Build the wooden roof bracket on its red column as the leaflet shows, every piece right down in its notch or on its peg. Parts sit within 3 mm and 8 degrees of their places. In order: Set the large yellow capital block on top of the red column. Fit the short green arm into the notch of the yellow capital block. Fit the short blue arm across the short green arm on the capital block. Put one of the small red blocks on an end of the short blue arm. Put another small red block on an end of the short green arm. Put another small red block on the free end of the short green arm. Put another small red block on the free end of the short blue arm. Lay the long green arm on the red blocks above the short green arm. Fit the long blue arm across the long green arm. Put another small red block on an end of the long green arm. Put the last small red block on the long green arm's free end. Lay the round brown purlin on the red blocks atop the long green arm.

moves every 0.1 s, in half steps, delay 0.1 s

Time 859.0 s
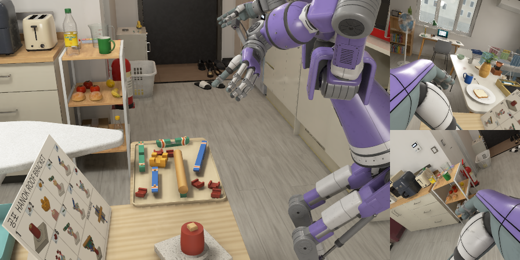C524 R524573684412544482488514598096t515488623i521606624m504606625r487607622e623559718 L514586513430563467470515594096t515512623i521394624m504394625r487393622e590539504

hold
B500501500
B500503500
B500506500
B500509500
B500513500
B500516500
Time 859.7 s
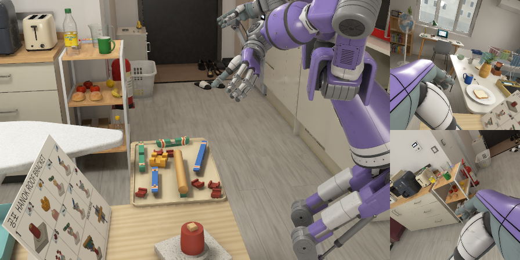C524 R524573682412544482487514598096t515488623i521606624m504606625r487607622e623559715 L514586511429563467470515594096t515512623i521394624m504394625r487393622e589539501

B500519500
B500521500
B500524500
B500526500
B500529500
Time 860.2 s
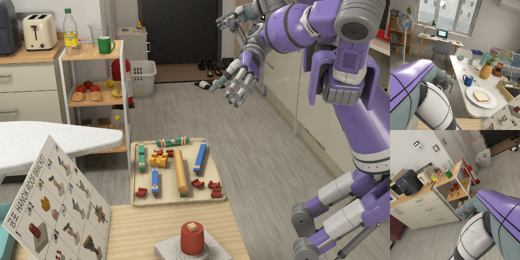C524 R522573670412544482487514598096t515488623i521606624m504606625r487607622e621559702 L512586499429563467470515594096t515512623i521394624m504394625r487393622e587539488

B499530500
B499533500
B500534500
B500535500
B500536500
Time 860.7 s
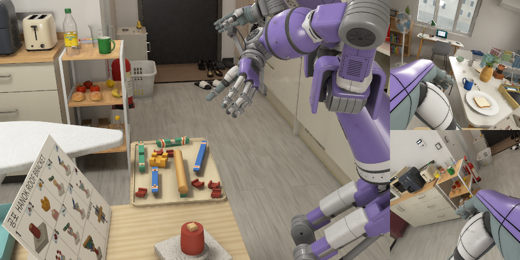C524 R519573653412544482487514598096t515488623i521606624m504606625r487607622e618559684 L509586482429563467470515594096t515512623i521394624m504394625r487393622e584539471

B500538500
B500539500
B500540500
B500540500
B499539500
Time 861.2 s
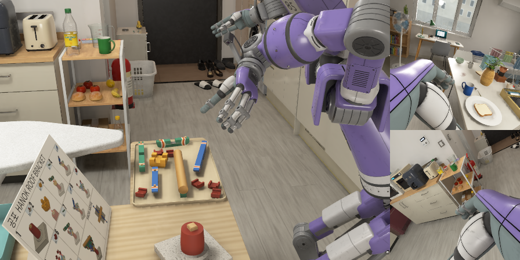C524 R515573632412544482487514598096t515488623i521606624m504606625r487607622e614559663 L505586461430563467470515594096t515512623i521394624m504394625r487393622e580539449

B499538500
B500539500
B500539500
B500537500
B500536500
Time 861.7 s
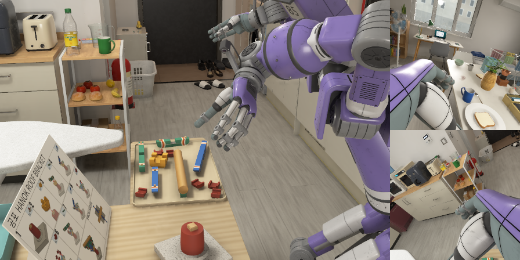C524 R512573611412544482487514598096t515488623i521606624m504606625r487607622e611559643 L502587440430563467470515594096t515512623i521394624m504394625r487393622e577539429

B500534500
B500533500
B500531500
B499529500
B499527500
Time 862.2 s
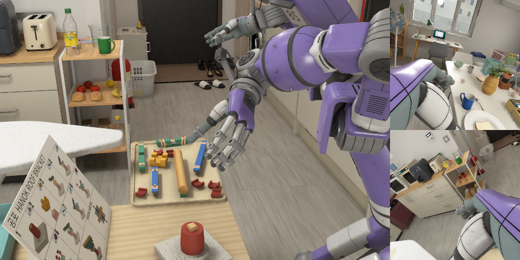C524 R509573593412544482488514598096t515488623i521606624m504606625r487607622e608559626 L499587423430563467470515594096t515512623i521394624m504394625r487393622e574539412

B500525500
B500522500
B500518500
B500515500
B500513500
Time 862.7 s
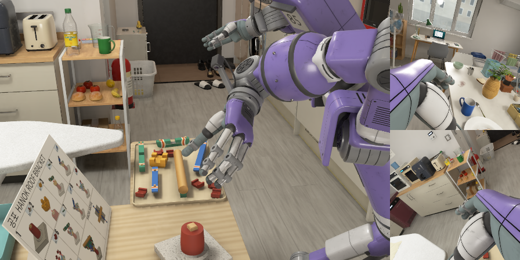C524 R507573582412544482488514598096t515488623i521606624m504606625r487607622e606559616 L497587411430563467470515594096t515512623i521394624m504394625r487393622e572539402

B500510500
B500507500
B500504500
hold
hold
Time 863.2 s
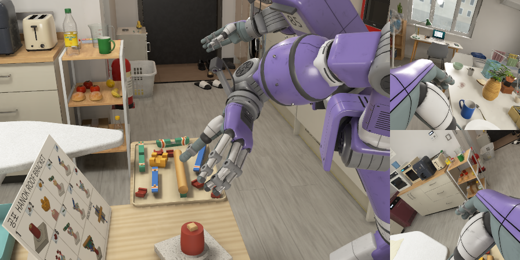C524 R506573578412544482488514598096t515488623i521606624m504606625r487607622e605559611 L496586407429563467470515594096t515512623i521394624m504394625r487393622e572539397

hold
Ri499500500m500495500r500499500
Ri497500500m500471496r500482501
Ri495500500m501446477r501452490
Ri495500500m502447460r502437461
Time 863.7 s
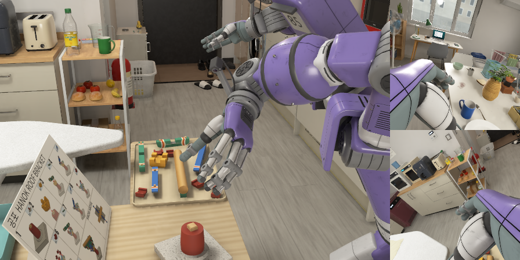C524 R506573578412544482488514598096t515488623i520606624m504598625r487602622e605559611 L496586407429563467470515594096t515512623i521394624m504394625r487393622e572539397

Rm502468455r502455449
Rm501489470r502481460
Rr501498479
Rm500499496
Rr500500495
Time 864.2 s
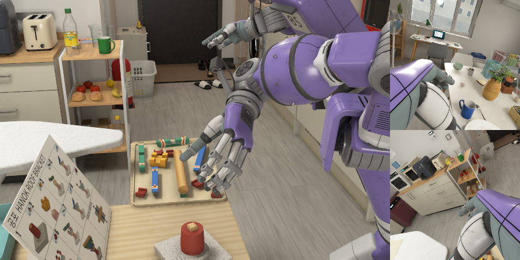C524 R506573578412544482488514598072t515488623i515605624m506544575r490540571e605559611 L496586407429563467470515594096t515512623i521394624m504394625r487393622e572539397

Rr500500498
hold
L501498499500502500500
L507494499500510500500
L514490494503520500500
L521484490506528500500
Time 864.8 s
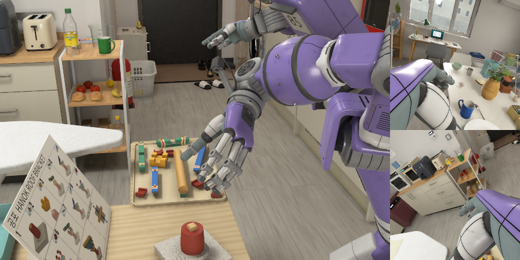C524 R506573578412544482487514598072t515488623i515605624m506544574r490540566e605559611 L497586407428563471475515596096t515512623i521394624m504394625r487393622e577542393

L526482489506534500500
L526480489504540499500
L523478489504540499500
L523480489504540501500e578592462
L524482490504540501500
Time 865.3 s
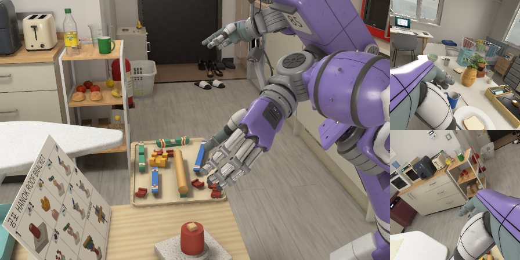C524 R506573578412544482487514598072t515488623i515605624m506544574r490540566e605559611 L503580405423564501509510599096t515512623i521394624m504394625r487393622e598565378

L524484490503540500500
L520486489504540499500
L517486489506540500500
L517486489504540501500
L516488490504540501500
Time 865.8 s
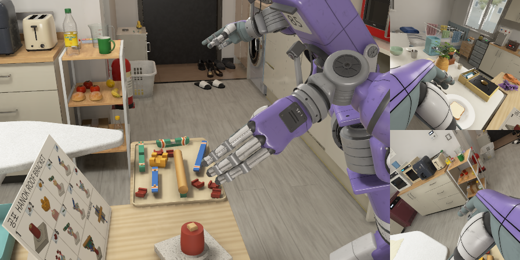C524 R506573578412544482487514598072t515488623i515605624m506544574r490540566e605559611 L509577404430563532546506589096t515512623i521394624m504394625r487393622e615583377

L514490492504540499500
L513492493504540499500
L510494493504540501500
L509496492504542501500
L507498493504540499500
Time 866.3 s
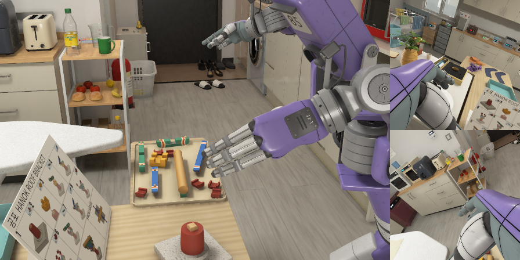C524 R506573578412544482487514598072t515488623i515605624m506544574r490540566e605559611 L513574403447560559576503565096t515512623i521394624m504394625r487393622e615594376

L507498493504540499500
L506500494503538500500
L504500496503536500500
L503500497503530500500
L501500499501522499500
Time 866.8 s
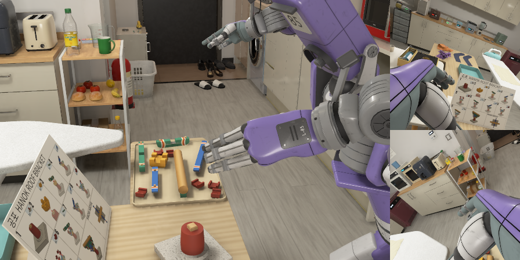C524 R506573578412544482487514598072t515488623i515605624m506544574r490540566e605559611 L516574402470558575593501537096t515512623i521394624m504394625r487393622e609598373

L501500499500512500500
L500502500500504500500
hold
L500500500
L500500500500500500500
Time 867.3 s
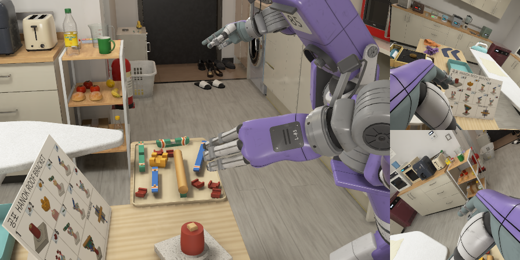C524 R506573578412544482488514598072t515488623i515605624m506544574r490540566e605559611 L516574402478558579596500527096t515512623i521394624m504394625r487393622e605598372

hold
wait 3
R500502500494500500500
R497504500486498503500
R496508499477496506500
R493510499467496507500e510528513
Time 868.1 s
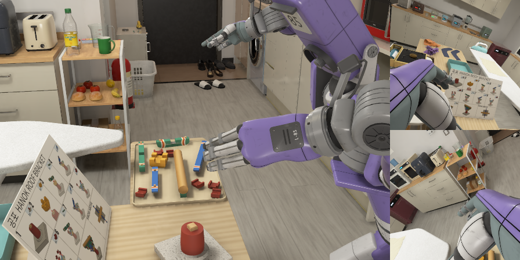C524 R506573578411541479486521597072t515488623i515605624m506544574r490540566e605561612 L516574402478557579596500527096t515512623i521394624m504394625r487393622e605598372

R492510497455496508500e514532514
R492508494443494511500e514548520
R490508490433492512500e511560523
R489504489425492515500e513566521
R489494486415490517500e510578521
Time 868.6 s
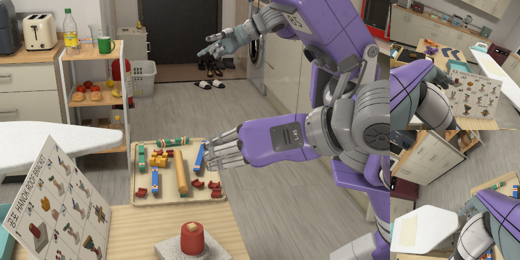C524 R503575575410516459477564574072t515488623i515605624m506544574r490540566e608572617 L516574402478557579596500526096t515512623i521394624m504394625r487393622e605598372

R489486486405488518500e504588518
R489476489395488519500
R492466494390486519500
R493458501380482518500e486608503
R493452513374478518500e476616496
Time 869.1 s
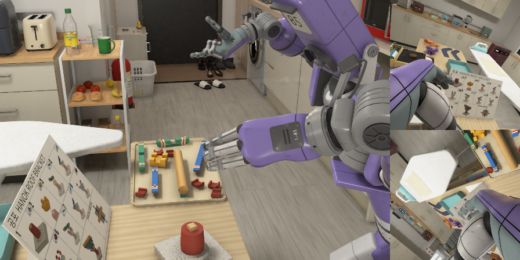C524 R501565573419453466458588477072t515488623i515605624m506544574r490540566e608601621 L516574402478557579596500527096t515512623i521394624m504394625r487393622e605598372

R493448527367474519500e466616486
R491452542363470518500e456614476
R490460555357464518500 L500500500
R484476566360460518500
R476496572358458516500
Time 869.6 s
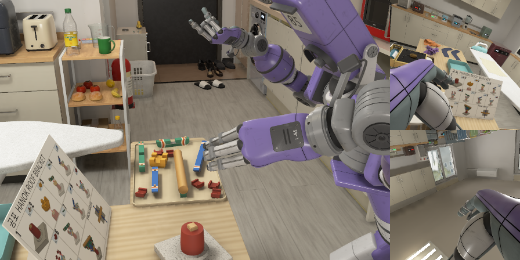C524 R498552588429435527473489404072t515488623i515605624m506544574r490540566e595631613 L516574402478557579596500527096t515512623i521394624m504394625r487393622e605598372

R464516572358456516500e425588436
R450538575360456518500e417582425
R436560577361462519500e411570416
R425582580368476515500e414550416
R419606580374490509500e418534418
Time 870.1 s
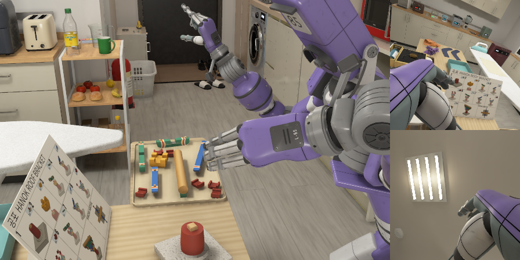C524 R483567610419485556508401486072t515488623i515605624m506544574r490540566e574650593 L516574402478558579596500527096t515512623i521394624m504394625r487393622e605598372

R423624573387502502500e425520425
R428644563394512495500e430510426
R436652546404518485500e435500432
R445658524411520478500e441492437
R459650498422520476500e448488445
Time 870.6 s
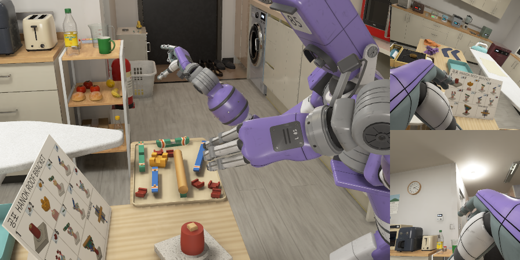C524 R464607623425544550507431572072t515488623i515605624m506544574r490540566e556652575 L516574402478558579596500527096t515512623i521394624m504394625r487393622e605598372

R468646476428520473500e452484446
R475630457437516470500e456482450
R483612443445514470500e461482455
R492592438453510473500e466482460
R496578436458508474500e473482464
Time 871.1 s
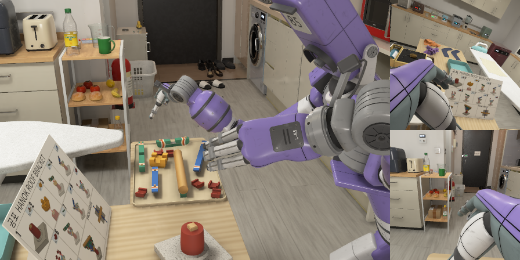C524 R459639612445580526508474596072t515488623i515605624m506544574r490540566e547649564 L516574402478557579596500527096t515512623i521394624m504394625r487393622e605598372

R497562441466506477500e476482470
R500544449475506480500e482486476
R503532458480504486500e487490482
R502518473487502490500
R501510484
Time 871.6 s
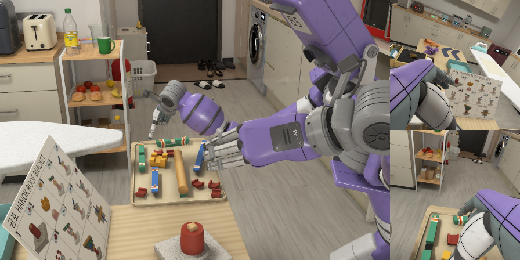C524 R459653597461592506511499599072t515488623i515605624m506544574r490540566e541646556 L516574402478557579596500527096t515512623i521394624m504394625r487393622e605598372

R501504496
hold
hold
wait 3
R500516500t500504501i500491502
R500534500t500509502i500490502
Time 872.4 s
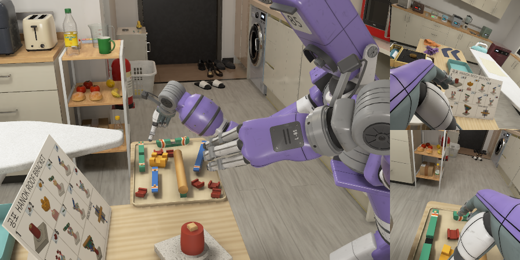C524 R459654596463593504511500599072t515488623i515605624m506544574r490540566e541645555 L516574402478557579596500527096t515512623i521394624m504394625r487393622e605598372

R500548500499500499500t500511501i500491501
R499550501t500506500i500495500e516516510
R500542500t500503500i500496500e515514516
R501530501t500504500i500497500e513510513
R500514500t500508501i500493501m500500499r500500499e506504506
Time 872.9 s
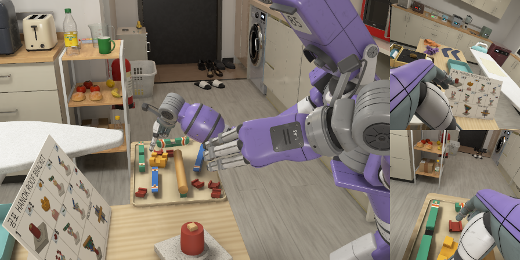C524 R459665596463593504511500599055t515498624i515593625m506544574r490540566e544649556 L516574402478557579596500527096t515512623i521394624m504394625r487393622e605599372

Rt500501500i500499500m501500500r499500500
Rt500504500i500495500m501500500r500500499
Rt500510500i500489500m500500498r500500498
R500502500t500501500i500499500m499500500r501500500
R499516501t500497500i500506500r500500501e507504510
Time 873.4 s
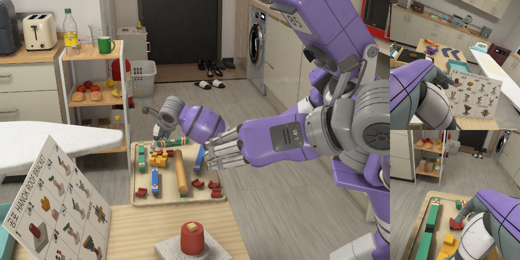C524 R459667596463593504511500599044t515506625i515585626m507544574r490540565e545649557 L516574402478557579596500527096t515512623i521394624m504394625r487393622e605598372

R500534503e511506520
R499546504m500500501e517508523
R499550504t500500499i500499499e515508521
R501546501t500506500i500492500e514506520
R500534500t500510500i500489500e511504520
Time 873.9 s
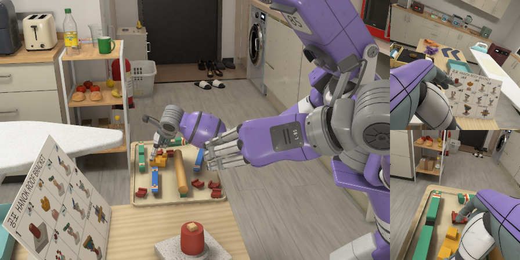C524 R459676596463593504511500599049t515503625i515591626m506543574r490540566e547651561 L516574402478557579596500527096t515512623i521394624m504394625r487393622e605598372

R500518500t500512500i500488500e506502511
R500504500499500501500t500510500i500491500e503500503
Rt500499500i500498500e501500501
Rt500505499i501492499m500500498r500500499
R500500500t500512499i501486498m500500497r500500497
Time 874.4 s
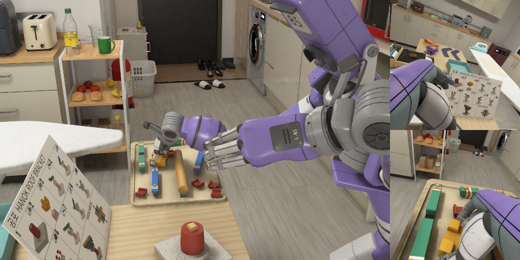C524 R459681596463593504511500599037t515510625i515581626m506543574r490540566e549651564 L516574402478557579596500527096t515512623i521394624m504394625r487393622e605599372

Rt501516498i501485498
Rt501518498i501484498m500500497r500500497
Rm500500497r500500497
R500496500i502483498m501500497
R500478500m501500497r500500497e497492511
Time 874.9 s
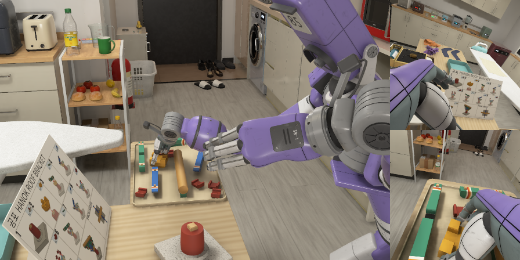C524 R459681596463593504511501599035t515512624i515579625m506544570r490540562e549651564 L516574402478557579596500527096t515512623i521394624m504394625r487393622e605598372

R500458494500498500500e496486521
R500440475500488500500m500500497r500501497e499490516
R500432449500476500500e500498506
R499444425500464500500m500500497r500501498
R498468412500456500500
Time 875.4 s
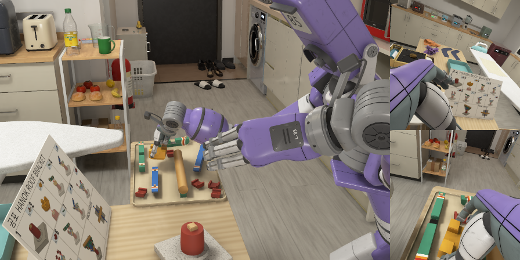C524 R459669591462593500502500600035t515512624i515579626m507544566r490541558e548650567 L516574402478557579596500526096t515512623i521394624m504394625r487393622e605598372

R498482407500452500500m500501498r500501499
R496484405500452500500e508506503
R496486405500452500500e503498514
R496484405500452500500e500498506
R501486401499452499500e500502494
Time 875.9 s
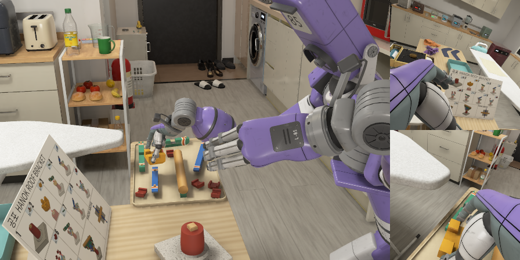C524 R458662562466593484455499590035t515512624i515579626m507545563r490542556e551652567 L516574402478557579596500527096t515512623i521394624m504394625r487393622e605598372

R506484401499452499500e499502490
R510486405497452500500e499504490
R513486405499452501500e496496501
R520484407500454500500e494488511
R525484408499454499500e493490504
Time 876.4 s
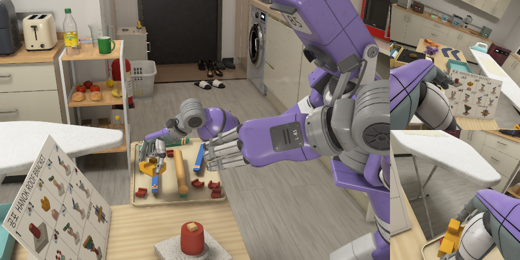C524 R461659537476593471423500564035t515512624i515579626m507545563r490542556e550652565 L516574402478557579596500527096t515512623i521394624m504394625r487393622e605598372

R529486404499452499500
R533486405500452500500
R539484405499452501500e487486504
R543484407497452500500e484482507
R549484407499452499500e480480503
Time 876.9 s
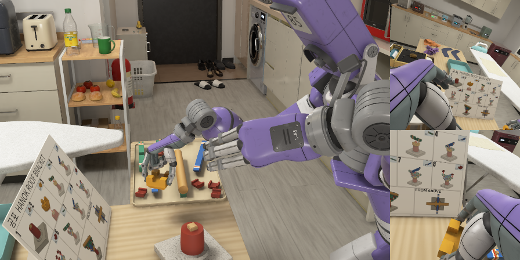C524 R470655511490593464403500525035t515512624i515579626m507545563r490542556e548650565 L516574402478557579596500527096t515512623i521394624m504394625r487393622e605598372

R551484404499452499500t502517498r500501499e479478496
R553484406500452500500e479482484
R553486408500452500500e480488472
R553488408499454499500
R550488411499456499500
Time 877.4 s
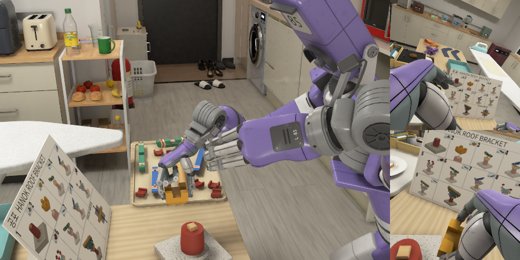C524 R487650483509593464403500475035t516512624i515579626m507545563r490543556e541645559 L516574402478557579596500527096t515512623i521394624m504394625r487393622e605598372

R541496425499462499500
R533506442500470500500
R521518465500482500500
R510522484499492499500
R503516494
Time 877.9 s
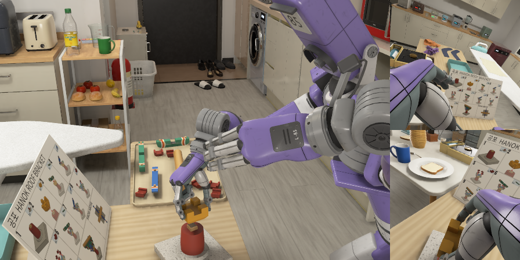C524 R496652467519593468413501450035t516512624i515579626m507545563r490543556e540645552 L516574402478557579596500527096t515512623i521394624m504394625r487393622e605598372

hold
hold
hold
R499502501503500503500
R497506503506500506500
R494508503507498507500
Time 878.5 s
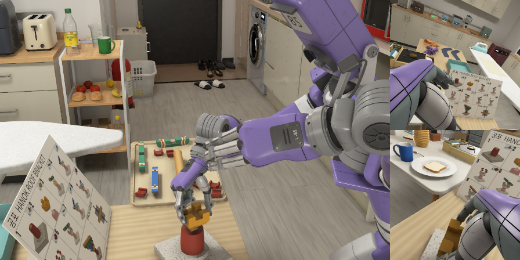C524 R496654467518593469414500450035t516512624i515579626m507545563r490543556e540646552 L516574402478557579596500527096t515512623i521394624m504394625r487393622e605598372

R496508501
R500506500504500501500
R500508500
R500508500500500500500
R500510500
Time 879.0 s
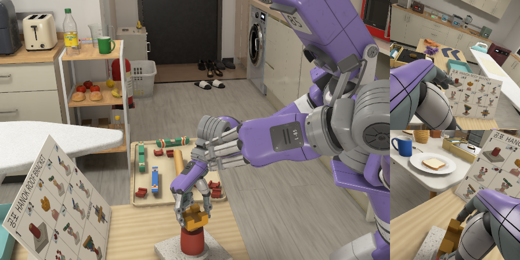C524 R495656468516595473414500449035t516512624i515579626m507545563r490543556e541646552 L516574402478557579596500527096t515512623i521394624m504394625r487393622e605598372

R500510500
R500510500
R500508500
R500506500
hold
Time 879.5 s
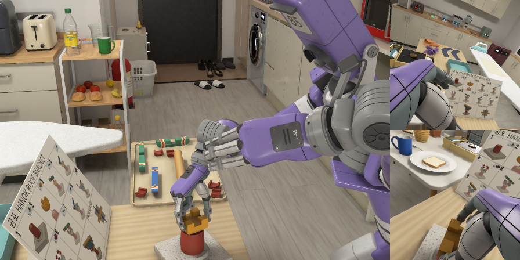C524 R495658468516595472414500449035t516512624i515579626m507545563r490543556e542647552 L516574402478557579596500527096t515512623i521394624m504394625r487393622e605598372

hold
R500500500t501514499i501486498
Rt500506500i500494500
Rt500499500i500501500
Rt500499500i500501500
Rt500498500i500502500
Rt500498500i500502500
Rt500496500i500505500m500500501
Rt500496500i500506500m500499505r500498505
Rt499497500m500498507r500499505
R500496500t499499500m500499507r500499505
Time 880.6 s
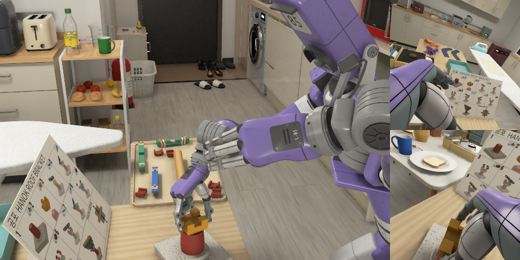C524 R495659468516595472414500449044t516506625i515587626m507544566r490542558e542647552 L516574402478557579596500527096t515512623i521394624m504394625r487393622e605598372

R500476503m500500506r500499505
R497456511499504501500t500502500i500499500m499501505r500498506
R487454544494514500500t500508500i500493500
R477464582493524499500t500511500i500490500e507492558
R471484610490532499500t500511500i500490500e522498582
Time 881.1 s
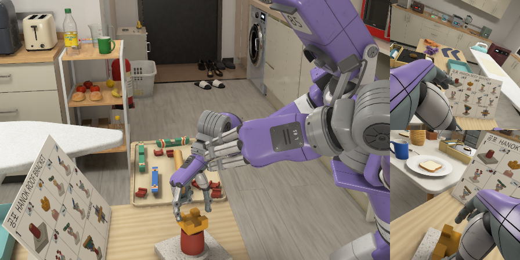C524 R493650474514594469411498455039t515510625i515584626m506544574r490540566e541644558 L516574402478557579596500527096t515512623i521394624m504394625r487393622e605598372

R467502623490536499500t500510500i500489500e539508588
R465514627490536499500t500508500i500494500
R464516628489538500500t500502500i500494500
R467516629489538500500t500503500
R468516627490538499500t500502499i500494499m500500499r500500499
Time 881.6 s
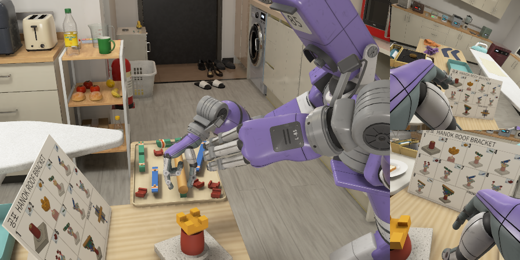C524 R485651503503591458401496484022t515522625i515573626m506544575r490540566e551647576 L516574402478557579596500526096t515512623i521394624m504394625r487393622e605598372

R471514624490538499500t500502500i499499500r500501500
R474516627489540500500r500501500
R478516629489540503500m500500501r500500501
R484516626490538501500e556498543
R489516631490540501500e558496541
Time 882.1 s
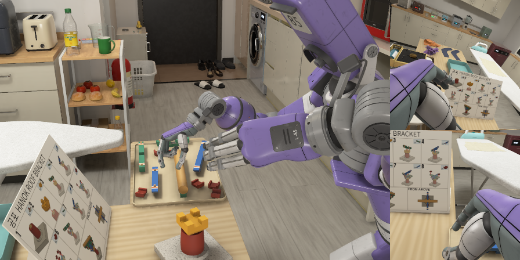C524 R476655541484585449403497524019t515523625i515571626m506544574r490540566e569649592 L516574402478557579596500527096t515512623i521394624m504394625r487393622e605598372

R495516629490540504500e558498533
R501518629491540506500r500500499e558502527
R505516627491540506500e555502522
R509516626490542507500e554502517
R515516626491542508500
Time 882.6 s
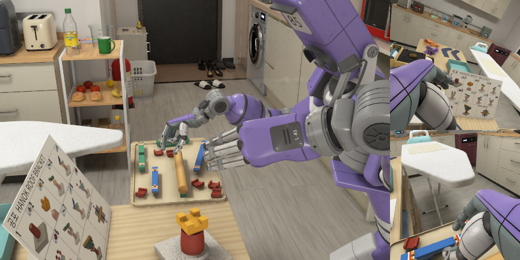C524 R475659573465580451417497555019t515523625i515571626m506543574r490540566e582649599 L516574402478557579596500527096t515512623i521394624m504394625r487393622e605598372

R519518625493540507500
R523516623493540507500
R525516625493542510500
R525516625493542510500
R523518618494538508500
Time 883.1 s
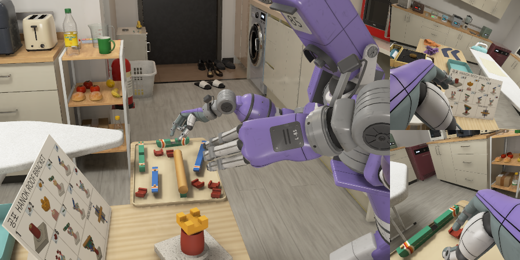C524 R479663608441572463444497583019t515523625i515571626m506543574r490540566e594650601 L516574402478557579596500527096t515512623i521394624m504394625r487393622e605598372

R522520613493538507500
R518524595494532506500
R514530574497526506500e497508491
R508534542499516504500e499510490
R503532517
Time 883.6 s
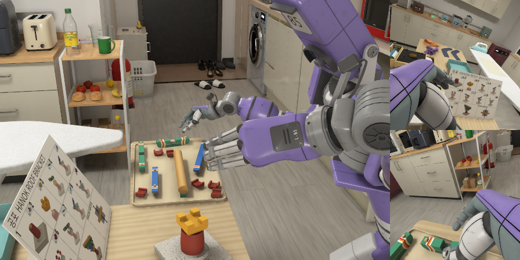C524 R484668637428566479472500596019t515523625i515571626m506543574r490540566e596652599 L516574402478557579596500527096t515512623i521394624m504394625r487393622e605598372

R500520503500502500500
hold
hold
hold
R500518500
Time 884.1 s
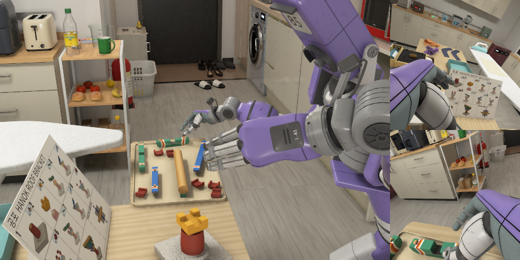C524 R485673639427565481475500597019t515523625i515571626m506543574r490540566e596654597 L516574402478557579596500527096t515512623i521394624m504394625r487393622e605598372

R499538499t500504500i500495500
R499544499t500506500i500493500
R500536500i501492500
R500520500t500505500i501492500
R501508499t500505500i501492500
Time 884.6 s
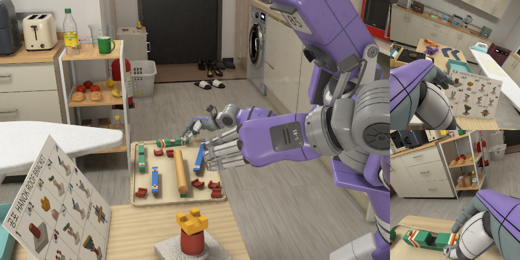C524 R484681639427565481475500597011t515528625i515565626m506543575r490540566e595656595 L516574402478557579596500527096t515512623i521394624m504394625r487393622e605598372

Rt500505500i500495500
R500500500t500506498i501492497m500500499
Rt501513495i502485494m500500497r500500497
Rt501519493i503480491
Ri503482493m500500497r500500497
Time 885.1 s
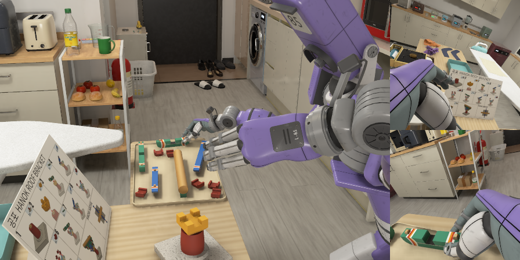C524 R484682639427565481475500597007t515529625i516560626m506544574r490540565e595656594 L516574402478557579596500527096t515512623i521394624m504394625r487393622e605598372

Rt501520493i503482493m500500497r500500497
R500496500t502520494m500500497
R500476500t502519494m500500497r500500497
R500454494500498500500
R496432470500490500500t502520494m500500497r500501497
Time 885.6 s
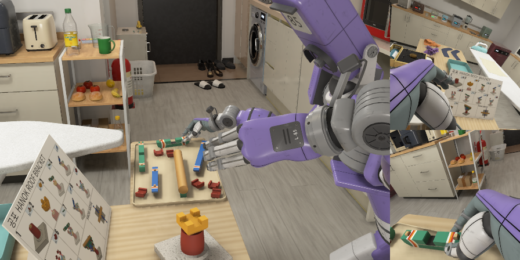C524 R484680639427565481475500597007t515530624i516559625m506544569r490540560e595656595 L516574402478557579596500527096t515512623i521394624m504394625r487393622e605598372

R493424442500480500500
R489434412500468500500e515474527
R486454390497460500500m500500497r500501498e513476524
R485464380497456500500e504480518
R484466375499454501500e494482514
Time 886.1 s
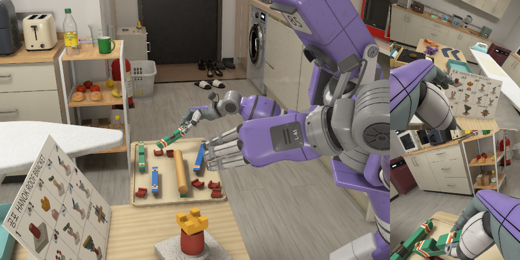C524 R482663620432565466455500589007t515530624i516559625m506544566r490541557e598650600 L516574402478557579596500527096t515512623i521394624m504394625r487393622e605598372

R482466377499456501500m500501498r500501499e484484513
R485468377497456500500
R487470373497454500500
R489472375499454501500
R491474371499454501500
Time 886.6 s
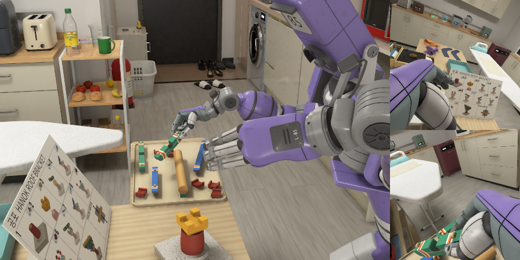C524 R479654582455565439420501560007t515530624i516559625m506545563r490543555e591647603 L516574402478557579596500527096t515512623i521394624m504394625r487393622e605598372

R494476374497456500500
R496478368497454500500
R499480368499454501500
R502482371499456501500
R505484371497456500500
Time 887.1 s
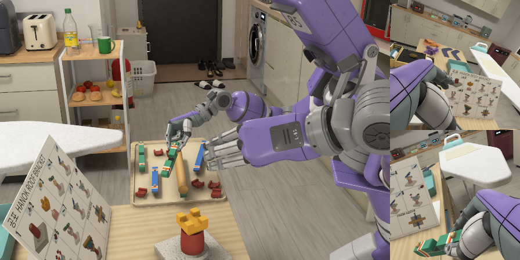C524 R479648549480564426404501526007t515530624i516559625m506545563r490543555e579647599 L516574402478558579596500527096t515512623i521394624m504394625r487393622e605598372

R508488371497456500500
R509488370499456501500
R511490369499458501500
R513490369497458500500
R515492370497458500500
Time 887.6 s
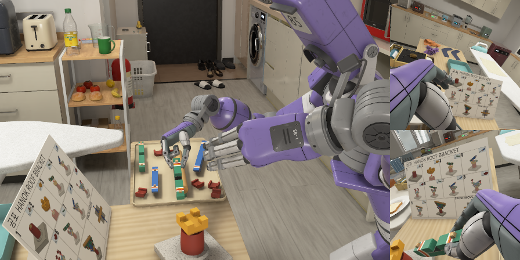C524 R483645514512563423401501486007t515530624i516559625m506545563r490543555e561649586 L516574402478558579596500527096t515512623i521394624m504394625r487393622e605598372

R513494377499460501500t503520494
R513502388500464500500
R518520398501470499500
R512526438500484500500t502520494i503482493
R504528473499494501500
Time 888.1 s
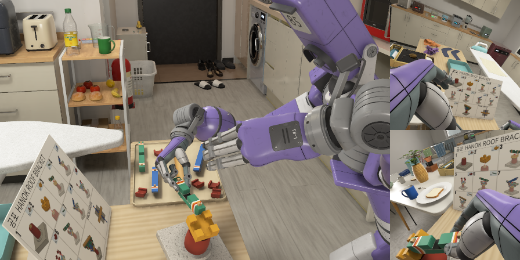C524 R488645482539563432413501451008t515530625i516559625m506546563r490543555e546647566 L516574402478557579596500527096t515512623i521394624m504394625r487393622e605598372

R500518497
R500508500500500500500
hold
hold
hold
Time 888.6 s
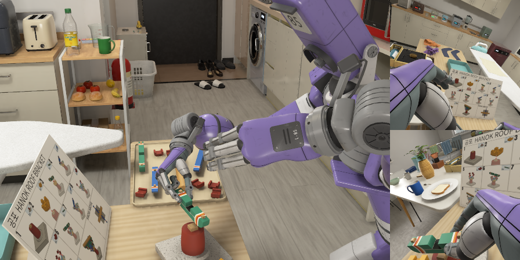C524 R488648480539562433414500450008t515529625i516559625m506546563r490543555e546648565 L516574402478557579596500527096t515512623i521394624m504394625r487393622e605598372

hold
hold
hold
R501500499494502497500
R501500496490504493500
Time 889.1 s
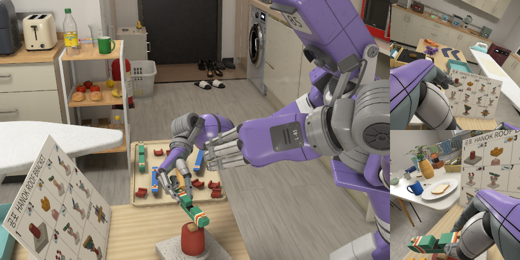C524 R488648480539561431413500450008t515529625i516559625m506546563r490543555e547649565 L516574402478557579596500527096t515512623i521394624m504394625r487393622e605598372

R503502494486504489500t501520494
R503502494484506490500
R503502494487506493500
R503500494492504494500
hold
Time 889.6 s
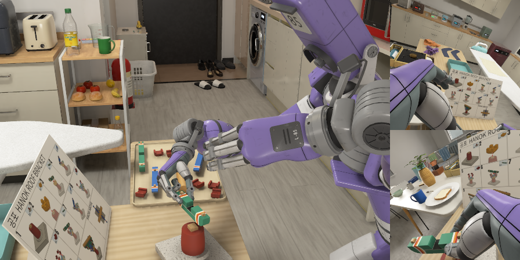C524 R489648479540550424411501454008t514529625i516559625m506546563r490543555e550652564 L516574402478557579596500527096t515512623i521394624m504394625r487393622e605598372

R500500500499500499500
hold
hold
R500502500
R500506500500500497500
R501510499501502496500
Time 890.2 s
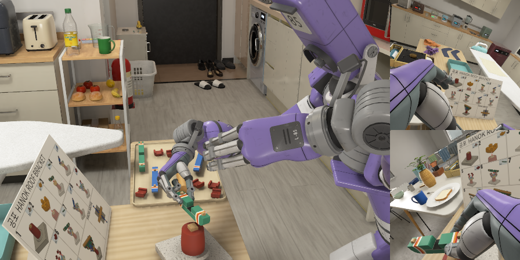C524 R489648478541549423411502454008t514529625i516559625m506546563r490543555e550653563 L516574402478557579596500527096t515512623i521394624m504394625r487393622e605598372

R501510499
R500508500
R500508500
R500510500
R500510500
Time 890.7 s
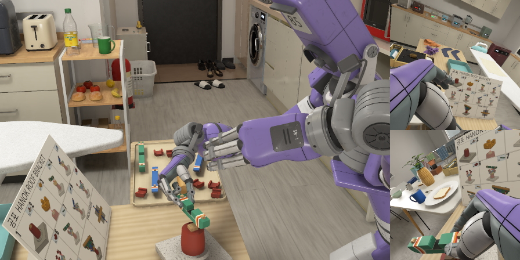C524 R489651478541549423411504455008t514529625i516559625m506546563r490543555e551653563 L516574402478557579596500527096t515512623i521394624m504394625r487393622e605598372

R500508500
R500508500
R500508500
hold
hold
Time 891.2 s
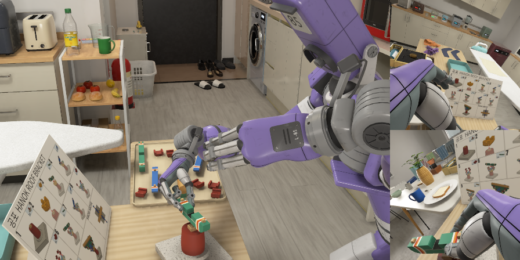C524 R489653478541549423411504455008t514529625i516559625m506546563r490543555e551654563 L516574402478557579596500527096t515512623i521394624m504394625r487393622e605598372

hold
Rt501511497i502490497
R500498500t500501500i500499500
Rt500499500i500501500
Rt500498500i500501500
Rt500498500i500502500
Rt500498500i499502500
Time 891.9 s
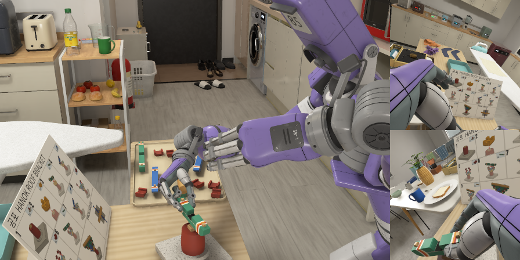C524 R489653478541549423411504455011t514527625i516561626m506546563r490543555e551654563 L516574402478557579596500527096t515512623i521394624m504394625r487393622e605598372

Rt500495500i499508500m500500502r500499503
Rt501497500m500498507r500498506
Rt501499500m500499504r500497507
Rm500499506r500498506
Rm500501504r500500505
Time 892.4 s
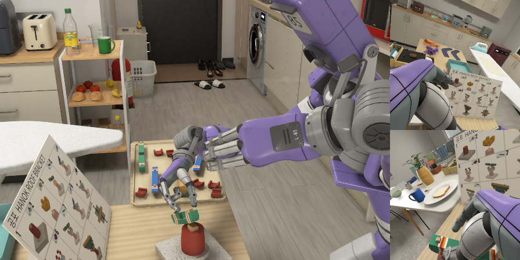C524 R489653478541549423411504455018t514523625i515568626m506544568r490541561e551654563 L516574402478557579596500527096t515512623i521394624m504394625r487393622e605598372

hold
Rm500500502r500500502
Rt500501500m500500502
Ri500499500
R504500496503502503500t500496500i500504500m500500502
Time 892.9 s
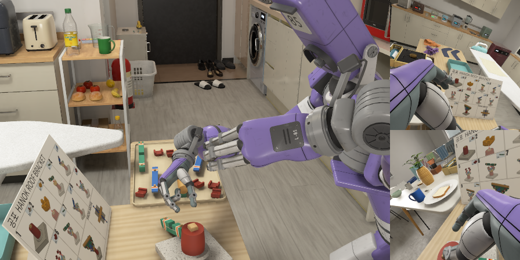C524 R489653478541549423411504455018t515524625i515569626m506544572r490540566e551654563 L516574402478557579596500527096t515512623i521394624m504394625r487393622e605598372

R511498486507502510500t500490500i500510500
R524498473513504518500t500485500i500515500
R533498462518506527500t501482499i500518499
R541500451524506533500t500486499
R546504444528502537500
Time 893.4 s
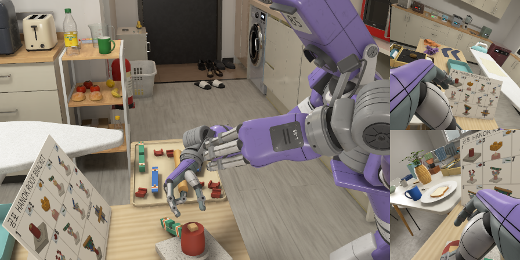C524 R494653472529563428409494458042t515508625i515587626m506544574r490540566e553656563 L516574402478557579596500526096t515512623i521394624m504394625r487393622e605598372

R548508441531498534500i500503500
R546514441535496530500t500499500
R543522441539492523500
R540530444541488516500
R537534449541486510500
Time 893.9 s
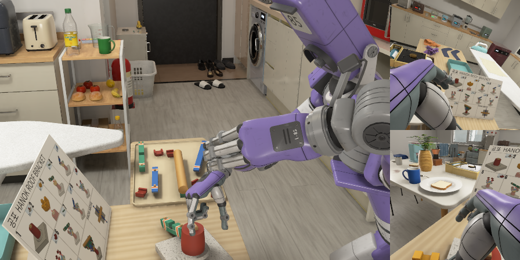C524 R505658458511586450414484452051t515502624i515592625m506544574r490540566e550655554 L516574402478557579596500527096t515512623i521394624m504394625r487393622e605598372

R536538451541484507500e462466445
R530542456537486506500e456454456
R524546465531488503500e456448467
R516542476521492502500e468458481
R507536487510496501500e479470496
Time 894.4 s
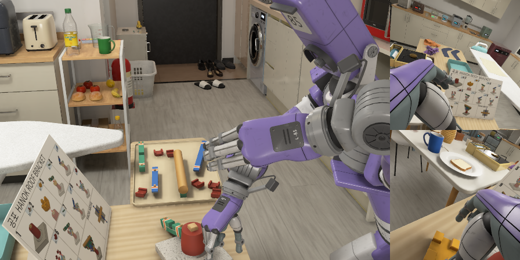C524 R514670447509599487422499437051t515502624i515592625m506544574r490540566e538643540 L516574402478558579596500527096t515512623i521394624m504394625r487393622e605598372

R503524497e489484506
hold
hold
hold
R500502500
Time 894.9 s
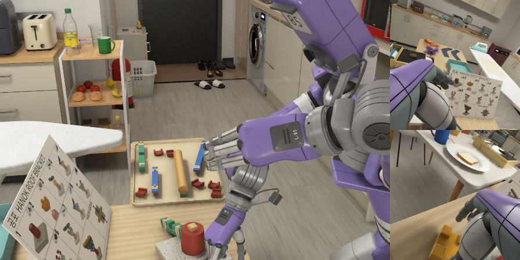C524 R515674446509599489423500436051t515502624i515592625m506544574r490540566e537641541 L516574402478557579596500527096t515512623i521394624m504394625r487393622e605598372

R500518500e496496504
R500536500t500504500i500496500e494492506
R499542499t500509500i500491500e500500503
R499536499t500513500i500487500
R500522500t500512500i500487500
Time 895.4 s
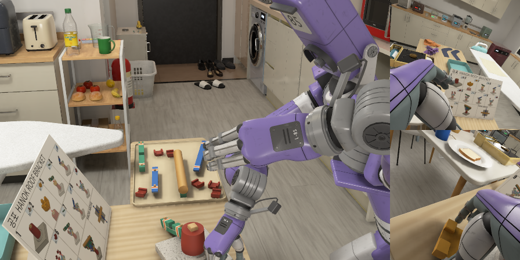C524 R514682446509599489423500436042t515508624i515586625m506544574r490540566e536641542 L516574402478557579596500527096t515512623i521394624m504394625r487393622e605598372

R500506500t500503500i500497500
Rt501507500i501493500m500499498r500501498
Rt501514499i501487499m500500497r500500497
Rt501516498i501485498
Rt501517498i501483498m500500497r500500497
Rt501517498i502483498m500500497r500500497
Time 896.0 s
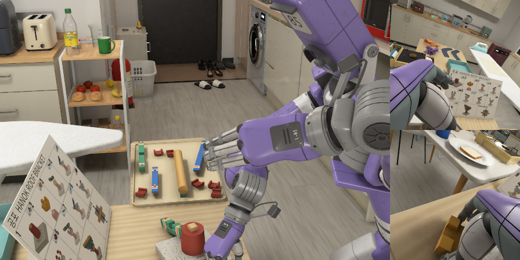C524 R514683446509599489423500436034t515513624i515581625m506544571r490540563e537642542 L516574402478557579596500527096t515512623i521394624m504394625r487393622e605598372

Rm500500497
R500498500m500500497r500500497
R500480500
R499456501m500500497r500501497e483476500
R491428508500502500500e463440508
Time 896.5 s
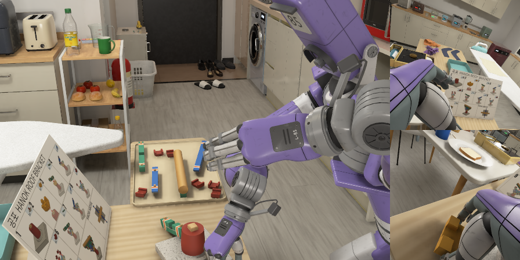C524 R514680446509599489423499436034t515513624i515580625m506544567r490540559e537641542 L516574402478557579596500527096t515512623i521394624m504394625r487393622e605598372

R484408518501504499500m500500497r500501498e452408520
R472398534501508499500e460410528
R459400549500510500500e476432538
R449418562500512500500m500501499r500501499e487452547
R442440569500514500500e494462554
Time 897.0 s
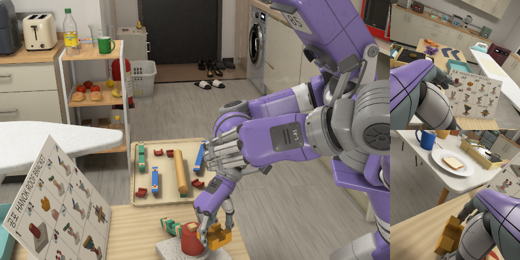C524 R507656455508599488419499442034t515513624i515580625m506544564r490542557e528623548 L516574402478557579596500526096t515512623i521394624m504394625r487393622e605598372

R444474566500514500500e503484548
R452504556500512500500e508502542
R472524534500508500500
R489528514
R497518503
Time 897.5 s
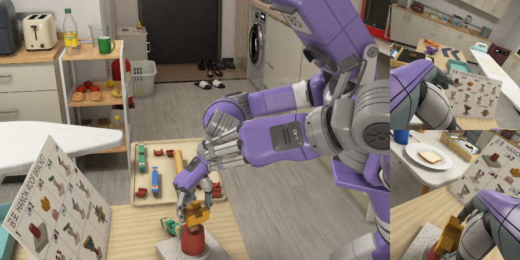C524 R495654468507599487413500450035t515513624i515580625m506545563r490542556e529620560 L516574402478557579596500527096t515512623i521394624m504394625r487393622e605598372

hold
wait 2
R501502499
R501508499503502500500
R501510499503504500500
R501510499
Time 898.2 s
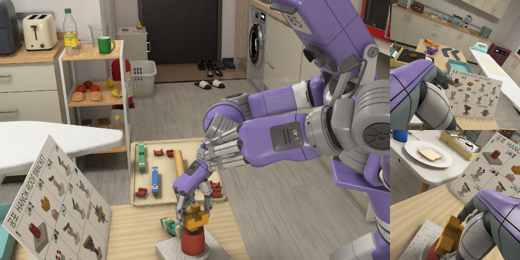C524 R495656468507599488413500451035t515513624i515580625m506545563r490542556e529621560 L516574402478557579596500527096t515512623i521394624m504394625r487393622e605598372

R500510500
R500510500
R500510500
R500510500
R500508500
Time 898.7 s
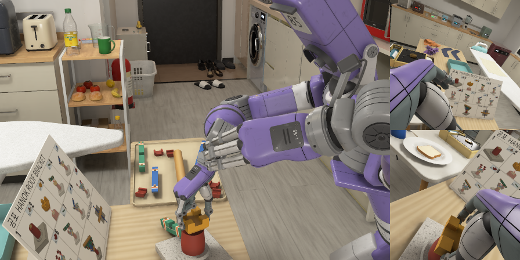C524 R495658468506599489412500452035t515513624i515580625m506545563r490542556e529622559 L516574402478557579596500527096t515512623i521394624m504394625r487393622e605598372

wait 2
Rt502513499i501488499
Rt500504500i500496500
R500498500t500499500i500501500
Rt500499500i500501500
Rt500498500i500502500
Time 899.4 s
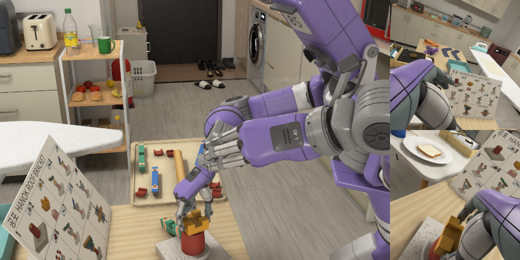C524 R495659468506599489412500452037t515511625i515582626m506545563r490542556e529623559 L516574402478557579596500527096t515512623i521394624m504394625r487393622e605598372

Rt500498500i500502500
Rt500494500i500505500m500500502r500499502
Rt500495500m500499505r500499505
Rm500500506r500498506
R500498500m500500506r500498506
R499482501m500500506r500499505
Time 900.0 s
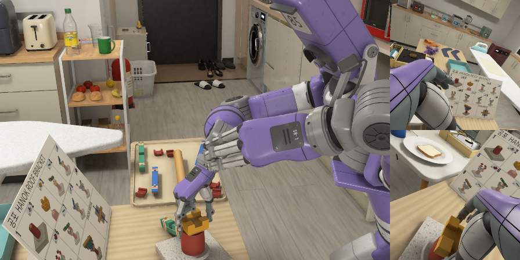C524 R495659468506599489412500452045t515506625i515587626m506544567r490541560e529623559 L516574402478557579596500527096t515512623i521394624m504394625r487393622e605598372

R496464504497500500500t500502500i500498500m500499505r500500504
R489454520487500493500t500508500i500492500
R479458538476498487500t500511500i500489500
R470480552468498481500t500510500i500489500
R466506559463498480500t500510500i500495500
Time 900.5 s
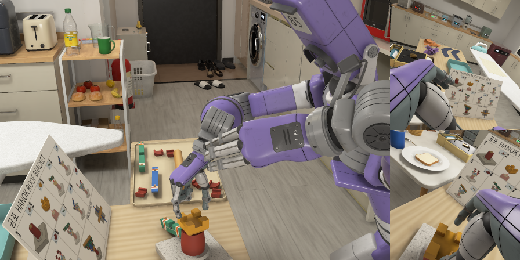C524 R493650472511597480413500451036t515511625i515581626m506543574r490540566e530621565 L516574402478557579596500527096t515512623i521394624m504394625r487393622e605598372

R464524561462498479500t500503500i500498500e542536560
R466534562462498479500t501502499i501494499
R464546563461498477500t501500500i500497500
R464554561462498479500t500502500i500498500
R466560556463500480500t500508499i500494499m500500499r500500499
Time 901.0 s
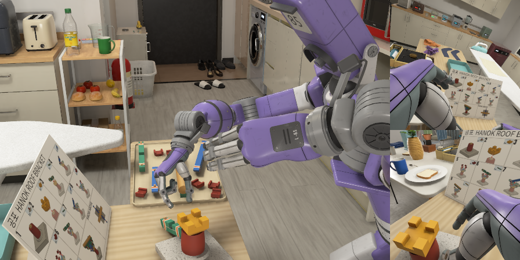C524 R483658489532577445414500449024t515519624i516572625m506543574r490540566e543634579 L516574402478557579596500527096t515512623i521394624m504394625r487393622e605598372

R470560552465500481500t500501500i500499500m500500501r500500501
R474556545470498484500t500501500i500501500r500500501
R480544534477498489500t500498501m500500501r500500501
R486536525483500491500t500499500
R491524517489500494500
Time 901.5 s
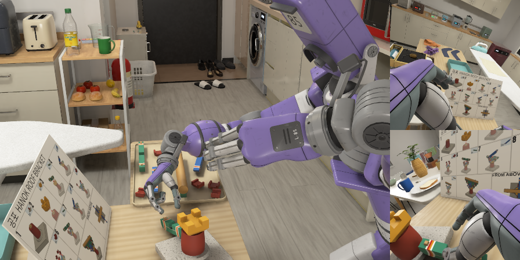C524 R477670500542555428414499449021t515522624i515572625m506543575r490540567e546643574 L516574402478557579596500527096t515512623i521394624m504394625r487393622e605598372

R496514507
hold
hold
hold
R500520500500500500500
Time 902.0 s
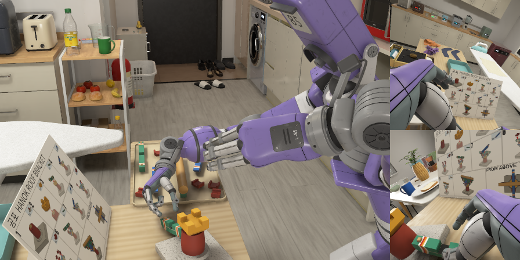C524 R476673502543550425414499449022t515521624i515572625m506543575r490540567e546644572 L516574402478557579596500527096t515512623i521394624m504394625r487393622e605598372

R500538500t500503500i500498500
R501544499499500499500t500505500i500496500
R500536500
R500522500t500504500i500496500
Rt500503500i500496500
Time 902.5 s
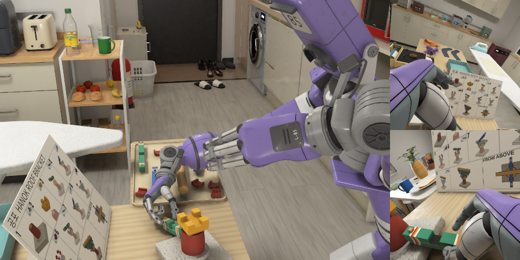C524 R476682502544549425414499449016t515526624i516569625m506543574r490540567e545646567 L516574402478557579596500527096t515512623i521394624m504394625r487393622e605598372

Rt500503500i500496500
Rt500503500i500496500
Rt500504500i500495500
Rt500504500
Rt500504500i500495500
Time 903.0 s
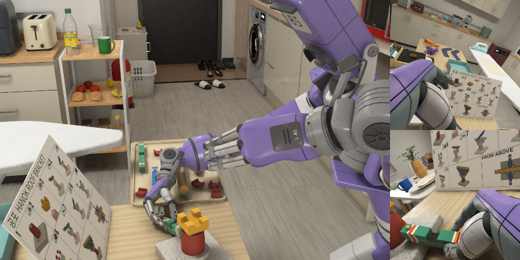C524 R476682502544550425414499449009t515530624i516564625m506543574r490540567e545646567 L516574402478557579596500527096t515512623i521394624m504394625r487393622e605598372

Rt500503499i500496499r500500499
Rt501510497i502489496m500500497r500500497
Rt501517494i503483493
Rt502518494i503483494m500500497r500500497
Rt501518494i502483494m500500497r500500497
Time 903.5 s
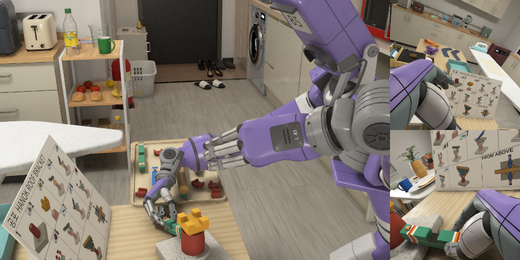C524 R476682502544550425414499449006t515531624i516561625m507543572r490540564e545646567 L516574402478557579596500527096t515512623i521394624m504394625r487393622e605598372

Rt502518494m500500497
Rm500500497r500500497
Rm500500497r500500497
R500496500
R499482504503500503500m500500497r500501497
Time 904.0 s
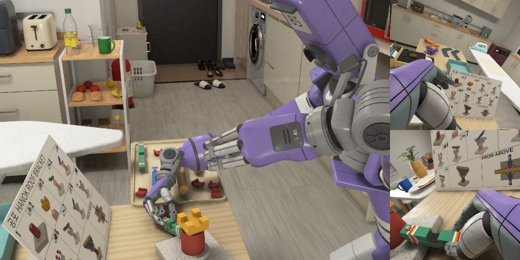C524 R476682502544550425414499449006t515532624i515561625m507544568r490540560e545646567 L516574402478557579596500527096t515512623i521394624m504394625r487393622e605598372

R496462510507500504500
R491438514510502504500m500500497e497472542
R490420516513502504500r500501499
R493410513514502506500
R497404506514502509500m500501498r500501499
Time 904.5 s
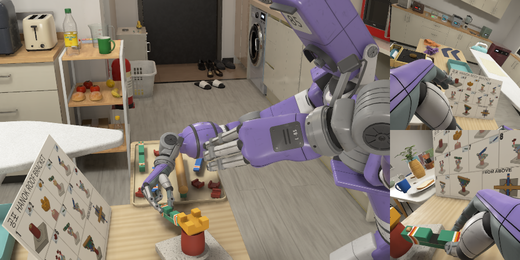C524 R474670505541556428414499450006t515532624i515561625m507544564r490542557e545641575 L516574402478557579596500527096t515512623i521394624m504394625r487393622e605598372

R501398499514502509500
R504398490514500506500
R516412473513500504500
R526428455511502506500e487456513
R536458439508502506500
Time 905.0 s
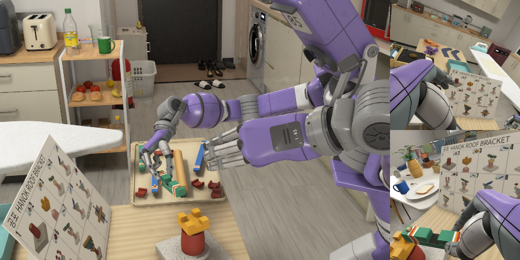C524 R475645503536568436413500451006t515532624i515561625m507545562r490542556e542628582 L516574402478557579596500526096t515512623i521394624m504394625r487393622e605598372

R541482431506500503500
R543498427504500501500
R541504428504500501500
R537516441504500501500
R527528456
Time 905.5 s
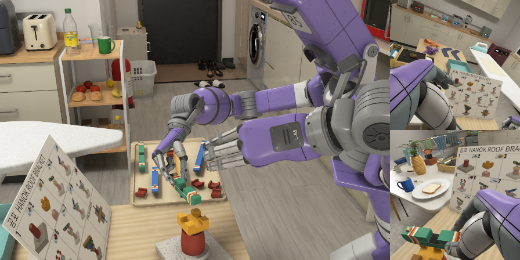C524 R486640485533573441412501452006t515532624i515561625m507545562r490542556e539625580 L516574402478557579596500527096t515512623i521394624m504394625r487393622e605598372

R514534475
R504530490
R501516499
R501506501501500501500
hold
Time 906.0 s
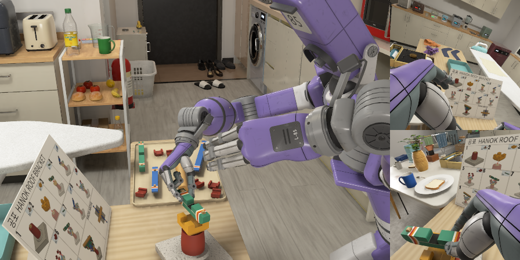C524 R490646478533574441412501452006t515532624i515561625m507545562r490542556e539629578 L516574402478557579596500527096t515512623i521394624m504394625r487393622e605598372

hold
hold
R500504500499502499500
R500510500497502497500
R500512500496502499500
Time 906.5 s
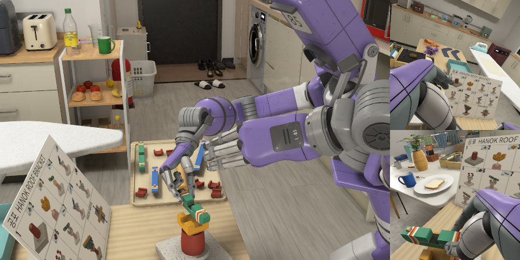C524 R490647479532574441412501453006t515532624i515561625m507545562r490542556e539629578 L516574402478557579596500527096t515512623i521394624m504394625r487393622e605598372

R497510500496502499500
R500510500
R500508500
R500508500
R500508500
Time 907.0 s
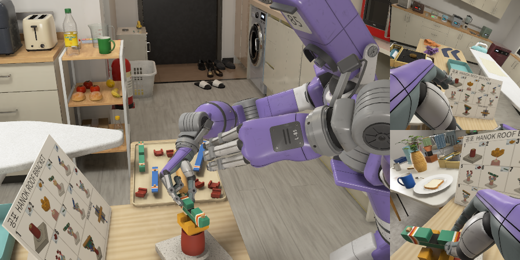C524 R490650479533572439412501453006t515532624i515561625m507545562r490542556e540631578 L516574402478557579596500527096t515512623i521394624m504394625r487393622e605598372

R500508500
R500508500
R500508500
R500508500
R500508500
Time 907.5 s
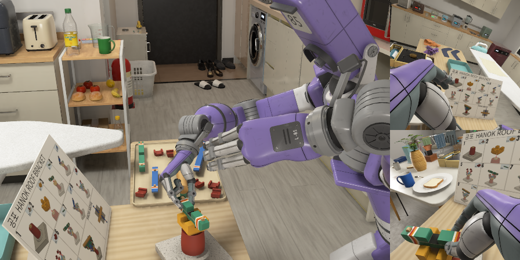C524 R490652479533572439412501453006t515532624i515561625m507545562r490542556e541632578 L516574402478557579596500527096t515512623i521394624m504394625r487393622e605598372

R500508500
hold
hold
Rt502515495i503485495r500501500
R500498500t501506498i501494498
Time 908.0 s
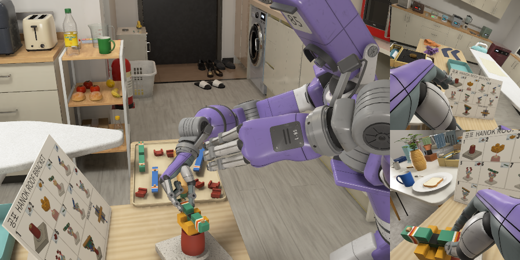C524 R490653479533572439412501453006t515532624i515561625m507545562r490543556e541633578 L516574402478557579596500527096t515512623i521394624m504394625r487393622e605598372

Rt500499500i500501500r500499500
Rt500499500r500499500
Rt500498500i500502500
Rt500498500i500502500
Rt500496500i499505500m500500501
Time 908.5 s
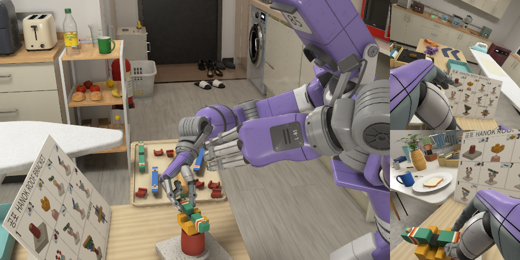C524 R490653479533572439412501453010t515529624i515564625m507545562r490542556e541633578 L516574402478557579596500527096t515512623i521394624m504394625r487393622e605598372

Rm500499505r500499505
Rt500497500i500503500m500498507r500498506
R500498500r500498506
R499480501501502501500i500501500r500499505e493484507
R497460506504502504500t500498500i500502500m500500502r500500504
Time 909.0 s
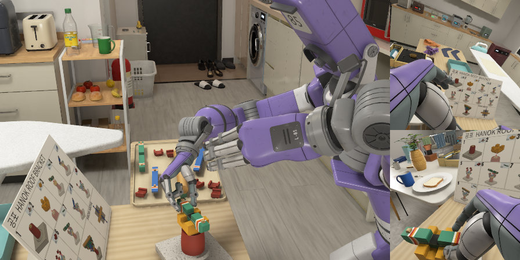C524 R490652479533572439411501453015t515525624i515568625m507543569r490540562e541633578 L516574402478557579596500527096t515512623i521394624m504394625r487393622e605598372

R491456523508506514500m500500502
R481464541514510526500
R476482552521514533500m499500502r500500501
R476500555522516537500m499500502
R476510555522516537500m500500502
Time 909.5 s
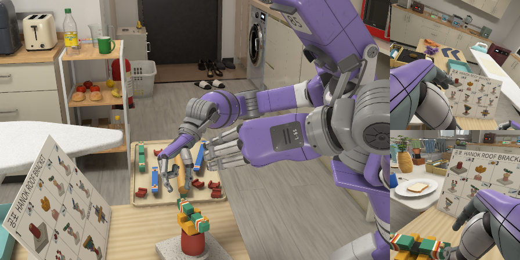C524 R484645490507586449409485462018t515524624i515570625m506543572r490540566e542625586 L516574402478557579596500526096t515512623i521394624m504394625r487393622e605599372

R473516558522516537500m500501502
R471516559524516538500
R473516558525516537500
R474520562527518536500
R474520565528518531500e525512517
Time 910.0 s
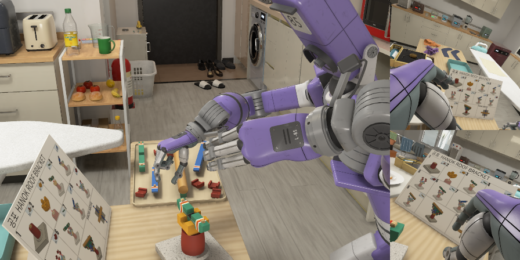C524 R475649507470591471413461470018t515524624i515571625m506543574r490540566e549629592 L516574402478557579596500527096t515512623i521394624m504394625r487393622e605599372

R471522571534518528500e520506514
R471524576537520526500e515506513
R474526579538522516500
R476524580540522509500
R477522579541522502500
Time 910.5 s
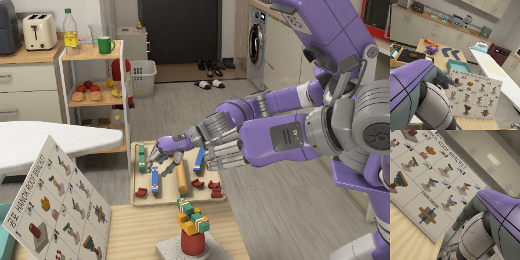C524 R468655527451587505416455471018t515524624i515571625m506543574r490540566e553630595 L516574402478557579596500527096t515512623i521394624m504394625r487393622e605599372

R481524578541522493500
R484522575541522485500
R487520569538522482500e476478487
R488520568537522480500e473476484
R488522568535522479500
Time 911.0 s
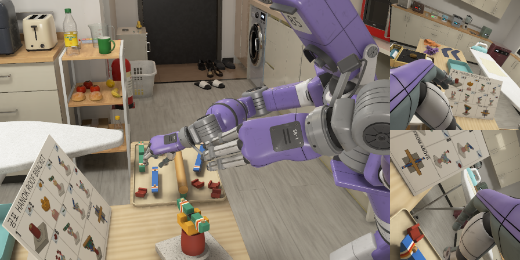C524 R463661551468581549406477476018t515524624i515571625m506543574r490540566e548625593 L516574402478557579596500527096t515512623i521394624m504394625r487393622e605598372

R490522564534522478500
R490524561533522479500
R490530552527518482500
R493534541521514487500
R496534527514508492500
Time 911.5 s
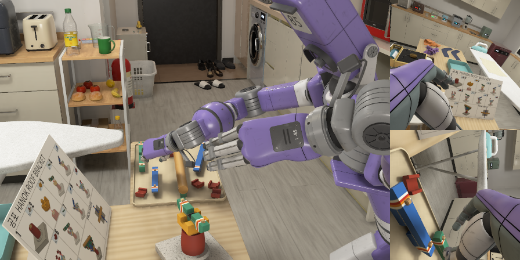C524 R461667566491569572401497489018t515524624i515571625m506543574r490540566e543624588 L516574402478557579596500527096t515512623i521394624m504394625r487393622e605598372

R499530510
R500518503
R500506500500500500500
hold
hold
hold
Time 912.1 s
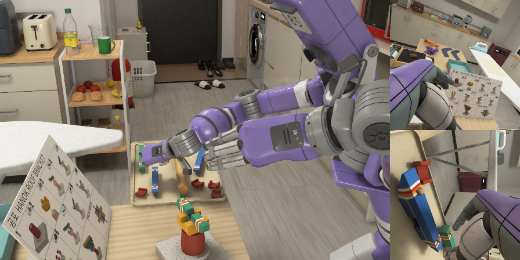C524 R461672569494565575400501492018t515524624i515571625m506543574r490540566e542627585 L516574402478557579596500527096t515512623i521394624m504394625r487393622e605598372

R500520500
R500538500t501502500i500497500e500512492
R500544497t501504500i500495500e499514490
R499538499501502501500i500495500e500514489
R500522500t500503501i500495500
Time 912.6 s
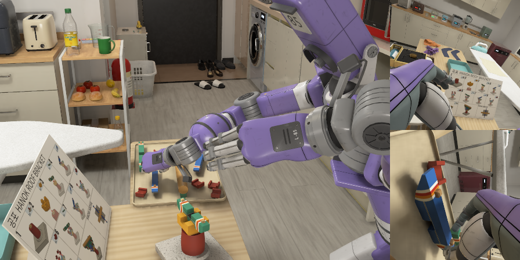C524 R461681568494565576400500492013t515527624i515567626m506543574r490540566e542630583 L516574402478557579596500527096t515512623i521394624m504394625r487393622e605599372

Rt500503501i500495500
Rt500503500i500495500
Rt499505500i500494500
Rt500506500i501494500
Rt500508498i501492498r500500499
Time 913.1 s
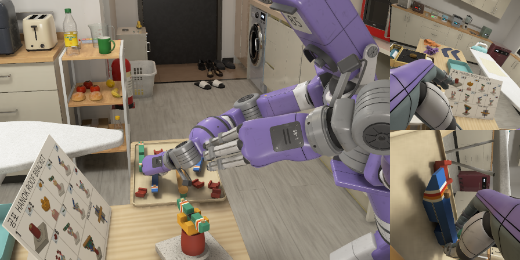C524 R461682568494565576400500492008t515529625i515562626m506543574r490540566e542630583 L516574402478557579596500527096t515512623i521394624m504394625r487393622e605598372

Rt502516495i503485494m500500497r500500497
Rt503522491i504479490
R500498500t502522492m500500497r500500497
R500480500t502523492i503478491m500500497r500500497
R500456494499496501500m500500497
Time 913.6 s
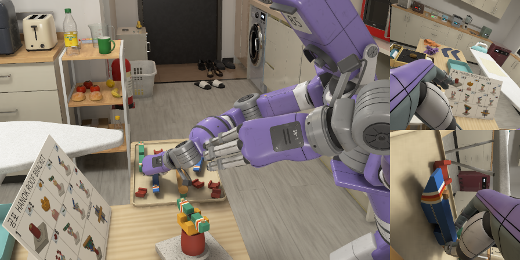C524 R461681568494565576400500492006t515532624i518560625m506544571r490540563e542630583 L516574402478557579596500527096t515512623i521394624m504394625r487393622e605598372

R503434475499486501500t503522492m500500497r500500497
R506424455499476499500
R507432434499464499500m500500497r500501497e497466517
R509452421500456500500e496474510
R509464415500454500500e497482506
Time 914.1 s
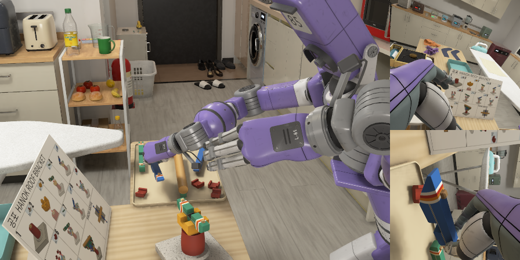C524 R462664557478566572404500471006t515532624i516561625m506544566r490541558e543623587 L516574402478557579596500526096t515512623i521394624m504394625r487393622e605598372

R510468411499452499500t504522492m500500497r500501498e496484504
R509468415499452499500e494482503
R512468415499452499500e496484501
R512468415499452499500m500501499r500501499e494480500
R513470417499452499500e492478497
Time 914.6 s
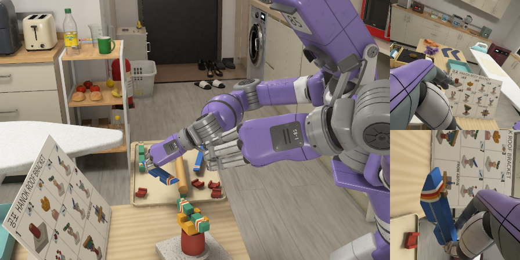C524 R464655532449566555427500432006t516532624i516561625m506544563r490542556e541618588 L516574402478557579596500526096t515512623i521394624m504394625r487393622e605598372

R519468417499452499500
R522468420499452499500
R524468417499450499500
R526470418499452499500
R527468420499452499500e486464491
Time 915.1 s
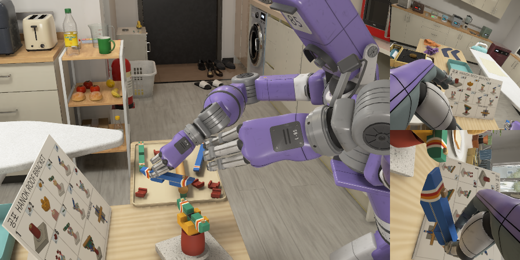C524 R470646506430567523469501405006t516532624i516561625m506545563r490543556e538611587 L516574402478557579596500527096t515512623i521394624m504394625r487393622e605598372

R530468422499452499500
R533468422500452500500
R534470424500452500500
R536470422500452497500
R536470422500452497500
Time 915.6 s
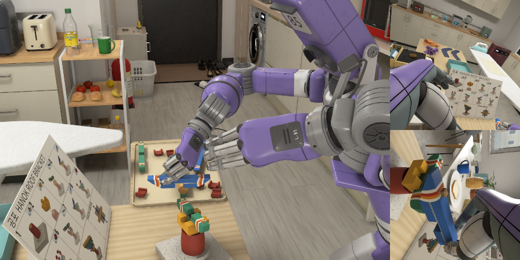C524 R478638486426567493510501400006t516532624i516561625m506545563r490543555e534603583 L516574402478557579596500527096t515512623i521394624m504394625r487393622e605598372

R534476424499454499500
R530488434499458499500
R523516449500468497500
R514540466500478500500e489522474
R507544484500488500500
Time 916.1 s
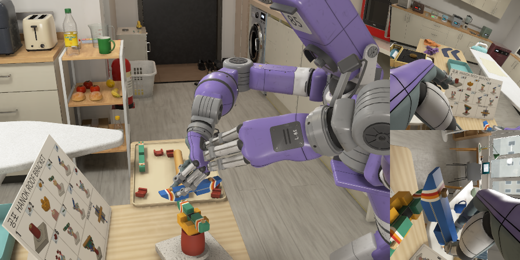C524 R486637467435569468544500410006t516532624i516561625m506545563r490543555e529596573 L516574402478557579596500527096t515512623i521394624m504394625r487393622e605598372

R504536496
R500520500
hold
hold
hold
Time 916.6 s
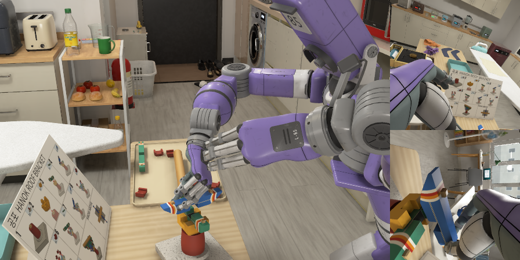C524 R486643466436568465548500412006t516532624i516561625m506545563r490543555e529601572 L516574402478557579596500527096t515512623i521394624m504394625r487393622e605598372

R501502501
R501506501499500499500
R500510500
R500512500
R500512500499500499500
R501510501
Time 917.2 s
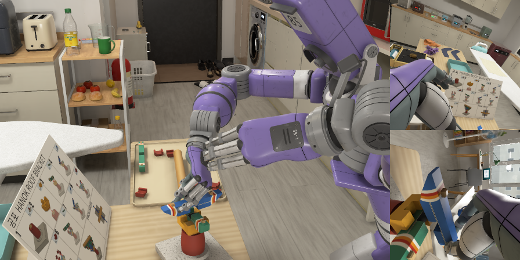C524 R486645466436569465548499412006t516532624i516561625m506545563r490543555e529602572 L516574402478557579596500527096t515512623i521394624m504394625r487393622e605598372

R500510500
R500510500
R500510500
R500508500
R500510500t504522493
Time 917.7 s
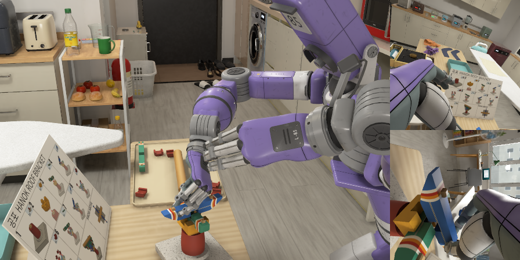C524 R486648466437569464548499412006t516532624i516561625m506545563r490543555e529604572 L516574402478557579596500527096t515512623i521394624m504394625r487393622e605598372

R500510500
R500510500
R500510500
R500510500
R501512501
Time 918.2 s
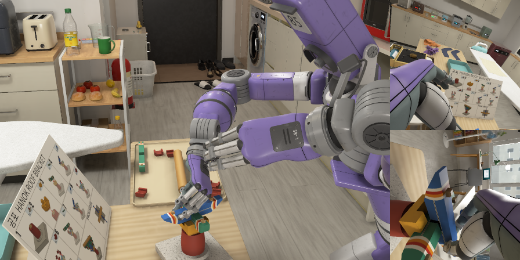C524 R486650466436568464548498412006t517532625i516561625m506545563r490543555e529606572 L516574402478557579596500527096t515512623i521394624m504394625r487393622e605598372

R501514501
R500498500
R503496500
hold
hold
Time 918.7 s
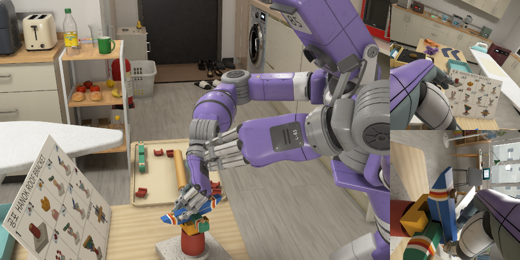C524 R486651466437569464548499412006t517531625i516560625m506545563r490543555e529606571 L516574402478557579596500527096t515512623i521394624m504394625r487393622e605598372

hold
hold
R501488501
R501474501
R500468500
R500474500
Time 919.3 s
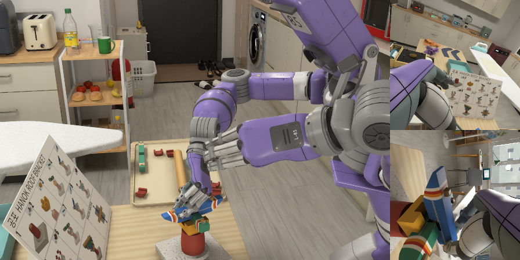C524 R487648466437569465548499412006t517531625i516560625m506545563r490543555e529605572 L516574402478557579596500527096t515512623i521394624m504394625r487393622e605598372

R500484500
hold
hold
hold
R501502499503498506500t501523492
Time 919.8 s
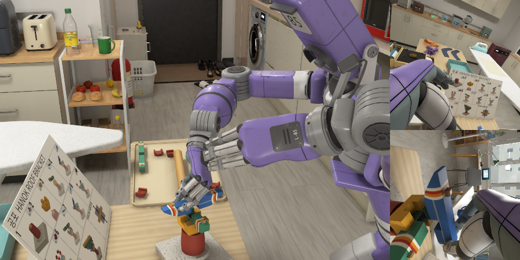C524 R487645466437569465548499412006t517531625i516560625m506545563r490543555e529603572 L516574402478557579596500527096t515512623i521394624m504394625r487393622e605598372

R501504499508496514500
R501504499507494516500
R500506500
R500508500501500501500
R500508500
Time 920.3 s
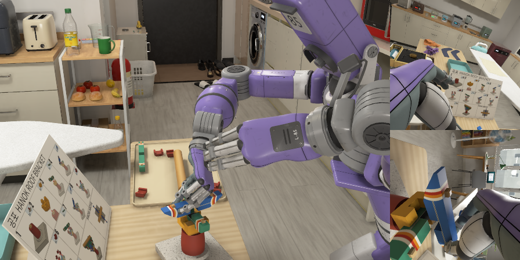C524 R487646466432565465550506414006t516532625i516561625m506545563r490543555e529602572 L516574402478557579596500527096t515512623i521394624m504394625r487393622e605598372

R500510500
R500510500
R501510501
R500510500
R500510500
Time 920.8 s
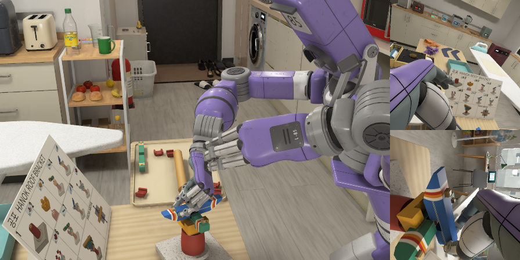C524 R487648466432565466550507414006t516532625i516561625m506545563r490543555e529604571 L516574402478557579596500527096t515512623i521394624m504394625r487393622e605598372

R500510500
R500510500
R500510500
R500510500
R500510500
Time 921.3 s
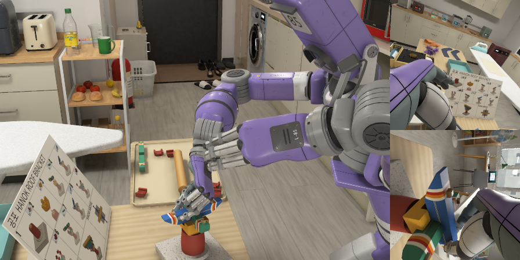C524 R487651466432565466550507414006t516532625i516561625m506545563r490543555e529605571 L516574402478557579596500527096t515512623i521394624m504394625r487393622e605598372

R500510500e500500500
R500508500e500500500
R500506500
hold
hold
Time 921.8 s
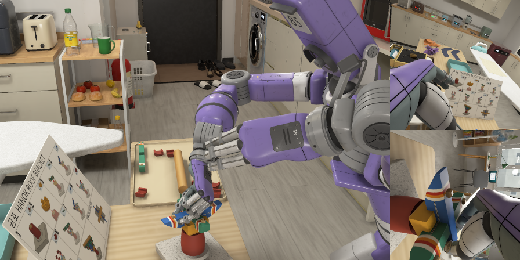C524 R487653466432565466550507414006t516532625i516561625m506545563r490543555e529606571 L516574402478557579596500527096t515512623i521394624m504394625r487393622e605598372

Rt501517494i502483494
R500500500t501506499i501494499
Rt500499500i500501500
Rt500499500
Rt500498500i500502500
Rt500498500i500502500
Rt500495500i500506500m500500502r500499502
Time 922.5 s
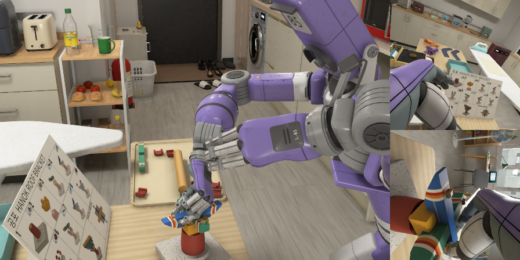C524 R487653466432565466550507414010t516529625i516563626m506545563r490543555e529606571 L516574402478557579596500527096t515512623i521394624m504394625r487393622e605598372

Rr500499505
Rm500499507r500499505
Rt499499500m500500506r500499505
R500494500m500500506r500499505
R500474503i499500500m500500502r500499505
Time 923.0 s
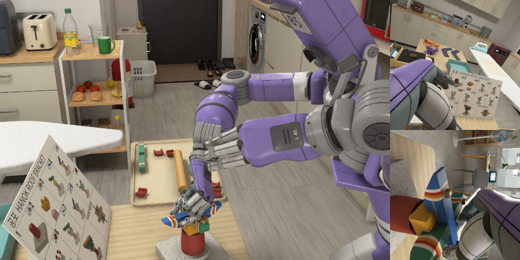C524 R487653466432565466550507414017t516524625i516569626m506544569r490541561e529606571 L516574402478557579596500527096t515512623i521394624m504394625r487393622e605598372

R494456514500504500500t500499500i500502500m500500502
R480456545499514499500t500493500i500507500m500500502
R467466578497522500500t500492500i500508500e525478557
R458488600497528500500m500500502e534490565
R453508611497532500500t500497499m500499502e539508565
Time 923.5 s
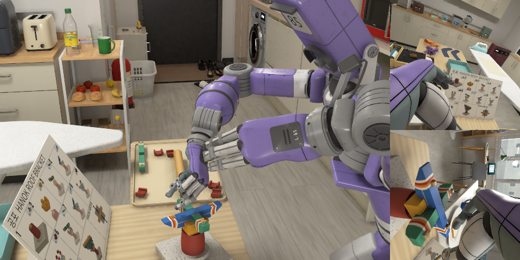C524 R483644475429565472542506409025t515519625i515575626m507544572r490540566e532601578 L516574402478557579596500526096t515512623i521394624m504394625r487393622e605598372

R451522613499532499500e542516562
R450528614499532499500e541520553
R453536611497532500500e539524545
R453542609497532500500
R451552610497532500500
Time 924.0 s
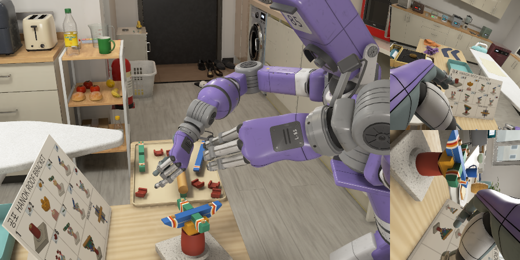C524 R469650507424565492513503401029t515517624i515577626m507543574r490540566e543605594 L516574402478557579596500527096t515512623i521394624m504394625r487393622e605598372

R451554607497532500500
R456558603499530499500
R458558595499526499500
R467558578499522499500
R477552554499516501500
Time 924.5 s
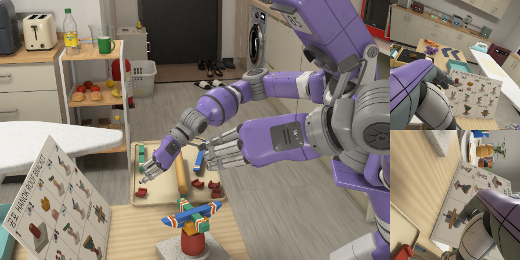C524 R456666538426566513483500401029t515516624i515577626m507543574r490540566e551615600 L516574402478557579596500527096t515512623i521394624m504394625r487393622e605598372

R486546531499510501500
R494534511500504500500
R497518503
hold
hold
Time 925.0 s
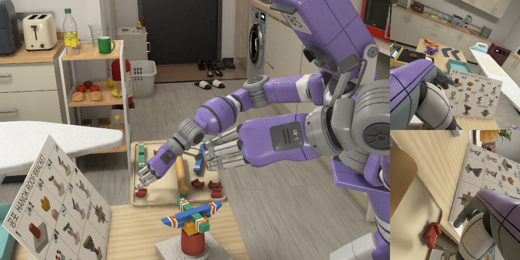C524 R453675544426566517477500403029t515516624i515577626m507543574r490540566e551619599 L516574402478557579596500527096t515512623i521394624m504394625r487393622e605598372

R501502499
R501518499
R500536500t500503500i500497499
R500542500t500509500i500491499
R500536500t500512500i500488500
R500520500t500511500i500489500
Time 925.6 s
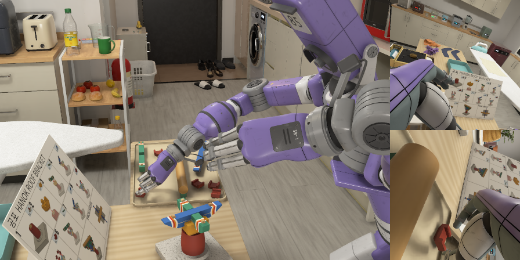C524 R454682544427566517477500403021t515521624i515572625m507543574r490540566e551623597 L516574402478557579596500527096t515512623i521394624m504394625r487393622e605598372

Rt500501500i500499500
Rt501504499i501495498m500500498r500500499
Rt502509497i502491497m500500497r500500497
Rm500500497
Rt501512498i501489498m500500497r500500497
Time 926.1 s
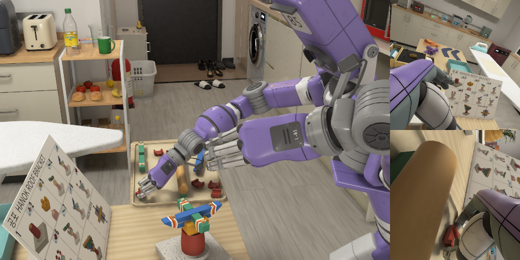C524 R454684544426566517477500403017t515524624i515569625m507543573r490540565e551624596 L516574402478557579596500527096t515512623i521394624m504394625r487393622e605598372

Rm500500497r500500497
Rm500500497
R500498500m500500497r500500497
R500480500
R501460496m500500497r500501497
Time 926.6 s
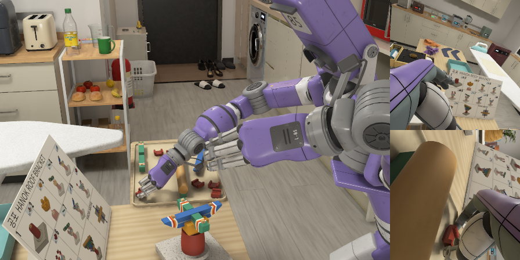C524 R454684544427566517477500403016t515525624i515569625m507543568r490541560e551624596 L516574402478557579596500527096t515512623i521394624m504394625r487393622e605598372

R507438482500496500500
R514426463500490500500m500500497r500501498
R524430436500482500500e487456504
R534444415500476500500m500501498r500501499e482462496
R539452403500474500500
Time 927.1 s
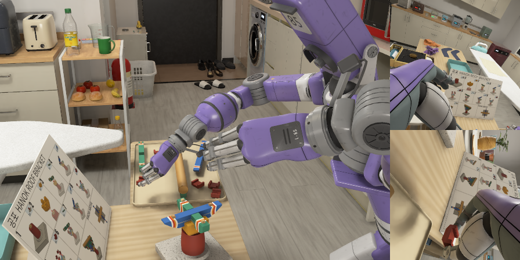C524 R457668536425565512484500401016t515525624i515569625m507543564r490542557e550616599 L516574402478557579596500526096t515512623i521394624m504394625r487393622e605598372

R540458398500472500500
R540460398500472500500
R540458396500472500500
R540458396500472500500
R540460396499472499500
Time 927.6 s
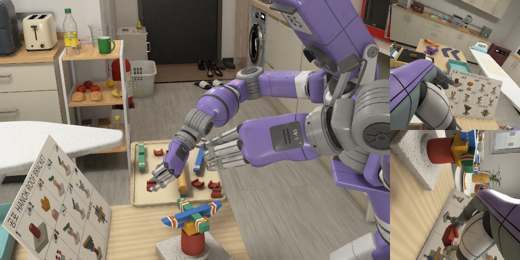C524 R469655505425565491512500401017t515525624i515569625m507544563r490542556e541608591 L516574402478557579596500527096t515512623i521394624m504394625r487393622e605598372

R540460396499472499500e461466452
R537460401500472500500
R537460401500472500500
R536464408500476500500
R530478422500480500500
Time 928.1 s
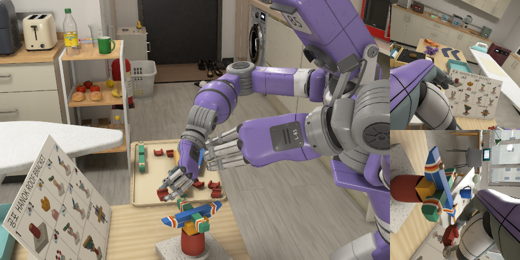C524 R478645479429565473535500406017t515525624i515569625m507544563r490542556e533601580 L516574402478558579596500527096t515512623i521394624m504394625r487393622e605598372

R524492436500482500500
R514508460499488499500
R507518482
R501516496
hold
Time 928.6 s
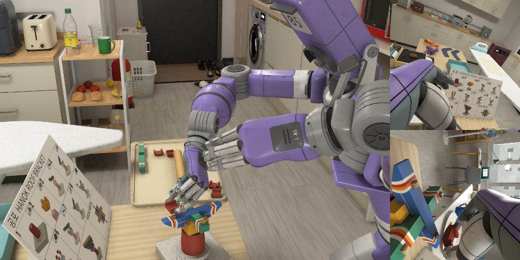C524 R484644464434566464547500412017t515525624i515569625m507544563r490542556e528602571 L516574402478557579596500527096t515512623i521394624m504394625r487393622e605598372

hold
hold
R501502501
R500506503501500501500
R499510501
R500510500
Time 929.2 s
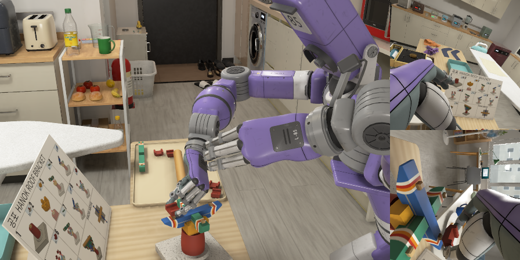C524 R484646465433565465547500412017t515525624i515569625m507544563r490542556e529603571 L516574402478557579596500527096t515512623i521394624m504394625r487393622e605598372

R500510500
R500510500
R500508500
hold
hold
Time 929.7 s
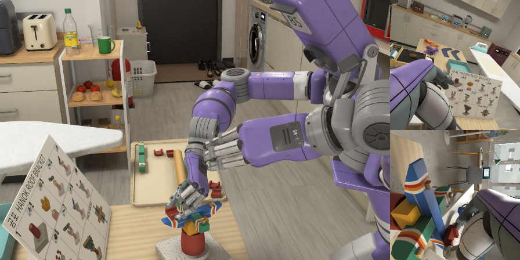C524 R484648465433566465547500412017t515525624i515569625m507544563r490542556e529604570 L516574402478557579596500527096t515512623i521394624m504394625r487393622e605598372

hold
Rt501505499i501494499
R500498500t500501500i500499500
Rt500499500i500501500
Rt500498500i500502500
Rt500498500i500502500
Rt500497500i500503500
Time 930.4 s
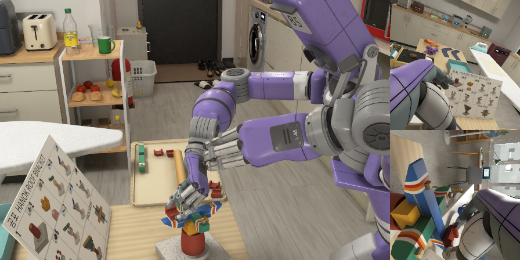C524 R484648465433566465547500412020t515523625i515571626m507544563r490542556e529604570 L516574402478557579596500527096t515512623i521394624m504394625r487393622e605598372

Rt500495500i500504500m500499504r500499504
Rm500499507r500498506
Rm500499508r500498506
R500496500m500500506r500499505
R500478503m500501504r500500504e499480501
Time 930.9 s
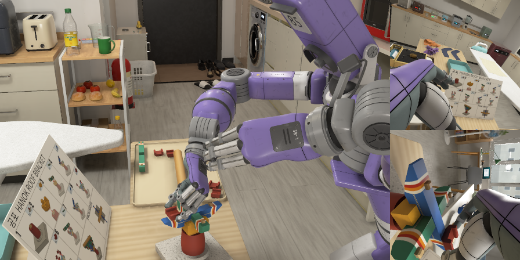C524 R484648465433566465547500412026t515518625i515575626m507543570r490540562e529604570 L516574402478557579596500527096t515512623i521394624m504394625r487393622e605598372

R501460510501500499500t500499500i500502500r500500503
R507454541506498497500m500500502
R512460578509494494500t500499500
R515480606510494493500
R516502619511492492500e549504581
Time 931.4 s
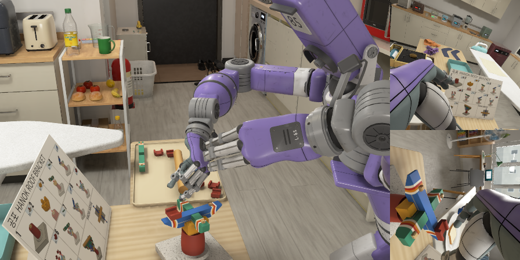C524 R486638480436569467550504413028t515517625i515577626m507543574r490540566e534598582 L516574402478557579596500526096t515512623i521394624m504394625r487393622e605599372

R516516625514492489500e553508577
R516522622516492487500e553510568
R516530625517490483500e551514557
R516534619516490479500e544510544
R515542620516490476500e538508536
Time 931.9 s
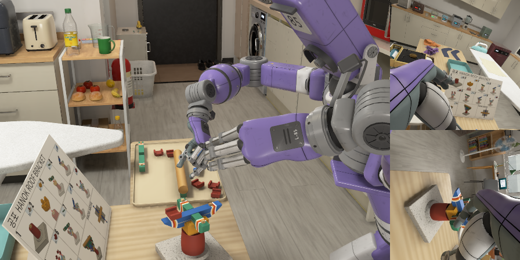C524 R491643510447580471557508418028t515517625i515577626m507543574r490540566e545601597 L516574402478557579596500527096t515512623i521394624m504394625r487393622e605599372

R515552617519490473500e525508523
R512556612519490470500e514508511
R512560612520490466500
R512560606521490468500
R511562602520490469500
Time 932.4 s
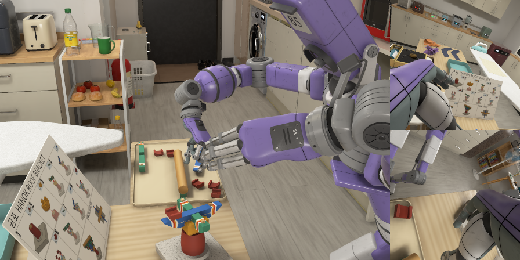C524 R496658541472594481566504425028t515517625i515577626m507543574r490540566e552603603 L516574402478557579596500527096t515512623i521394624m504394625r487393622e605598372

R508560579516492476500
R507558561511494480500e486514486
R504550535509496489500e487510487
R501536513
R500520503
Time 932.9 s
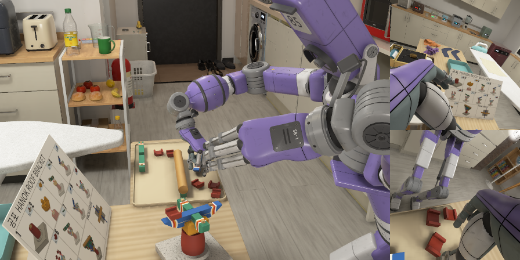C524 R498673557490599490571500429029t515517625i515577626m507543574r490540566e549608600 L516574402478557579596500527096t515512623i521394624m504394625r487393622e605598372

hold
hold
hold
R500518500
R501538501t500504500i500497500
R501544501500502497500t500509500i500491500
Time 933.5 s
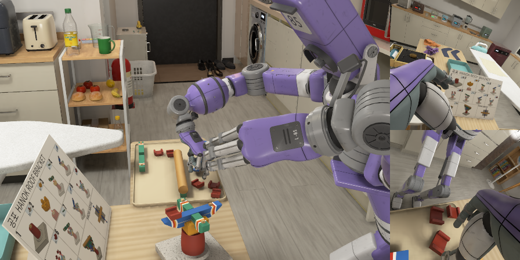C524 R498677558490599490571501429028t515517625i515577626m507543574r490540566e549610599 L516574402478557579596500527096t515512623i521394624m504394625r487393622e605598372

R501538499t500513500i500487500
R500522497t500503500i500496500
R500506500t501505499i501495499m500500499r500500499
Rt501509497i501491497m500500497r500500497
Rt501512497i501489497
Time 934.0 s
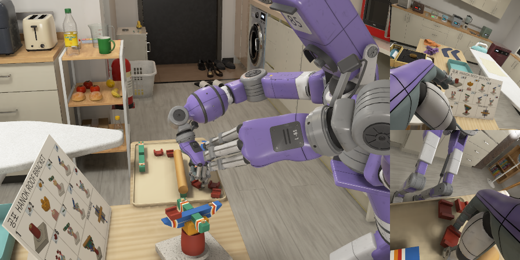C524 R498683557491599490570500429018t515524625i515570626m507543574r490540566e548613598 L516574402478557579596500527096t515512623i521394624m504394625r487393622e605598372

R500500500m500500497r500500497
Rt501512497i502488497m500500497r500500497
Rm500500497
Rm500500497r500500497
R500496500
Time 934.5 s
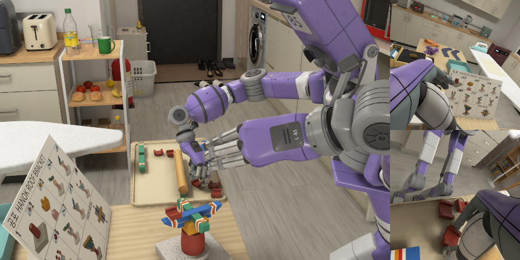C524 R498683558491599490570500429016t515525624i515569625m507543569r490540561e548613598 L516574402478557579596500527096t515512623i521394624m504394625r487393622e605598372

R500478500m500500497r500501497
R500456494500502500500e504474510
R500432477500512500500m500500497r500501498e506464514
R500420458500522500500e510466516
R502424436500534500500m500501498r500501499e513468516
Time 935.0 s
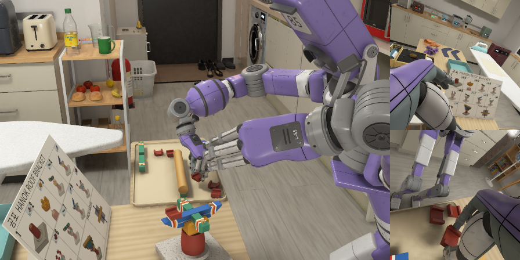C524 R498674556490599491567500426016t515525624i515569625m507543565r490541557e549608600 L516574402478557579596500527096t515512623i521394624m504394625r487393622e605599372

R503440421500542500500e507472510
R503448412499546499500e503474506
R502452411497548500500e499474501
R503456410499548501500e494472497
R502456408499550501500e489464489
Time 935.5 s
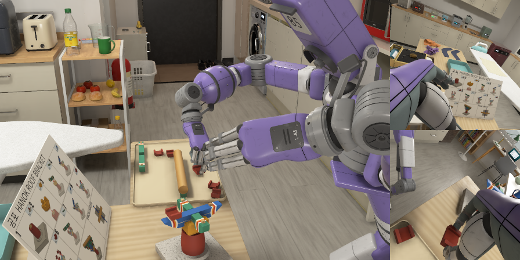C524 R499656533487599497530501405017t515525624i515569625m507544563r490542556e550599602 L516574402478557579596500527096t515512623i521394624m504394625r487393622e605599372

R502460408497550500500
R500464409497548500500
R503472407499548499500
R503470410500548500500e464438449
R502474408500548500500e462432439
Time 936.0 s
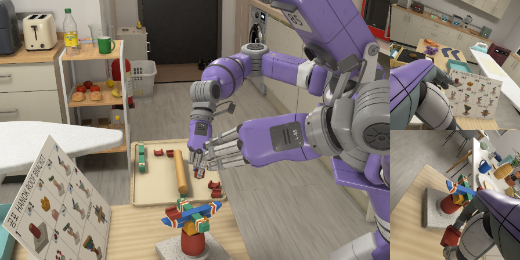C524 R499646508487599503485501401017t515525624i515569625m507544563r490542556e542586593 L516574402478557579596500527096t515512623i521394624m504394625r487393622e606598372

R502478408499550501500
R502482408497550500500
R502484411497550500500
R502488408499550499500
R502490408500550500500
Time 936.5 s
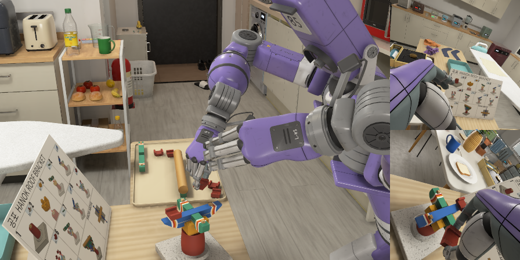C524 R500642486489599508447500415017t515525624i515569625m507544563r490542556e533576575 L516574402478558579596500527096t515512623i521394624m504394625r487393622e605599372

R502492414499548501500e475484387
R502494417499546501500
R502500428499538501500e488506402
R502510442500532500500e488530425
R499520467500520500500e488546456
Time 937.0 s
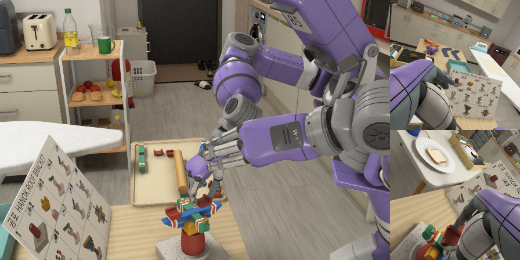C524 R501640463492599512417500444017t515525624i515569625m507544563r490542556e527574545 L516574402478558579596500527096t515512623i521394624m504394625r487393622e605598372

R500524483e489548477
R500518494500502500500e493532496
hold
hold
R500500500499500501500
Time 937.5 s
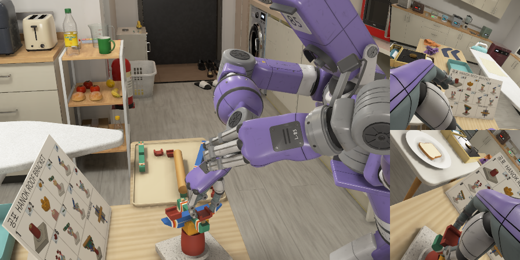C524 R501644458494599512412500453017t515525624i515569625m507544563r490542556e525583539 L516574402478557579596500527096t515512623i521394624m504394625r487393622e605598372

hold
hold
hold
R500504503501500501500
R501506504e497514500
R500506503e496522501
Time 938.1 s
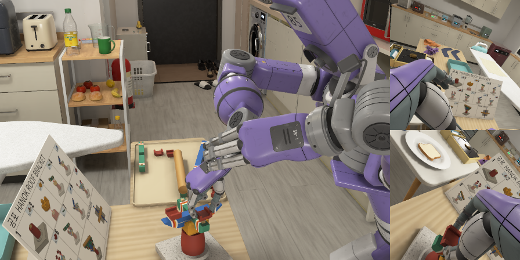C524 R500644459493599512412499453017t515525624i515569625m507544563r490542556e525583539 L516574402478557579596500527096t515512623i521394624m504394625r487393622e605598372

R500506500e497520500
R500508500e497522500
R500510500e497524500
R499510501e497526500
R499510501e497526500
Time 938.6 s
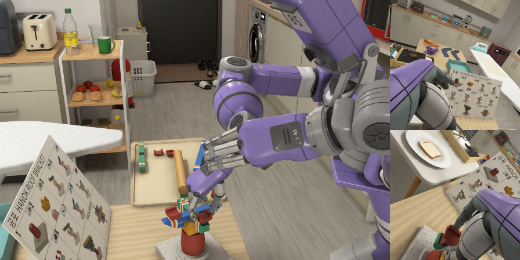C524 R501646459493599512412499453017t515525624i515569625m507544563r490542556e524588540 L516574402478557579596500527096t515512623i521394624m504394625r487393622e605598372

R500506500
hold
hold
hold
R500500500t500506499i500494499e500506497
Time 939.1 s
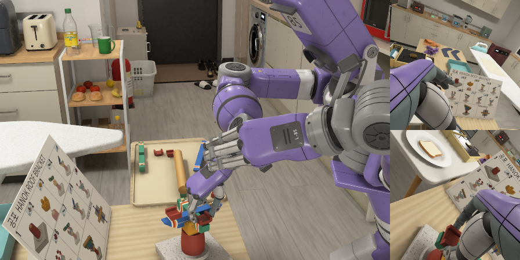C524 R500648459493599512412499453017t515525624i515569625m507544563r490542556e523592541 L516574402478557579596500527096t515512623i521394624m504394625r487393622e605599372

R500498500t499500500i500499500e500510497
Rt500499500i500501500e500508500
Rt500498500i500502500
Ri500502500
Rt500498500i500503500
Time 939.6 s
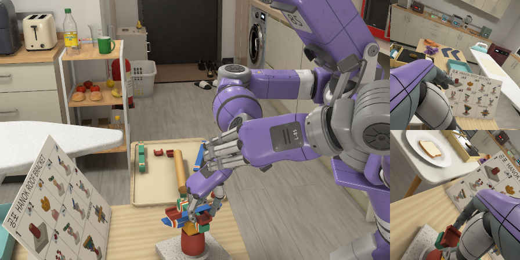C524 R500647459493599512412499453020t515523624i515571625m507544563r490542556e523593541 L516574402478557579596500526096t515512623i521394624m504394625r487393622e605598372

Rt500496500i500504500m500499504r500499503
Rm500499507r500499505
Rm500499507r500499505
R500494500i500501500m499500506r500499506
R499474504501502501500m499500504r500499505
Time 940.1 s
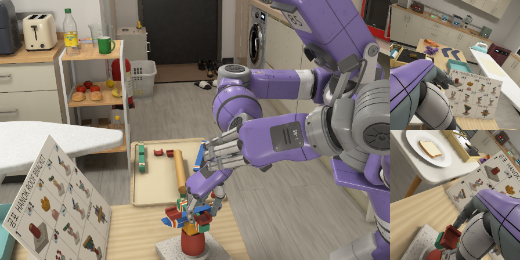C524 R501647459493599512412499453025t515519624i515575625m507543570r490541561e523593541 L516574402478557579596500527096t515512623i521394624m504394625r487393622e606598372

R491456517503506500500t500499500i500501500
R476458549501518499500m500500502
R461476583501530499500
R453498606501536499500
R448516613503540497500e507506567
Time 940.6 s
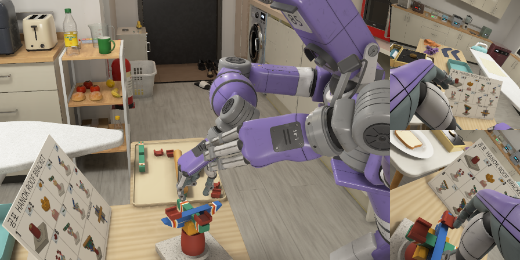C524 R494639472495599515405500468027t514518624i515576625m506543574r490540566e524589547 L516574402478557579596500526096t515512623i521394624m504394625r487393622e606598372

R446524616504542499500e510506564
R444524620504542499500e512510564
R447524620504542499500e515508561
R451526616504540499500e515510552
R454526621503542500500e517512551
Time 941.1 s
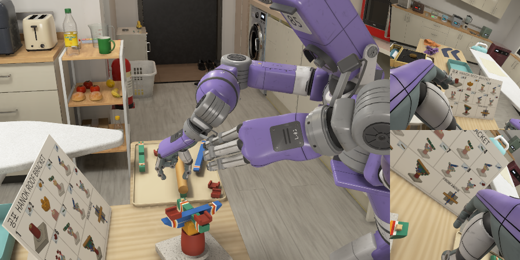C524 R480645504503598517400502506027t514518624i515576625m506543574r490540566e527592565 L516574402478557579596500527096t515512623i521394624m504394625r487393622e605598372

R458526626503544500500e518514550
R465524621504542499500e520510545
R471526624504542499500e520514543
R475526623504542499500e521516541
R481526626504544499500e521516538
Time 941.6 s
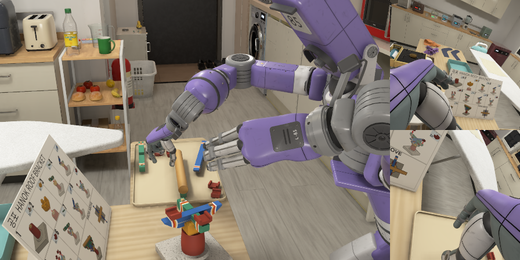C524 R471652538512598517411503545027t514518624i515576625m506543574r490540566e532595578 L516574402478557579596500527096t515512623i521394624m504394625r487393622e605599372

R487526629504544499500e521514535
R494526630504544499500e521510533
R501526629503544500500e524510533
R504526629503544500500e524514530
R506526626504542499500e515512521
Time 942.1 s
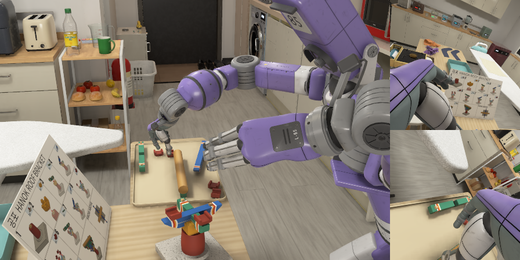C524 R469660573519597513437502578027t514518624i515576625m506543574r490540566e538599588 L516574402478557579596500526096t515512623i521394624m504394625r487393622e605598372

R508526624504542499500
R509524623504540499500
R508526619504538499500
R505532596503532500500
R504538569503524500500
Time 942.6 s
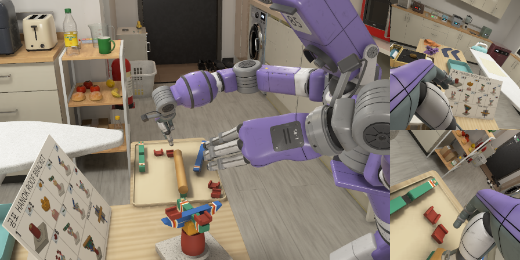C524 R472667606525597507470501595027t514518624i515576625m506543574r490540566e540603591 L516574402478557579596500527096t515512623i521394624m504394625r487393622e605599372

R503536537503512500500
R499530513501504501500
R499516501
hold
hold
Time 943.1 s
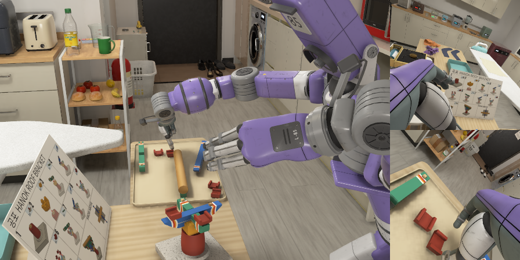C524 R472674613525597506479500598027t514518624i515576625m506543574r490540566e539609588 L516574402478557579596500527096t515512623i521394624m504394625r487393622e605599372

hold
R500518500
R499538501t500503500i500497500
R499544501t500508500i500491500
R499536501t500512500i500488500e493514484
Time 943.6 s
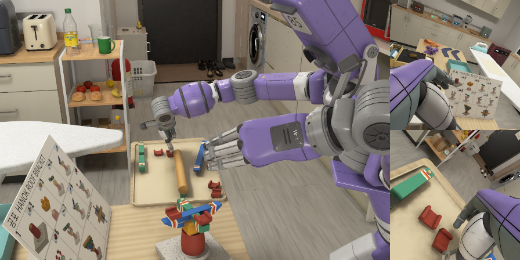C524 R472679613525597506479500598025t515519624i515575625m506543574r490540566e538611587 L516574402478557579596500527096t515512623i521394624m504394625r487393622e605599372

R501522501t500501500i500498500
Rt501505499i501495499m500500499r500500499
Rt502509497i502490497m500500497r500500497
Rt501511497i501489497
Rt501511498i501489498m500500497r500500497
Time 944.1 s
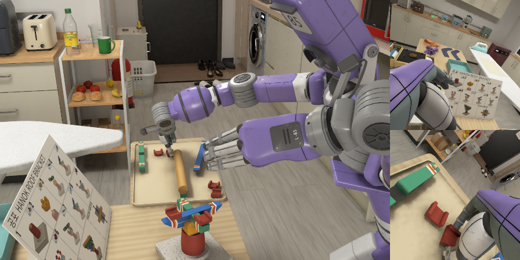C524 R472683614525597506479500598017t515525624i516569625m506543572r490540563e538613585 L516574402478557579596500527096t515512623i521394624m504394625r487393622e605598372

Rm500500497r500500497
Rm500500497
Ri501489497m500500497r500500497
R500496500
R499478499m500500497r500501497
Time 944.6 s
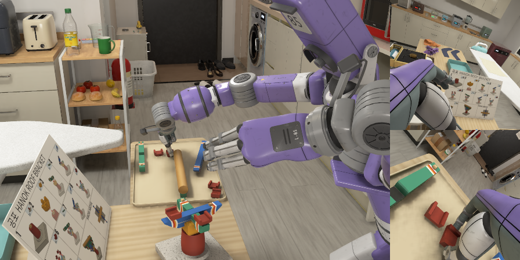C524 R472683614525597506479500598016t515525624i515569625m506543568r490540560e538613585 L516574402478557579596500527096t515512623i521394624m504394625r487393622e605598372

R499456493500498500500
R494436472500488500500m500500497r500501498
R490426445500478500500
R485436414500466500500e503458514
R481458392500456497500m500501499r500501499e497468500
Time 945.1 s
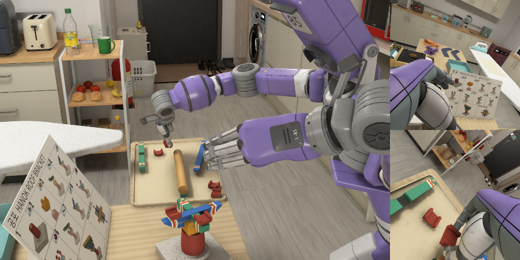C524 R470668605524597509467499594016t515525624i515569625m506543564r490541557e540606590 L516574402478557579596500526096t515512623i521394624m504394625r487393622e605598372

R479468380500452497500e489478489
R479470377499452499500e486482483
R482472380499452501500e487480482
R487474378499452501500
R494472377499450499500
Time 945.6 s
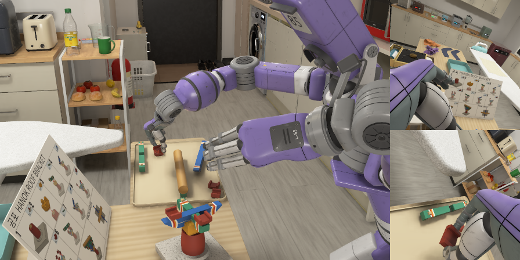C524 R464659570517597520426499567017t515525624i515569625m506544563r490542556e536598586 L516574402478557579596500526096t515512623i521394624m504394625r487393622e605598372

R501472378499450499500
R508470377499452499500e483480472
R515472376500452500500e485480473
R523472379500452500500e486484474
R532474379499452499500t500511498m500501499r500501500e486484472
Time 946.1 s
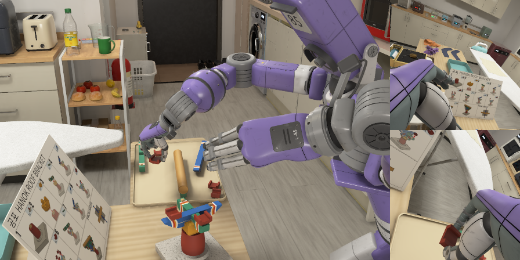C524 R467651536507596526404500527017t515525624i515569625m506544563r490542556e532594579 L516574402478558579596500527096t515512623i521394624m504394625r487393622e605599372

R535470381497452500500e487478470
R543474379499452499500
R546474384500454500500
R549474387500456500500
R549474390499456499500e486484455
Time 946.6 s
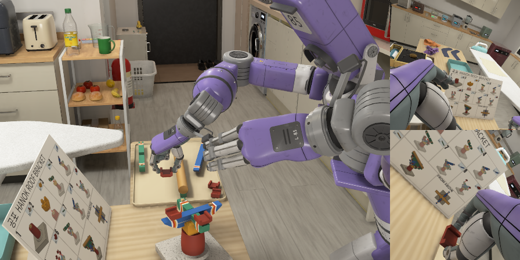C524 R477644507496596526401500486018t514524624i515569625m506545563r490543556e529591571 L516574402478557579596500527096t515512623i521394624m504394625r487393622e605598372

R546478396499458499500e488484453
R540486407499462499500e489490455
R532500427499470499500e492500466
R519514456500482500500
R509522480500492500500
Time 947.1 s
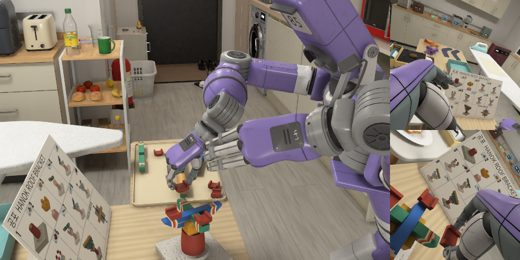C524 R487641483488596524411500454018t514524624i515569625m506545563r490543556e525588559 L516574402478557579596500527096t515512623i521394624m504394625r487393622e605599372

R503518494
R500506500497500500500
hold
hold
R500502500
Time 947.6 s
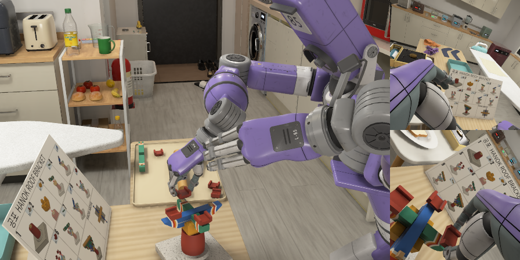C524 R488644481488597523412500453018t514524624i515569625m506545563r490543556e525590557 L516574402478557579596500527096t515512623i521394624m504394625r487393622e605598372

R500506500501502499500
R499510501501502496500
R499510501
R500510500
R500510500
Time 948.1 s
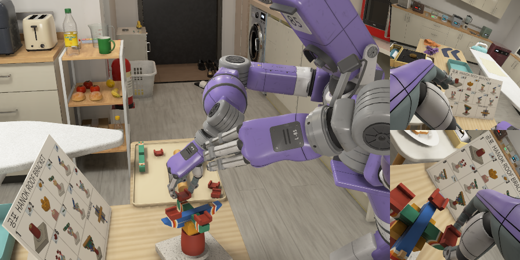C524 R488646482490597523412502453017t514524624i515569625m506545563r490543556e525591557 L516574402478557579596500527096t515512623i521394624m504394625r487393622e605599372

R500508500
R500506500
R500502500
hold
hold
Rt500506499i501495499
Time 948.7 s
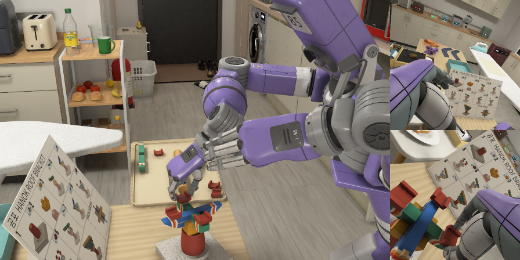C524 R488647482490597523412502453017t514524624i515569625m506545563r490543556e525592557 L516574402478557579596500527096t515512623i521394624m504394625r487393622e605599372

R500498500t499500500i500499500
Rt500499500i500501500
Rt500498500i500501500
Rt500498500i500502500
Rt500497500i500503500
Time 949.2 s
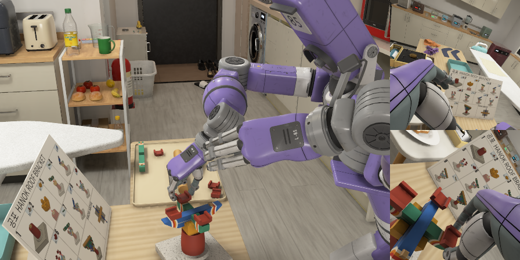C524 R488647482490597523412502453021t514522625i515571625m506545563r490543556e525592557 L516574402478557579596500527096t515512623i521394624m504394625r487393622e605599372

Rt501495500i500505500m500499504r500498504
Rt501496500m500498507r500499505
Rm500499508r500499505
R500496500m500500507r500499505
R499478501m500500505r500499505
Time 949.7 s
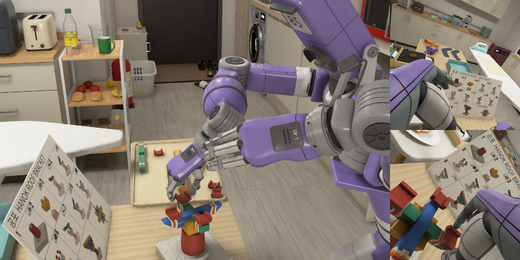C524 R488647482490597523412502453027t515518625i515576625m506543570r490542561e525592557 L516574402478557579596500527096t515512623i521394624m504394625r487393622e605599372

R496462510501502501500t500499500i500502500r500499504
R487460541504502507500e510470530
R477470573507500513500e517474554
R468494596510498516500e524490575
R463518610513500518500e528504579
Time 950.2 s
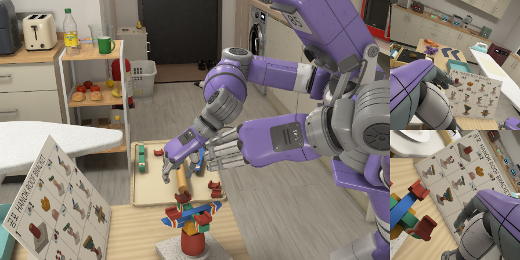C524 R483640496482594528411497454029t515517625i515577625m506543574r490541566e528586568 L516574402478557579596500526096t515512623i521394624m504394625r487393622e605598372

R463528613513500518500
R464528612513500518500
R465530613513500518500
R465532616511502517500e543518570
R467530617511504514500e545514562
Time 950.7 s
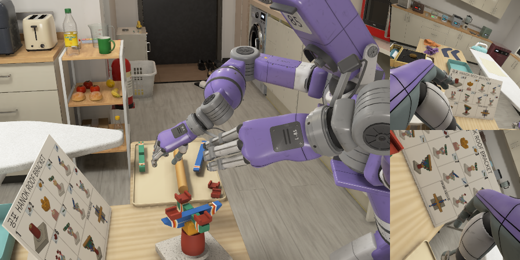C524 R473646524468587537413488453029t515517625i515577625m506543574r490541566e536591585 L516574402478557579596500527096t515512623i521394624m504394625r487393622e605598372

R470528614511504511500e545516557
R474530616513506510500e544516550
R477532619513506507500
R478530617511508503500
R481530617511510500500e535510530
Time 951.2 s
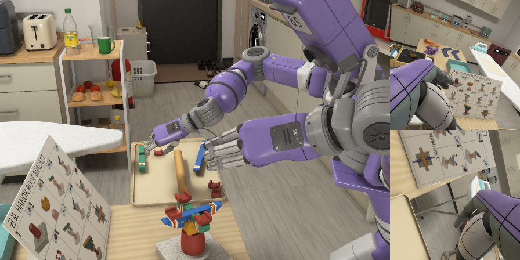C524 R466654557462579548412485456029t515517625i515577625m506543574r490541566e548595600 L516574402478557579596500527096t515512623i521394624m504394625r487393622e605598372

R485530619513512499500e530506524
R487530617511514497500e525506520
R489530620511516494500e521508516
R491528619510516493500e517504511
R491530613510514493500
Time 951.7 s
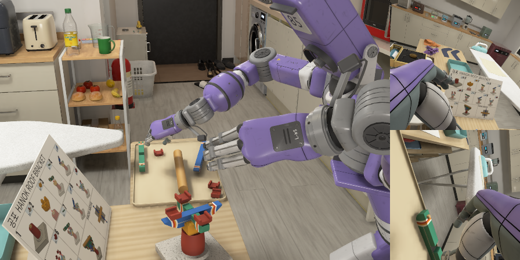C524 R462663593473574562406493467029t515517625i515577625m506543574r490541566e557598607 L516574402478557579596500527096t515512623i521394624m504394625r487393622e605598372

R491530607510514493500
R495536589510512493500
R497538565507508496500
R497536537503504497500
R499530516501502499500e490510493
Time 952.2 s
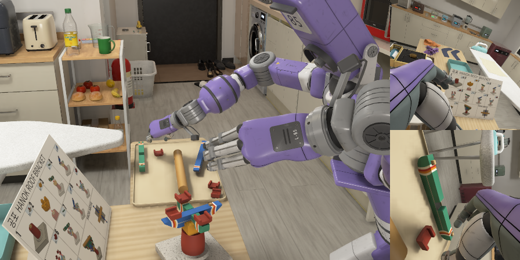C524 R461671614483571569403500476029t515517625i515577625m506543574r490541566e557601607 L516574402478557579596500527096t515512623i521394624m504394625r487393622e605598372

R499516501
R499504499
hold
hold
R500520500
R500540500t500504500i500497500
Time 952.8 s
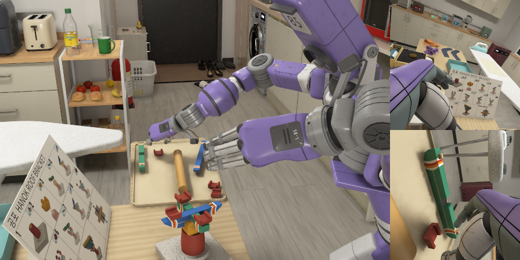C524 R461675615483571569403500476029t515517625i515577625m506543574r490541566e555603606 L516574402478557579596500527096t515512623i521394624m504394625r487393622e605599372

R500544500t500509500i500492500
R500538500500500503500t500513500i500488500
R501524499i500488500
R501508499500500500500t501503499i501497499
R500500500t502506498i502493498m500500498r500500498
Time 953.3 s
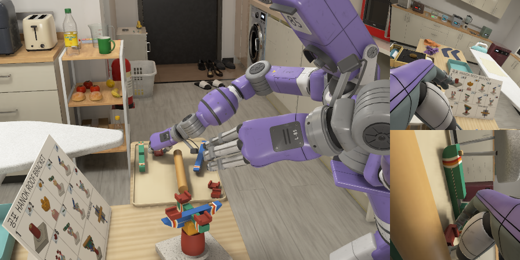C524 R461684615483570569403499476017t514525625i514570626m506543574r490541566e554609604 L516574402478557579596500527096t515512623i521394624m504394625r487393622e605599372

Rt502511497i502490497m500500497r500500497
Rm500500497
Rt501512497i501489497m500500497r500500497
Rm500500497r500500497
Ri501489498m500500497
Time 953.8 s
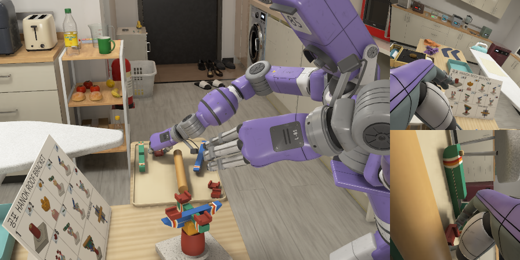C524 R461684614483570569403500476016t515525624i515570625m506543570r490541562e554609604 L516574402478557579596500527096t515512623i521394624m504394625r487393622e605599372

R500496500m500500497r500500497
R500478500
R500456494500498500500m500500497r500501497
R502434476500490500500e515454516
R504422453500482500500
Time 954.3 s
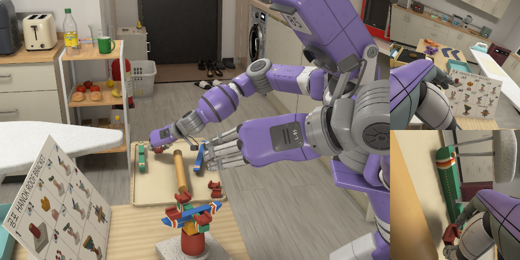C524 R461679614482570569403500475016t515526624i515570625m507543566r490541558e555606605 L516574402478557579596500527096t515512623i521394624m504394625r487393622e605599372

R506428424500470500500t500510498i502488497m500501498r500501499
R509442398500462500500
R508450385500456500500e507466504
R508454383500454500500
R509456384499454499500
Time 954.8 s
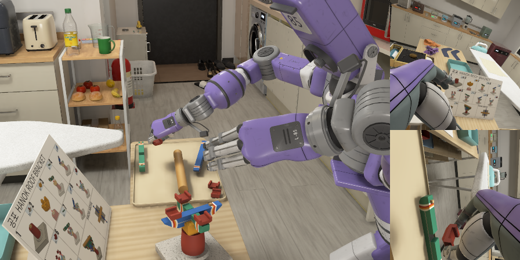C524 R462662592463570561414499448017t515525624i515569625m507544563r490542556e559595609 L516574402478557579596500526096t515512623i521394624m504394625r487393622e605598372

R513458383499454499500
R518460381500454500500e490466490 Le500502500
R523464381500454500500
R529468387500454500500
R536472386499454499500
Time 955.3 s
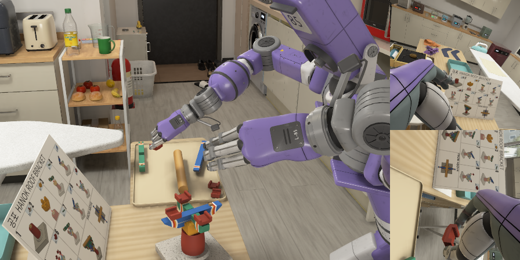C524 R465650559441570540443500418017t515525624i515569625m507544563r490542556e558587607 L516574402478557579596500527096t515512623i521394624m504394625r487393622e605599372

R542476389499456499500
R544478389500456500500e478462472
R550480391500456500500e478464472
R554484393500458500500t501512497m500501499r500501499e476470470
R559488394500458500500e473472467
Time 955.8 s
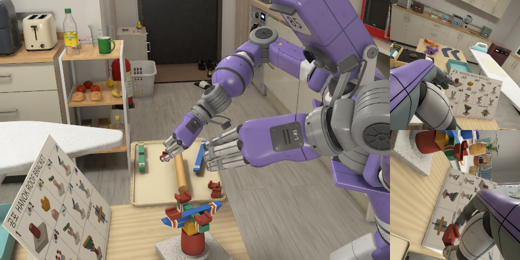C524 R477644528430570513482500402017t515525624i515569625m507544563r490542556e553579601 L516574402478557579596500527096t515512623i521394624m504394625r487393622e605599372

R561494397500458497500e471476462
R564492397499458499500e469476457
R566492396500460500500e466478452
R564492397500460500500e465478445
R560494404500462500500
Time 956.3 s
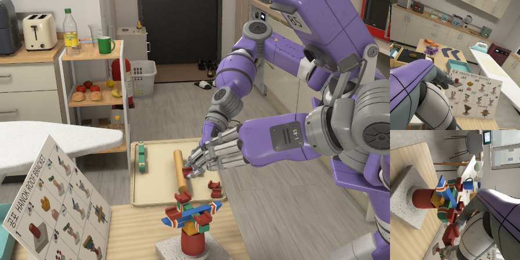C524 R496641495431570483525501403017t515525624i515569625m506545562r490543555e542571587 L516574402478558579596500527096t515512623i521394624m504394625r487393622e605599372

R550502420499468499500
R540512435499474499500
R524522462500484500500
R511526483500492500500
R501518496
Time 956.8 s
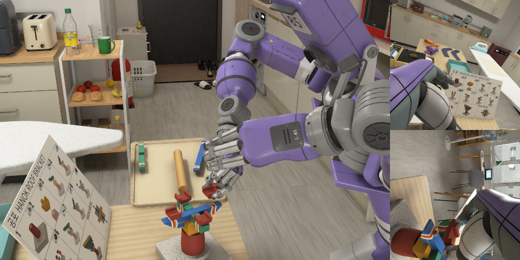C524 R506643478437571468546501411017t515525624i515569625m506545562r490543555e536571577 L516574402478557579596500527096t515512623i521394624m504394625r487393622e605599372

hold
R500500500
hold
hold
R499504501497500500500
R497508503
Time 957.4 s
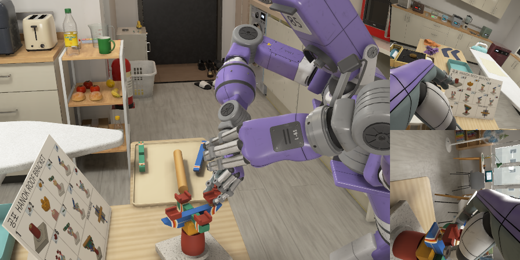C524 R507645477437571467547500412017t515525624i515569625m506545562r490543555e535573577 L516574402478557579596500527096t515512623i521394624m504394625r487393622e605599372

R499510501
R500510500
R500510500
R500510500
hold
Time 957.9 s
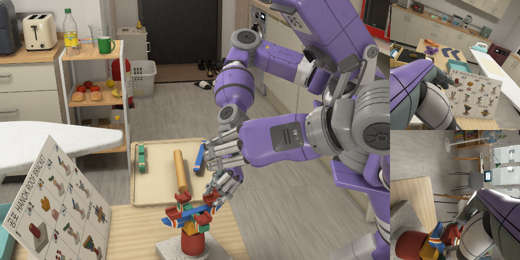C524 R506648477438570466547499412017t515525624i515569625m506545562r490543555e535577578 L516574402478557579596500527096t515512623i521394624m504394625r487393622e605599372

hold
hold
Rt502509498i501492498
R500498500t500503500i500497500
Rt500499500i500501500
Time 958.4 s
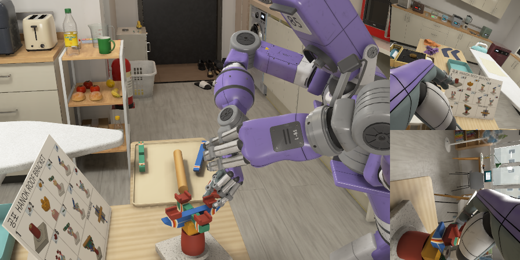C524 R506648477437570466547499412017t515525624i515570625m506545562r490543555e535578578 L516574402478557579596500527096t515512623i521394624m504394625r487393622e605599372

Ri500501500
Rt500498500i500502500
Rt500498500i500502500
Rt500494500i500505500m500499502r500499502
Ri500504500m500498506r500499505
Rt500496500i500502500m500498507r500499505
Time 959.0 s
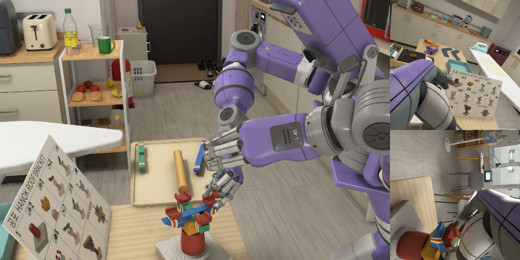C524 R506648477437570466547499412024t515520624i515575625m506545563r490543556e535578578 L516574402478557579596500527096t515512623i521394624m504394625r487393622e605599372

Rm500499507r500499505
R500486500m500500506r500499505
R500464500t500502500m500500505r500498505
R500438500t500505500i500495500
R500416500t500505500
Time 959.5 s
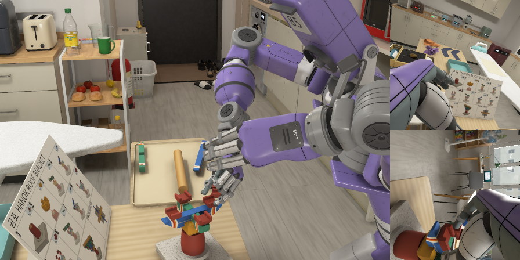C524 R506644477437570466547499412026t515518624i515575625m506543573r490541564e536574578 L516574402478557579596500527096t515512623i521394624m504394625r487393622e605599372

R493402510499506499500t500502500i500499500
R486400525499512499500t500506499i500495499m500501499r500500499
R483428531500512497500t500500499i500499500m500501500r500500501
R484462524501510499500t500504499i500495499r500501500
R487488518500508500500t501507499i501492499m500500498r500501498
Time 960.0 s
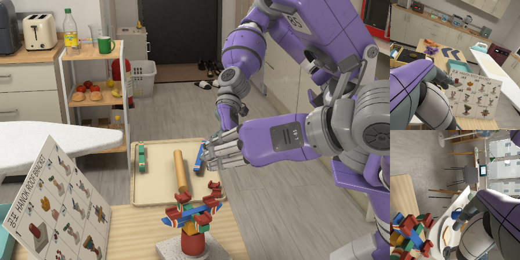C524 R504620482436571470541498409018t515524624i515570625m507544573r490540566e552545573 L516574402478557579596500526096t515512623i521394624m504394625r487393622e605599372

R487496518500508500500t500499501i500501500m500500501r500500501e503506517
R487496518500508500500r500499501e503508520
R487494518499508499500i499505501e504506516
R490494518499508499500e507504516
R490492518500508500500e507504516
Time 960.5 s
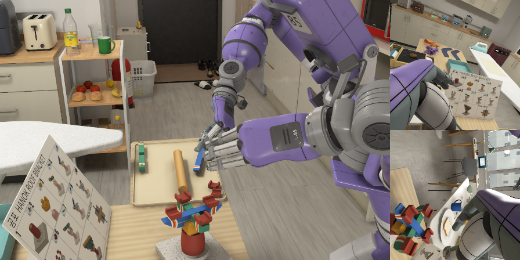C524 R500619487435571474535498406018t515524624i515570625m507544574r490540566e553546577 L516574402478557579596500527096t515512623i521394624m504394625r487393622e605599372

R489494517501508499500e506504514
R487492518500508497500
R486492523499510499500
R481494530500512500500e511504520
R474494542500518497500e511512528
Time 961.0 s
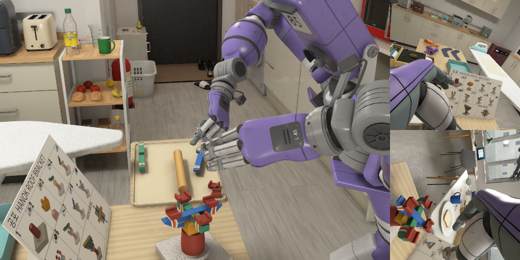C524 R497617492434572479527497404019t515523625i515570625m507544574r490540566e555547581 L516574402478557579596500527096t515512623i521394624m504394625r487393622e605599372

R466492554500522497500e514512531
R463490556499524499500e517510528
R457488568499528496500e518512530
R444486589499538496500e520522540
R436490603499544496500e515538547
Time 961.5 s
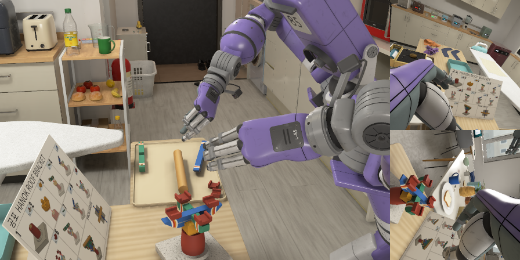C524 R488615507432573492507496400019t515523625i515570625m507544574r490540566e559551589 L516574402478557579596500527096t515512623i521394624m504394625r487393622e605599372

R433496611497548494500e510554552
R434504613496548493500e504566550
R439514611496546493500e500570542
R441526614494548491500e496578538
R444532611494548491500e494572528
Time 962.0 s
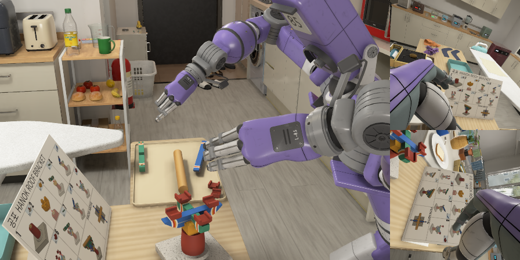C524 R471615537439578517465494407019t515523625i515570625m507544574r490540566e561566602 L516574402478557579596500527096t515512623i521394624m504394625r487393622e605599372

R448542610494548491500e493570521
R453548603493544493500e486592517
R457554602492544491500e484618513 Le500496500
R458566606492546491500e480626500
R461570606492546491500e483610489
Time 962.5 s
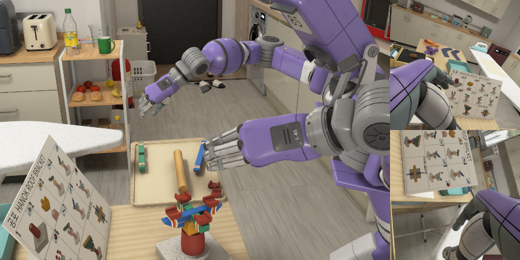C524 R458627567458584534428493431019t515523625i515570625m507544574r490540566e558590607 L516574402478557579596500526096t515512623i521394624m504394625r487393622e605598372

R463572602492544491500e482592479
R463574599490542490500e476574470
R463576599490544490500e469554463
R466576590492540491500e466536460
R470580575494532494500
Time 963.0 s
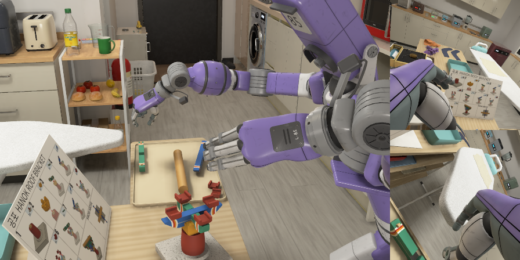C524 R450648597484591538405497468019t515523625i515570625m507544574r490540566e552613601 L516574402478557579596500527096t515512623i521394624m504394625r487393622e605598372

R476580552497524497500
R483576528499514499500
R490564510
R493546499
R496526499
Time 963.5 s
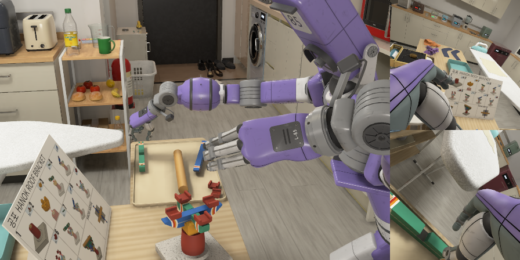C524 R446669610496593536401501487019t515523625i515570625m507544574r490540566e545620592 L516574402478557579596500527096t515512623i521394624m504394625r487393622e605598372

R497510497
hold
hold
hold
hold
R499518499
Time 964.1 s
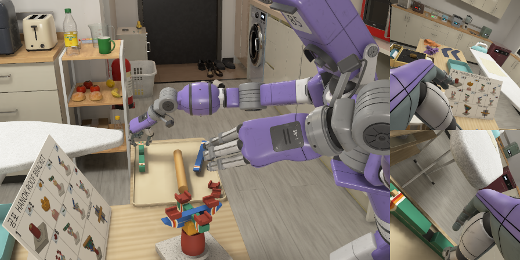C524 R445673610495593537401500487019t515523625i515570625m507544574r490540566e545621591 L516574402478557579596500527096t515512623i521394624m504394625r487393622e605598372

R499538499t500504500i500497500
R499544499t500506500i500495500
R499536499t500506500i500495500
R500522500t500505500i500495500
R500506500t500505500i500495500
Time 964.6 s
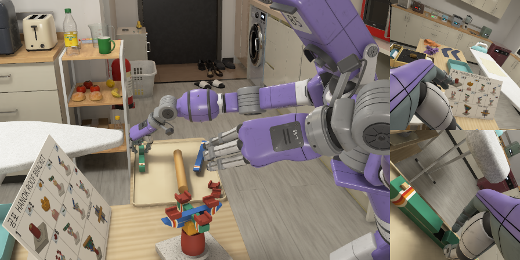C524 R445681609495593537401500487012t515528625i515566626m507544574r490540566e544624588 L516574402478557579596500527096t515512623i521394624m504394625r487393622e605598372

Rt500505500i500494500
Rt500501500i500498500
Rt501509497i502491497m500500499r500500499
Rt502517494i503483494m500500497r500500497
Rt503524491i504478491
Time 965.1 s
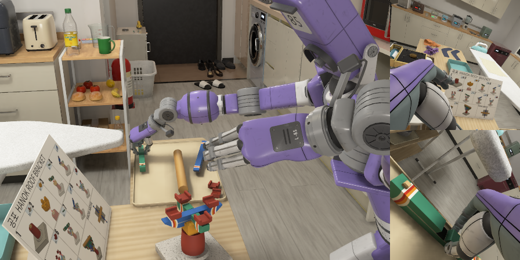C524 R445682609495593537401500487007t515532625i516562626m507544574r490540566e544624588 L516574402478557579596500527096t515512623i521394624m504394625r487393622e605598372

Rt502522491m500500497r500500497
R500496500t502523492i503478491m500500497r500500497
R501476499t502522492m500500497r500500497
R503452494m500500497r500500497
R507428476e518498521
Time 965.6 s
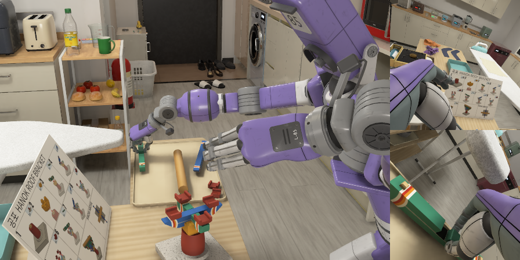C524 R445678609495593537401500487005t515533624i515562625m507544569r490540561e544624589 L516574402478557579596500527096t515512623i521394624m504394625r487393622e605598372

R514416455500496500500i504478491m500500497r500501497e518518513
R524416431500494500500e517538497
R533422408499494499500e510550479
R539428397499494499500m500500497r500501498e500550466
R539432394500492497500e490542456
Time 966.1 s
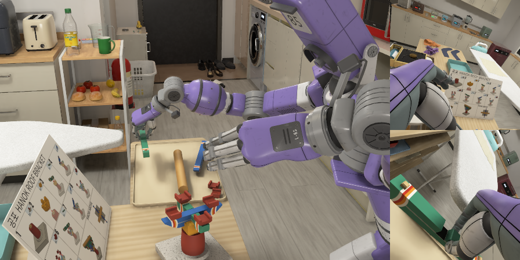C524 R451657591493593536402499482005t515533624i515562625m507544566r490541557e548630590 L516574402478557579596500526096t515512623i521394624m504394625r487393622e605598372

R537434393500492497500e482532448
R537438390499492499500m500501498r500502499e476524442
R540438384499490499500e471518433
R539444386500490497500e468512428
R537450390500490497500e468506428
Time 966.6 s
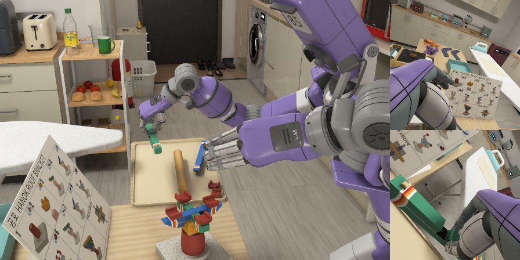C524 R462638559490593535404499473006t515533624i515562625m507545562r490543555e542639573 L516574402478557579596500526096t515512623i521394624m504394625r487393622e605598372

R527466422499492499500e478500449
R510488468
hold
R499502499500500497500
hold
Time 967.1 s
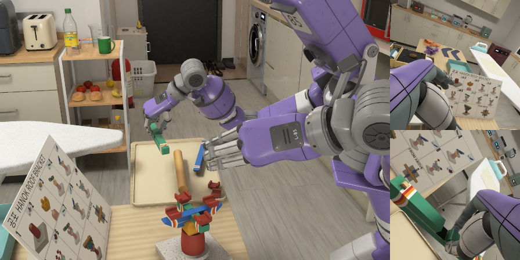C524 R466634550489593534404500470006t515533624i515562625m507545562r490544555e540639566 L516574402478557579596500526096t515512623i521394624m504394625r487393622e605598372

hold
R500500500
hold
R503500492500498500500
R506500486499496499500
R506500489
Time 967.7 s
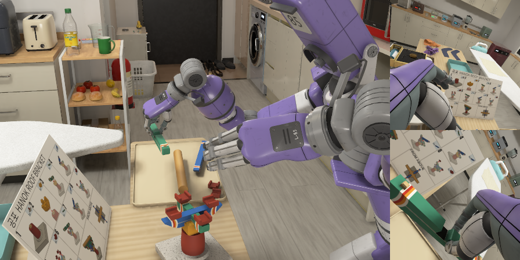C524 R466634548489593534405500469006t515533624i515562625m507545562r490544555e539639566 L516574402478557579596500527096t515512623i521394624m504394625r487393622e605598372

hold
hold
hold
R504500487500498500500
R504500484
hold
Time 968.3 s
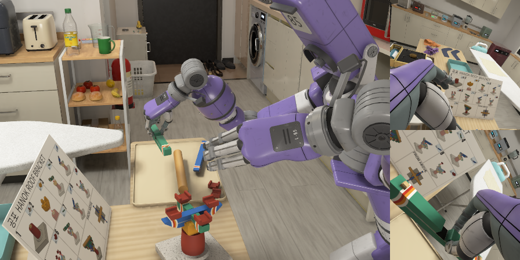C524 R467634546489594534405501468006t515533624i515562625m507545562r490544555e539640565 L516574402478557579596500527096t515512623i521394624m504394625r487393622e605598372

hold
hold
R506500489497496500500
R507500484
R504500490500498500500
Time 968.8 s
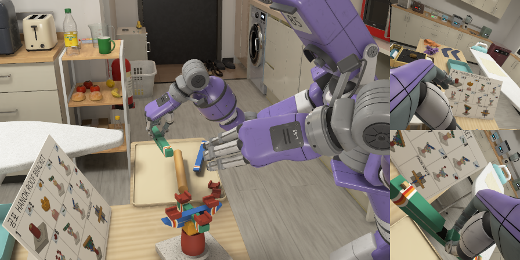C524 R468634544489594532406500466006t515533624i515562625m507545562r490544555e539640564 L516574402478557579596500527096t515512623i521394624m504394625r487393622e605598372

hold
hold
R504498487499498499500
R506498486
R503500492500498500500
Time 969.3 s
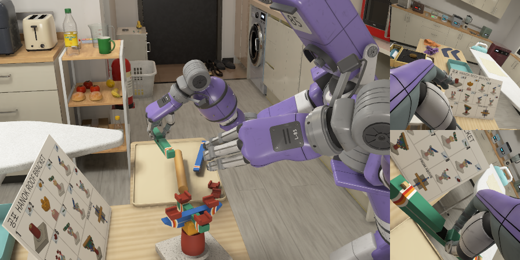C524 R469634542489594532406501465006t515533624i515562625m507545562r490544555e539640563 L516574402478557579596500527096t515512623i521394624m504394625r487393622e605598372

hold
hold
Rt504522492
R501500499
R506500489500498500500
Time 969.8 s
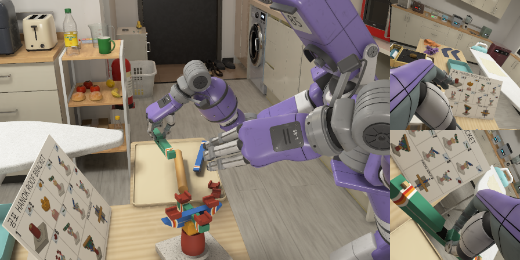C524 R469634541489594532406501465006t516533624i515562625m507545562r490544555e539640563 L516574402478557579596500527096t515512623i521394624m504394625r487393622e605598372

R504500487
R501500493
hold
hold
R499494484497490503500
R497486469497482506500e497496500
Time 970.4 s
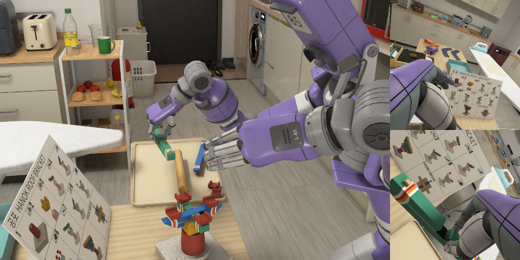C524 R470634539488594532407500463006t516533624i515561625m507545562r490544555e539641562 L516574402478557579596500527096t515512623i521394624m504394625r487393622e605598372

R496478450496474510500e494488508
R495472438496466513500t501523492e493482516
R493472433494462514500e491482511
R492472429493460516500e490482510
R495472429493460516500e491482508
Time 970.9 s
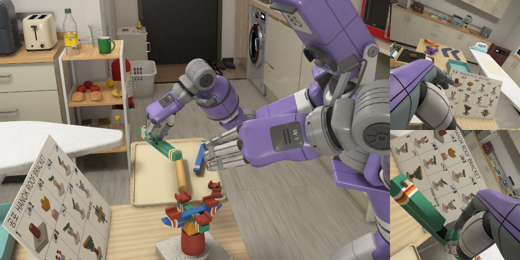C524 R468628525472593524420491441006t516533624i515562625m507545562r490544555e537637564 L516574402478557579596500527096t515512623i521394624m504394625r487393622e605598372

R499470428493460516500e492486497
R507468428490462516500
R515464424487460515500
R519462425487462515500
R520462429489464514500
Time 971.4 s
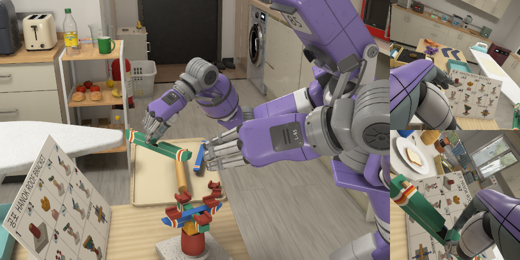C524 R468618502452588500453474416006t515533624i515562625m507545562r490544555e535635560 L516574402478557579596500527096t515512623i521394624m504394625r487393622e605598372

R523460427487462515500
R526460427486462517500
R531458429484464515500
R540456432482464513500e494494486
R544452434480464514500e491480511
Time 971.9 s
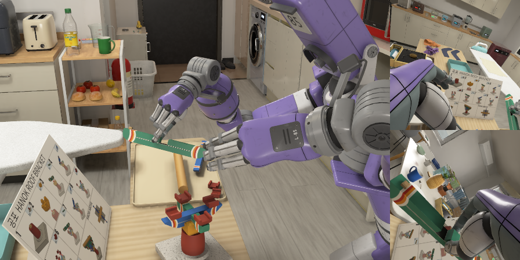C524 R476607482445579471488459410006t515533624i515562625m507545562r490544555e533634553 L516574402478557579596500527096t515512623i521394624m504394625r487393622e605598372

R547450434479464513500e489470523
R550450437477466511500e489466523
R551450441476468510500e489466520
R554444444473468510500e490466518
R558440448470468507500e490466510
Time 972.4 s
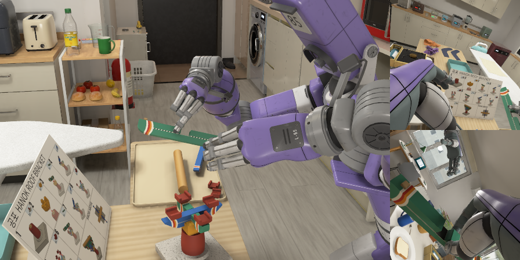C524 R489593463451563440521442422006t515533624i515562625m507545562r490544555e530625559 L516574402478557579596500527096t515512623i521394624m504394625r487393622e605598372

R560436452469470505500e490470504
R555436456469472503500e490474496
R553432459465474498500e492486480
R548432463463478494500
R541430468462484490500
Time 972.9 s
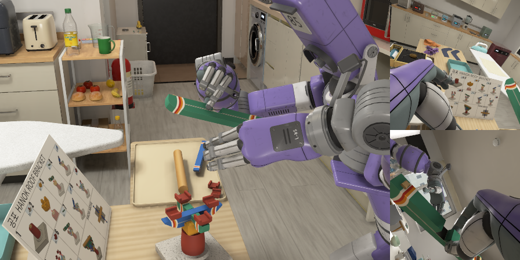C524 R504576451467543416539425447006t515533624i515562625m507545562r490544555e528619558 L516574402478557579596500527096t515512623i521394624m504394625r487393622e605598372

R531428472462490484500e497510458
R517434475465496479500e494490477
R502444476468502476500e492472497
R493462479476506476500e487432530
R486476480485508476500e487372561
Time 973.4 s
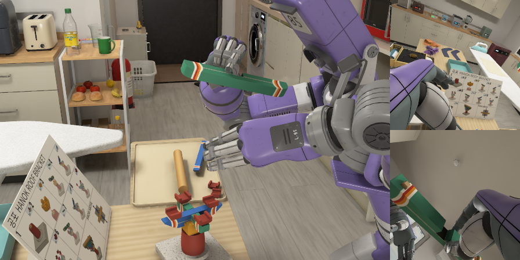C524 R511557443478516404528407478006t515533624i515562625m507545562r490544555e526618549 L516574402478557579596500527096t515512623i521394624m504394625r487393622e605598372

R475486486489514474500e495352555
R458498488493522470500e507364533
R449514486499526467500e513388507 Le500498500
R448526484504528467500
R449538486510528468500
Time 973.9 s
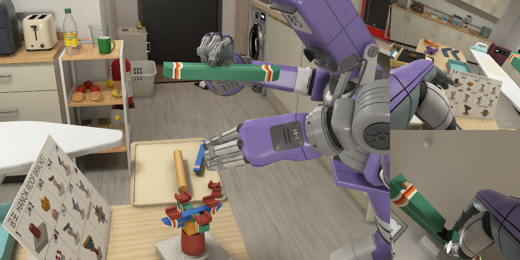C524 R501555438466516407496401484006t515533624i515562625m507545562r490544555e527581559 L516574402478557579596500527096t515512623i521394624m504394625r487393622e605598372

R456548490516528470500
R460556494521526473500e521426482
R465560496524526473500
R469564500526524475500
R475568506528524475500
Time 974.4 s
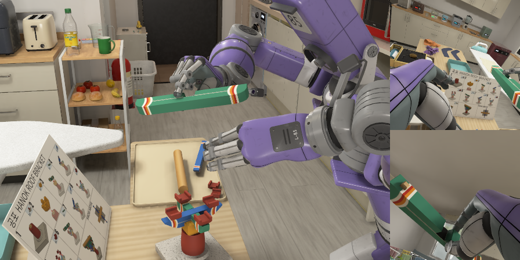C524 R489569437453538421469409474006t515533624i515562625m507545562r490544555e530567555 L516574402478557579596500527096t515512623i521394624m504394625r487393622e605598372

R479570513528522478500e517462480
R483572514531520478500e509482483
R484570518533520479500t504523491e504490484
R491566523533518479500e506488486
R498568530534518480500e504490490
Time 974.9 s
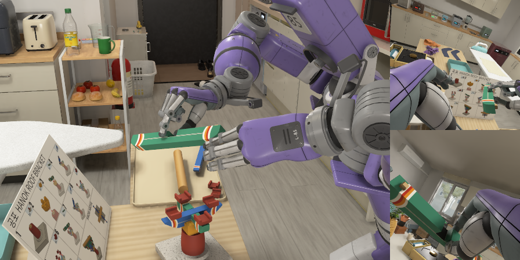C524 R483591442450570449442429459006t515533624i515562625m507545562r490544555e534559549 L516574402478557579596500527096t515512623i521394624m504394625r487393622e605599372

R501566535534516480500e501496493
R504566538535514479500e497504494
R504564538537514480500e493512493
R508562540537514480500e489520494
R514554545537512480500e489520497
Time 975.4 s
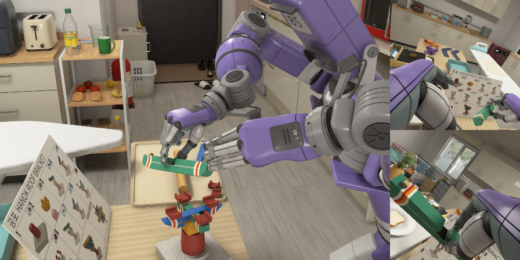C524 R483608452458588478427453451006t516533624i515562625m507545562r490544555e533560548 L516574402478557579596500527096t515512623i521394624m504394625r487393622e605599372

R520546551537510480500e494510500
R524542555537508480500e493514501
R524542552537508480500e494512497
R520538548533508482500
R515530538527506487500
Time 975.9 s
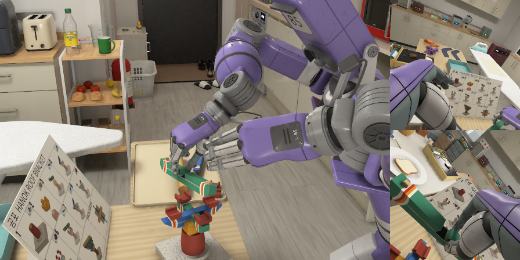C524 R490623468477596517416489448006t516533624i515562625m507545562r490544555e531564547 L516574402478557579596500527096t515512623i521394624m504394625r487393622e605599372

R513520530520504492500
R510512518513504493500
R504506507
hold
hold
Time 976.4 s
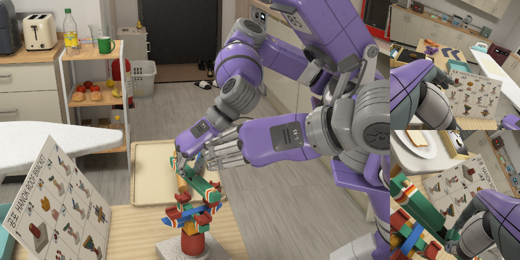C524 R493627475484594530413501450006t516533624i515562625m507545562r490544555e531564546 L516574402478557579596500527096t515512623i521394624m504394625r487393622e605599372

R499516501
R497534500500502500500e487528499
R499544499t502522492e482544498
R499546499500502500500e480552500
R500540500e484544501
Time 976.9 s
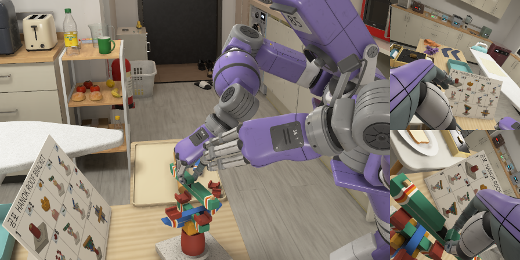C524 R492634475484594530413501451006t516533624i515562625m507545562r490544555e528572546 L516574402478557579596500527096t515512623i521394624m504394625r487393622e605599372

R500530500e489536503
R500516500
hold
hold
R500500500
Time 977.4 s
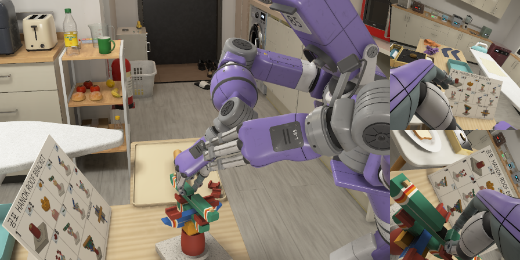C524 R492639475484594530413501451006t516533624i515562625m507545562r490544555e526577546 L516574402478557579596500527096t515512623i521394624m504394625r487393622e605599372

R500504500500502500500
R500508500499502501500e496516501
R501510499e493528501
R500508500e494524500
R500508500e497514500
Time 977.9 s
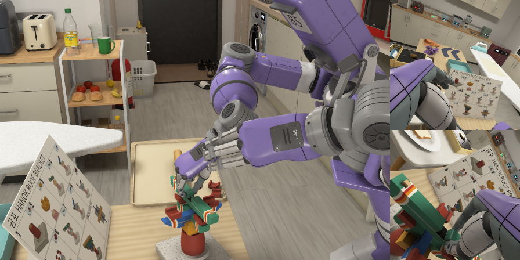C524 R492641475484594530412500452006t516533624i515562625m507545562r490544555e525580547 L516574402478557579596500527096t515512623i521394624m504394625r487393622e605598372

R500508500e499508501
R500508500e497514500
R500506500e497514500
Re499508501
R501502501
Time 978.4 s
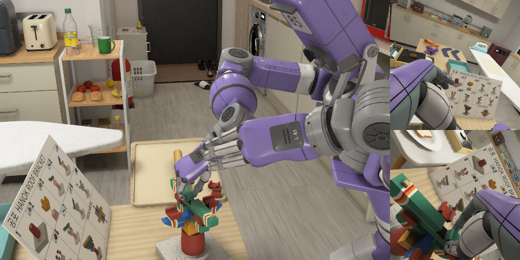C524 R492643475484594530412500452006t516533624i515562625m507545562r490544555e525583547 L516574402478557579596500527096t515512623i521394624m504394625r487393622e605598372

hold
R500500500
Rt501518494i503482494
Rt500507498i501493498
R500498500t500499500i500501500
Rt500499500i500501500
Rt500498500i500501500
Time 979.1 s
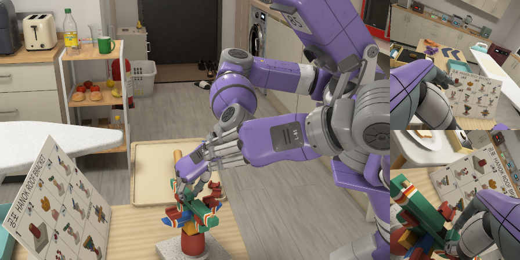C524 R492643475484594530412500452007t515532624i515563626m507545562r490544555e525584547 L516574402478557579596500527096t515512623i521394624m504394625r487393622e605599372

Rt500498500i500502500
Rt500494500i500505500m500500501r500499501
Ri500505500m500499505r500498505
Ri500503500m500498507r500497506
R500498500m499499508r500497507
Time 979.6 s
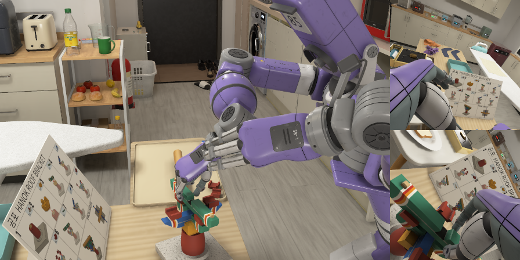C524 R492643475484594530412500452016t515525625i515569626m507544565r490542558e525584547 L516574402478557579596500527096t515512623i521394624m504394625r487393622e605599372

R500480503m499500506r500499506
R497460508503502500500t500499500i500501500m500500502
R488454540506506500500m500500502
R478458575510512501500t500499500m500500502r500500501
R471478604513516501500r500500501
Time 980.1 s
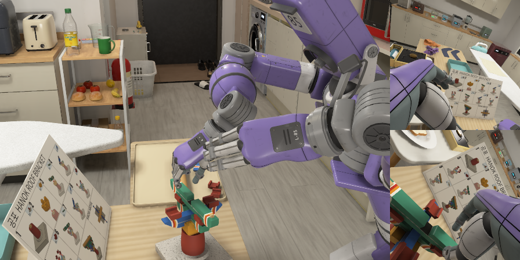C524 R490635480484593533411501455018t515524625i515570626m506543572r490540565e525580550 L516574402478557579596500527096t515512623i521394624m504394625r487393622e605599372

R467500617514518503500m500500502e517486568
R467512620516520504500
R470514623517520503500
R477518624517520503500
R482524627517520503500e525502562
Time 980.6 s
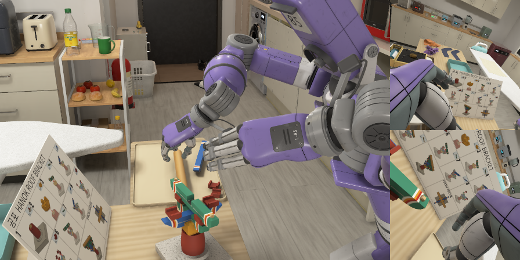C524 R482635513489587548404504471018t515524625i515570626m506543574r490540566e530578568 L516574402478557579596500527096t515512623i521394624m504394625r487393622e605599372

R494532622516518501500e527504558
R502536622516518501500e529512561
R512542623517518503500e531518560
R521546617514518503500e532520555
R528550616514518503500e535526555
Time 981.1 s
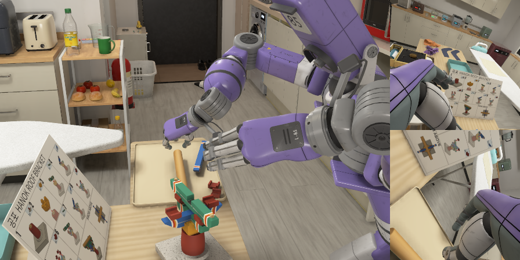C524 R483645548496579561401504489018t515524625i515570626m506543574r490540566e538581585 L516574402478557579596500527096t515512623i521394624m504394625r487393622e605599372

R533552610514518503500e535526550
R536556608514516503500e538526550
R539556608514516503500e539528548
R540556606513516501500
R538554598513514501500e545548543
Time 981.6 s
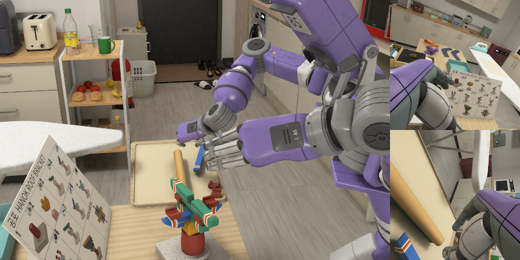C524 R493659578505571570400502505018t515524625i515570626m506543574r490540566e548588599 L516574402478557579596500527096t515512623i521394624m504394625r487393622e605599372

R531554582510512501500e539550534
R524554564507510501500e530542524
R514546537506506500500e517544511
R504534516
R501520504
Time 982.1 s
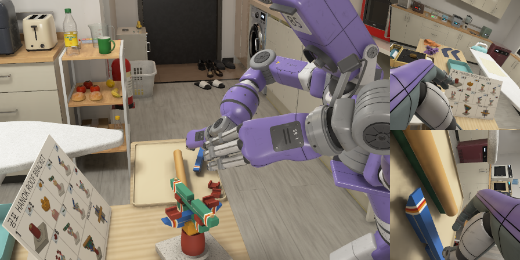C524 R500672596511565575401501514018t515524625i515570626m506543574r490540566e558600608 L516574402478557579596500527096t515512623i521394624m504394625r487393622e605599372

hold
R499500499
hold
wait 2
R500518500
R500538500t500503500i500496500
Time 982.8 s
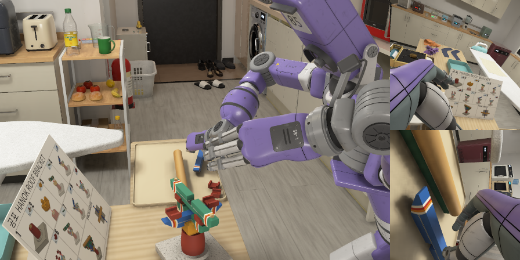C524 R500674596511565575401500514018t515524625i515570626m506543574r490540566e558602607 L516574402478557579596500527096t515512623i521394624m504394625r487393622e605599372

R500544500t500505500i500494500
R500536500t500505500
R500522500t500505500i500494500
Rt500505500i500494500
Ri500494500
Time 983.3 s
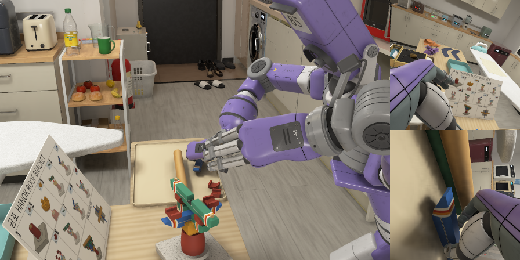C524 R500683596511565575401501514010t515529625i516564626m506543574r490540566e556607606 L516574402478557579596500527096t515512623i521394624m504394625r487393622e605599372

Rt500503499i501495499
Rt501512496i502487495m500500498r500500498
Rt502521492i504480491m500500497r500500497
Rt502523492i504479491
Rt502523491i503478491m500500497r500500497
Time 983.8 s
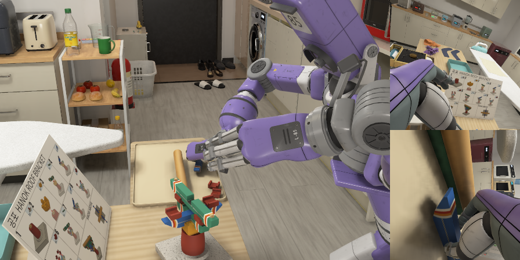C524 R500683596511566575401500514006t515531624i517560625m506543572r490540564e556607606 L516574402478557579596500527096t515512623i521394624m504394625r487393622e605599372

R500496500t502522492i502478491m500500497r500500497
R500478500m500500497e500482503
R499454493500498500500m500500497r500500497
R494432475500488500500
R488422450501476501500m500500497r500501497
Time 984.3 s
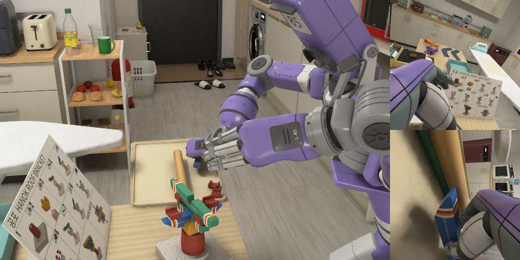C524 R499679595510566575401500514006t515531624i515560625m507544568r490540560e556604606 L516574402478557579596500527096t515512623i521394624m504394625r487393622e605599372

R482432428501464501500e494464497
R478448412500456500500m500500497r500501498e486470489
R475460407500452500500e483472489
R476464405501452501500e479474484
R478464407503452500500t503522492m500501498r500501499
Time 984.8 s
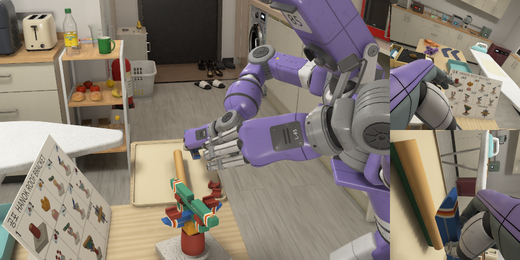C524 R493661573480565573403500474006t515531624i516560625m507544564r490542557e553594605 L516574402478558579596500527096t515512623i521394624m504394625r487393622e605599372

R476460405501450501500
R481464407500450500500
R485464408500450500500e486472486
R491464408500450500500e487468482
R496464408500450500500e490470484
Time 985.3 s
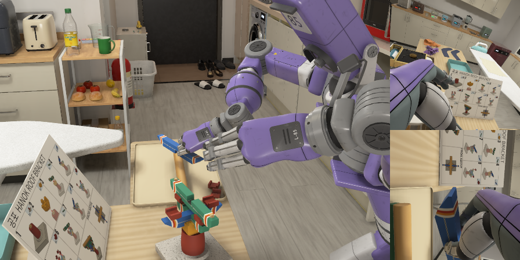C524 R487652549452564560422500437006t515531624i516560625m507545563r490542556e550589601 L516574402478557579596500527096t515512623i521394624m504394625r487393622e605599372

R500464409500450500500e493474487
R503464412499450501500e494470486
R509464412499450501500e494472486
R515462412500452500500e492470480
R519462411500450500500e493468482
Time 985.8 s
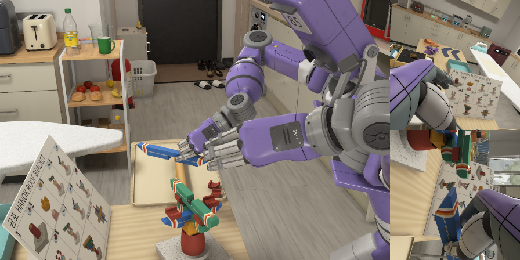C524 R487641521428563528463500407006t515532624i516560625m507545563r490542556e547579596 L516574402478557579596500527096t515512623i521394624m504394625r487393622e605598372

R522464414500450500500e493468479
R526464412499450501500e492460472
R529464412499450501500e489458463
R529464415500450500500
R529464415500452500500
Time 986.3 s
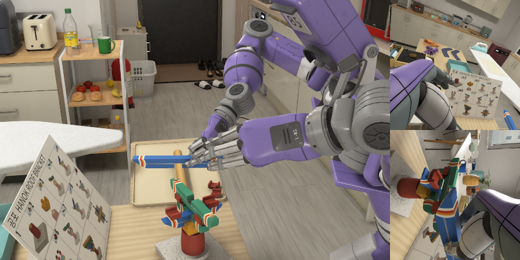C524 R493632498422563497505500400006t515532624i516560625m507545563r490542556e545570590 L516574402478557579596500527096t515512623i521394624m504394625r487393622e605599372

R529470418500454500500
R527484425499456501500
R520512441499466501500
R512538460500476500500
R504544482
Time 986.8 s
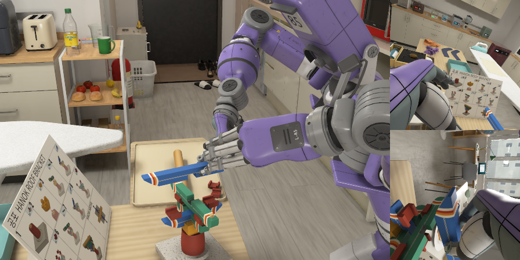C524 R500627476429562466543501410006t515532624i516560625m507545563r490542556e541562577 L516574402478557579596500527096t515512623i521394624m504394625r487393622e605599372

R501536496
R501520501
hold
R500500500
hold
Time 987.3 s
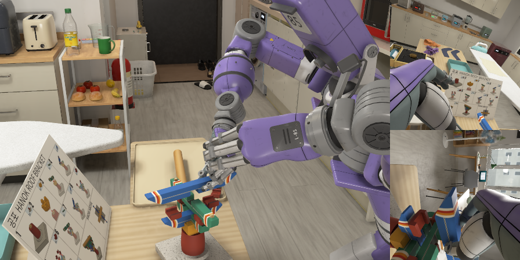C524 R501635474431563463548501412006t515532624i516560625m507545563r490542556e537569576 L516574402478557579596500527096t515512623i521394624m504394625r487393622e605599372

R500500500
R500504500
R500510500
R500512500497498500500
R500510500
R500510500
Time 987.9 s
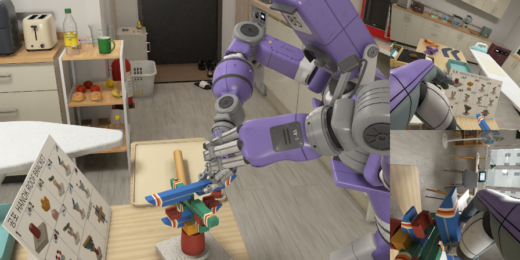C524 R501637474432562462548500413006t515532624i516560625m507545563r490542556e536571576 L516574402478557579596500527096t515512623i521394624m504394625r487393622e605599372

R499510499
R499510499
R500508500
R500508500
R500510500
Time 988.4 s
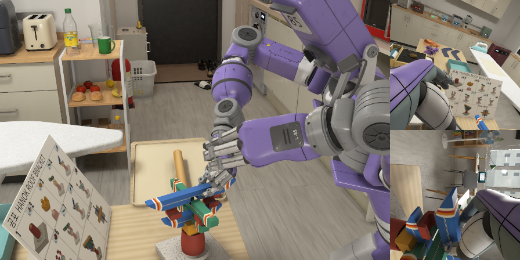C524 R501640474432562462549499413006t515532624i516560625m507545563r490542556e535575577 L516574402478557579596500527096t515512623i521394624m504394625r487393622e605599372

R500510500
R500510500
R500508500
R500510500
R500510500
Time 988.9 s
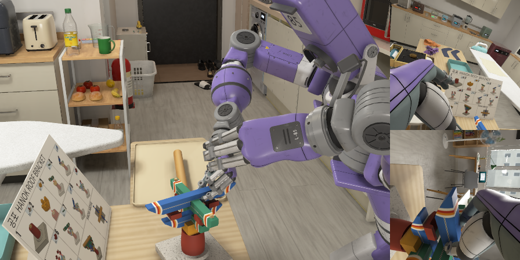C524 R501642474432562462549500413006t515532624i516560625m507545563r490542556e534577577 L516574402478557579596500527096t515512623i521394624m504394625r487393622e605599372

R500510500
R500508500
R500510500
hold
R500502500
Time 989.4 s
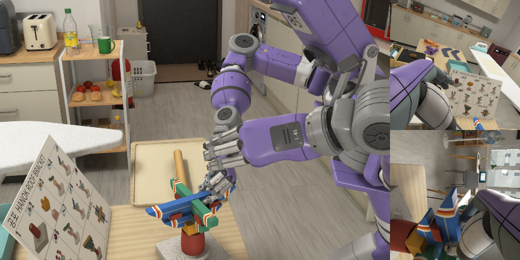C524 R501645473432562462549499413006t515532624i516560625m507545563r490542556e533580577 L516574402478557579596500527096t515512623i521394624m504394625r487393622e605599372

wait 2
Rt502516495i502484495
R500498500t501505499i501495499
Rt500499500i500501500
Rt500498500
Rt500498500i500502500
Rt500498500
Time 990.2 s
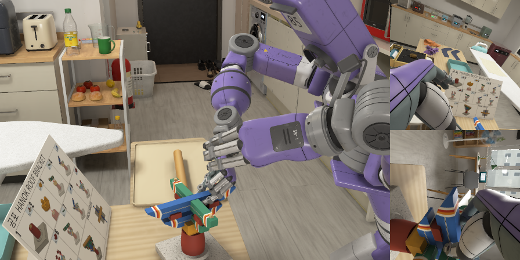C524 R500645474432562462549500413010t516529624i516563626m507545563r490542556e533580577 L516574402478557579596500527096t515512623i521394624m504394625r487393622e605599372

Rt500495500i500506500m500500502r500499502
Rm500499505r500499505
Rt500497500m500499504r500498506
Rm500499507r500498506
R500490500500502500500m500500506r500499505
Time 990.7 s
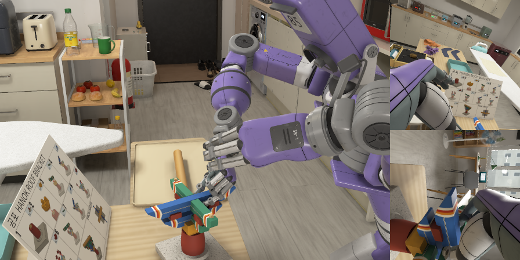C524 R500645473432562462549500413017t515524624i516569626m507544567r490541561e533580577 L516574402478557579596500527096t515512623i521394624m504394625r487393622e605599372

R500470503500504497500m500500506
R496456510500508492500t500496500i500504500m500500502r500500502
R490456521499520484500t500492500i500508500m499500502r500500501
R487464530497528477500
R486476534497532472500
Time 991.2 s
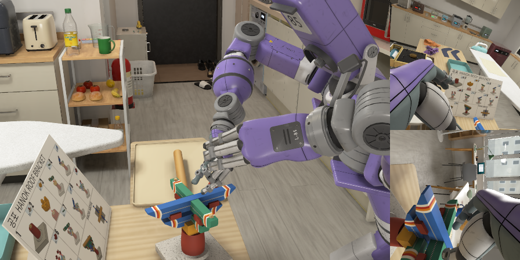C524 R499635478434569470536494407026t515518624i516575626m506543574r490540566e538568578 L516574402478557579596500526096t515512623i521394624m504394625r487393622e605599372

R483484534499534470500
R483490534497536472500
R481494535496536470500
R481498538497536469500
R481498538497536469500
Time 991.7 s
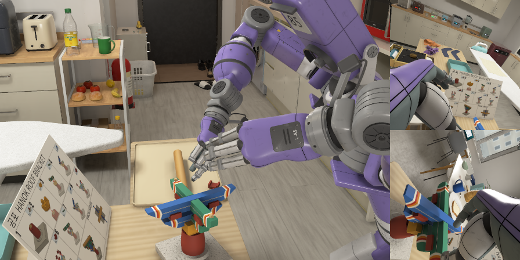C524 R495633487448584486503486401029t515516624i516577626m506543574r490540566e542560578 L516574402478557579596500527096t515512623i521394624m504394625r487393622e605599372

R484500538497536469500
R483500537496534473500
R489502528497526480500
R493504524497520486500
R494502520496518487500
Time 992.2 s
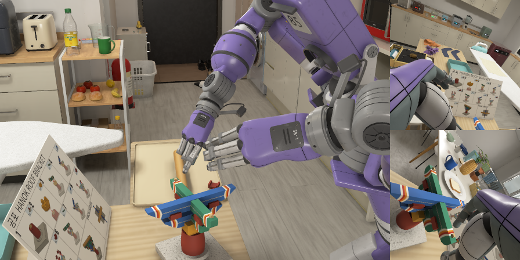C524 R492634498468595496469486406029t515516624i516577626m506543574r490540566e548547571 L516574402478557579596500527096t515512623i521394624m504394625r487393622e605599372

R494504523494520486500e506494500
R494506534492526480500e500526542
R494512545489532474500e498550572
R498518552485536473500e505552574
R501518552483538474500e512548569
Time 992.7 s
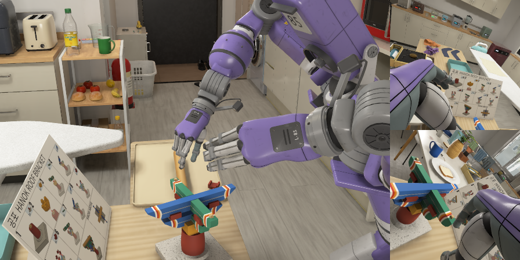C524 R491636506484598494446486417029t515516624i516577626m506543574r490540566e549551578 L516574402478557579596500527096t515512623i521394624m504394625r487393622e605599372

R507520552480538477500e517556571
R508524554479538479500e524562575
R511530557477538480500e532574578
R515532558476538481500e541582575
R519534560475538486500e553588574
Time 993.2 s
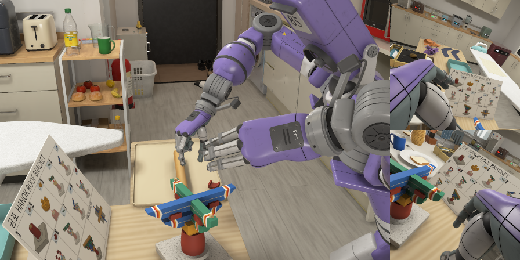C524 R494643520499597477418486444029t515516624i516577626m506543574r490540566e554568598 L516574402478557579596500527096t515512623i521394624m504394625r487393622e605599372

R522536560473538487500e565594571
R525538560472536489500
R528542560470538490500
R529542558470538493500
R531540557470536493500
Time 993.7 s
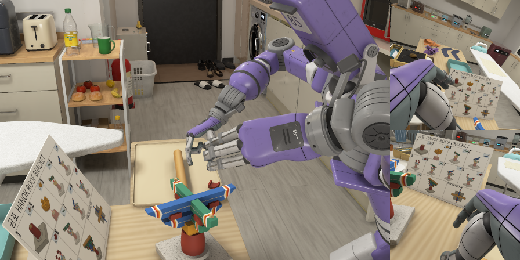C524 R501654537496587450402486485029t515516624i516577626m506543574r490540566e577594617 L516574402478557579596500526096t515512623i521394624m504394625r487393622e605599372

R529542555469536491500
R531544557469538491500
R531542554472536491500
R528544551473534493500
R522546543477528494500
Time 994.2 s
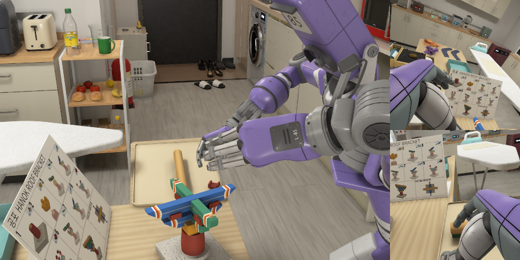C524 R508663550483573434402494518029t515516624i516577626m506543574r490540566e594604621 L516574402478557579596500526096t515512623i521394624m504394625r487393622e605599372

R521550535482522493500
R513544521490514496500
R504532507496506499500
R500518500
hold
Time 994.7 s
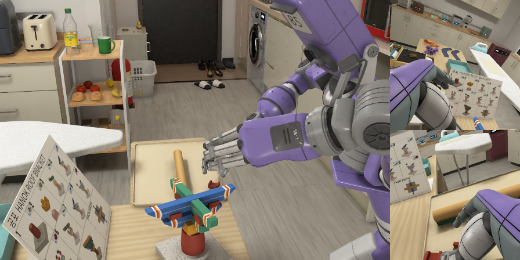C524 R511674556476566428405500532029t515516624i516577626m506543574r490540566e601609620 L516574402478557579596500527096t515512623i521394624m504394625r487393622e605599372

hold
R501502499
R501518499
R501536501t500503500i500496500
R501542501t500509500i500491500
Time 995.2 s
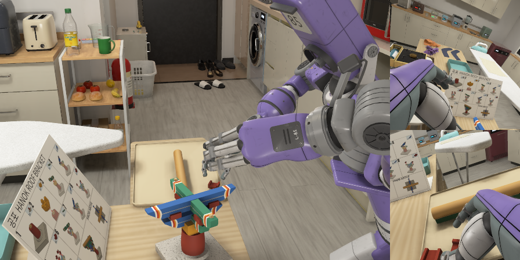C524 R512677556476566429405500531029t515516624i516577626m506543574r490540566e600610620 L516574402478557579596500527096t515512623i521394624m504394625r487393622e605598372

R501536501t500512500i500487500
R500522500t499511500i499492500
R500508500t499499500i499498499
Rt500503499i500493498
Rt501507498i502489497m500500497r500501498
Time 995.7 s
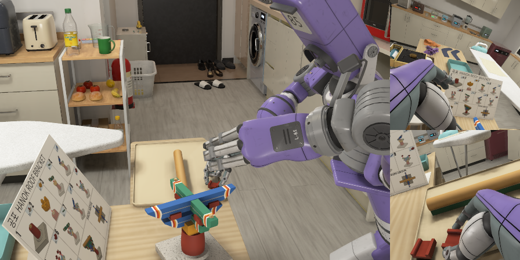C524 R512683556476566428405500532018t515523625i515569626m506543574r490540566e599615619 L516574402478557579596500527096t515512623i521394624m504394625r487393622e605598372

Rt501512497i502487497r500500497
Rm500500497
Rt501513497m501500497r500500497
Rm501500497r500500497
R500496500m500500497
R500478500t501512498m500500497r500500497
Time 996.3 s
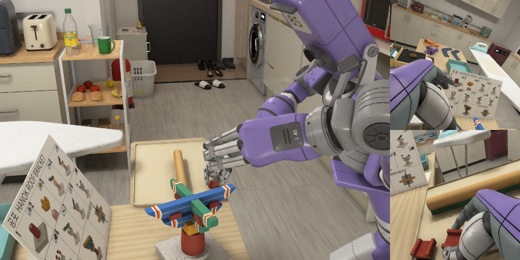C524 R512683556476566429405500532017t515524624i516568625m507544569r490540561e599615619 L516574402478557579596500527096t515512623i521394624m504394625r487393622e605599372

R500458497
R493434484499498501500m500500497r500501497
R485420465499494501500
R478418440500488500500e465468504
R471424419499482499500m500501498r500501499
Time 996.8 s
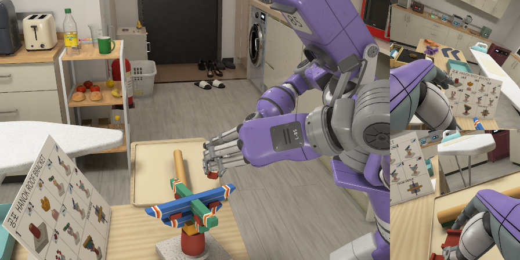C524 R510670552477565428405499530017t515524625i515568625m506544565r490541557e599608620 L516574402478557579596500527096t515512623i521394624m504394625r487393622e605598372

R464428409500480500500
R462432405500480500500
R462432402500482500500m500501499r500501499
R462432399500482500500e398468468
R465436399500480500500e398460457
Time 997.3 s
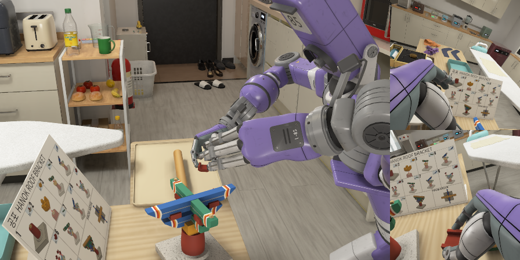C524 R501650528490565425401500513018t515524625i515568625m506545563r490542556e577603617 L516574402478558579596500527096t515512623i521394624m504394625r487393622e605599372

R469438398500478500500e406456453
R475442392499478501500e408454444
R484450390500476500500e414458436
R491454385500474500500e420456427
R499462383499474501500e428456419
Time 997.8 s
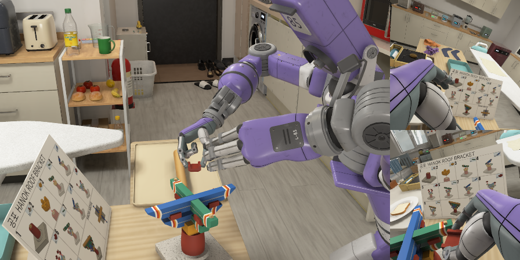C524 R495635499506566425400500492018t515524625i515568625m506545563r490543556e551591603 L516574402478558579596500527096t515512623i521394624m504394625r487393622e605599372

R511476380499472501500
R522486380501470501500
R529494384500470500500
R530500394500474500500e459478414
R527508408499478501500e467488418
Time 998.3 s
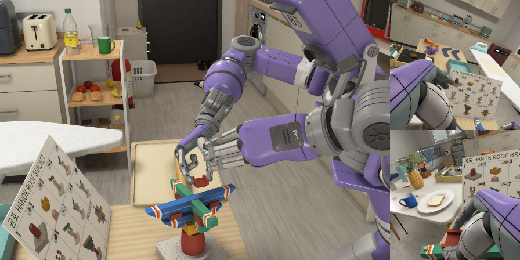C524 R500629464528566430407500463018t515524625i515568625m506545563r490543556e532580574 L516574402478558579596500527096t515512623i521394624m504394625r487393622e605599372

R522516428499482501500e475498432
R512522460500490500500e485510462
R506526483500496500500
R500518497
hold
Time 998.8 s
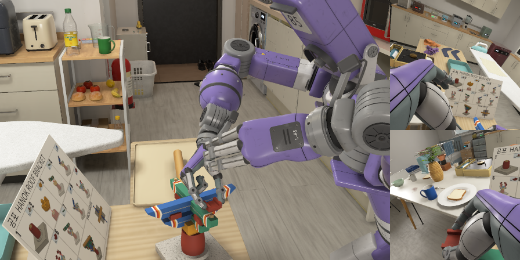C524 R505633451535566434412500453018t515524625i515568625m506545563r490543556e528582564 L516574402478557579596500527096t515512623i521394624m504394625r487393622e605598372

hold
hold
R500502500
R500506500501500499500
R500510500504502499500
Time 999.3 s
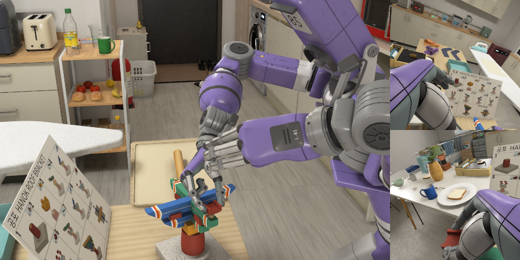C524 R505634451535566434412500453018t515524625i515568625m506545563r490543556e528583564 L516574402478557579596500527096t515512623i521394624m504394625r487393622e605599372

R500510500
R500510500
R500510500
R500510500
hold
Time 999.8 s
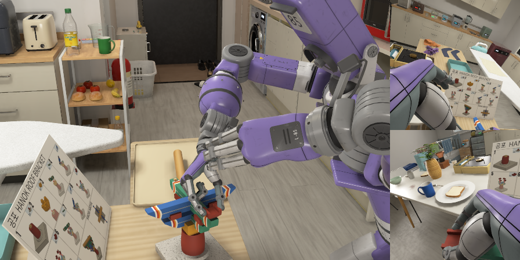C524 R505637451535567435411501454018t515524625i515568625m506545563r490543556e527585564 L516574402478557579596500527096t515512623i521394624m504394625r487393622e605599372

hold
Rt500511497i501489497
R500498500t500505499i500495499
Rt500499500i500501500
hold
Rt500498500i500502500
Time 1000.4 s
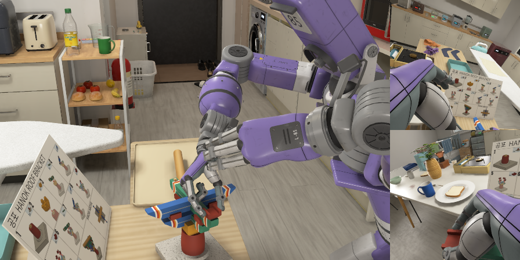C524 R504637451535567435411501454020t515522625i515569626m506545563r490543556e527585564 L516574402478557579596500527096t515512623i521394624m504394625r487393622e605599372

Rt500498500i500502500
Rt500496500i500504500
Rt500496500i500506500m500499505r500498504
Rm500498507r500497506
Rt500499500m500498507r500498508
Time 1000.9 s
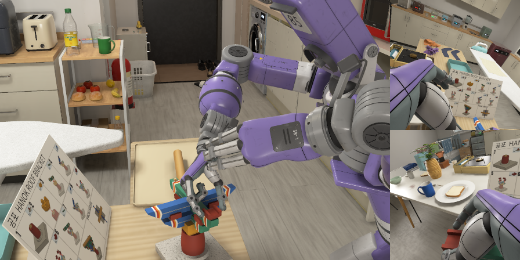C524 R504637451535567435411501454027t515518625i515575626m506544567r490541559e527585564 L516574402478557579596500527096t515512623i521394624m504394625r487393622e605599372

R500496500m500500506
R500478503m500500505r500500504
R500460508500496500500t500499500i500501500
R501462530501492501500r500500502e515458518
R501468550500488503500e517504551
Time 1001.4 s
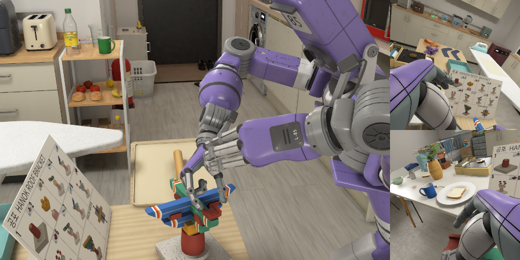C524 R504632453536567435412501452028t515517625i515577626m506543574r490540565e528580564 L516574402478557579596500527096t515512623i521394624m504394625r487393622e605599372

R503476559501484501500e515544567
R504488581503476503500e522576582
R508504608503468503500e533598591
R509518623501464504500e542592582
R508528627503464506500e546572570
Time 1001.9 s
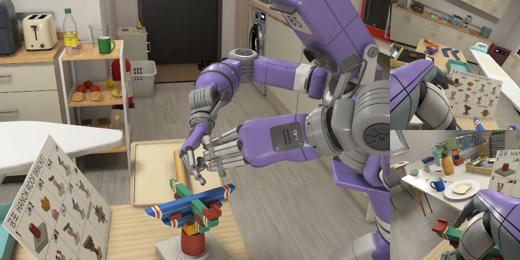C524 R506629475547569445424500435028t515517625i515577626m506543574r490540566e534592582 L516574402478557579596500527096t515512623i521394624m504394625r487393622e605599372

R508538622504464504500e542558551
R508550619504464504500e538552538
R506560612504466504500e532540530
R506570612504468504500e530536524
R506576606503470503500e521530516
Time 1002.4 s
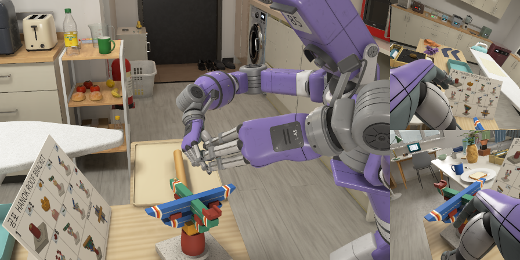C524 R509643511558574465450498413028t515517625i515577626m506543574r490540566e547609598 L516574402478557579596500527096t515512623i521394624m504394625r487393622e605599372

R507582603504470501500
R507584600506470503500
R508582596504472504500
R507578581504476504500
R505572562506482503500
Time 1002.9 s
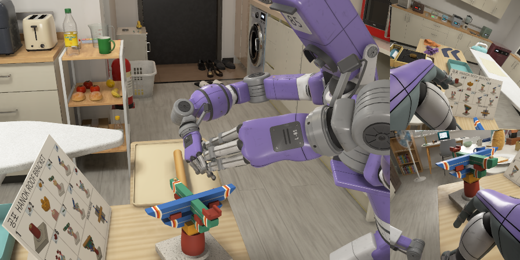C524 R511662535562576480472498404028t515517625i515577626m506543574r490540566e551616599 L516574402478557579596500527096t515512623i521394624m504394625r487393622e605599372

R501556535504488501500
R500546517e493510490
R499526504
hold
R500502500
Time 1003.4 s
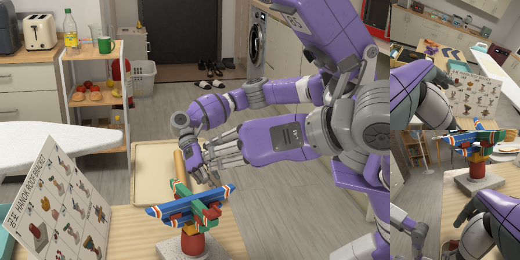C524 R511674543563576486479500402028t515517625i515577626m506543574r490540566e550620597 L516574402478557579596500527096t515512623i521394624m504394625r487393622e605599372

hold
hold
R500514500
R500532497t500502500i500498500
R500542497t500507500i500493500
R500540497t500513500i500487500
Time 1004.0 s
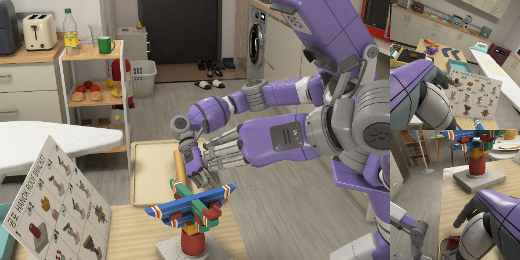C524 R511680542563577486479500402025t515519625i515575626m506543574r490540566e549623595 L516574402478557579596500527096t515512623i521394624m504394625r487393622e605599372

R500526500t500512500i500488500
R500512500t501503499i501495499
Rt501507498i501493498m500500498r500500498
Rt501511496i501489496m500500497r500500497
Rt500511497m500500497
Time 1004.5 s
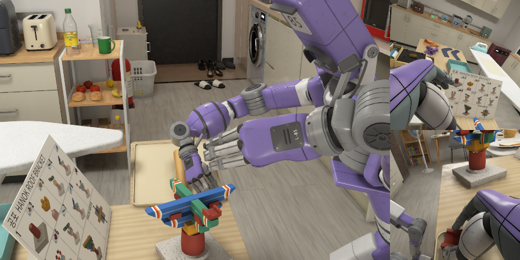C524 R511683542563577486479500402017t515524624i516569625m507543572r490540565e549625594 L516574402478557579596500527096t515512623i521394624m504394625r487393622e605599372

Rt500512497i501488497m500500497r500500497
Rm500500497r500500497
Rt501512498m500500497
Rm500500497r500500497
R501488501
R500466500m500500497r500501497
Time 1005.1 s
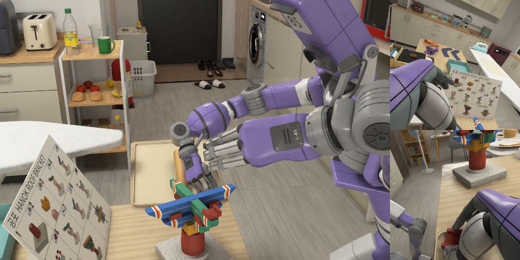C524 R511682542563577486479500402017t515525624i515569625m507544567r490540559e549624595 L516574402478557579596500527096t515512623i521394624m504394625r487393622e605599372

R496438493500504500500
R490418484500508500500e501458518
R482408470500516500500m500501498r500501498
R475404455500522500500
R471404445499528499500
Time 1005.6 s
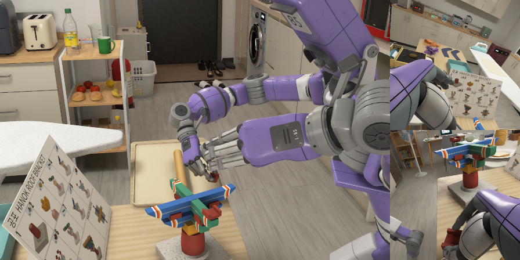C524 R508663537561577481470500405017t515525624i515569625m507544564r490542557e550617598 L516574402478557579596500526096t515512623i521394624m504394625r487393622e605599372

R465404436499532499500e490460501
R461412432500534500500e484456496
R458414426500538500500
R457428422497540500500
R455438418497542500500
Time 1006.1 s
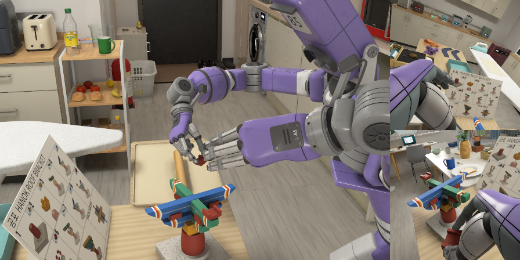C524 R498639518552577463442501419017t515525624i515569625m507545563r490542556e547606598 L516574402478557579596500527096t515512623i521394624m504394625r487393622e605599372

R454454413500544500500e477460477
R454472413500544500500e475456472
R458488423499540501500
R466504438499532501500
R478516457500522500500
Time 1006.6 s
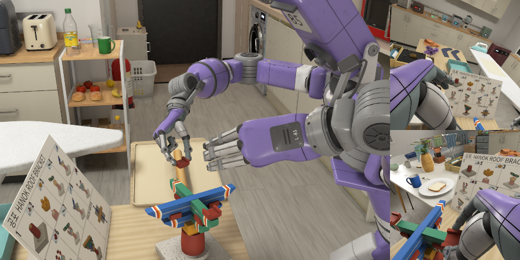C524 R484630494534576445415500448017t515525624i515569625m507545563r490542556e539595589 L516574402478557579596500527096t515512623i521394624m504394625r487393622e605598372

R489526480500512500500
R496520496
R500510500
hold
hold
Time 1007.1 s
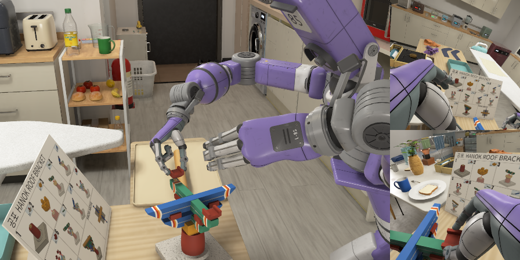C524 R483634491531576443412500452017t515525624i515569625m507545563r490542556e538595588 L516574402478557579596500527096t515512623i521394624m504394625r487393622e605598372

hold
R497504500
R497508500
R500510500
R500510500
R500508500
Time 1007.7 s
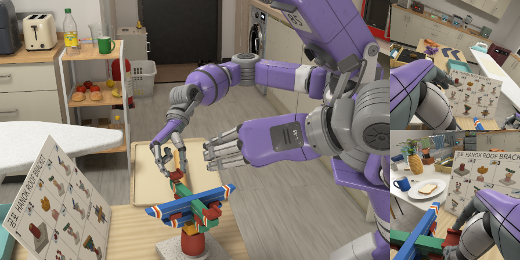C524 R483636491531576443412500452017t515525624i515569625m507545563r490542556e537596588 L516574402478557579596500527096t515512623i521394624m504394625r487393622e605598372

R500506500
R501506499
R503504500
R501502501
hold
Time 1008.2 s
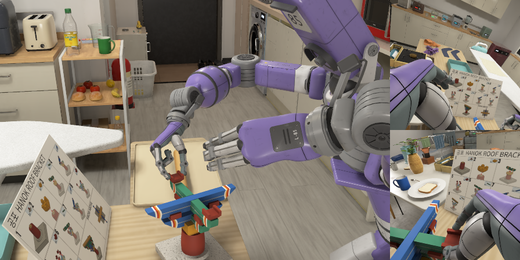C524 R483637491531576443412500452017t515525624i515569625m507545563r490542556e538597588 L516574402478557579596500527096t515512623i521394624m504394625r487393622e605598372

R500500500
hold
Rt501511498i502489498r500501500
Rt500505499i500495499
Rt500499500i499500500r500499500
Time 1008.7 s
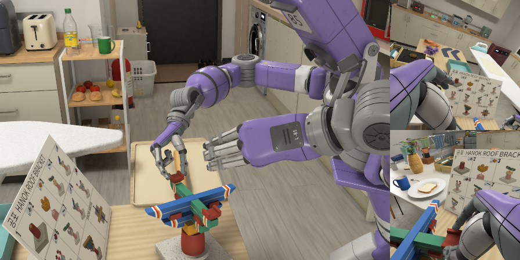C524 R483637491531576443412500452017t515525624i515569625m507545563r490543556e538597588 L516574402478557579596500527096t515512623i521394624m504394625r487393622e605598372

R500498500i500501500r500499500
Rt500498500i500502500
Rt500498500i500502500
Rt500496500i500504500
Rt500495500i500504500m500499505r500499504
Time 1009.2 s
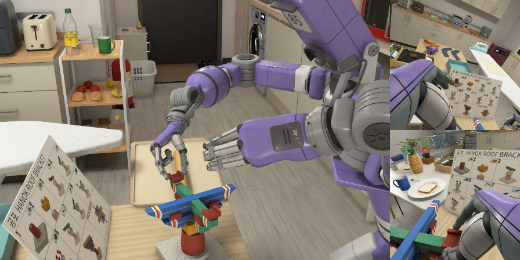C524 R483637491531576443412500452021t515522624i515572625m507545563r490542556e538597588 L516574402478557579596500527096t515512623i521394624m504394625r487393622e605598372

Rm500500506r500499506
Rm500500506r500500507
R499486501501502501500m500500506r500499506
R499466504m500499505e501468501
R489462525510506507500t500495500i500506500r500499503e510456510
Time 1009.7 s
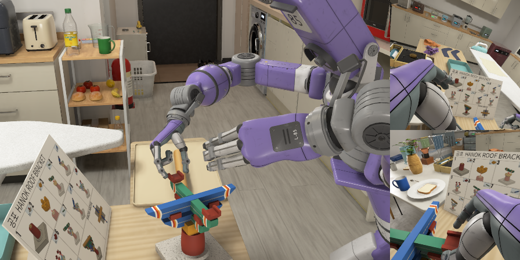C524 R483633492530577443412500453027t515518624i515575625m507544572r490540565e538594588 L516574402478557579596500527096t515512623i521394624m504394625r487393622e605598372

R474476556518514516500e521458524
R463502582524518524500e527462530
R458530592528522528500
R458540595530522530500
R467548595531522528500
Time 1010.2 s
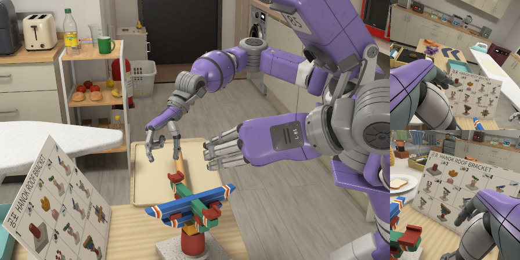C524 R472636513503591459406489467034t514513624i515581625m507543574r490540566e544585595 L516574402478557579596500527096t515512623i521394624m504394625r487393622e605599372

R477548599532524530500
R491550599531524528500
R505552599531524528500
R516548599531522531500
R531550602531522531500e558554544
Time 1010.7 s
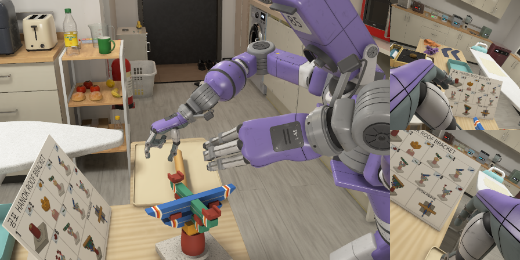C524 R470649538475596486406472481034t514513624i515581625m507543574r490540566e552591603 L516574402478557579596500526096t515512623i521394624m504394625r487393622e605599372

R540550601531522528500e562550540
R546550598531522528500e562548534
R546548592528522528500e559544529
R539546577524518524500
R529548558520512517500
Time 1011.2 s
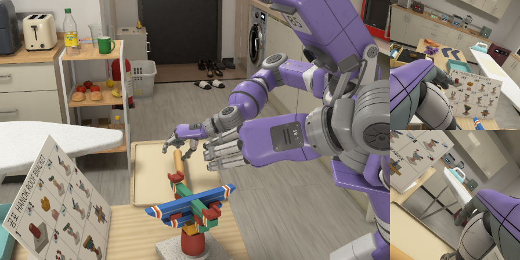C524 R480662566451585518413452490034t514513624i515581625m507543574r490540566e569604614 L516574402478557579596500527096t515512623i521394624m504394625r487393622e605599372

R518546535513508510500
R508536517
R501522504
R499508501
hold
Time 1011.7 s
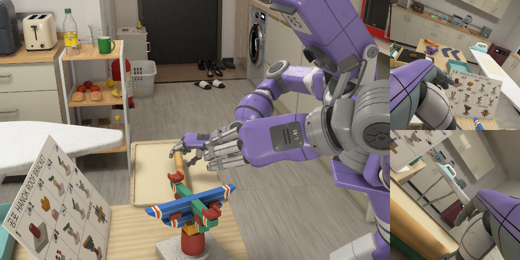C524 R483671573447580527416447490034t514513624i515581625m507543574r490540566e573611615 L516574402478557579596500527096t515512623i521394624m504394625r487393622e605599372

R500500500
hold
R500514500
R500532500t500503500i500499500
R500542500t500508500i500493500
R500542497t500513500i500488500e487518490
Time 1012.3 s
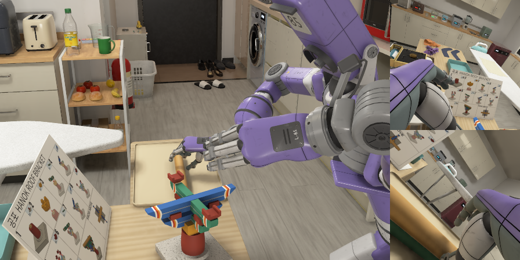C524 R483675573447580527416447490033t515514624i515581625m507543574r490540566e573613614 L516574402478557579596500527096t515512623i521394624m504394625r487393622e605599372

R501528499t500512500i500488500e489510491
Rt501511500i501487500
Rt501499500i501498500
Rt501503498i501494498m500500499r500501499
Rt501509497i502489496m500500497r500500497
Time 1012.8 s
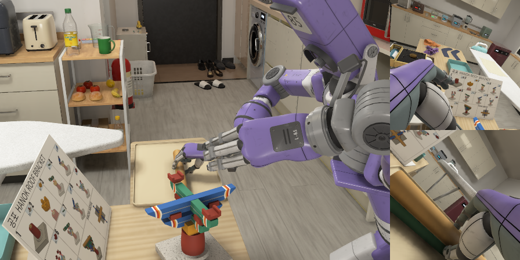C524 R483680572447580527416447490017t515525625i515569626m507543574r490540566e571615613 L516574402478557579596500527096t515512623i521394624m504394625r487393622e605599372

Rt501513496i502487496
Rt501513497m500500497r500500497
Rt501515497i501487497m500500497r500500497
Rm500500497r500500497
Rm500500497r500500497
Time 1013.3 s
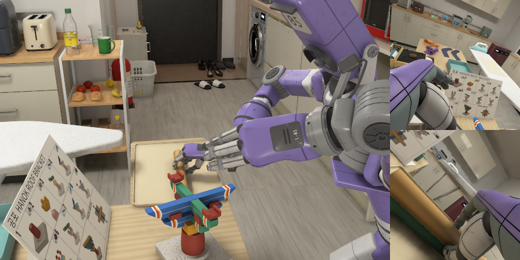C524 R483680572447580527416447491014t515526624i516567625m507543569r490540562e571615613 L516574402478557579596500527096t515512623i521394624m504394625r487393622e605599372

hold
R500486500i502486496m500500497r500501497
R499464499
R497436489
R494414475501498501500t501514496m500501498r500501498e499464507
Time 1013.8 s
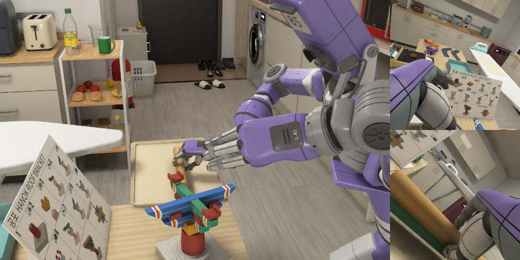C524 R483675572447580527416447491014t515526624i515567625m507543565r490541558e572614613 L516574402478557579596500527096t515512623i521394624m504394625r487393622e605599372

R489406455501496501500e483462500
R483410435500494500500e465466490
R479412422500492500500m500501499r500501499e451470479
R478412415500490500500e444468471
R479414414500490500500e438462463
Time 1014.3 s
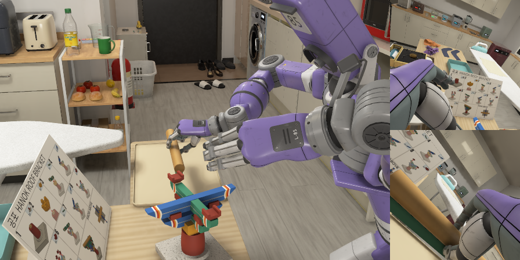C524 R479650556445580524417447486015t515526624i515567625m507545563r490542556e565605612 L516574402478557579596500527096t515512623i521394624m504394625r487393622e605599372

R479416411500492500500e435458460
R482416408500492500500e437458456
R486420407500490500500e439458447
R491424402500488500500e442458442
R499432400500488500500e445460436
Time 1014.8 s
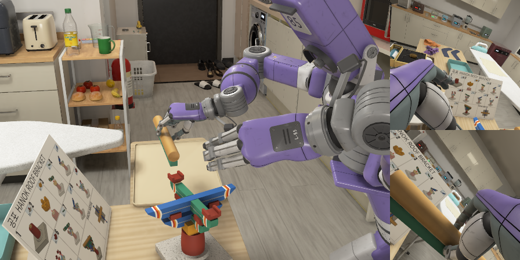C524 R474626528443580519418447477015t515526624i515567625m507545563r490543555e545592597 L516574402478558579596500527096t515512623i521394624m504394625r487393622e605599372

R509438393499488501500e447458429
R519450391500488500500e452464426
R529462390500488500500e455472423
R540478390500488500500e458480415
R550486386500486500500e461486409
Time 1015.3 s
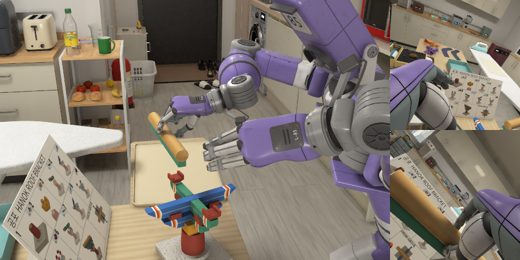C524 R481614498441580512421447468015t515526624i515567625m507545563r490543555e532583576 L516574402478558579596500527096t515512623i521394624m504394625r487393622e605599372

R556494391499486501500e468492411
R554508401500488500500e474496414
R550518408500488500500e479502414
R537532429e483514432
R521548459499496499500e487526459
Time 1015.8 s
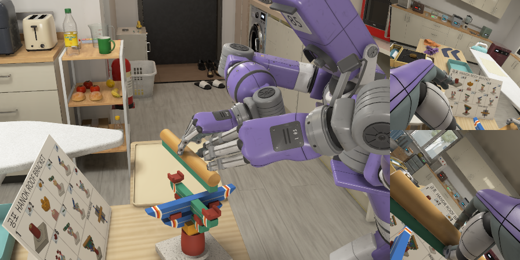C524 R494618472440580506425447460015t515526624i515567625m507545563r490543555e525583553 L516574402478557579596500527096t515512623i521394624m504394625r487393622e605599372

R509548483499496499500e494528480
R503538497e497518494
R501524501e499514499
hold
hold
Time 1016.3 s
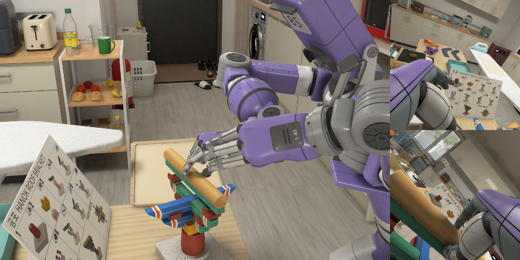C524 R495626470441580505425447459015t515526624i515567625m507545563r490543555e524587551 L516574402478557579596500527096t515512623i521394624m504394625r487393622e605599372

hold
R500502500503500497500
R499506501503502494500
R497508500504502493500
R497508500501500496500
R500508500
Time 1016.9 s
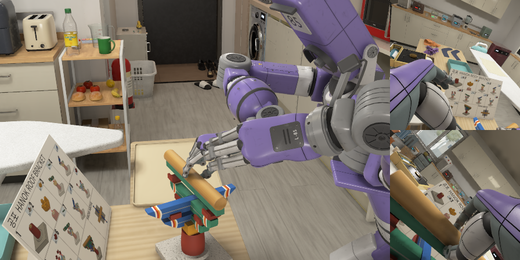C524 R495627470443582507423451459015t515526624i515567625m507545563r490543555e524588550 L516574402478557579596500527096t515512623i521394624m504394625r487393622e605599372

R501508501
R501508501
R500508500
R500508500
R500508500
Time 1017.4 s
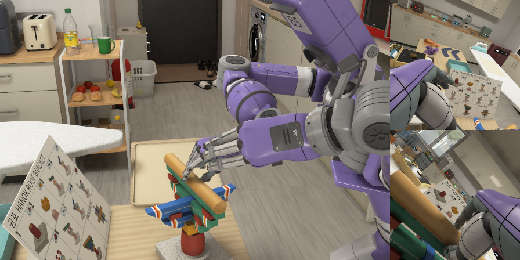C524 R495630470444582507423451459015t515526624i515567625m507545563r490543555e524590550 L516574402478557579596500527096t515512623i521394624m504394625r487393622e605599372

R500508500
hold
hold
Rt501512497i502489497
Rt500505499i500495499
Rt500499500i500501500
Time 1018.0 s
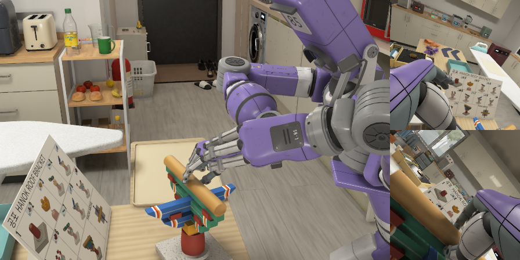C524 R495631470444582507423451459015t515526624i515567625m507545563r490543555e524590550 L516574402478557579596500527096t515512623i521394624m504394625r487393622e605599372

R500500500i500501500
Rt500498500i500502500
Rt500498500i500502500
Rt500495500i500504500m500500501r500500501
Rt500490500i500510500m500499505r500498505
Rm500498507r500499505
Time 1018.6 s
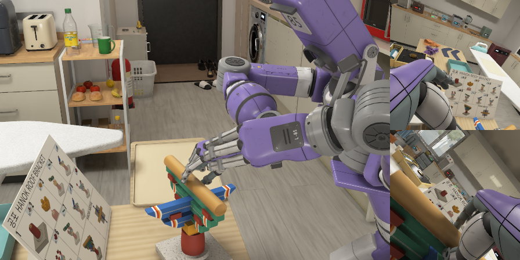C524 R495631470444582507423451459025t515519624i515574625m507545564r490542557e524590550 L516574402478557579596500527096t515512623i521394624m504394625r487393622e605599372

Rm500498508r500499505
Rt500497500i500503500m499500506r500499506
hold
Rm500501502r500499504
R500486500
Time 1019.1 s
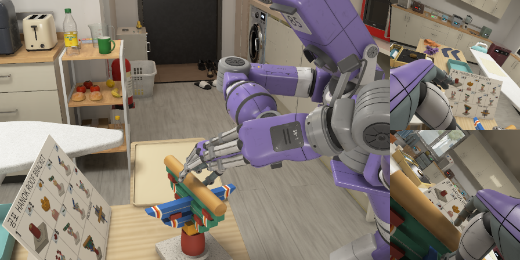C524 R495631470444582507423451459034t515513624i515581625m506544573r490540565e524590550 L516574402478557579596500527096t515512623i521394624m504394625r487393622e605599372

R500470500m500500501e503478500
R504450504e504464507
R514434509e507462513
R532436521e508464520
R552450536e510470524
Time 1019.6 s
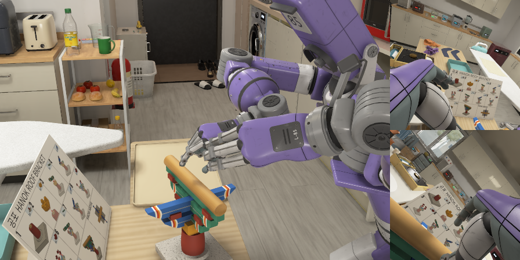C524 R498618473444582507423451459035t515513624i515581625m506544574r490540566e525582553 L516574402478557579596500526096t515512623i521394624m504394625r487393622e605599372

R565464546e511472526
R566476544e515456521
R551486534e517454511
R525494517
hold
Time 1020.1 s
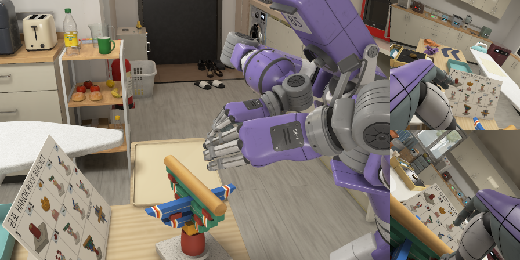C524 R512612482443582506423451459035t515513624i515581625m506544574r490540566e529573558 L516574402478557579596500526096t515512623i521394624m504394625r487393622e605599372

hold
hold
hold
hold
hold
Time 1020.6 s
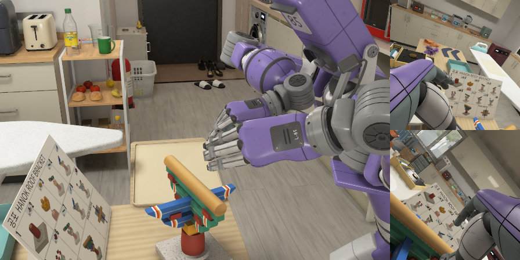C524 R512612482444582507423451459035t515513624i515581625m506544574r490540566e529573558 L516574402478557579596500527096t515512623i521394624m504394625r487393622e605599372

hold
hold
hold
hold
hold
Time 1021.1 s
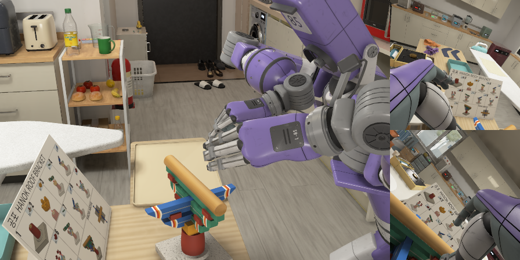C524 R512612482444582507423451459035t515513624i515581625m506544574r490540566e529573558 L516574402478557579596500527096t515512623i521394624m504394625r487393622e605599372

done
